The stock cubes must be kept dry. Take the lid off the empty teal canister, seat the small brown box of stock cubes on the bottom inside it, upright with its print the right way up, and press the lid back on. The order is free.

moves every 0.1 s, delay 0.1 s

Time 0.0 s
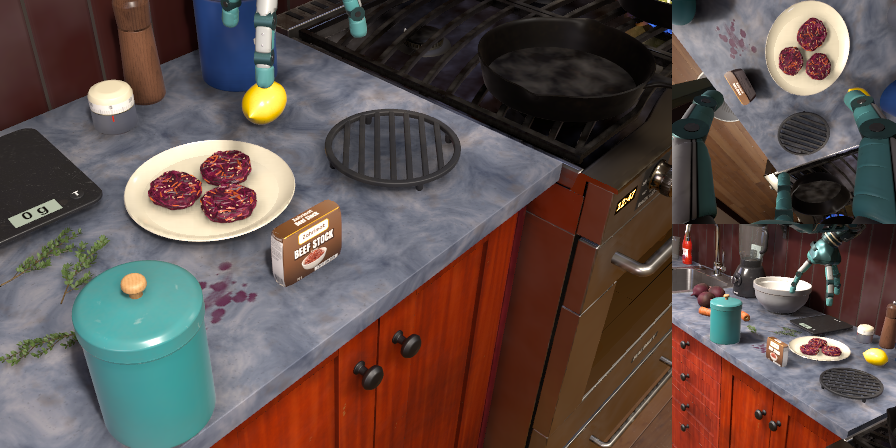C539 R485597452500600500518500598148t500416653i573542653m427542653e533534421

hold
R499500499
R494502495501501499500
R486505488503503498500
R478508479504506498500
R470510470505508498500
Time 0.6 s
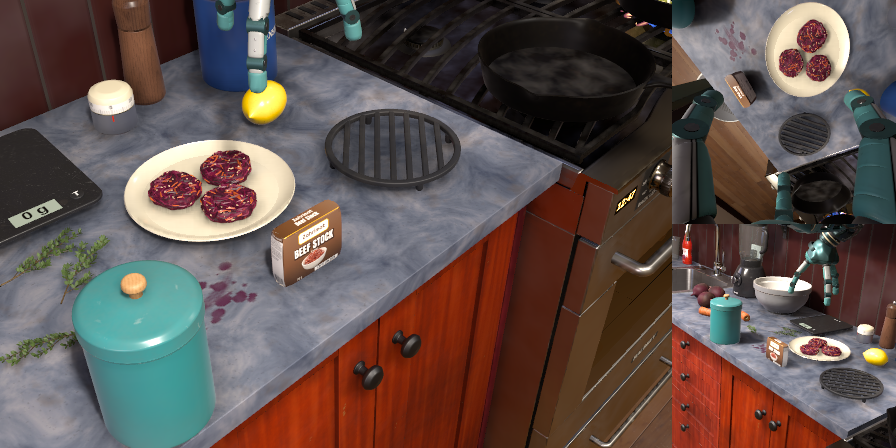C539 R482598450501600502520498598148t500416653i573542653m427542653e531535419

R465511459505510498500
R462512448505511499500
R463512438504513500500
R466511430503514501500
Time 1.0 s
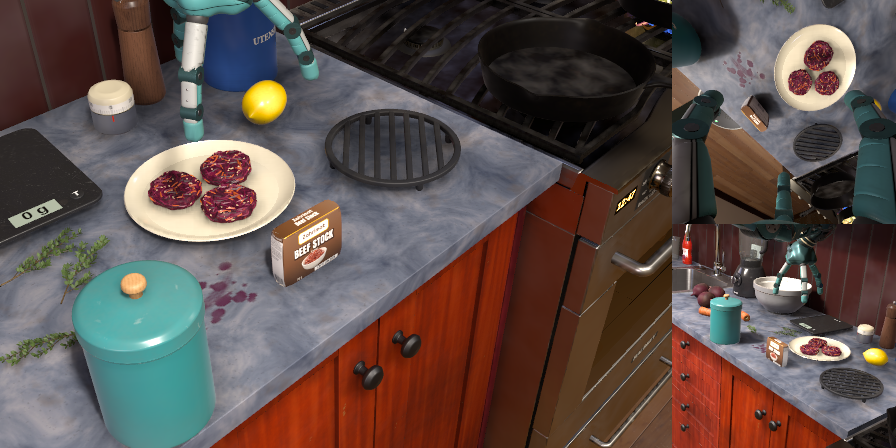C539 R469602434505600508533491594148t500416653i573542653m427542653e526546407

R471509423501514502500
R478507421498513503500
R484505422496512504500
R491503428495511504500
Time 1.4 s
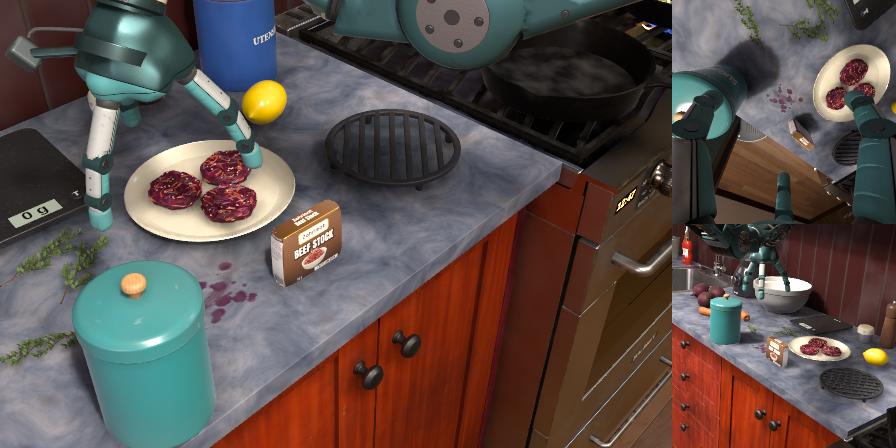C539 R457607399504600508553491585148t500416653i573542653m427542653e524563384

R496501438495509503500
R499500452495507503500
R500500466496505502500
R501500482
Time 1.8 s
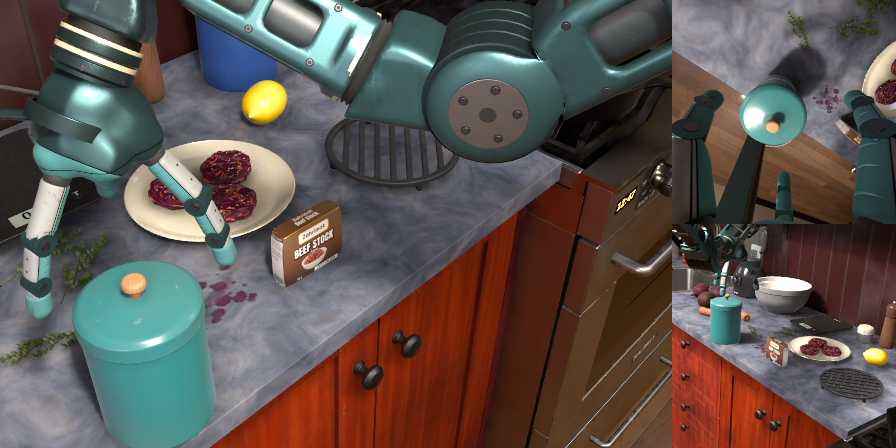C539 R455607374500600502563499578148t500416653i573542653m427542653e528571373

hold
R500501500499500500500
hold
R500500501
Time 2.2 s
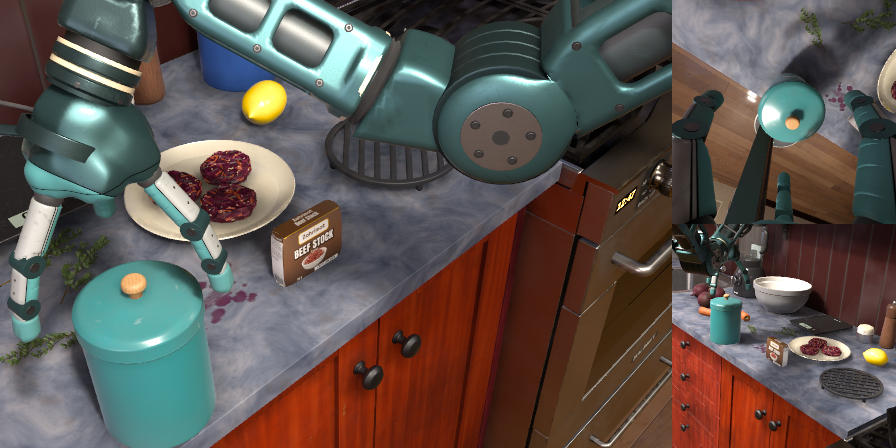C539 R455607371500600500564500577148t500416653i573542653m427542653e528571373

hold
Rt500502500i499499500m501499500
R502503503t500505500i496498500m504498500
R504507508
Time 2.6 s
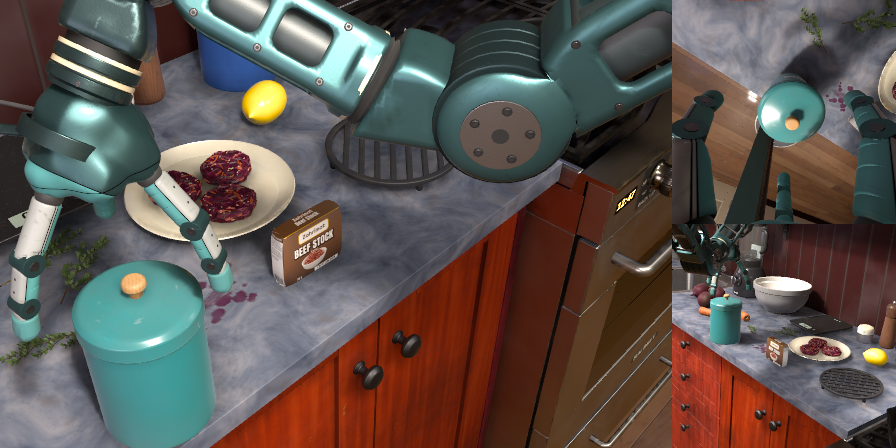C539 R455607372500600500564500577148t500417653i572542653m428542653e528571373

R504515508t500504500i496498500m504498500
R502521505t500505501i493496502m507496502
R501522501t500499500i500500499m500500499
R500519500t500503501i494497501m506497501
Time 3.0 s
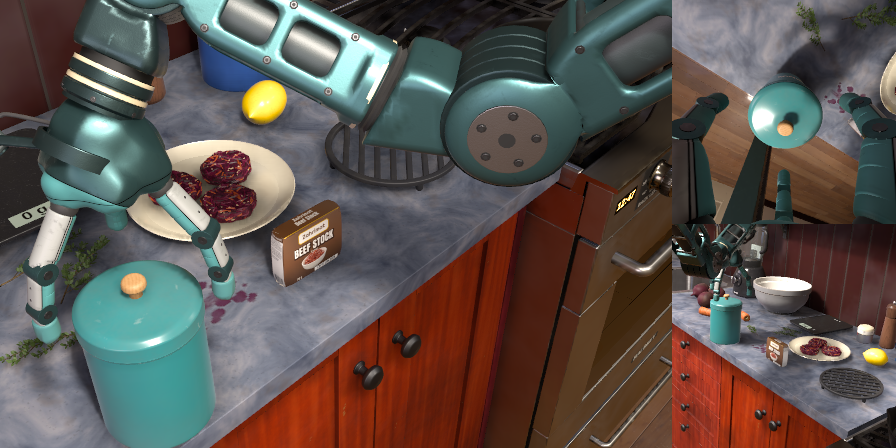C539 R457614374500600500564500577136t500423653i566538654m434538654e530573374

R500515499t500513502i482490502m518490502
R500511500t500500499i502501499m498501499
R500506500
Rt500492498
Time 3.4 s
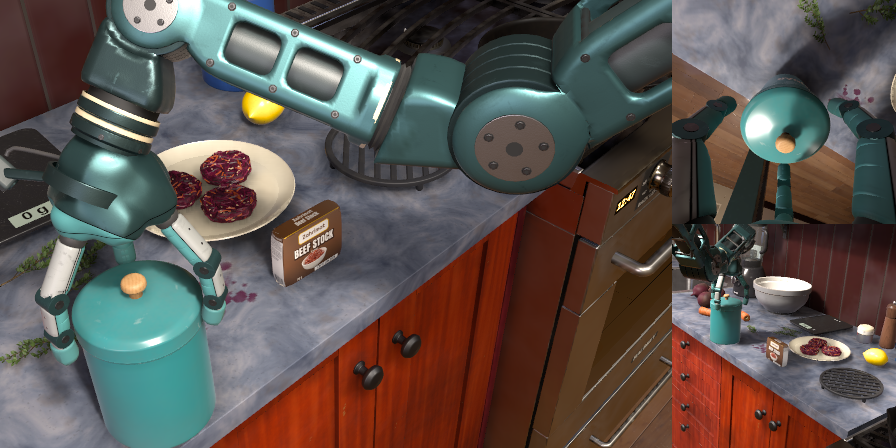C539 R456619374500600500564500577116t500430654i556532655m444532655e531574374

Rm495503499
R500500500
Rt500504500i498499500m502499500
Rt500508500i495497500m504498500
Rt500506500m504498500
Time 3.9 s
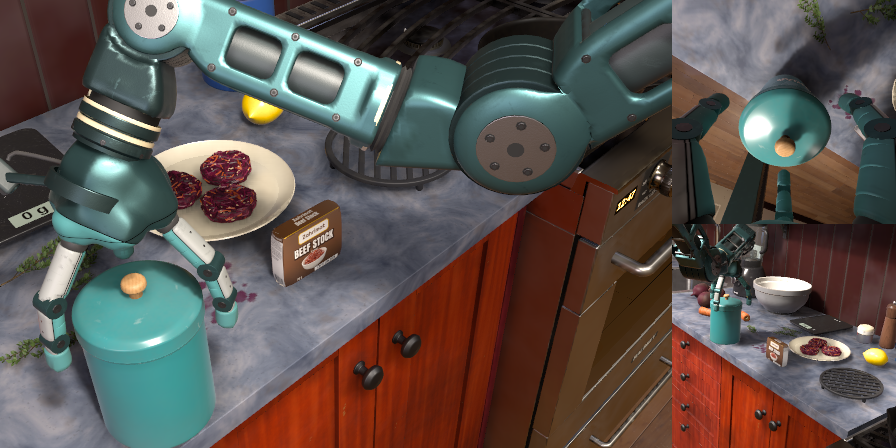C539 R456620374500600500564500577136t500424652i566538652m434538653e531574374

Ri495497500m504498500
Ri495497500m504498500
Rt500501500i495497500m504498500
Rt500502500i495497500m504498500
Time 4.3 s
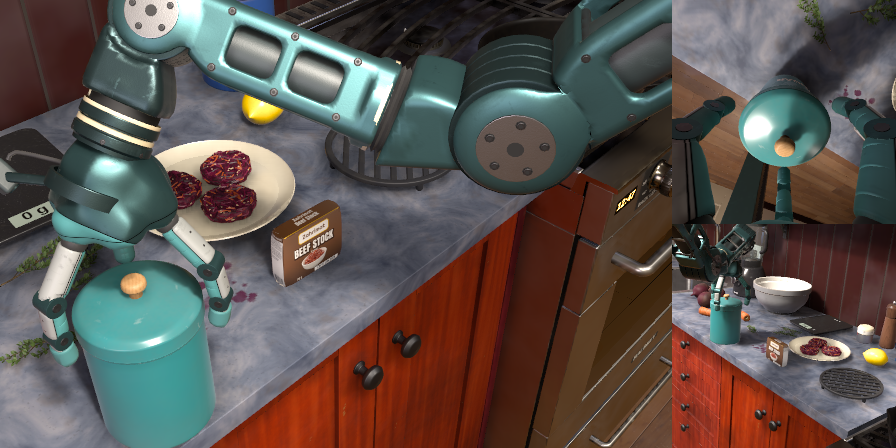C539 R456620374500600500564500577123t500429652i559534652m439535653e531574374

Rt500503500i495497500m504498500
Rt500503500i495497500m504498500
Rt500503500i495497500m504498500
Rt500504500i499500500m504498500
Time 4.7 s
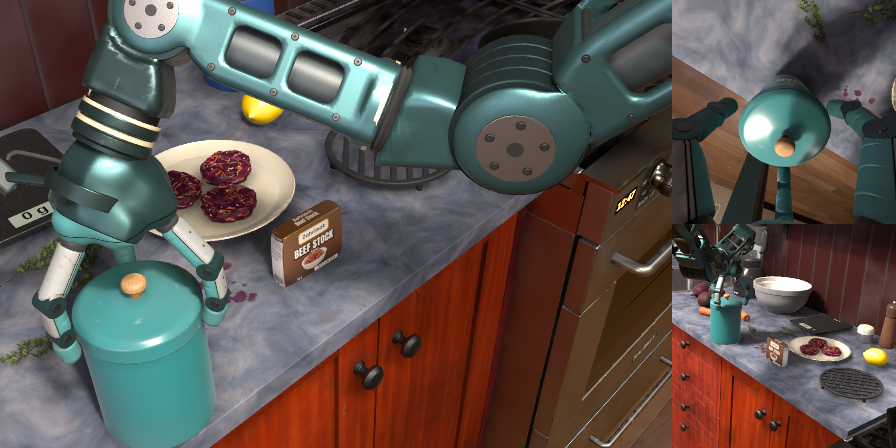C539 R456620374500600500564500577113t500433652i554531652m444532652e531574374

Rt500504500m504498500
Rt500504500m501500500
Rt500504500
Rt500504500
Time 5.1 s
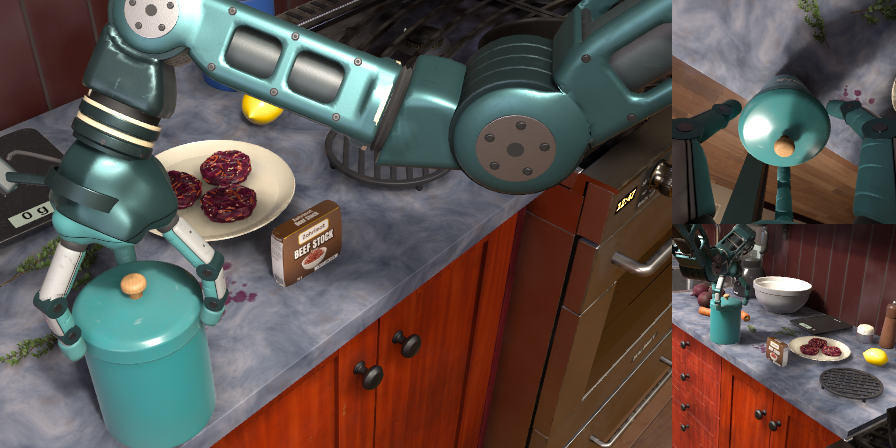C539 R456620374500600500564500577110t500438652i555532652m445532652e531574374

hold
Rt500505501i490494501m510495501
Rt500514500i478487499m522488499
Rt500523498i467481495m532481495
R500498500t500523498m532482495
R500495500
R500492500
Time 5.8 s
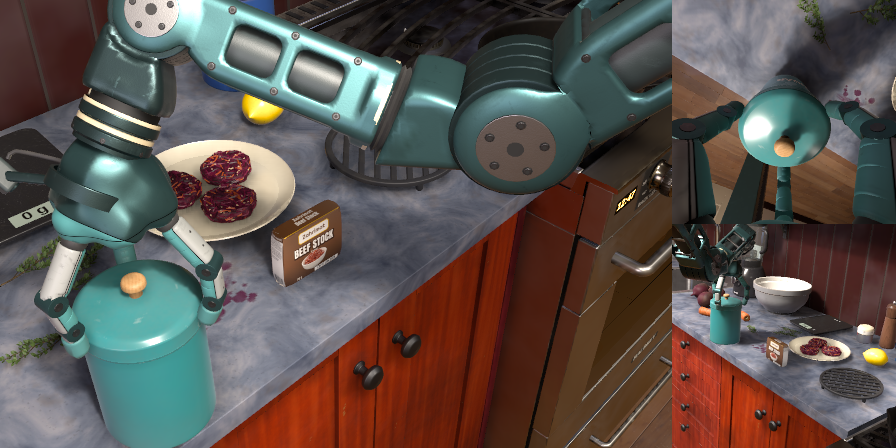C539 R456619374500600500564500577105t500440653i553530652m447531652e531574374

R500489500
R500487500
R501486500
R501490500
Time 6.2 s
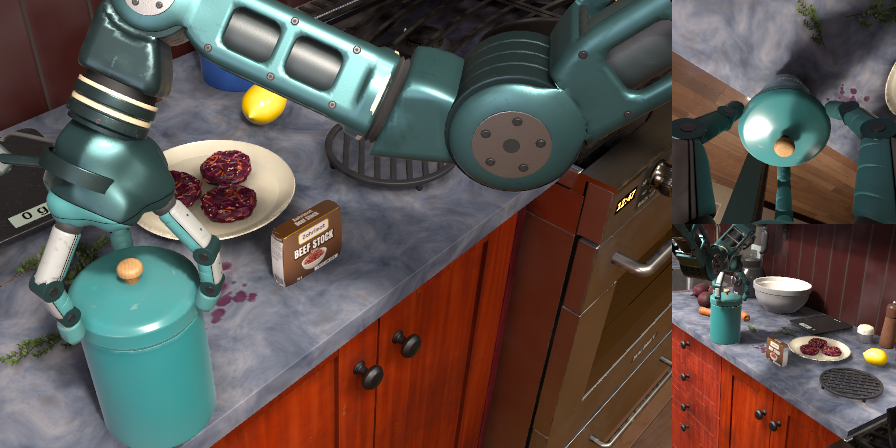C539 R457614374500600500564500577105t500440653i553530652m447531652e530573374

R500496500
hold
hold
R506499506501503499500
R513498513501507499500
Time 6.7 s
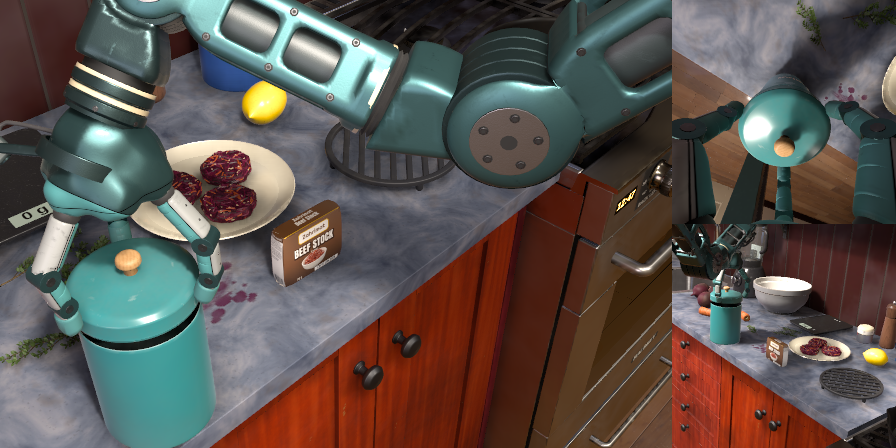C539 R457613374500600500564500577105t500440653i553530652m447531652e530573374

R523498523500512500500
R530497531500515501500
R534497536500517500500
R534496537500518500500
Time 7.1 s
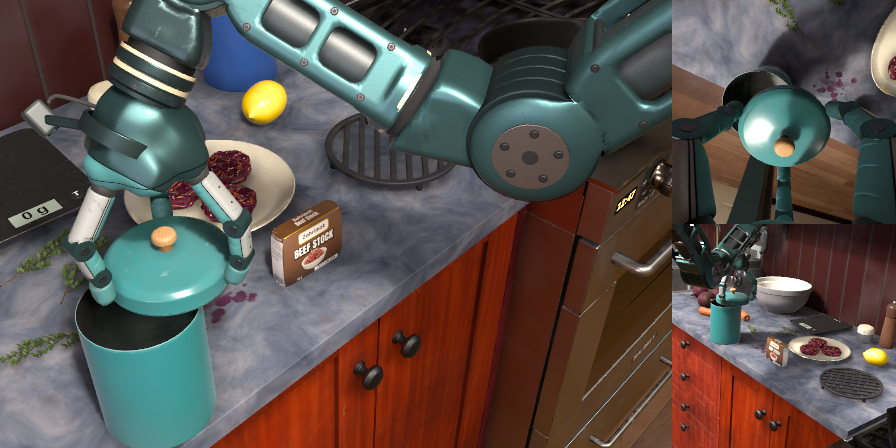C539 R466612385500600501577500564105t500440653i553530652m447531652e539580378

R534497536500519499500
R534498536500519499500
R534499537500518500500
R535501537500518500500
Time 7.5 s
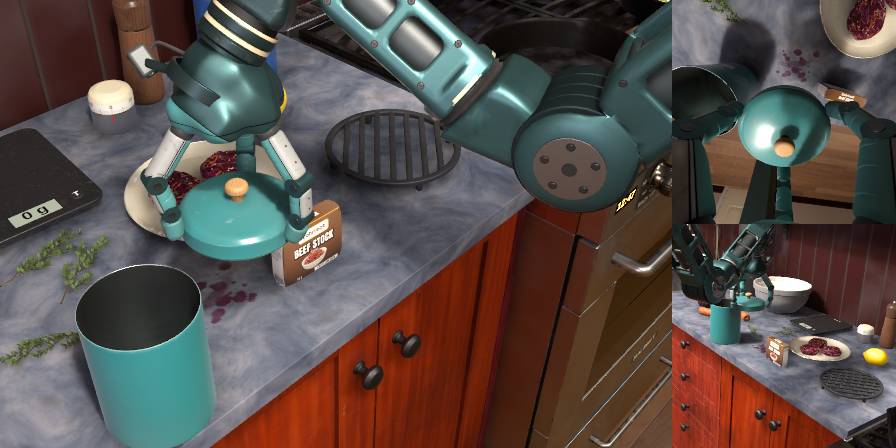C539 R478611398500600500590500544105t500440653i553530652m447531652e547584381

R535501537501519499500
R535501536501519499500
R534501536500518500500
R534502536500518500500
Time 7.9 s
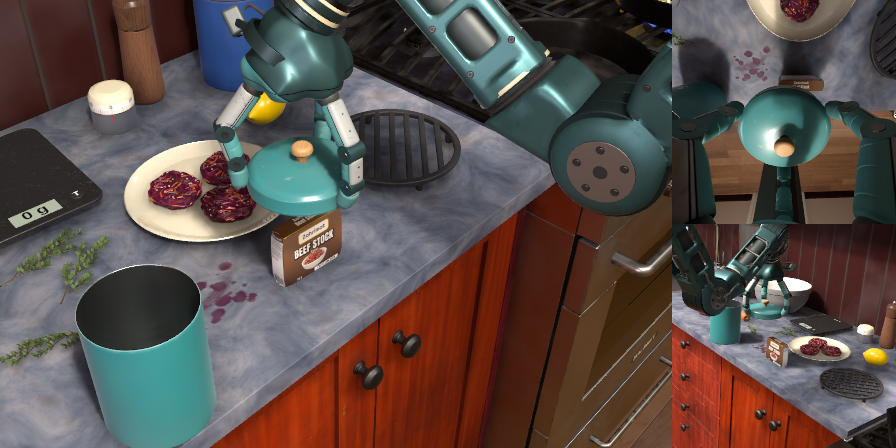C539 R494612416500600500599500516105t500440653i553530652m447531652e558588386

R533501536501518500500
R534502536501518499500
R534502537500518499500
R533504535500518500500
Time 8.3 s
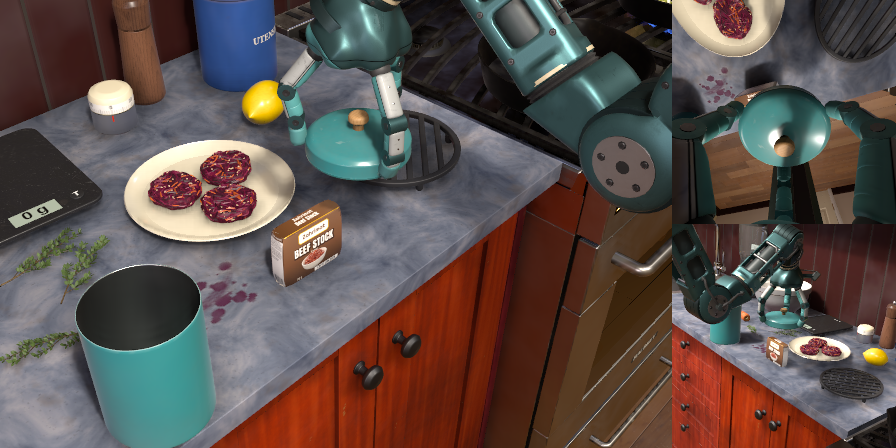C539 R508612431500600500599500490105t500440653i553530652m447531652e564590389

R525518527501514500500
R516535517501509499500
R508548507
R503553503
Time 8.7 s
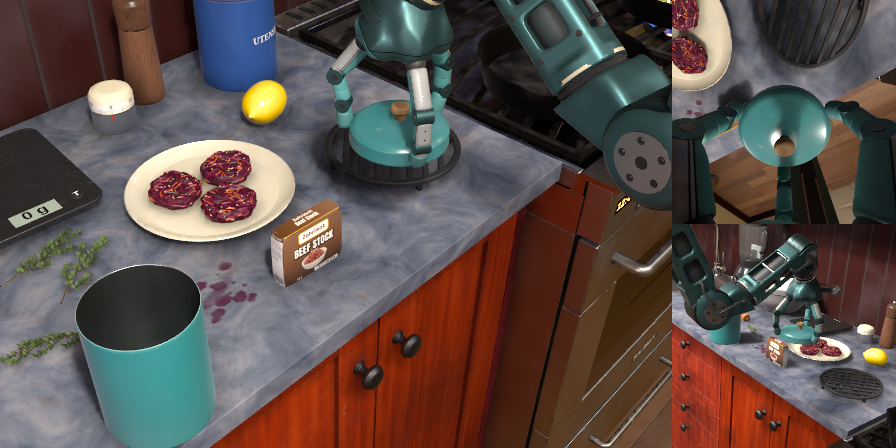C539 R517622442501600500596499472105t500440653i553530652m447531652e570592388

R500553500
R500550499
R500538499
R500526500500500501500
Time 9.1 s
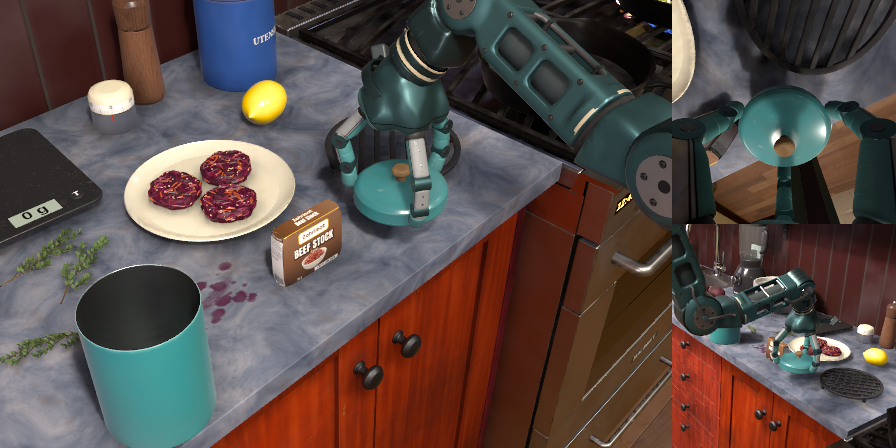C539 R517641442501600500596499472105t500440653i553530652m447531652e572593385

R499515500
R500510500
R500505500
hold
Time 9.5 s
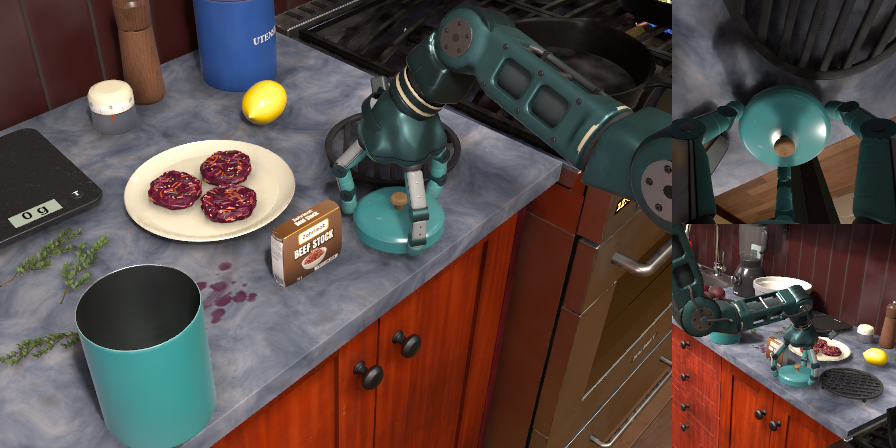C539 R517650442500600500596500472105t500440653i553530652m447531652e573594384

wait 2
Rt500511500i484491500m516491500
Rt500500501i500500501m500500501
Rt500499500i501500500m499500500
Rt500499500i501501500m499501500
Rt500498500i501501500m499501500
Rt500498500i502501500m498501500
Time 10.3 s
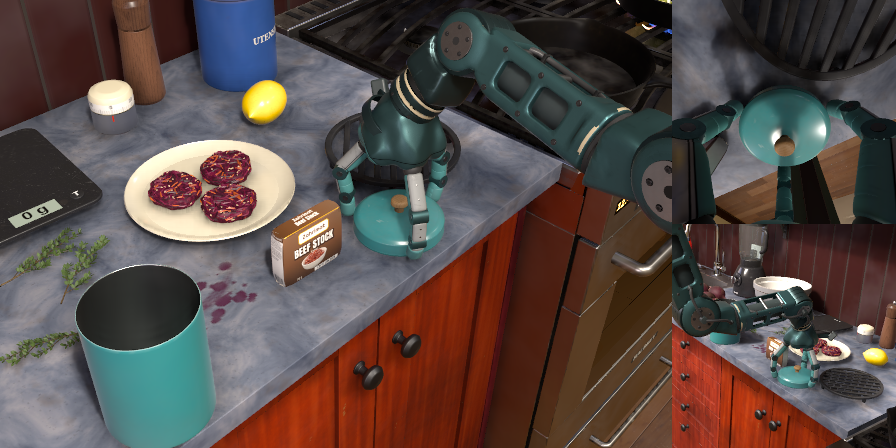C539 R517650442500600500596500472110t500438653i555532653m445532653e573594384

Rt500491500i507504500m493504500
hold
hold
hold
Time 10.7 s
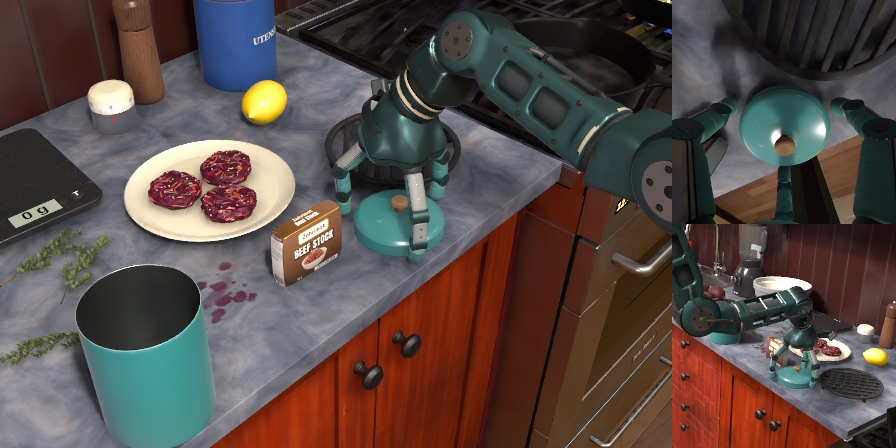C539 R517650442500600500596500472124t500430653i561535653m439535653e573594384

hold
hold
R500496500
R500488500
R500475500
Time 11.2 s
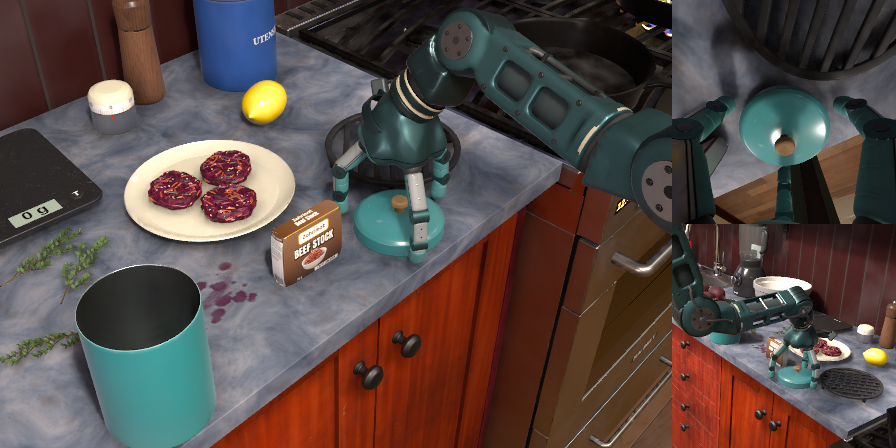C539 R517649442500600500596500472126t500429653i562536653m438536653e573594384

R500461500
R499452499500499500500
R496448497500496500500
R491459494500490500500
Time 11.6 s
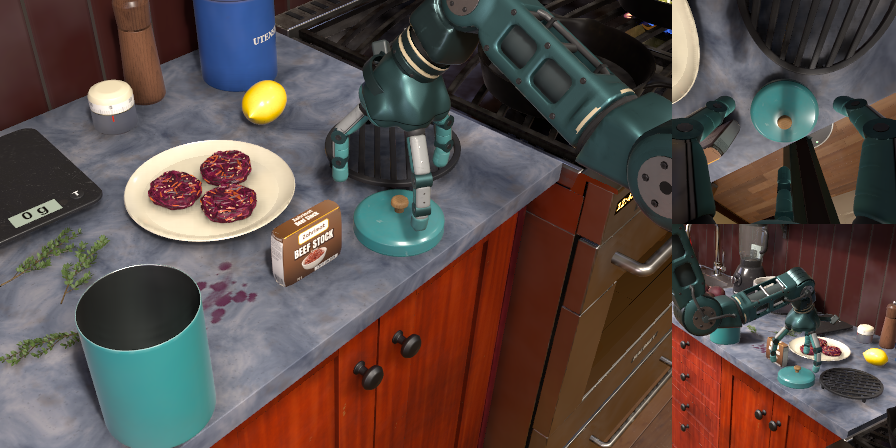C539 R517632442500600501596500473126t500429653i562536653m438536653e571593386

R485478491500485500500
R482494489499482499500
R481499489499481499500
R481500488500480500500
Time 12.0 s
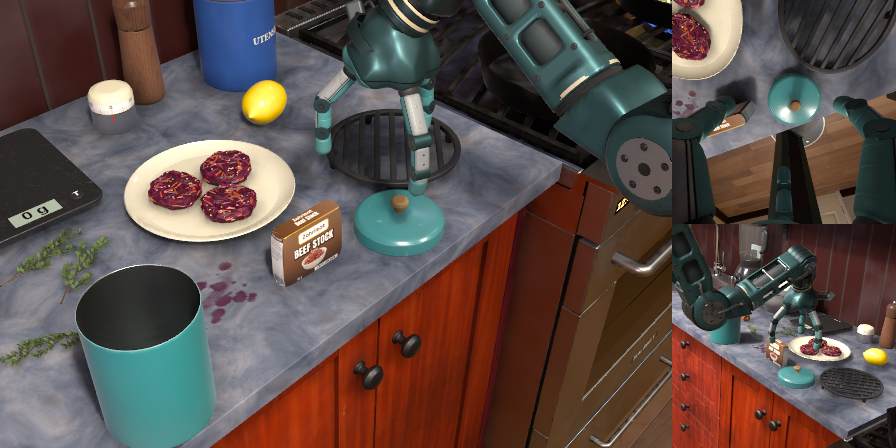C539 R511624438500600500600500495126t500429653i562536653m438536653e566590389

R481500488500481501500
R481500488499481500500
R481500489500481500500
R481500488500480500500
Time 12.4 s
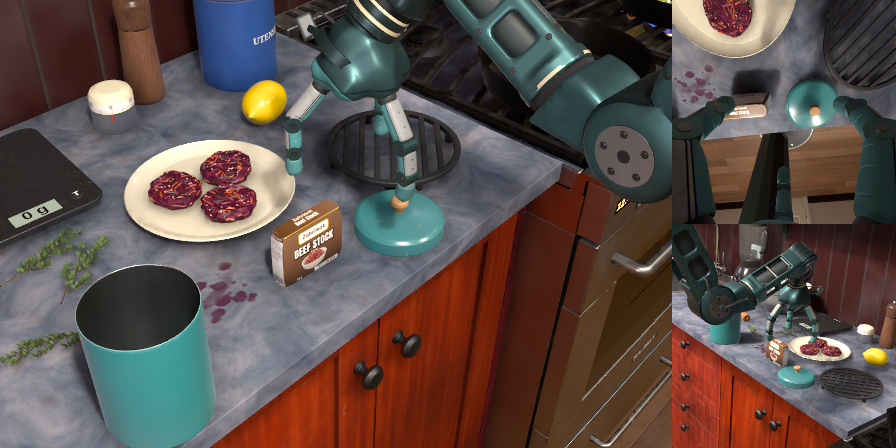C539 R503624433500600500597500522126t500429653i562536653m438536653e561588391

R481500488500481500500
R481500488499481500500
R481500488499481500500
R482500489500481500500
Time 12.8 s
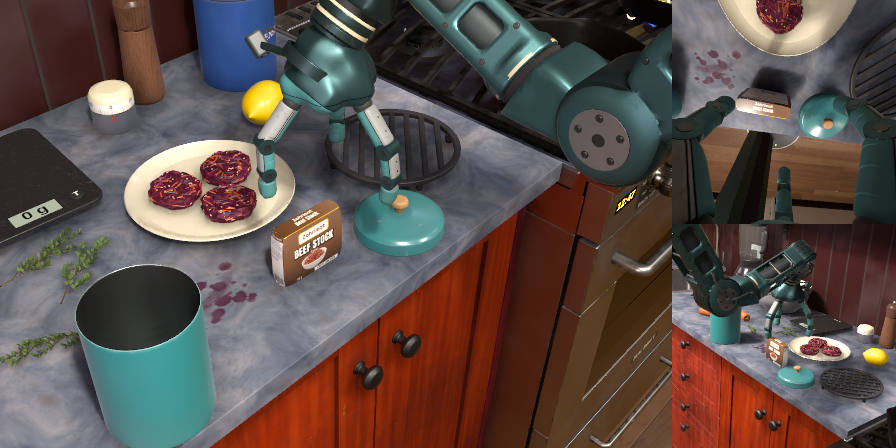C539 R495624428500600500587499549126t500429653i562536653m438536653e555585393

R483500489500482500500
R486503491500485501500
R490508493500490501500
R495510497500494500500
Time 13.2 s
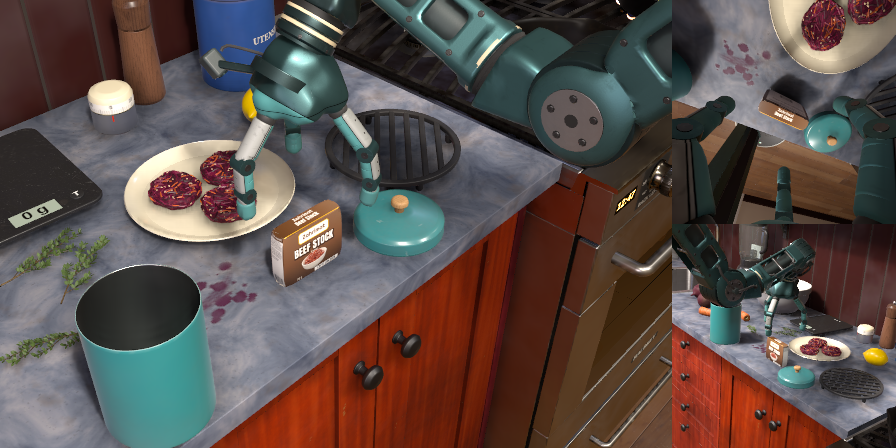C539 R489625423500600501573500568126t500429653i562536653m438536653e551582393

hold
hold
hold
hold
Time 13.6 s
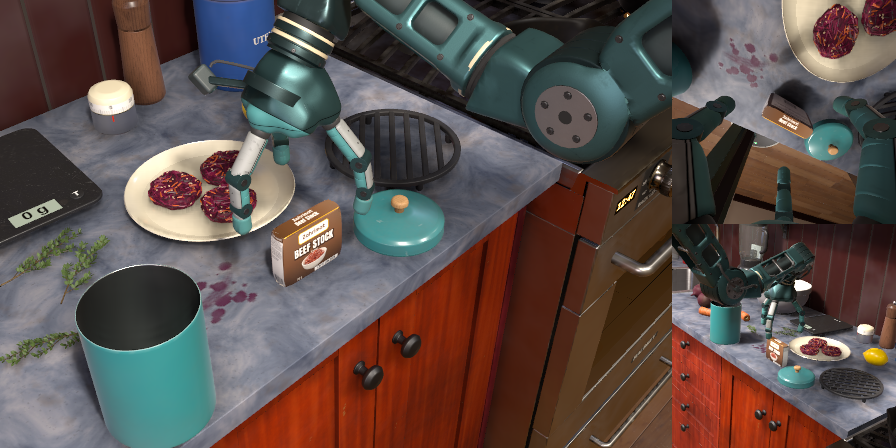C539 R488627423500600501571499570126t500429653i562536653m438536653e550581394

Rt500517501i486492501m514492501
Rt500526502i483490502m517490502
Rt500522502i483490501m517490501
Rt500529496i483490499m517490499
Rt500528494i485491498m515491498
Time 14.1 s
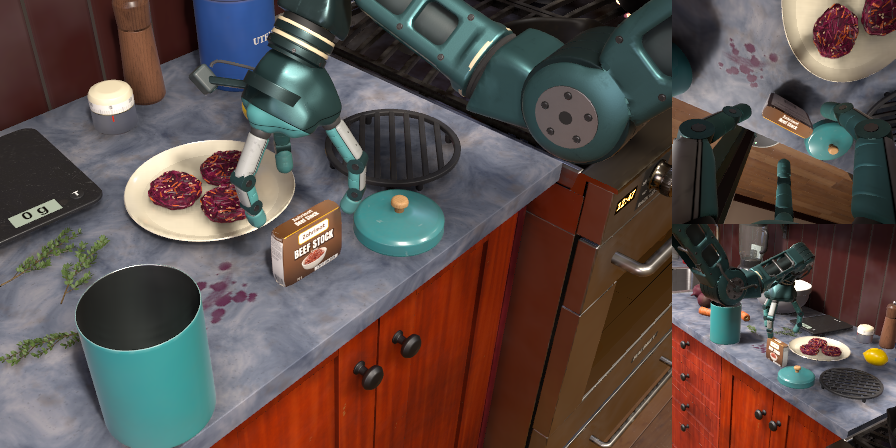C539 R488627423500600501571499570085t500453655i545526654m455526654e550582393

Rt500526493
Rt500520494
Rt500518495
Rt500516495
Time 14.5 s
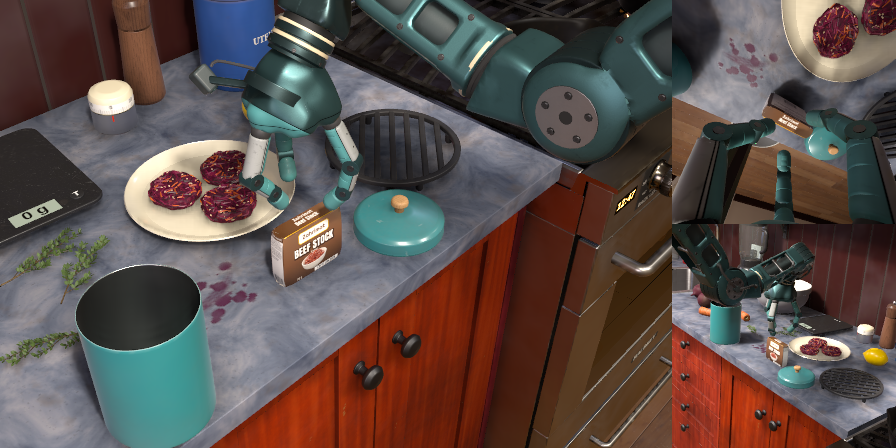C539 R488627423500600501571499570046t500482648i533519652m467519652e550582393

Rt500516494
Rt500516493
Rt500515492
R500501499t500502499
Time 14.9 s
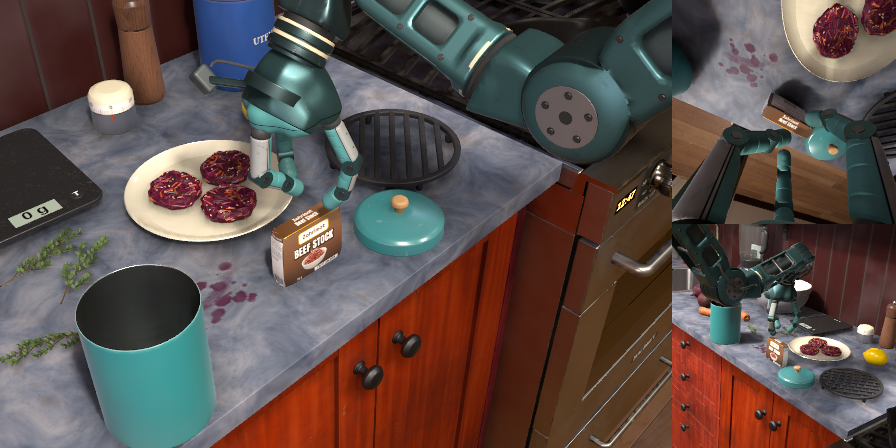C539 R488627423500600501571499570037t500506640i532519652m468519652e550582393

R500505499499502500500t500502499
R501510498499503500500t500504497
R502514499499503500500t500504497
R501516499
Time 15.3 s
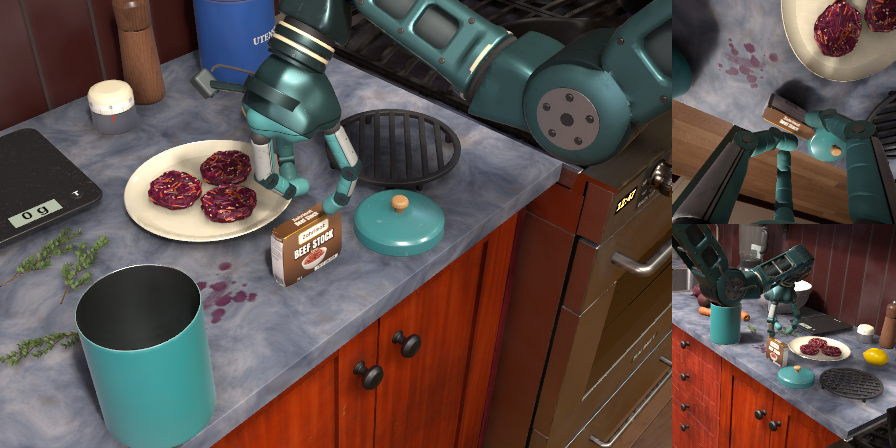C539 R488630422500600500573500568041t500512636i532519652m468519652e551582393

R501514500t500499500
R500511500
hold
Rt500500499
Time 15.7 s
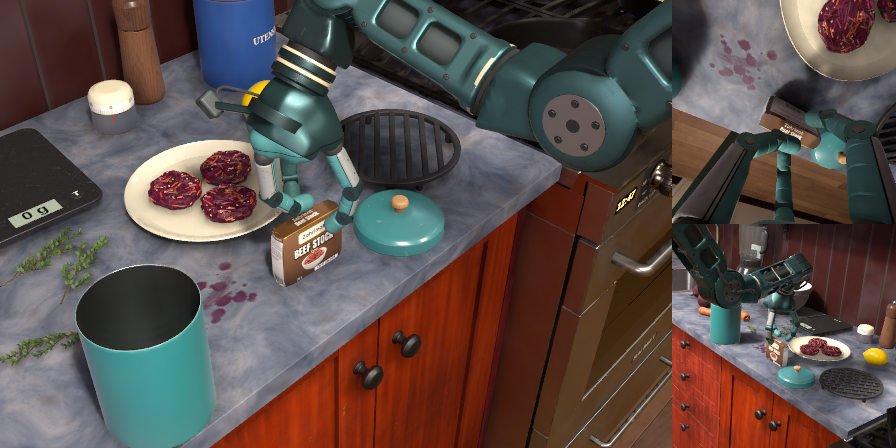C539 R488635422500600499574500568041t500512636i532519652m468519652e552583392

Rt500501499
Rt500501499
Rt500501499
Rt500505501i497498502m504498502
Rt500510503i493496507m508495506
Rt500517502i489494509m511494509
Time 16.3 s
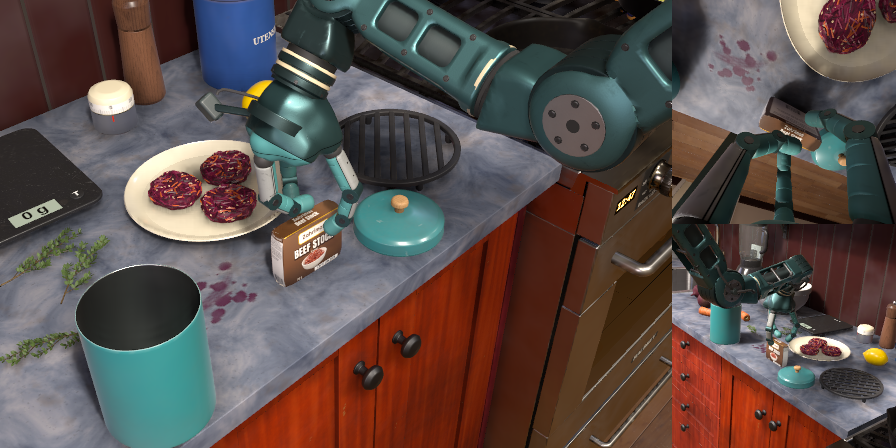C539 R488635422500600499574500568042t500514635i532518653m468518653e552583392

Rt500517499i487492506m513493506
Rt500511498i488493503m512493503
hold
Rt500503499m503498500
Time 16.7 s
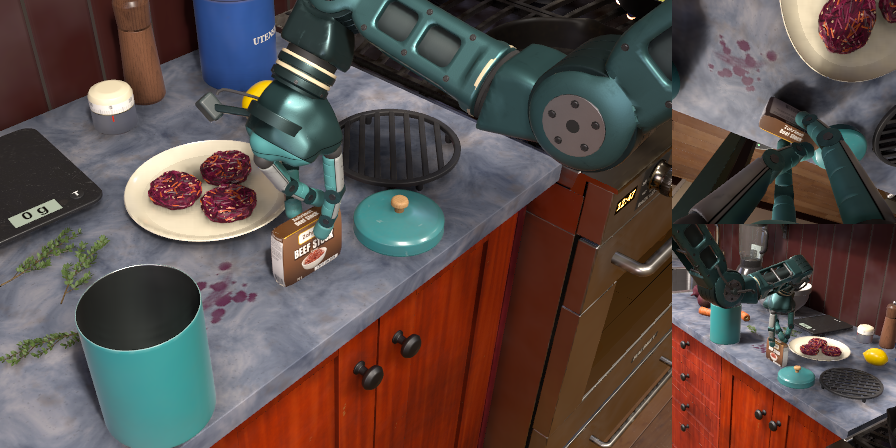C539 R488635422500600499574500568036t500533636i520511662m480511662e552583392

Rt500503498i496498499m502499500
Rt500502499i496498499m504498499
Ri496498499
Ri495497499m506497499
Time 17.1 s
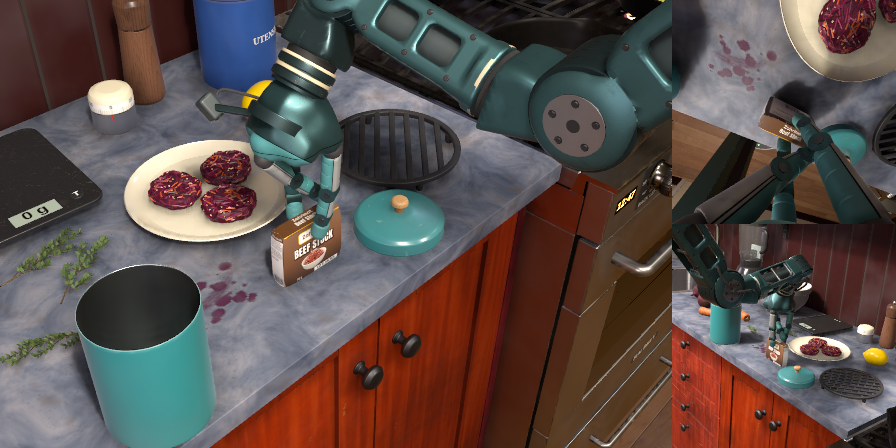C539 R488635422500600499574500568036t500535635i518511662m481511662e552583392

Ri494497498
Ri494496498m507496498
Rt500499501
Ri497498499m504498499
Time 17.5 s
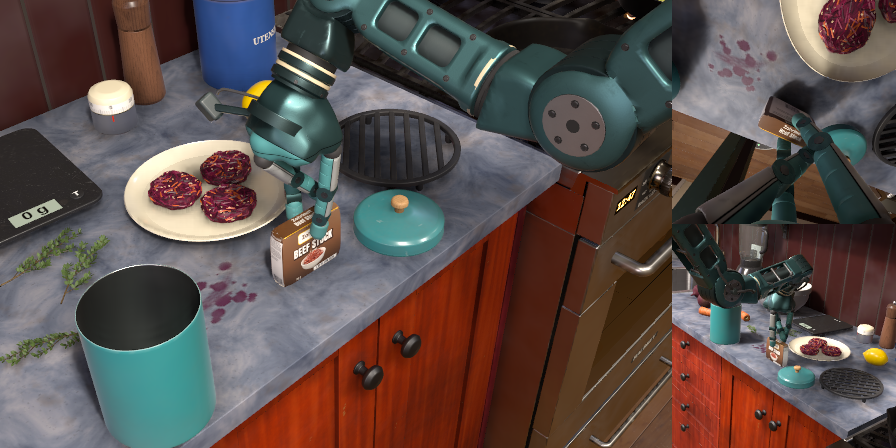C539 R488635422500600499574500568035t500535635i518510662m481511663e552583392

Ri496498499
hold
Rt500499501
hold
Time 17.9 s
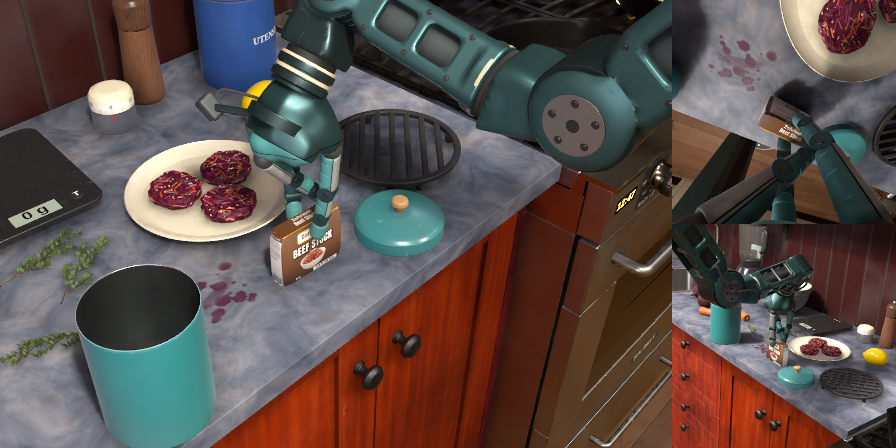C539 R488635422500600499574500568035t500534636i519511662m481511663e552583392

hold
hold
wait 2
R500495500501500500500
R500489500
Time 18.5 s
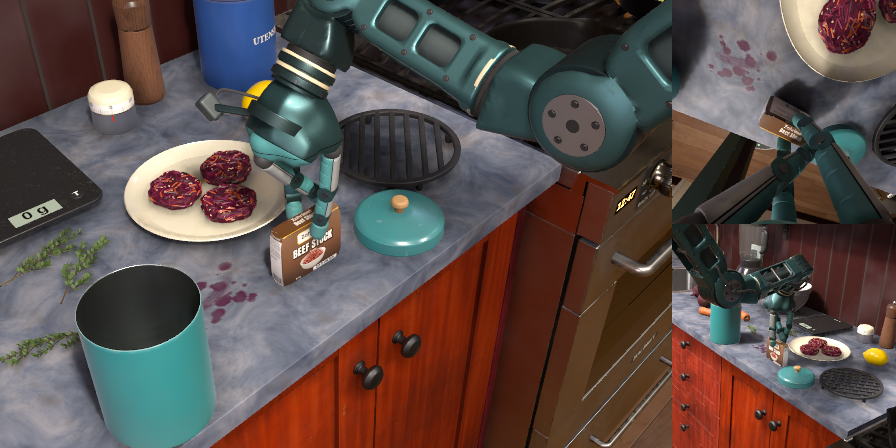C539 R488635422500600499574500568035t500533637i519511662m481511663e552583392

R500478499
R499467498
R496457494
R491453488
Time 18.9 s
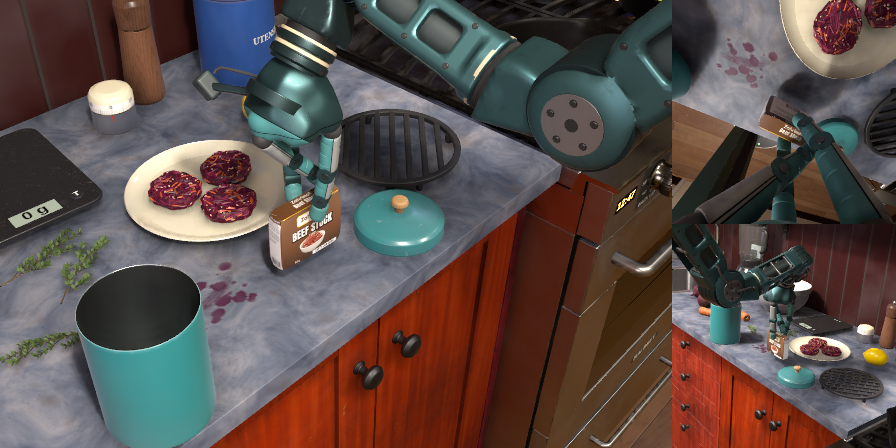C539 R488627422500600500574500568035t500533637i519511662m481511663e551582393

R486456479500500500500
R481460473
R478464468
R476466466500499500500
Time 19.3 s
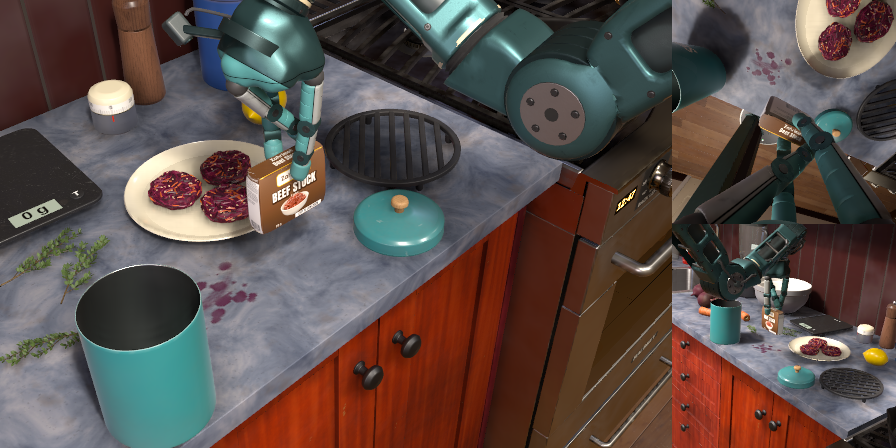C539 R482607413500600501574500568035t500533637i519511662m481511663e543578391

R475471464
R473476463
R471484460
R470492458500499500500
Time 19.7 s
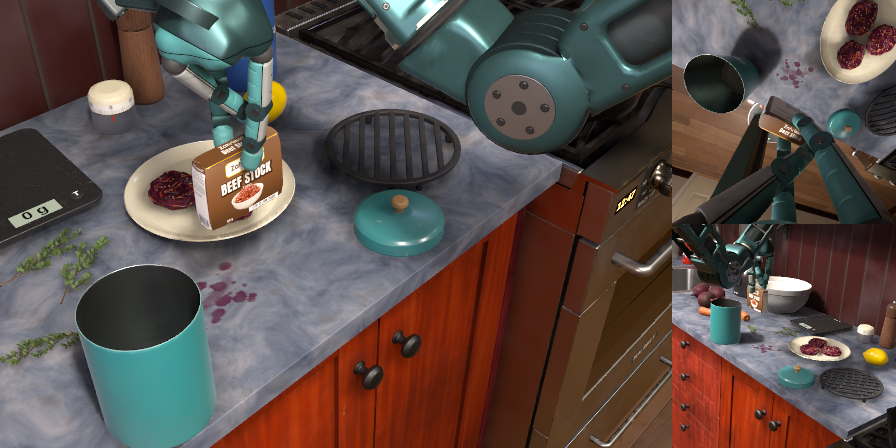C539 R471596397500600501573500568035t500533637i519511662m481511663e534573385

R470496457
R470498457
R473501462
R478505468
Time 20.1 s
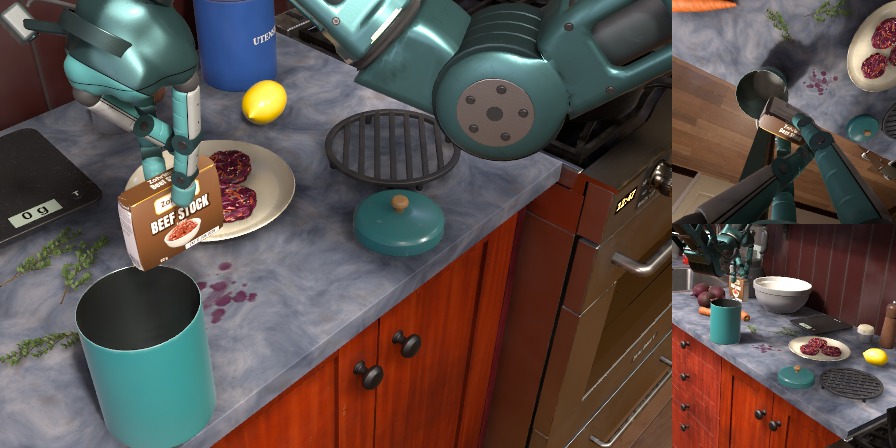C539 R461594381500600501572499569035t500533637i519511662m481511663e528570378

R487510481
R495513492499499501500
R500510499
hold
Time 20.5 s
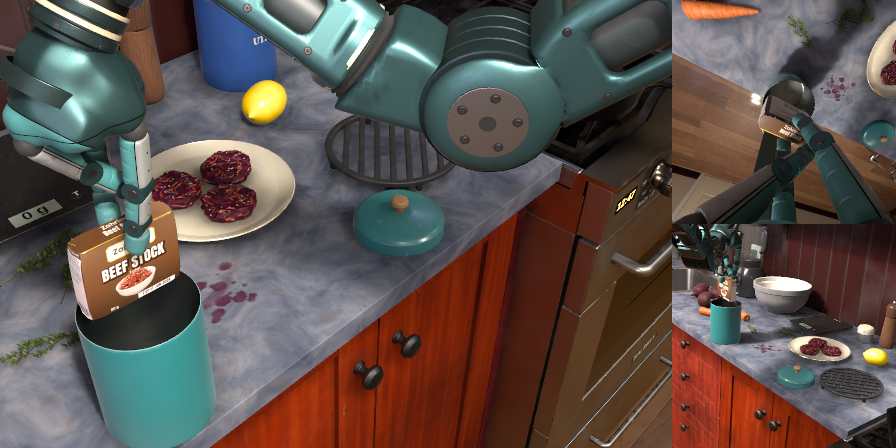C539 R455598372500600501572500569035t500533637i519511662m481511663e526569373

hold
R500499500
R500500500t500499501
R501502501i497498499m503498499
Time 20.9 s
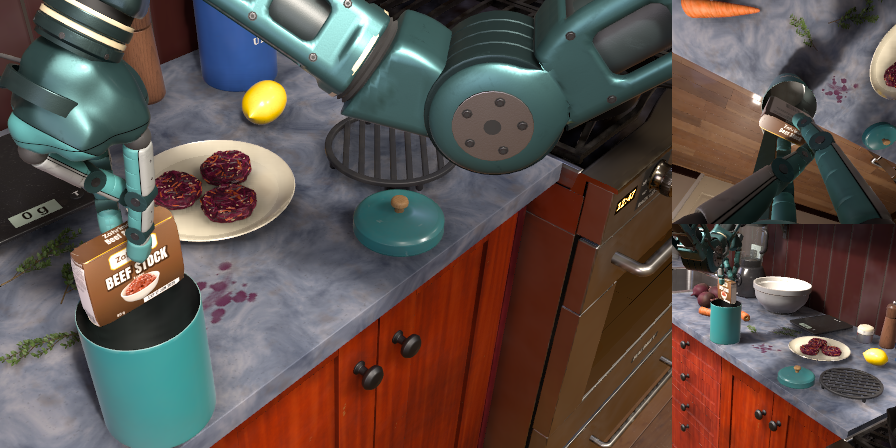C539 R455599372500600500572500570035t500533637i519511662m481511663e526569373

R503505502
R502508502500500499500
R501510501
R500514500
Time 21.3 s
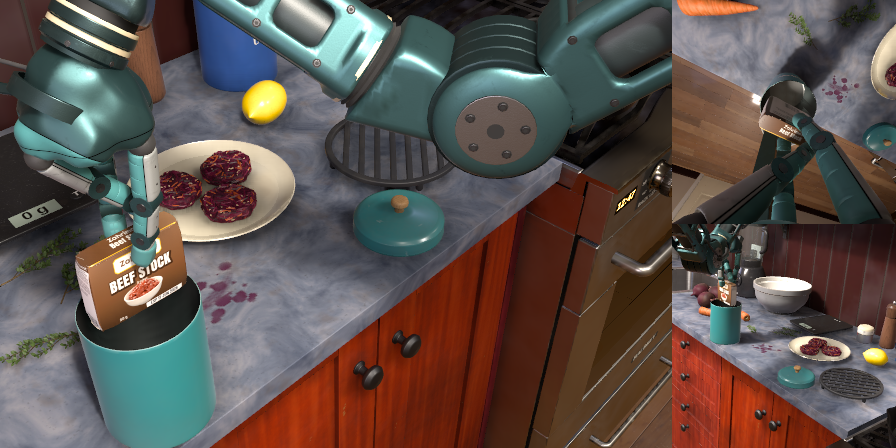C539 R455602373500600500572500570034t500532638i519511662m481511662e527570373

R500519499
R500526500
R500532500
R500535501
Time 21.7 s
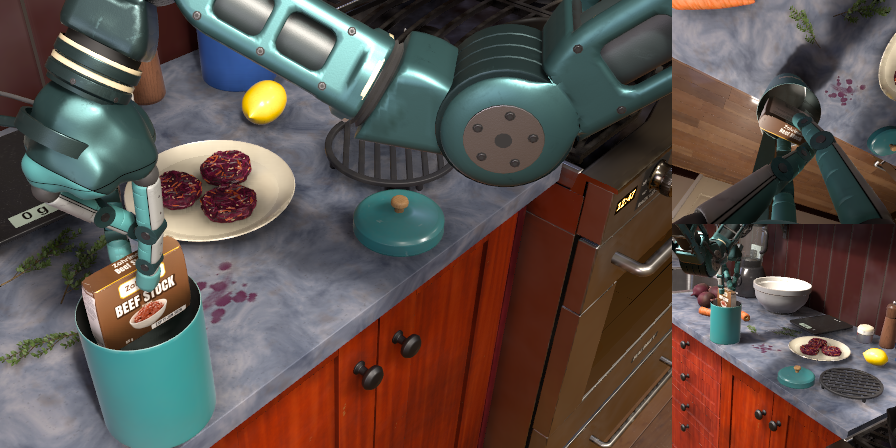C539 R455609373501600500572500570034t500532638i519511662m481511662e529572373

R499535500
R499535500
R500534500
R501528500
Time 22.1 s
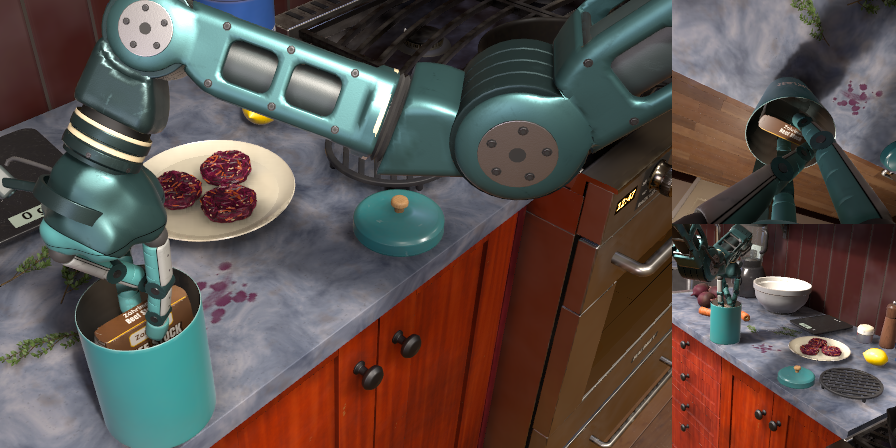C539 R455625373501600500572499570034t500532638i519511662m481511662e532575372

R501520500
R500513500
R500508500
R500503500
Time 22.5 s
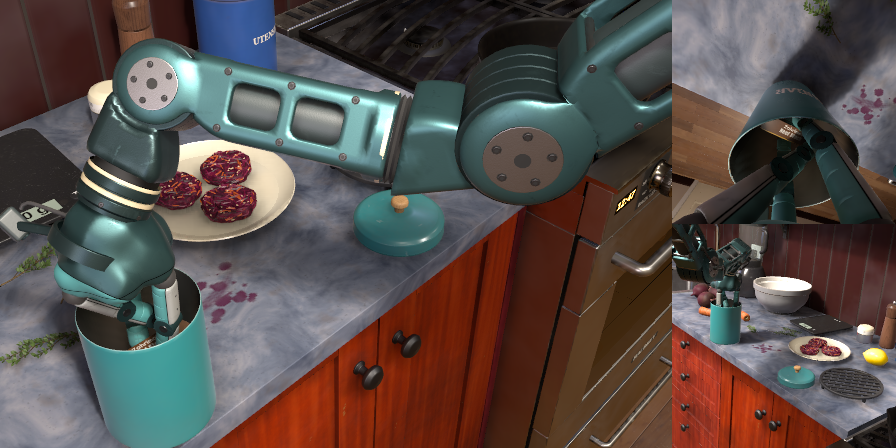C539 R455634373501600500572499570034t500532638i519511662m481511662e532575372

hold
hold
R500500500t500499501i501501500m499501500
hold
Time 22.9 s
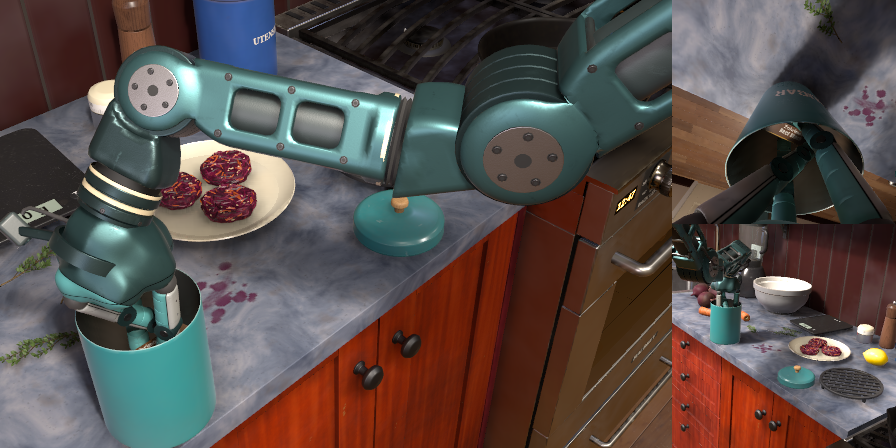C539 R455634373500600500572500570034t500532638i519511662m481511662e532575372

hold
Ri501501500m499501500
hold
Rt500499501i501501500m499501500
Ri501501500
Rm499501500
Ri501501500
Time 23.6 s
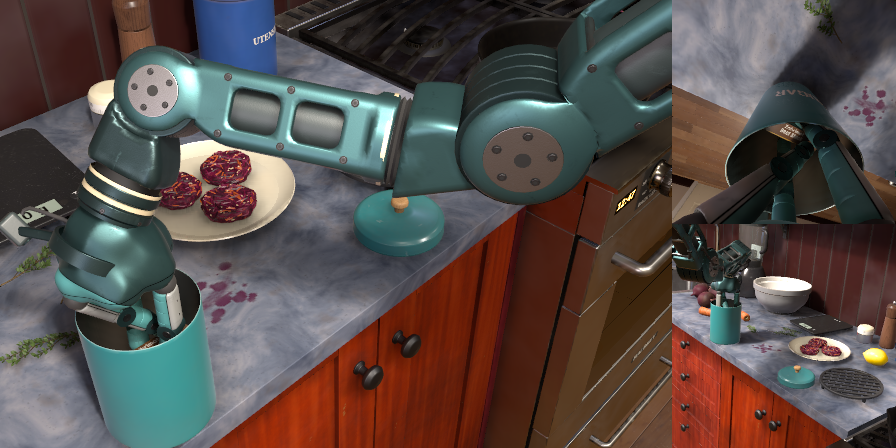C539 R455634373500600500572500570038t500530639i522513662m478513662e532575372

Rm499501500
Rt500499501i501501500
Rm499501500
R500499500i501501500
R500494500m499501500
R500486500500500501500i501501500
R501475500t500499501m499501500
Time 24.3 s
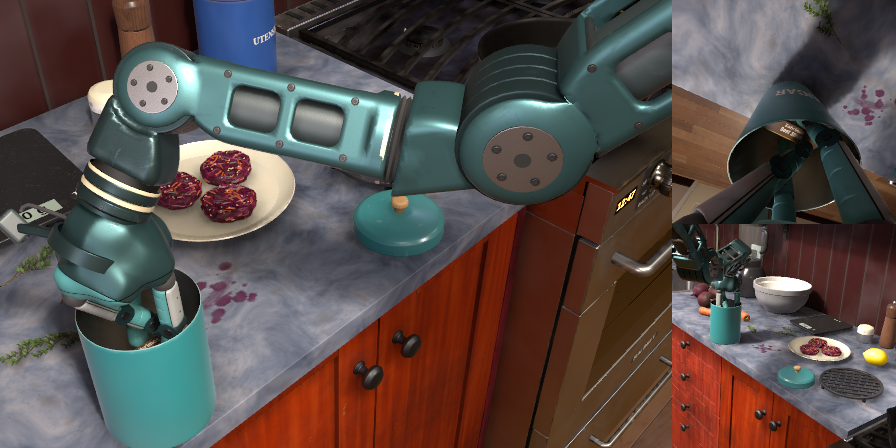C539 R455631373500600500572500570039t500529640i523513662m477513662e532575372

R501467500i501501500
R500460500m499501500
R500458500i501501500
R500465500t500499501m499501500
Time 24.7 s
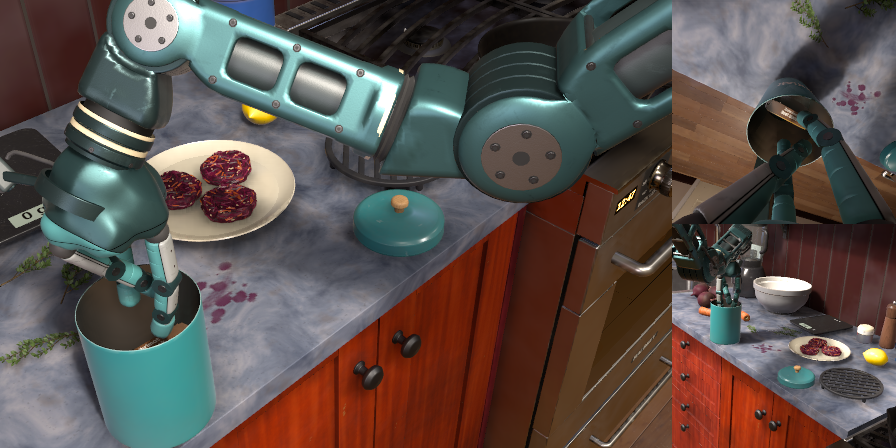C539 R455616373499600500572500570040t500528641i524514662m476514662e531574372

R500476500i501501500
R500488500m499501500
Ri501501500
Rm499501500
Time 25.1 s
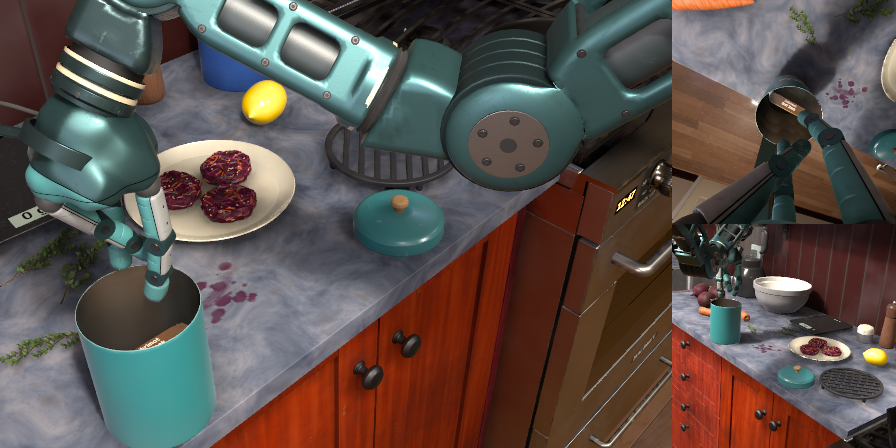C539 R455610373500600500572500570041t500527642i526515662m475515662e529573373

Rt500499501i501501500
Ri502501500m498501500
Rt500484510i508505500m492505500
Rt500453520i523513499m477513499
Rt500423518i537521494m463522494
Rt500412502i539522490m461523490
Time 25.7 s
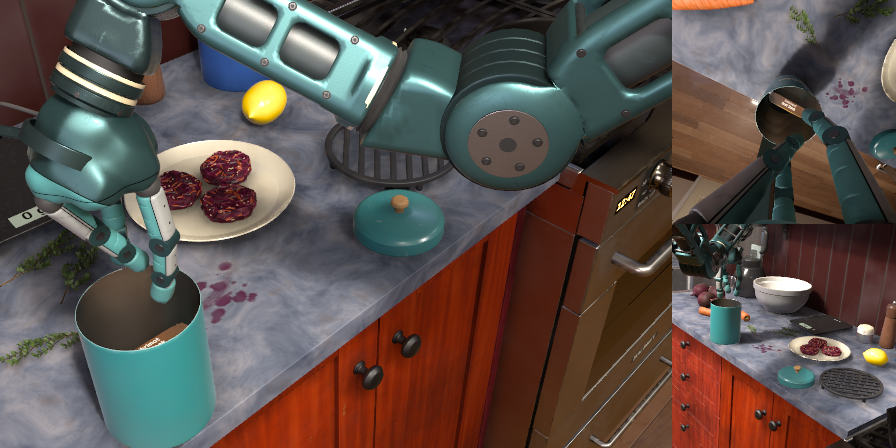C539 R455610373500600500572500570042t500510652i534519662m467519663e529573373

Rt500438494i528516491m472516491
hold
Rt500484494
hold
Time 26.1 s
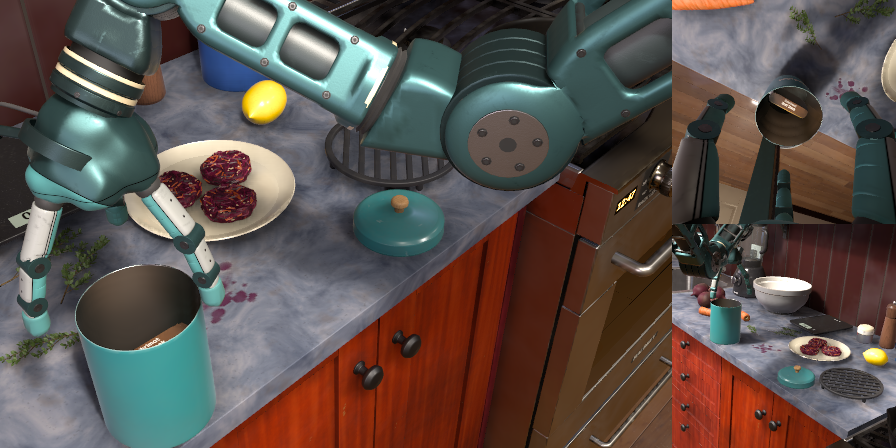C539 R455610373500600500572500570143t500424656i571541654m429541654e529573373

R501500501t500497497i498499499m501499499
R506500506500503500500t500507499i493496499m507496499
R513501514500506500500t500513500i490494500m509495500
R523502524500511499500t500511500i491495500m509495500
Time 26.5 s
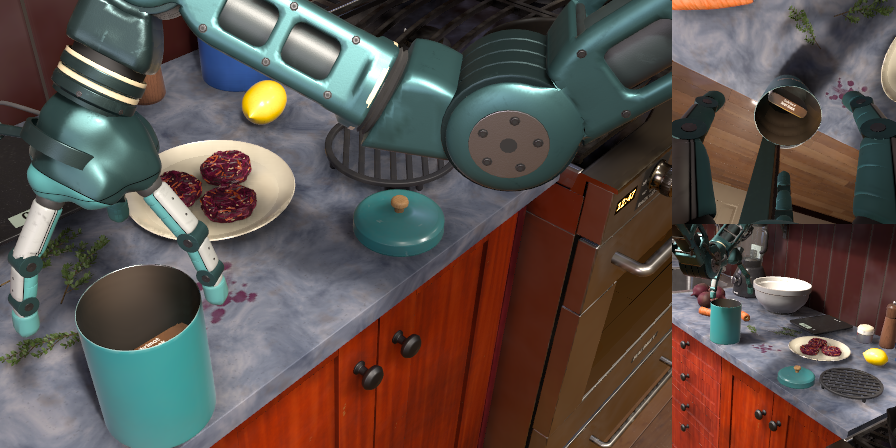C539 R456610374500600500574500568140t500421653i568539653m432539653e531574374

R531502532500514499500t500505501i491495502m508495502
R536503537500517500500t500495500i499499500m501500500
R537503538500517500500t500498499i499500499m501499499
R537503539500517500500t500501499
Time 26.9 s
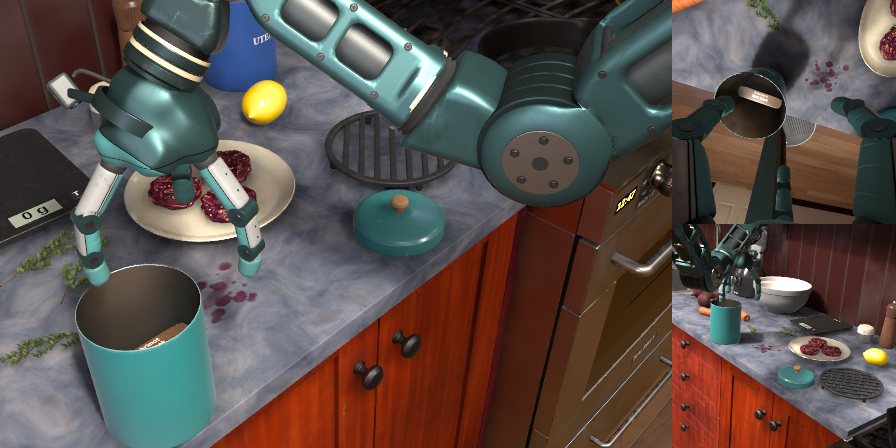C539 R469611388499600500586500551126t500426653i560535653m439535654e542582378

R536503539500517499500t500504500i498499500m501499500
R536503538500518499500t500515501i483490501m517490501
R537502538501518499500t500502500i501500500m499500500
R537503539501517500500
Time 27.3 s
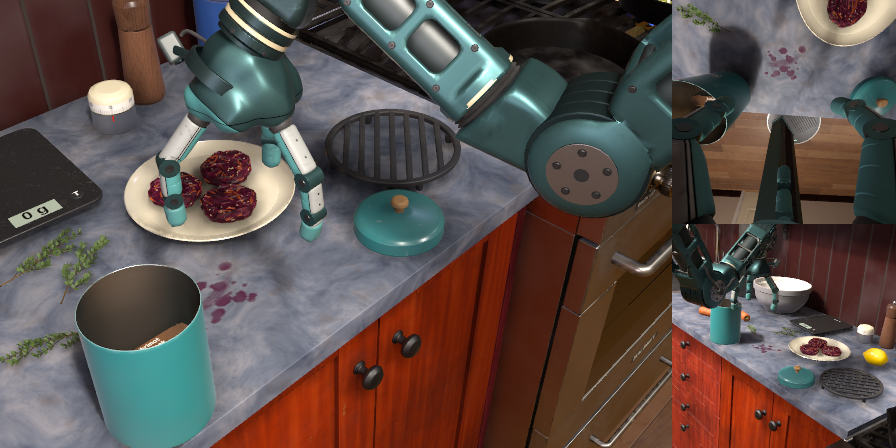C539 R481612402500600499595500531117t500432653i557533653m443533653e550586381

R537503539500517500500
R536503538500517499500m496502499
R536502538500517499500
R536503538501517499500
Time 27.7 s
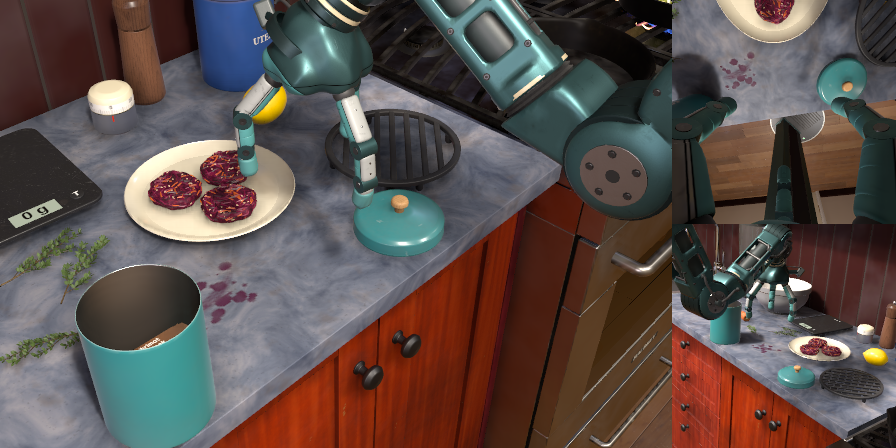C539 R496613419500600500600500506122t500431653i560535652m440535653e559589385

R536505538501517500500
R533514536501516500500
R530524531500514500500
R522536522500510499500
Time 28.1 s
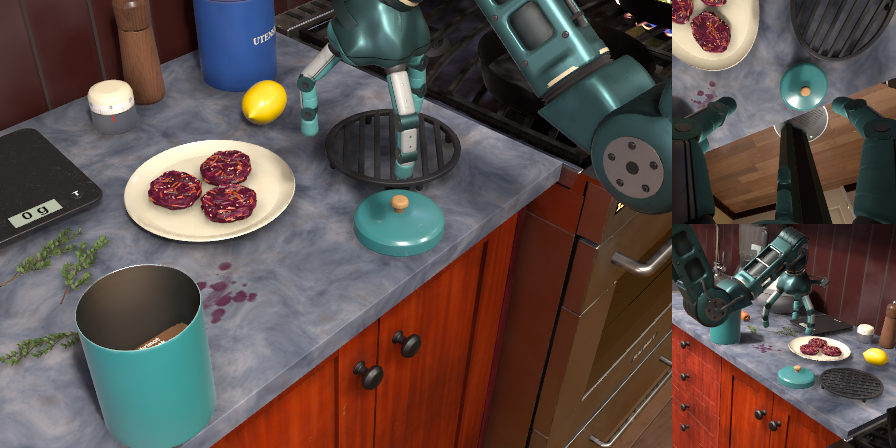C539 R512617437500600500598500480123t500431652i560535652m440535652e568591388

R513541514501506499500
R506537506501503500500
R502526502
R500513500
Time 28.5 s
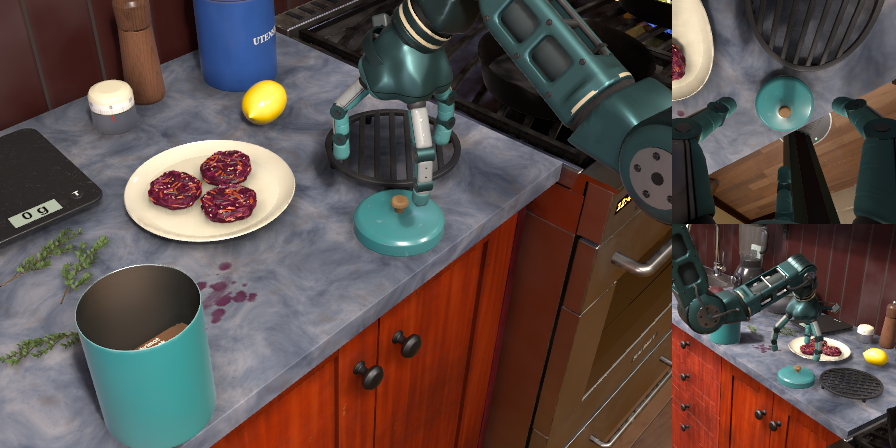C539 R517632442500600500596500472123t500431652i560535652m440535652e572593385

R500504500
R500500500500500500500
hold
R499501500
R499506500
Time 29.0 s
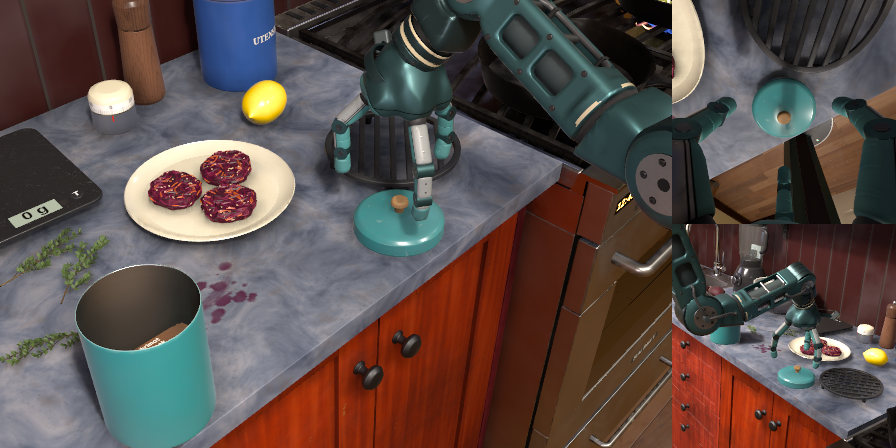C539 R517634442500600500596500472123t500431652i560535652m440535652e572593385

R500513500
R500522500
R500527500500501500500
R500526500
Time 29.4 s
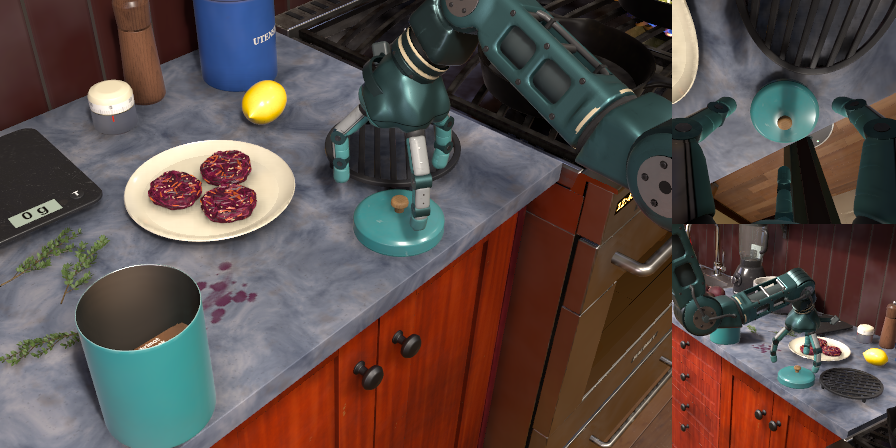C539 R517639442500600500596500472123t500431652i560535652m440535652e572593385

R500521500
R500515500
R501511499
R500506500
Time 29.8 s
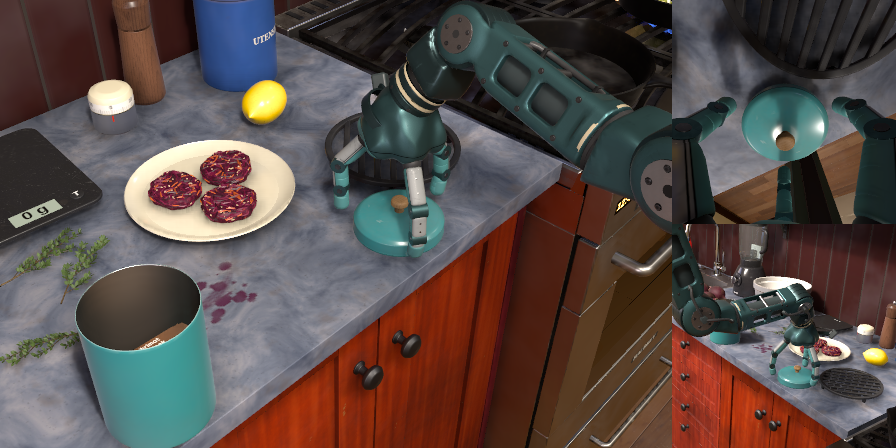C539 R517649442500600500596500471123t500431652i560535652m440535652e573594384

hold
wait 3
Rt500505500i497498500m503498500
Rt500508500i495497500m505497500
Rt500506500
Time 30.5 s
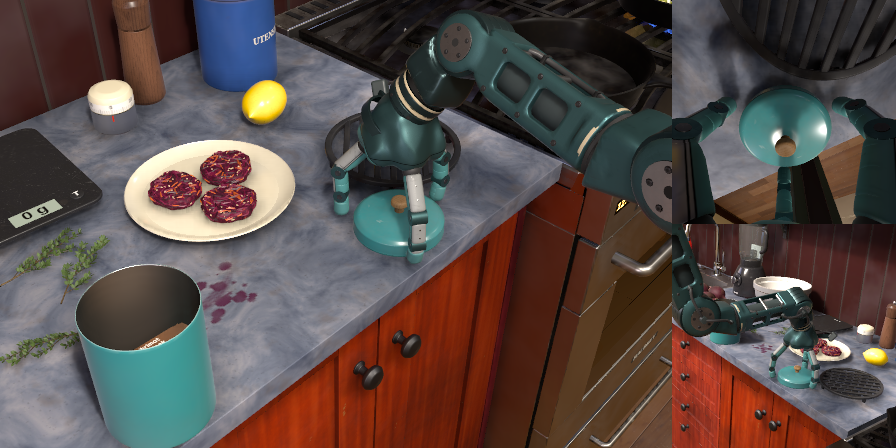C539 R517650442500600500596500471119t500433653i559534652m441534652e573594384

Rt500502500i495497500m505497500
Ri495497500m505497500
Ri495497500m505497500
Rt500502500i499500500m501500500
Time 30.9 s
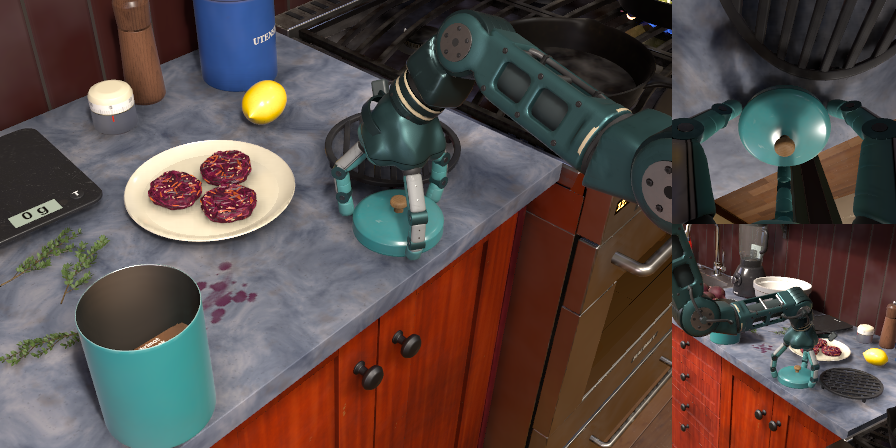C539 R517650442500600500596500471109t500437653i554531652m446531652e573594384

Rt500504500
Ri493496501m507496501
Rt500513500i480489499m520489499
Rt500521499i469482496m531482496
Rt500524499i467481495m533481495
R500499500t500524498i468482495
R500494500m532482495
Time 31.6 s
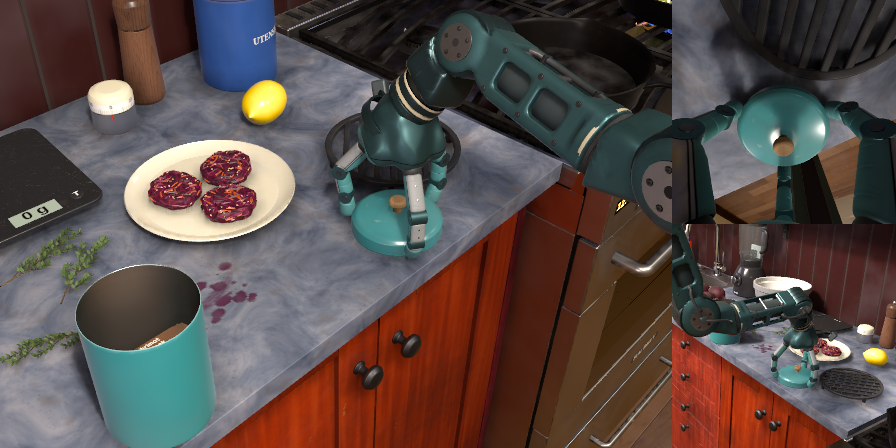C539 R517650442500600500596500471105t500439653i552530652m448530652e573594384

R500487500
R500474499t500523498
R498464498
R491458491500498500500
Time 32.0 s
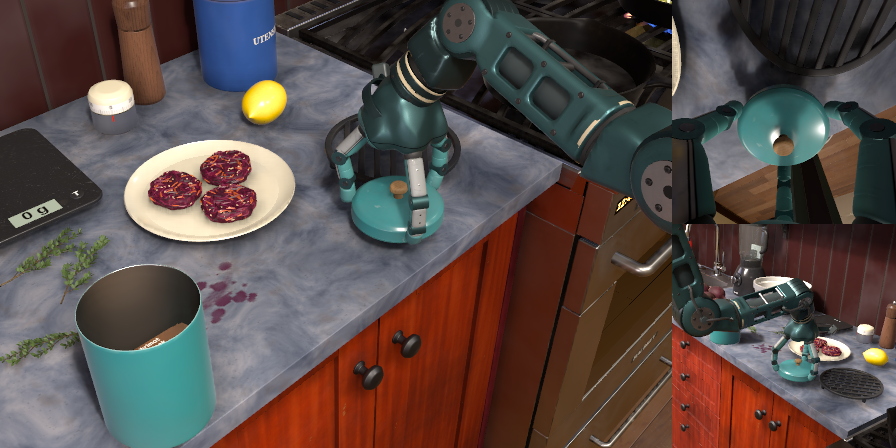C539 R517641442500600500596500471068t500453652i534520651m465520651e572593384

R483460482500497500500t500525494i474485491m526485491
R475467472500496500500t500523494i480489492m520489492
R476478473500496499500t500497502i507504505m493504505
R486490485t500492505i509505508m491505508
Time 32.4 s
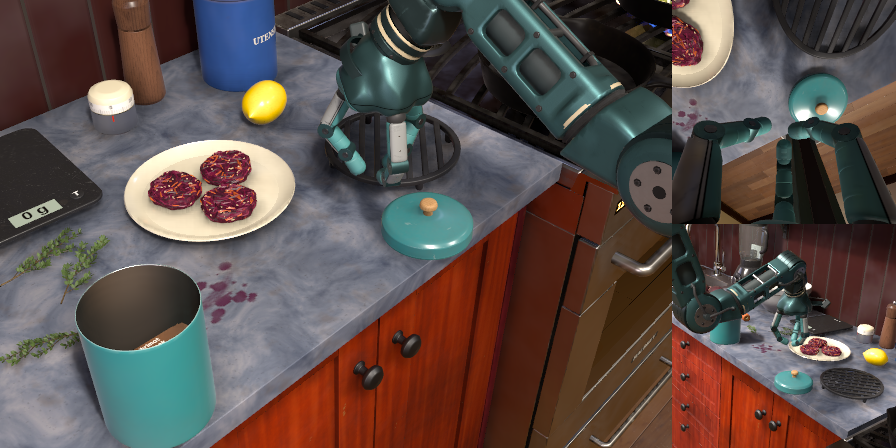C539 R508627432500600501597500476017t500477647i511506644m489507644e568593383

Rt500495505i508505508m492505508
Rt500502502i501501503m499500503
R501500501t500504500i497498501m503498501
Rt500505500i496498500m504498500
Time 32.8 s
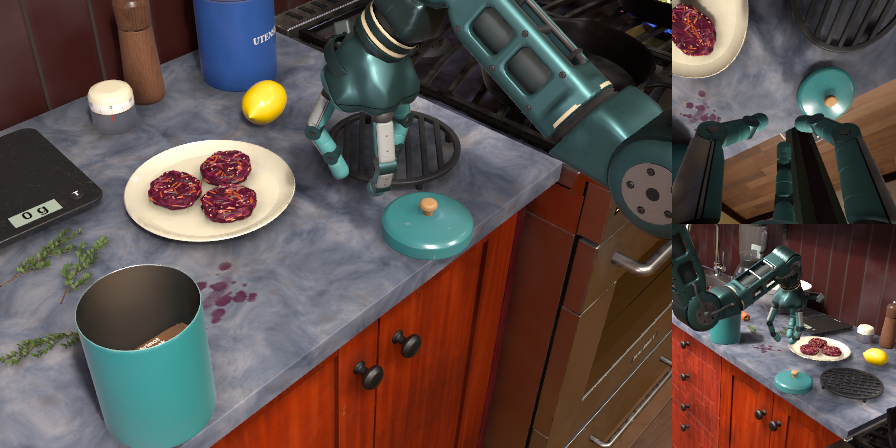C539 R508626431501600501597500476035t500470653i520512653m480512653e568593383

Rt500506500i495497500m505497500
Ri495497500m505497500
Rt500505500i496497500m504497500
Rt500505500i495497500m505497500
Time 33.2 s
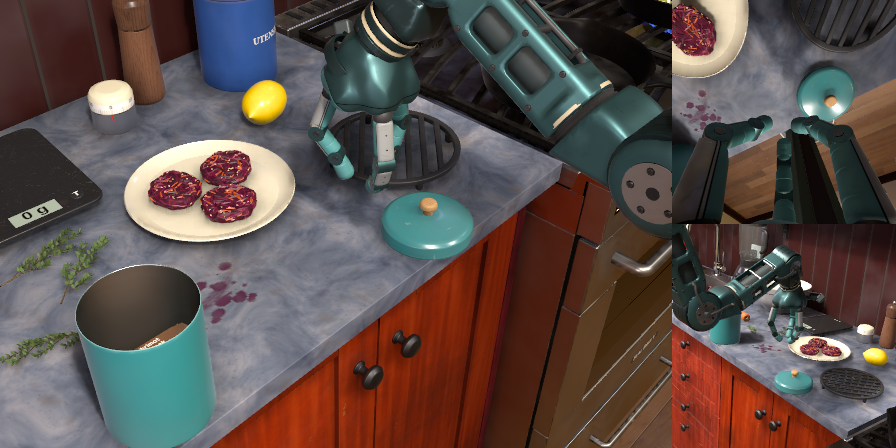C539 R507626431501600501597500476022t500477653i515508653m485509653e568593383

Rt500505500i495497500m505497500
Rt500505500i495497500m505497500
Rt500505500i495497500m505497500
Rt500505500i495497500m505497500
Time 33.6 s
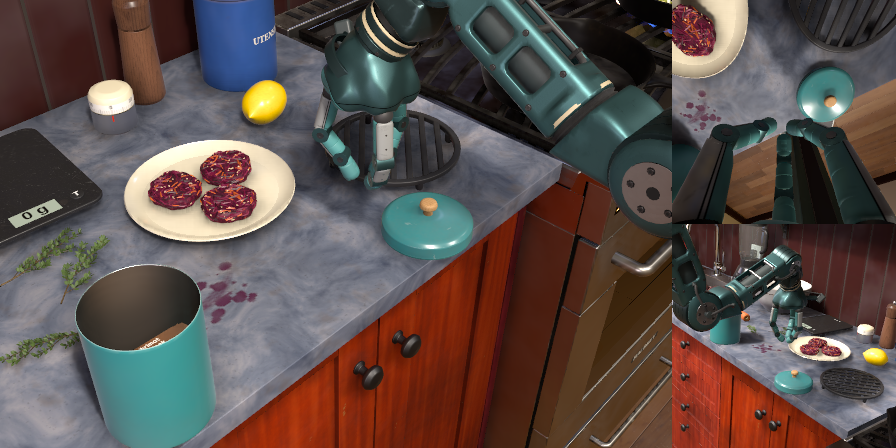C539 R508626431500600500597500476011t500482653i510506653m490506653e568593383

Rt500505500i495497500m505497500
Rt500505500
Rt500498500i507504500m493504500
Rt500491500i512507500m488507500
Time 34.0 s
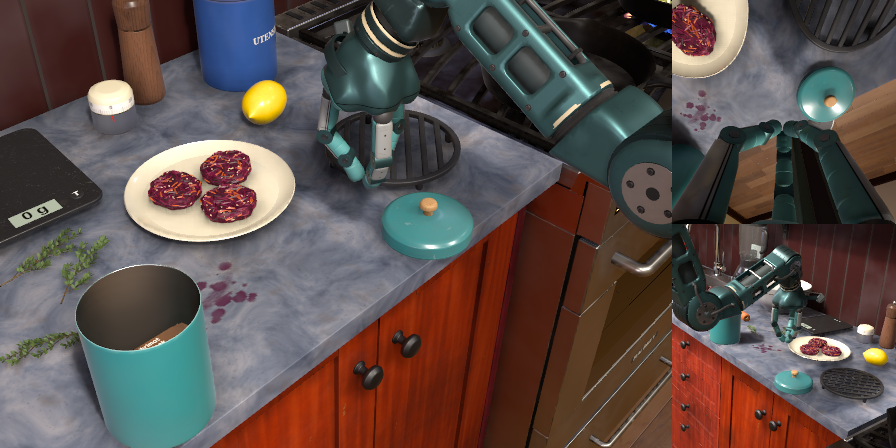C539 R507626431501600500597500476003t500488653i508504654m492504654e568593383

Rt500489499i515508499m485508499
Rt500486499i516509499m484509499
Rt500485500i517510499m483510499
Rt500484501i517510500m483510500
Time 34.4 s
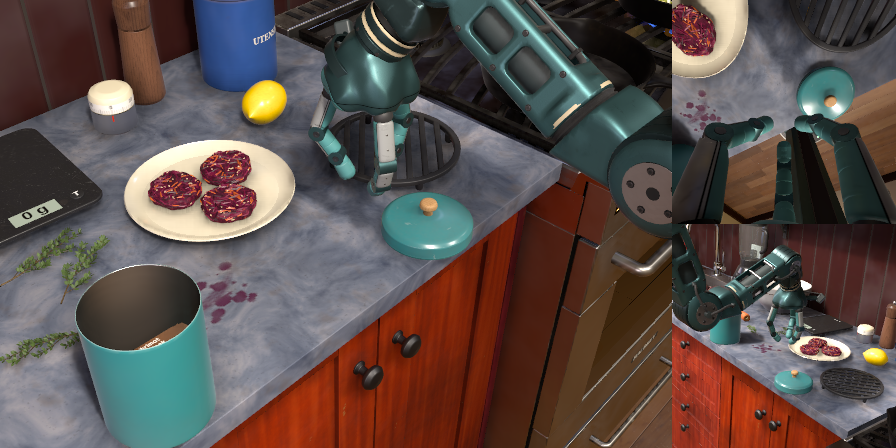C539 R507626431501600501597500476041t500472652i525515653m475515653e568593383

Rt500481501i518510500m482510500
Rt500480500i517510500m483510500
Rt500478500i517510500m483510500
Rt500480500i517510500m483510500
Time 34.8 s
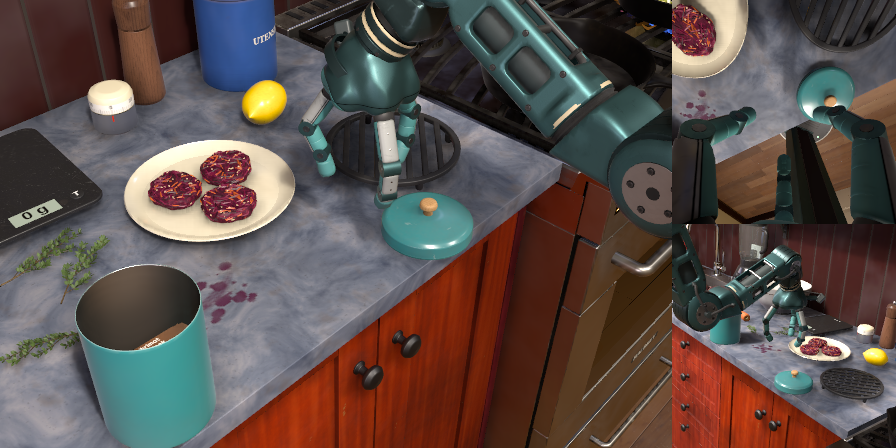C539 R507626431501600500597500476089t500447653i546526653m454526653e568593383

Rt500482500i517510500m483510500
Rt500482499i516509499m484509499
Rt500482500i514508500m486508500
Rt500486500
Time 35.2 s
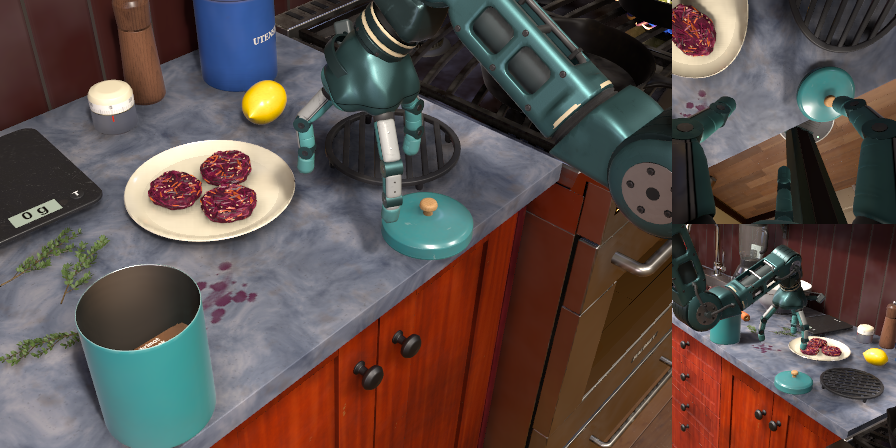C539 R507626431501600501597500476136t500423653i566538653m434538653e568593383

Ri507504500m493504500
hold
hold
R508501504t500505500i498499500m502499500
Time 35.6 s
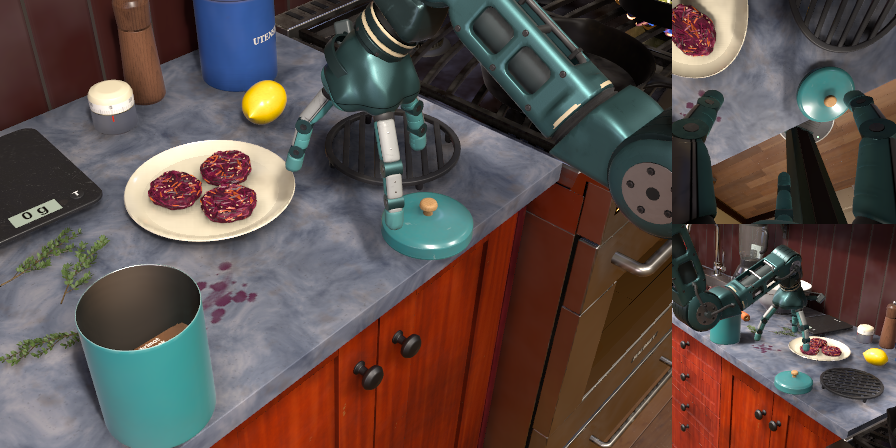C539 R507626431501600501597500476148t500416653i573542653m427542653e568593383

R517503508500501500500t500512500i493496500m507496500
R530506514500502500500t500512500i490494500m510494500
R538509518500503500500t500509499i491495499m509495499
R536518518500503500500t500499500i497498501m503498501
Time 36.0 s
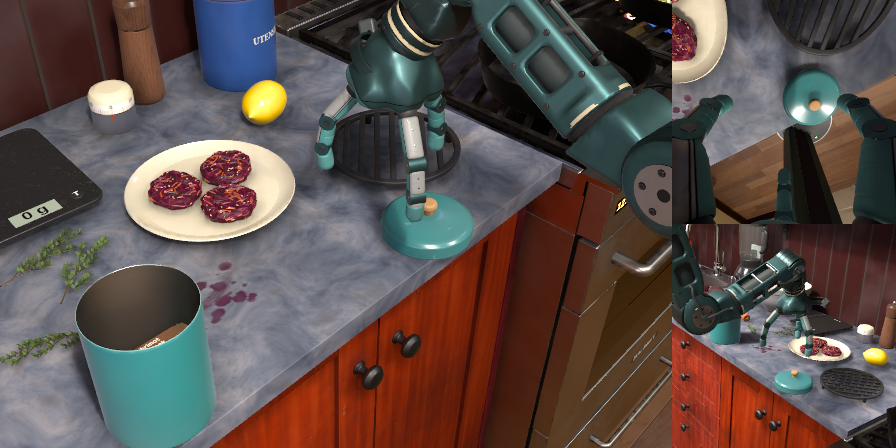C539 R516628436501600500597500475131t500428653i564537653m436537653e571593383

R527526514500502500500t500510502i485491503m515491503
R515532507500501500500t500498500i499499500m502499500
R505533503t500500499
R501531500t500502499i498499499m502499499
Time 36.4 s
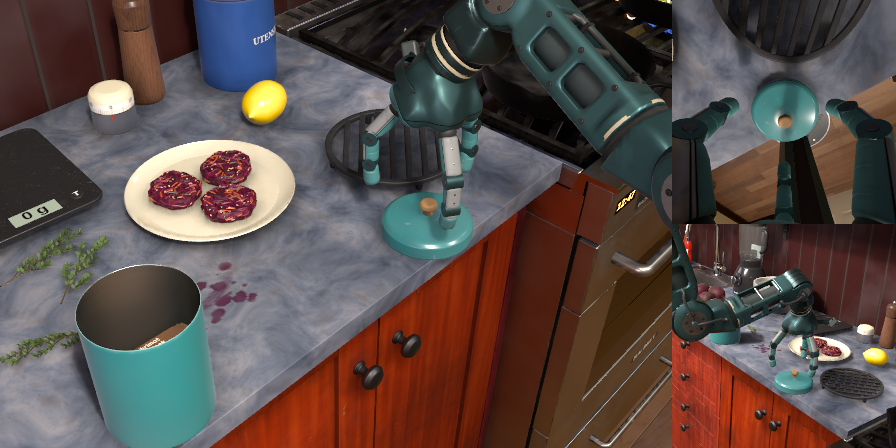C539 R526639441500600500596500472116t500431654i556532654m444532654e577595381

R500527500t500517501i479488500m520489500
R500520500t500500499i502501499m497502499
R500514500
Rt500490499i515508498m486508498
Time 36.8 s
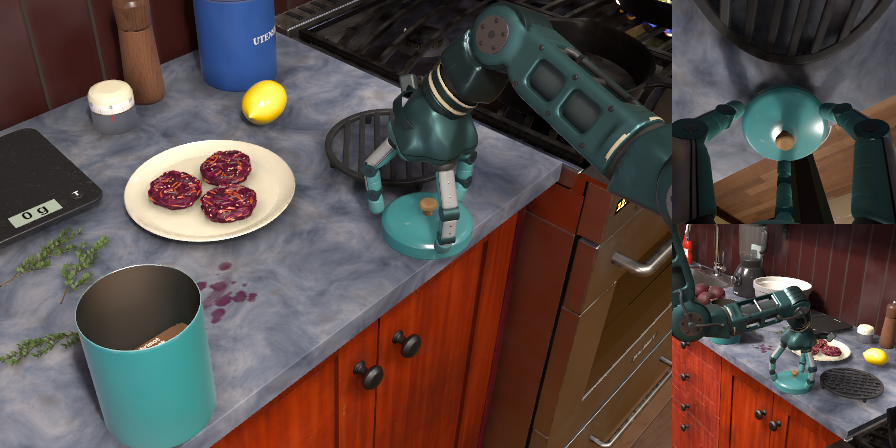C539 R526648441500600501596500472110t500434653i554531653m447531653e577595380

R500507499i509505498m489506498
R499501501t500499500i503502500m494503499
Ri500500501
Ri499499501m501499501
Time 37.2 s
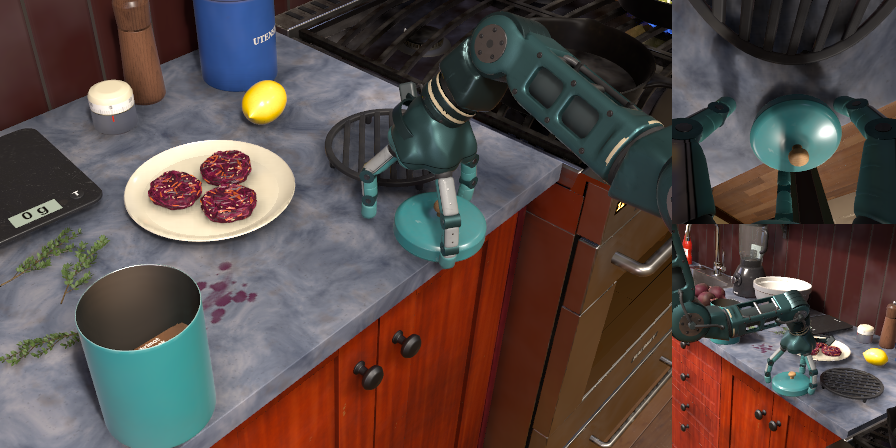C539 R525650441500600500596500472127t500430653i562536652m436537652e578596380

Rm503498501
Rm504498501
R502500499
R505500498
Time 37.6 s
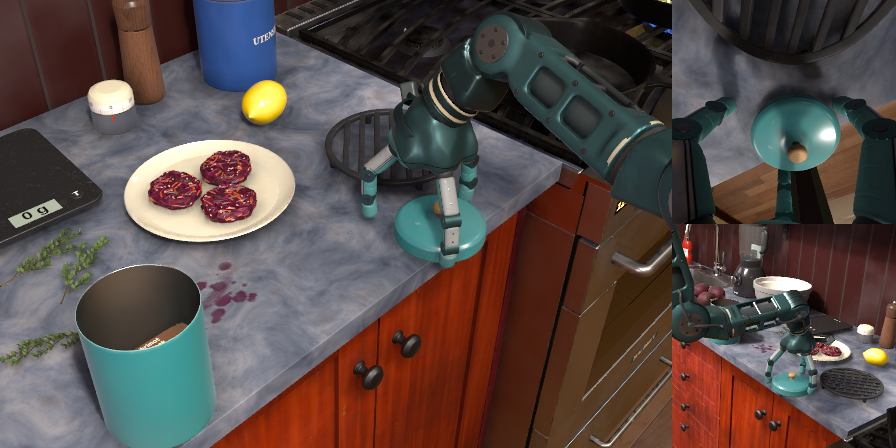C539 R526650441500600500596500472124t500430652i561535653m439535653e578596380

R508500497
R509500497
R507500497
hold
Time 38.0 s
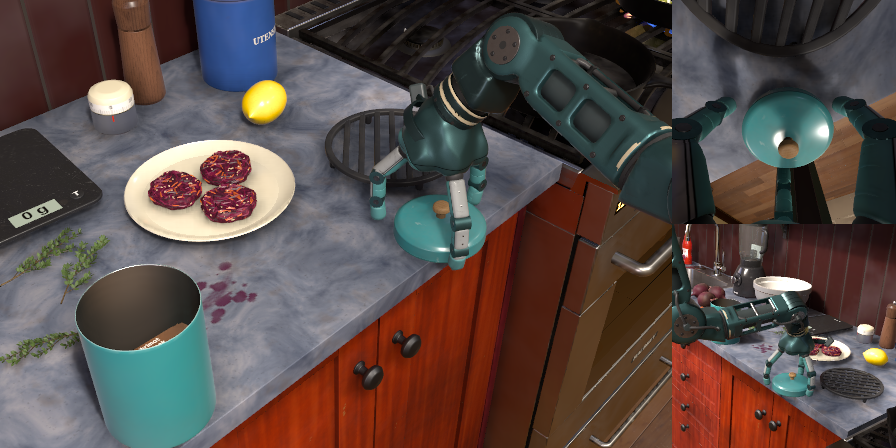C539 R529650440500600501596500472124t500430652i561535653m439535653e580596378

hold
R500500500
hold
Rt500504500i497498500m503498500
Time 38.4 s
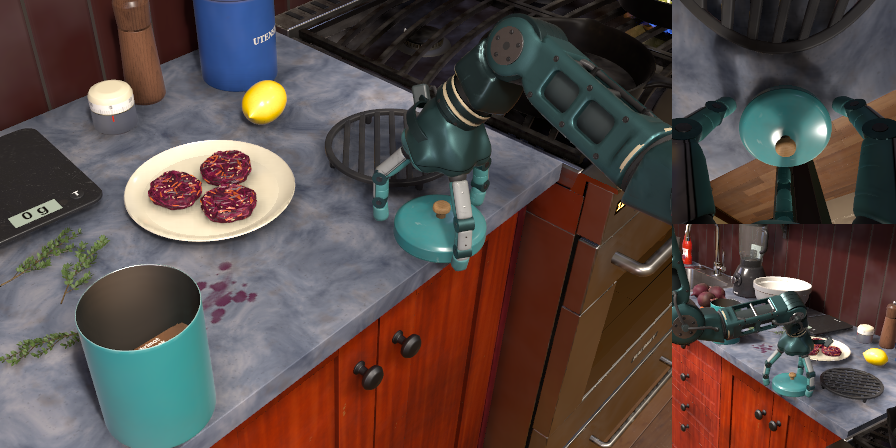C539 R529650439500600500596500472124t500430652i561535653m439535653e580596378

hold
Rm503498500
Rt500502500i497498500m504498500
Rt500502500i497498500
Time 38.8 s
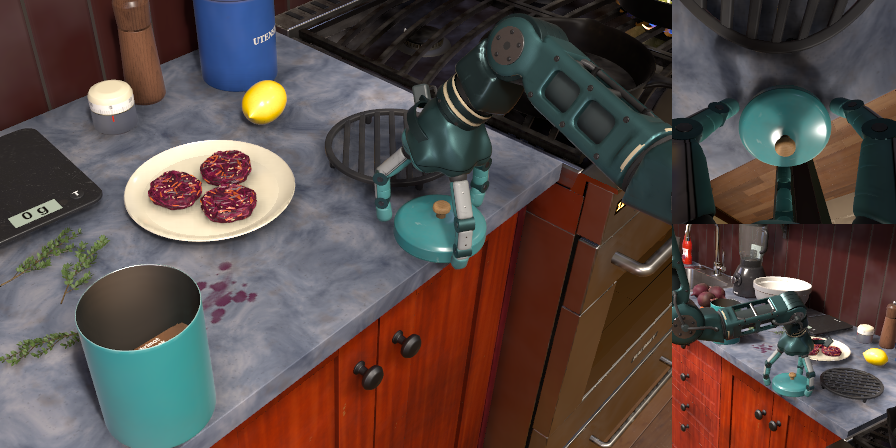C539 R529650439500600500596500472117t500434652i558534653m442533653e580596378

Rt500502500i497498500m504498500
Rt500503500i497498500m504498500
Rt500503500i497498500m504498500
Rt500503500i496498500m504498500
Rt500499500i499500500m501499500
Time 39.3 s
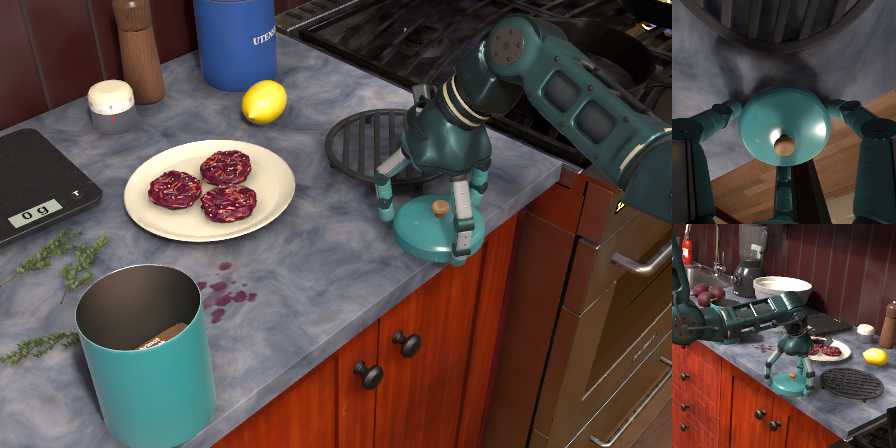C539 R529650439500600500596500472108t500437652i554531653m447531653e580596378

Rt500508500i488493500m512493500
Rt500518500i476486499m524486498
Rt500525498i469482496m531482495
hold
Rt500523498
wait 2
R498495501
R493489502
R482481506
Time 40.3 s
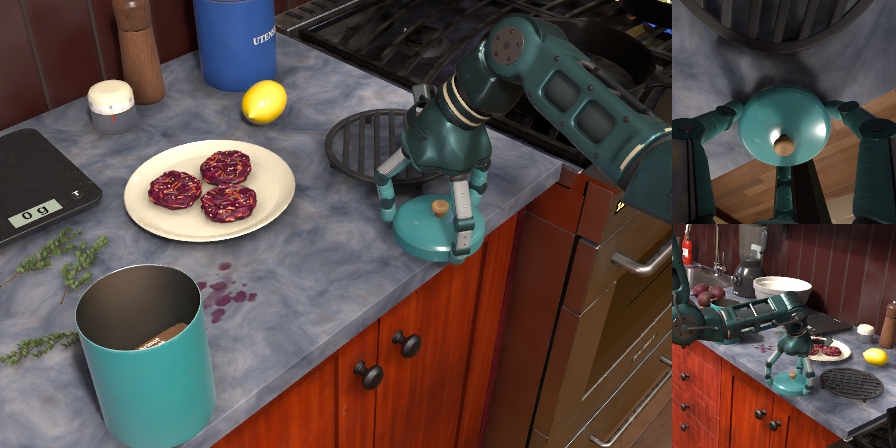C539 R529650439500600500596500472105t500439652i553531653m448530652e580596378

R471476507499500501500
R463471501499498500500
R459469492500497500500
R460469480500496500500
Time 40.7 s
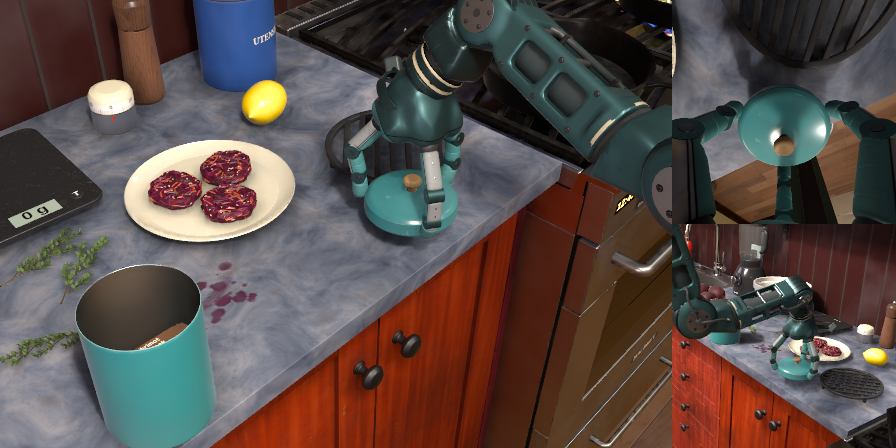C539 R516639440500600500596500474105t500439652i553531653m448530652e571593384

R463471472500495500500
R465472468500494501500
R465473467500493501500
R465473468500493500500
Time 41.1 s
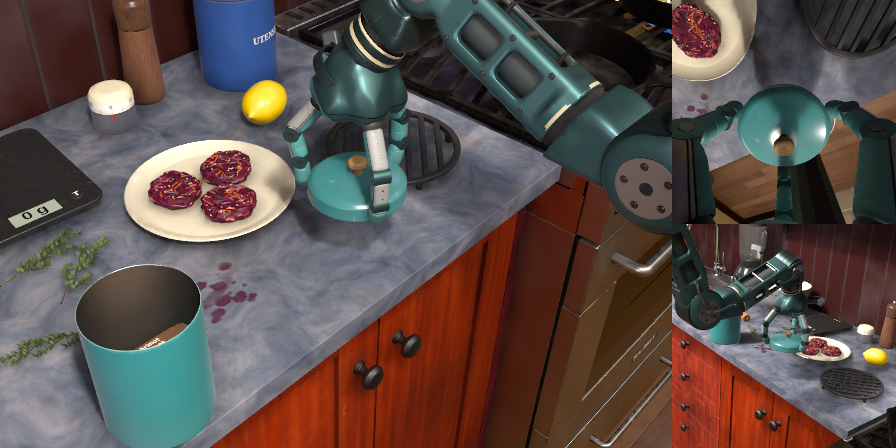C539 R501627429500600500598500481105t500439652i553531653m448530652e564591383

R464473468500494500500
R464473468499494500500
R465475467499494500500
R465479464500493500500
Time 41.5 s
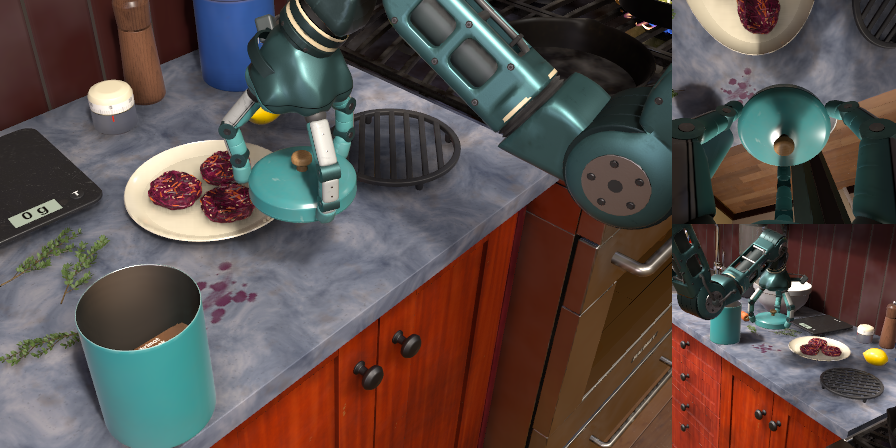C539 R486616415500600500600500490105t500439652i553531653m448530652e553587382

R466485461500493500500
R467491458500492501500
R467496456499492501500
R468498456499491500500
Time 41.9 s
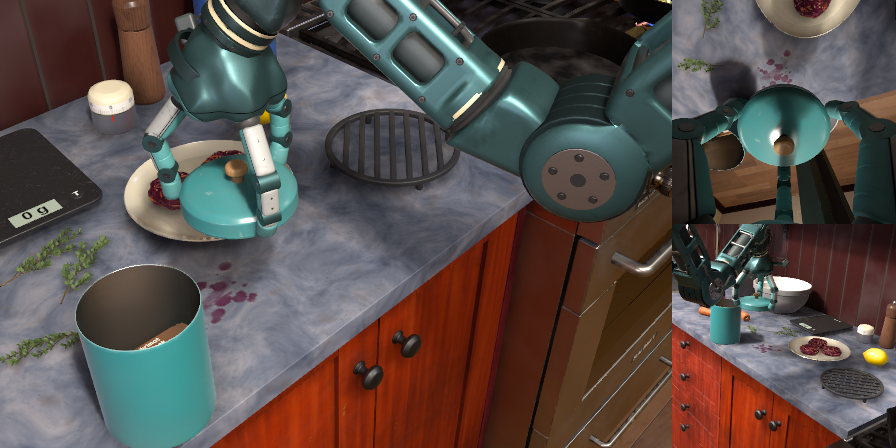C539 R473610398500600500600500501105t500439652i553531653m448530652e544584377

R468499456500492500500
R470499458500492501500
R474501462500493501500
R482507475500495501500
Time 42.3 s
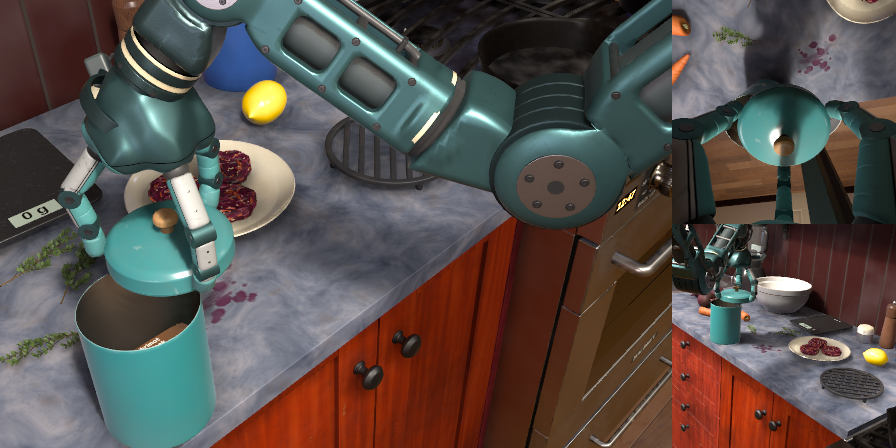C539 R460610380500600500599500513105t500439652i553531653m448530652e536579370

R491513487
R497510496499499500500
hold
hold
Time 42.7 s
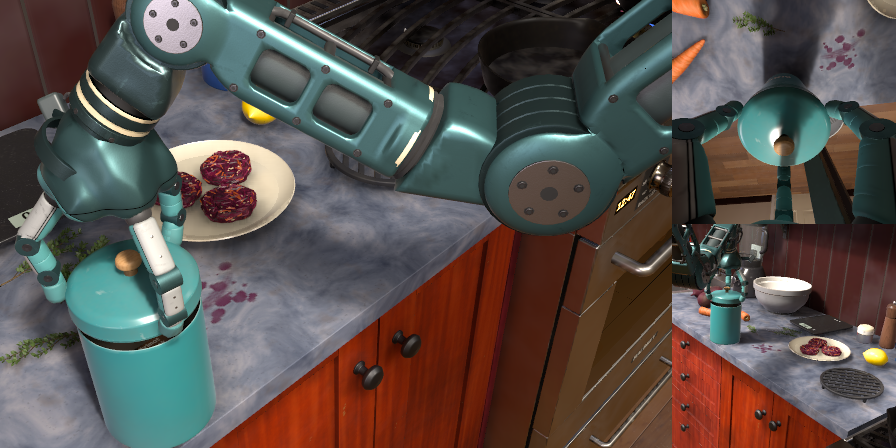C539 R457614374500600500599500516105t500439652i553531653m448530652e535579368

hold
hold
R501501500
R501503500501500500500
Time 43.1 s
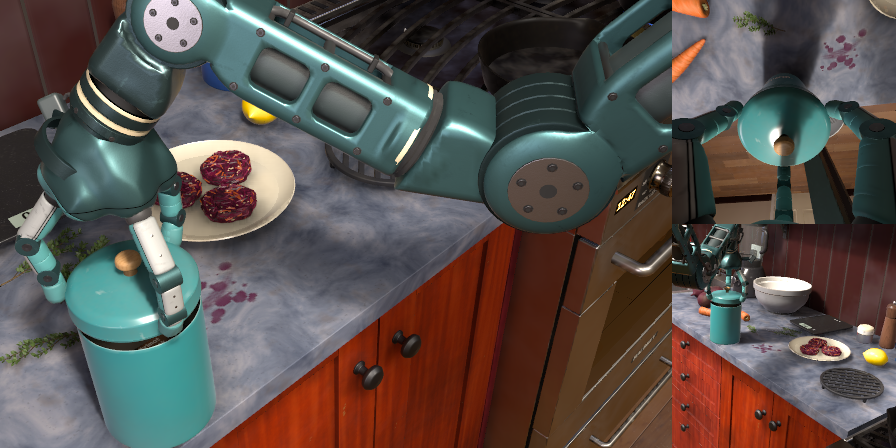C539 R457614374500600500599500516105t500439652i553531653m448530652e536579369

R501504500
R501504500
R500505500
R500505500
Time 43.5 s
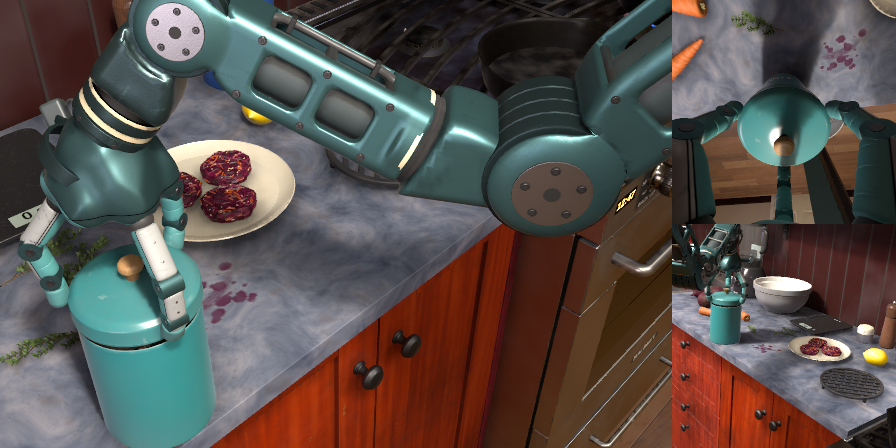C539 R457616374500600500599500516105t500439652i553531653m448530652e536579368

R500505500
R500505500
R500505500
R501505500
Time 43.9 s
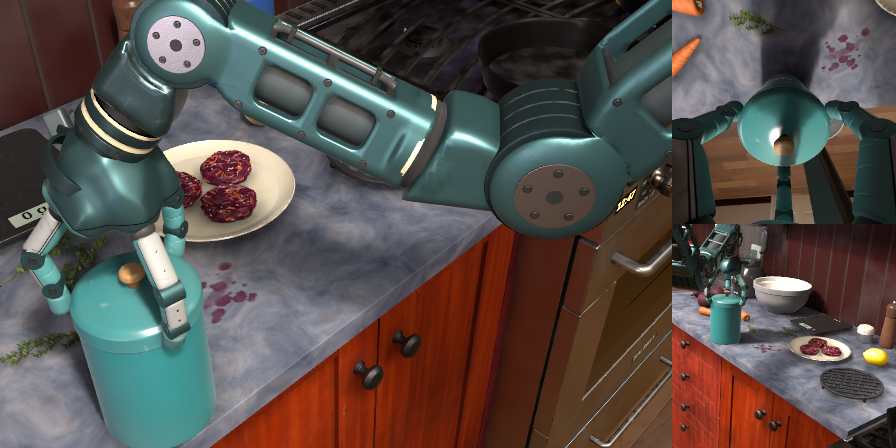C539 R457618374500600500599500516105t500439652i553531653m448530652e537580368

R501506500
R500506500
R500505500
R500505500
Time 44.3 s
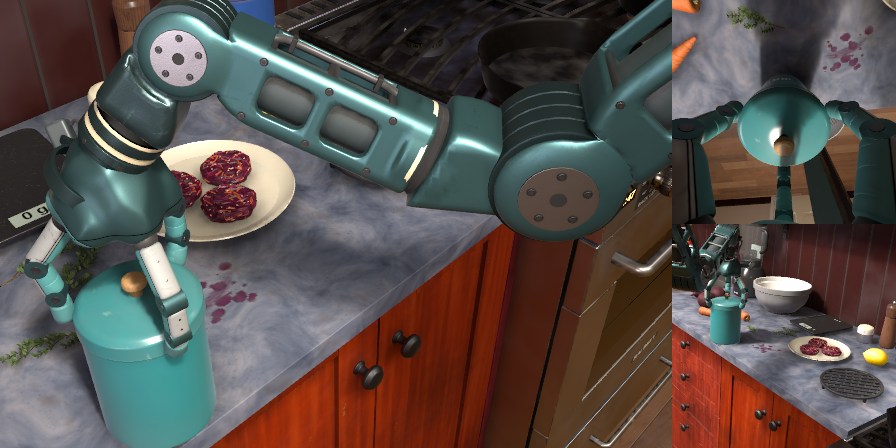C539 R457620374500600500599500516105t500439652i553531653m448530652e537580368

R500508500
R500509500
R500511501
R499500500
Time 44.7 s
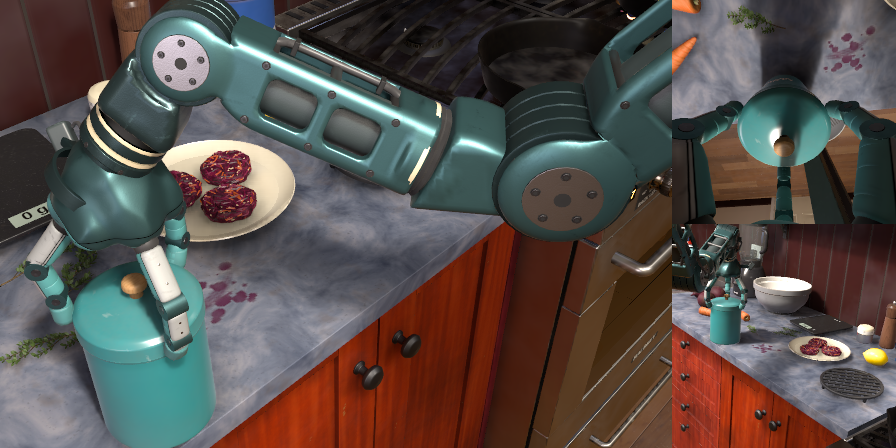C539 R457620374499600501599501516105t500439652i553531653m448530652e537580368

hold
hold
R500502501
hold
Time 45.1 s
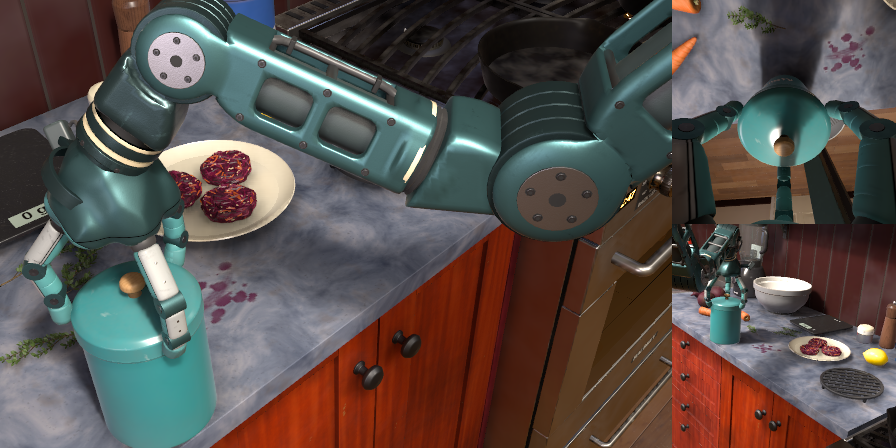C539 R456620374500600500599500516105t500439652i553531653m448530652e537580368

hold
hold
R500503500
R501505500
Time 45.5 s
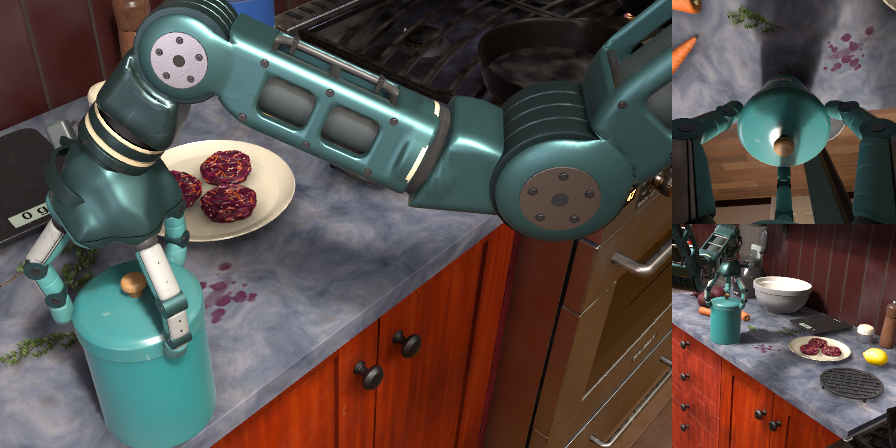C539 R457620374500600500599500516105t500439652i553531653m448530652e537580368

R501507500
R501508500
R500511500
R500513500
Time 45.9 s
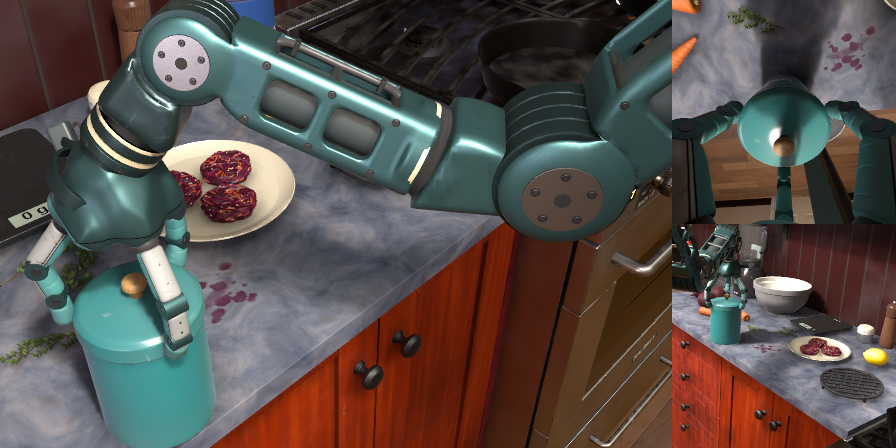C539 R457620374499600501599501516105t500439652i553531652m448530652e537580368

R501515500
R501517500
R500518500
R500517500
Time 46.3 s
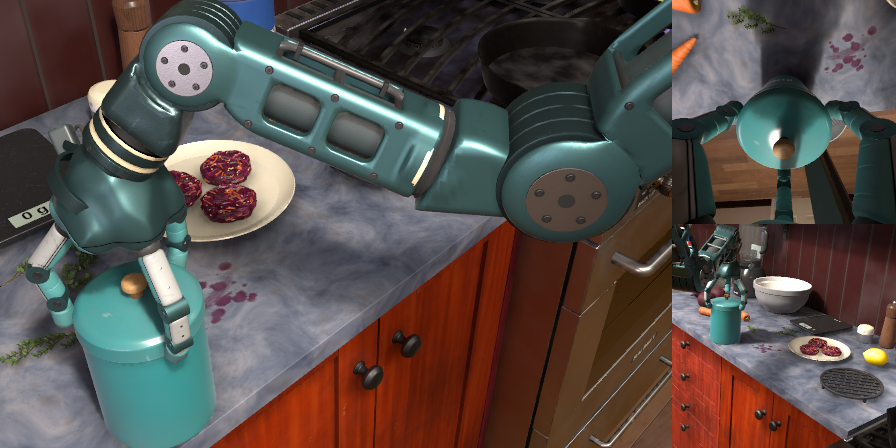C539 R457622374499600501599501516105t500439652i553531652m448530652e538581368

R501516500
R501516500
R501517500
R500516500
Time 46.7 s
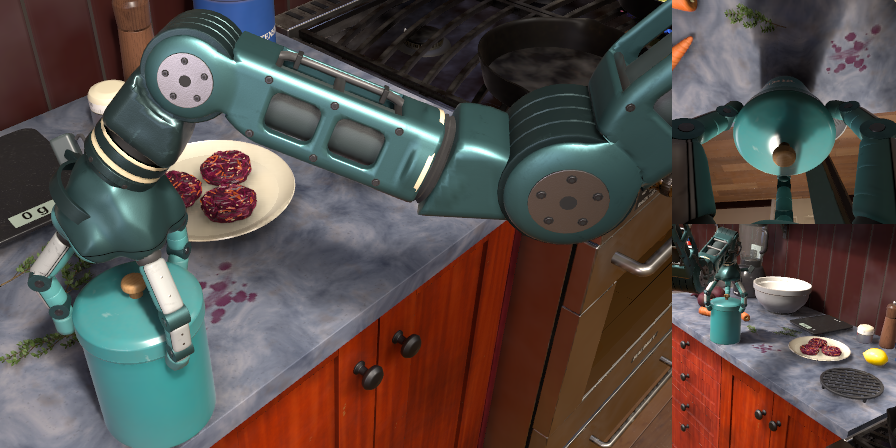C539 R457624374499600501599501516104t500440652i553530653m449529652e538581368

R499510501
R500511501
R500511501
R500511501
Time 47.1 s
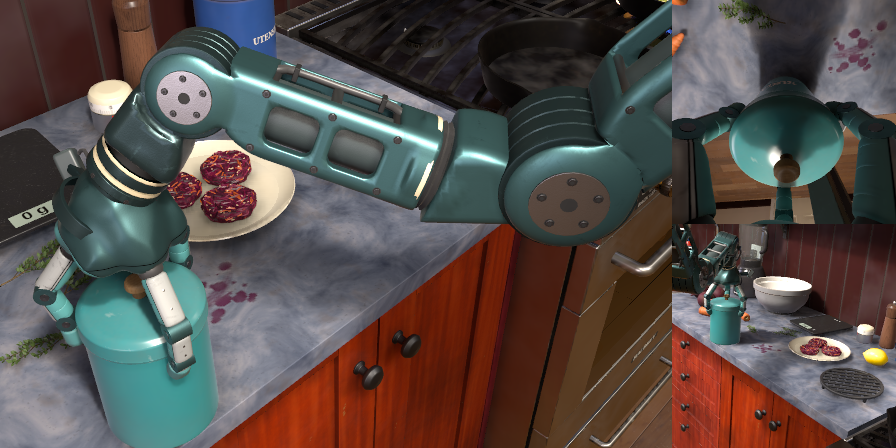C539 R457627374499600501599501516099t500443652i551529652m451528652e538581368

hold
hold
hold
R499501501
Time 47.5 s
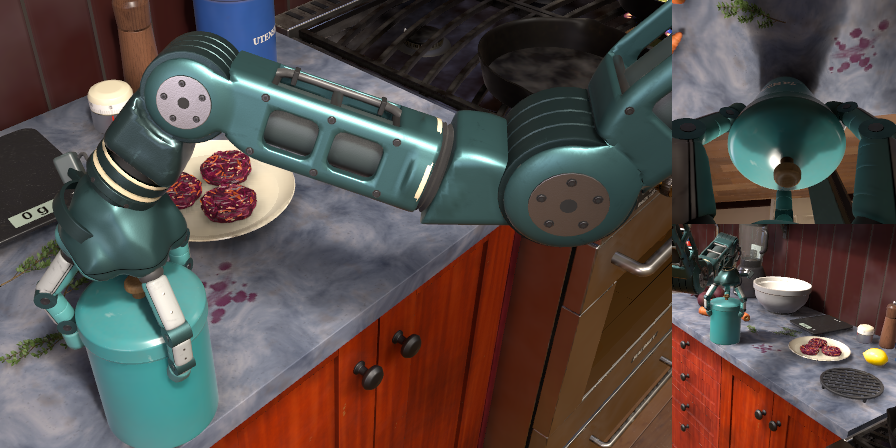C539 R457628374500600500599500516098t500444652i551530652m451528652e538581368

hold
hold
Rt500517499i471484496m528485496
hold
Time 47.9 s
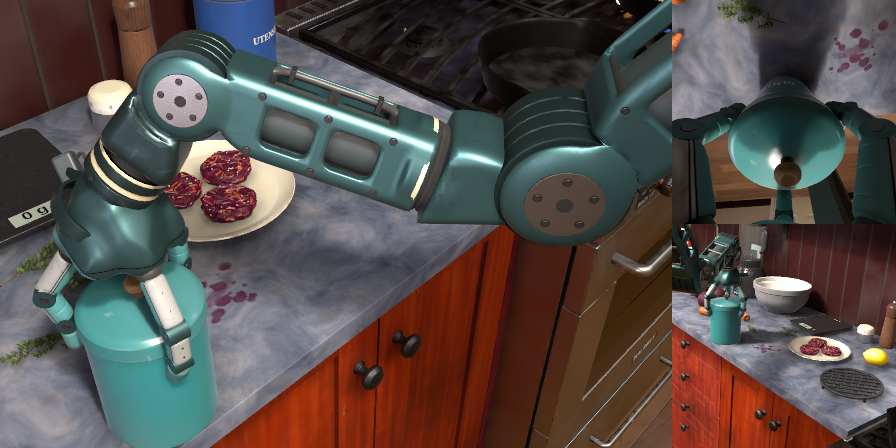C539 R457628374500600500599500516098t500444652i551530653m451528652e538581368

R500500500
Ri471484496m528485496
Ri471484496m528485496
Ri471484496m529485496
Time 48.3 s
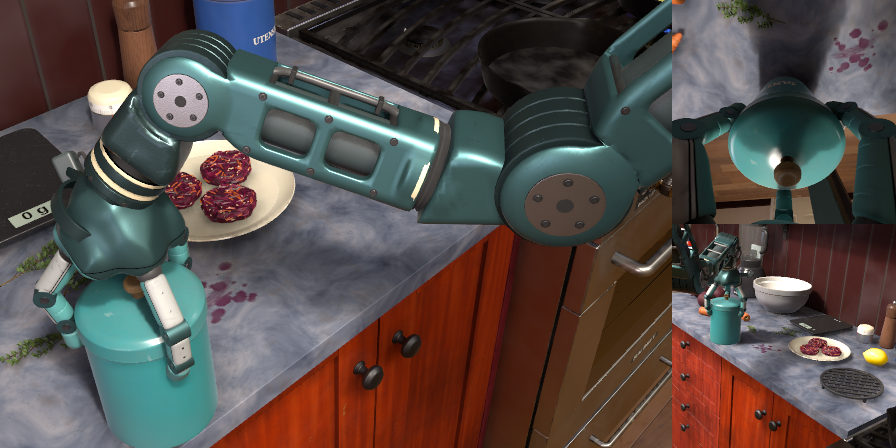C539 R457627374500600500599500516098t500444652i551529653m451528652e538581368

Ri471484496m529485496
R500500500i471484496m529485496
Ri471484496m529486495
Ri470484496m529486495
R500500500500500500500t500515499i473486496m526487496
Rt500507500i488494500m512494500
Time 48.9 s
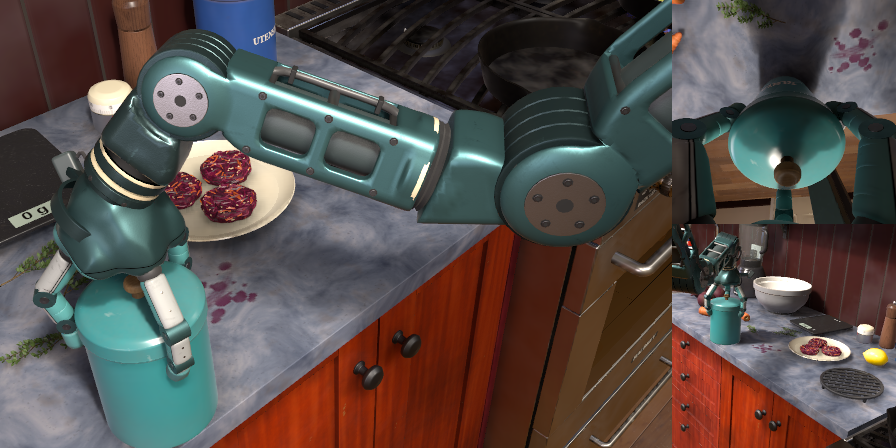C539 R457627374501600500599499516100t500443652i552530653m450529653e538581368

Rt500499500i500500501m500500501
Rt500499500i501500500m499501500
Rt500498500i501501500m499501500
Rt500498500i501501500m499501500
Rt500496500i503502500m497502500
Rt500490500i508505500m492505500
Rt500489500i509505499m491505499
Ri505503499
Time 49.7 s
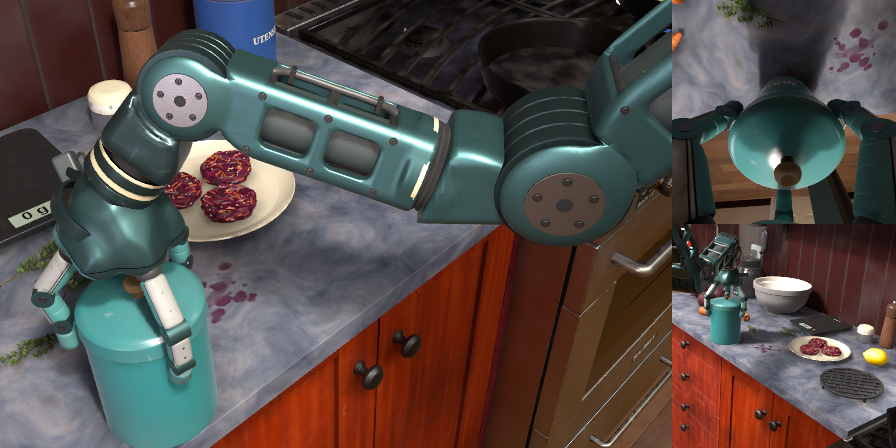C539 R457627374500600500599500516115t500435652i558534653m444532653e538581368

Rm497502500
hold
hold
hold
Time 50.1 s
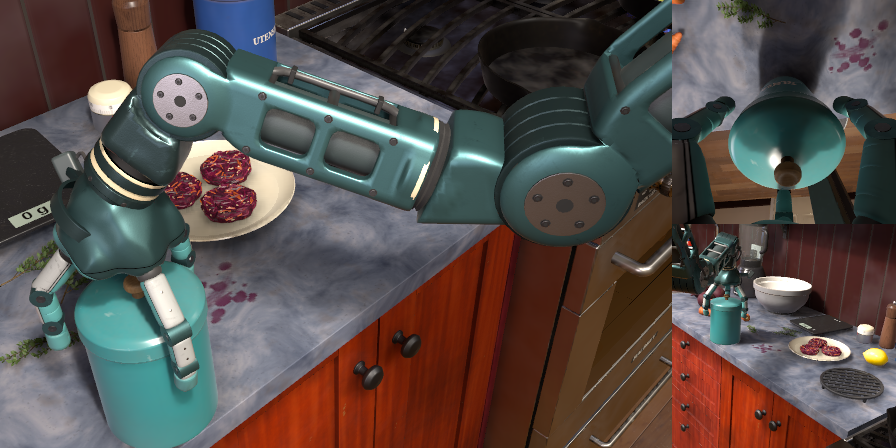C539 R457627374500600500599500516125t500429652i561535652m439535653e538581368

hold
R501497500
R502493500499500500500
R502484500
R501475500
R499466500
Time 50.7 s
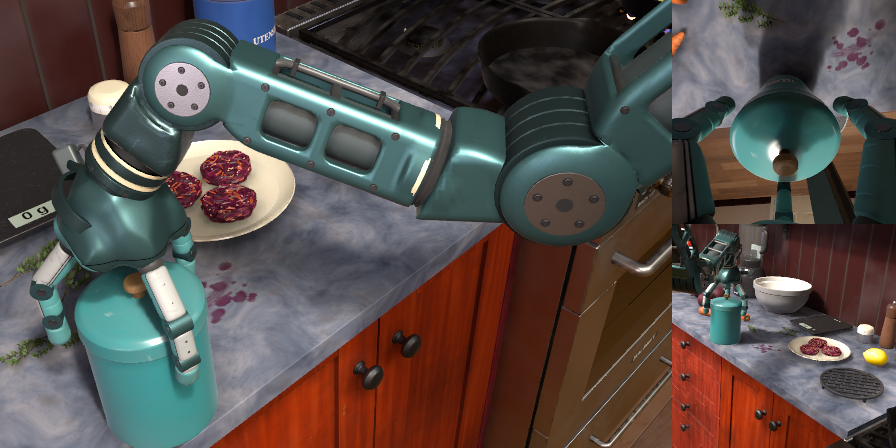C539 R457623374500600500599500516125t500429652i561535652m439535653e538581368

R499463500
R500467500
R500476500
R500487500
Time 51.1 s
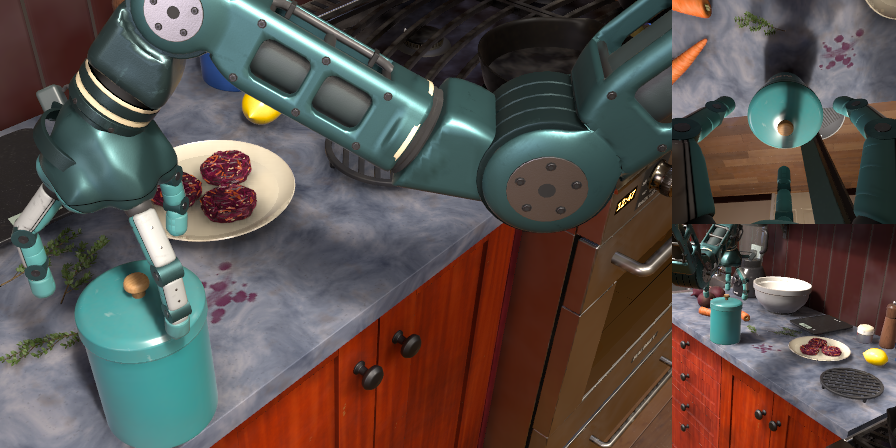C539 R457609374500600500599500516125t500429652i561535652m439535653e534578369

hold
hold
hold
hold
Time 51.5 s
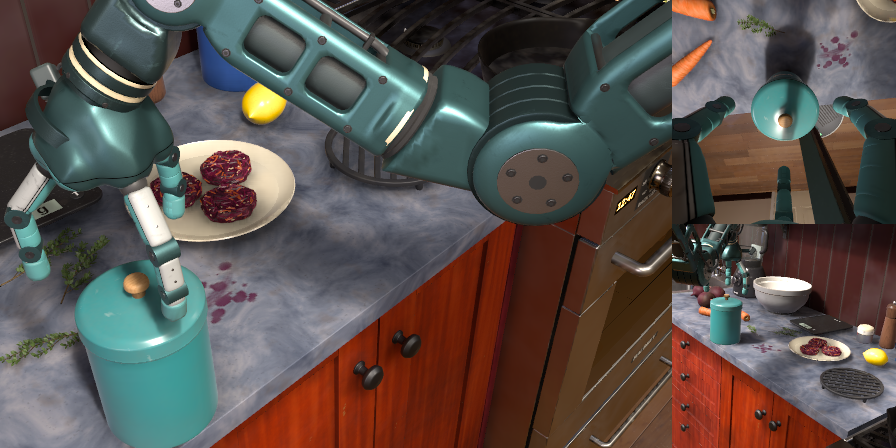C539 R457607374500600500599500516125t500429652i561535652m439535653e533577369

hold
hold
hold
hold
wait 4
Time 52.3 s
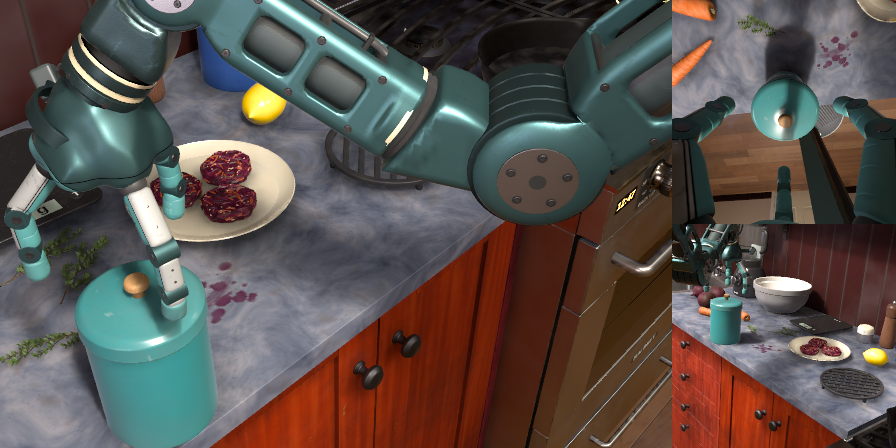C539 R457607374500600500599500516125t500429652i561535652m439535653e533577369

hold
hold
hold
hold
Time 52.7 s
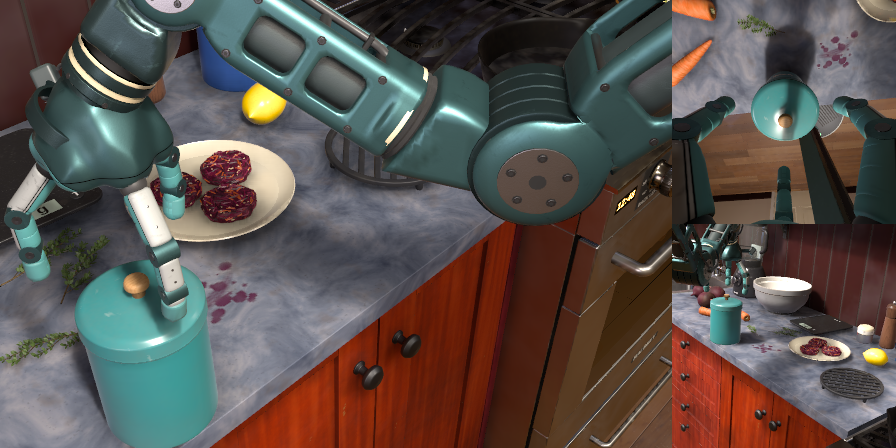C539 R457607374500600500599500516125t500429652i561535652m439535653e534577369

done
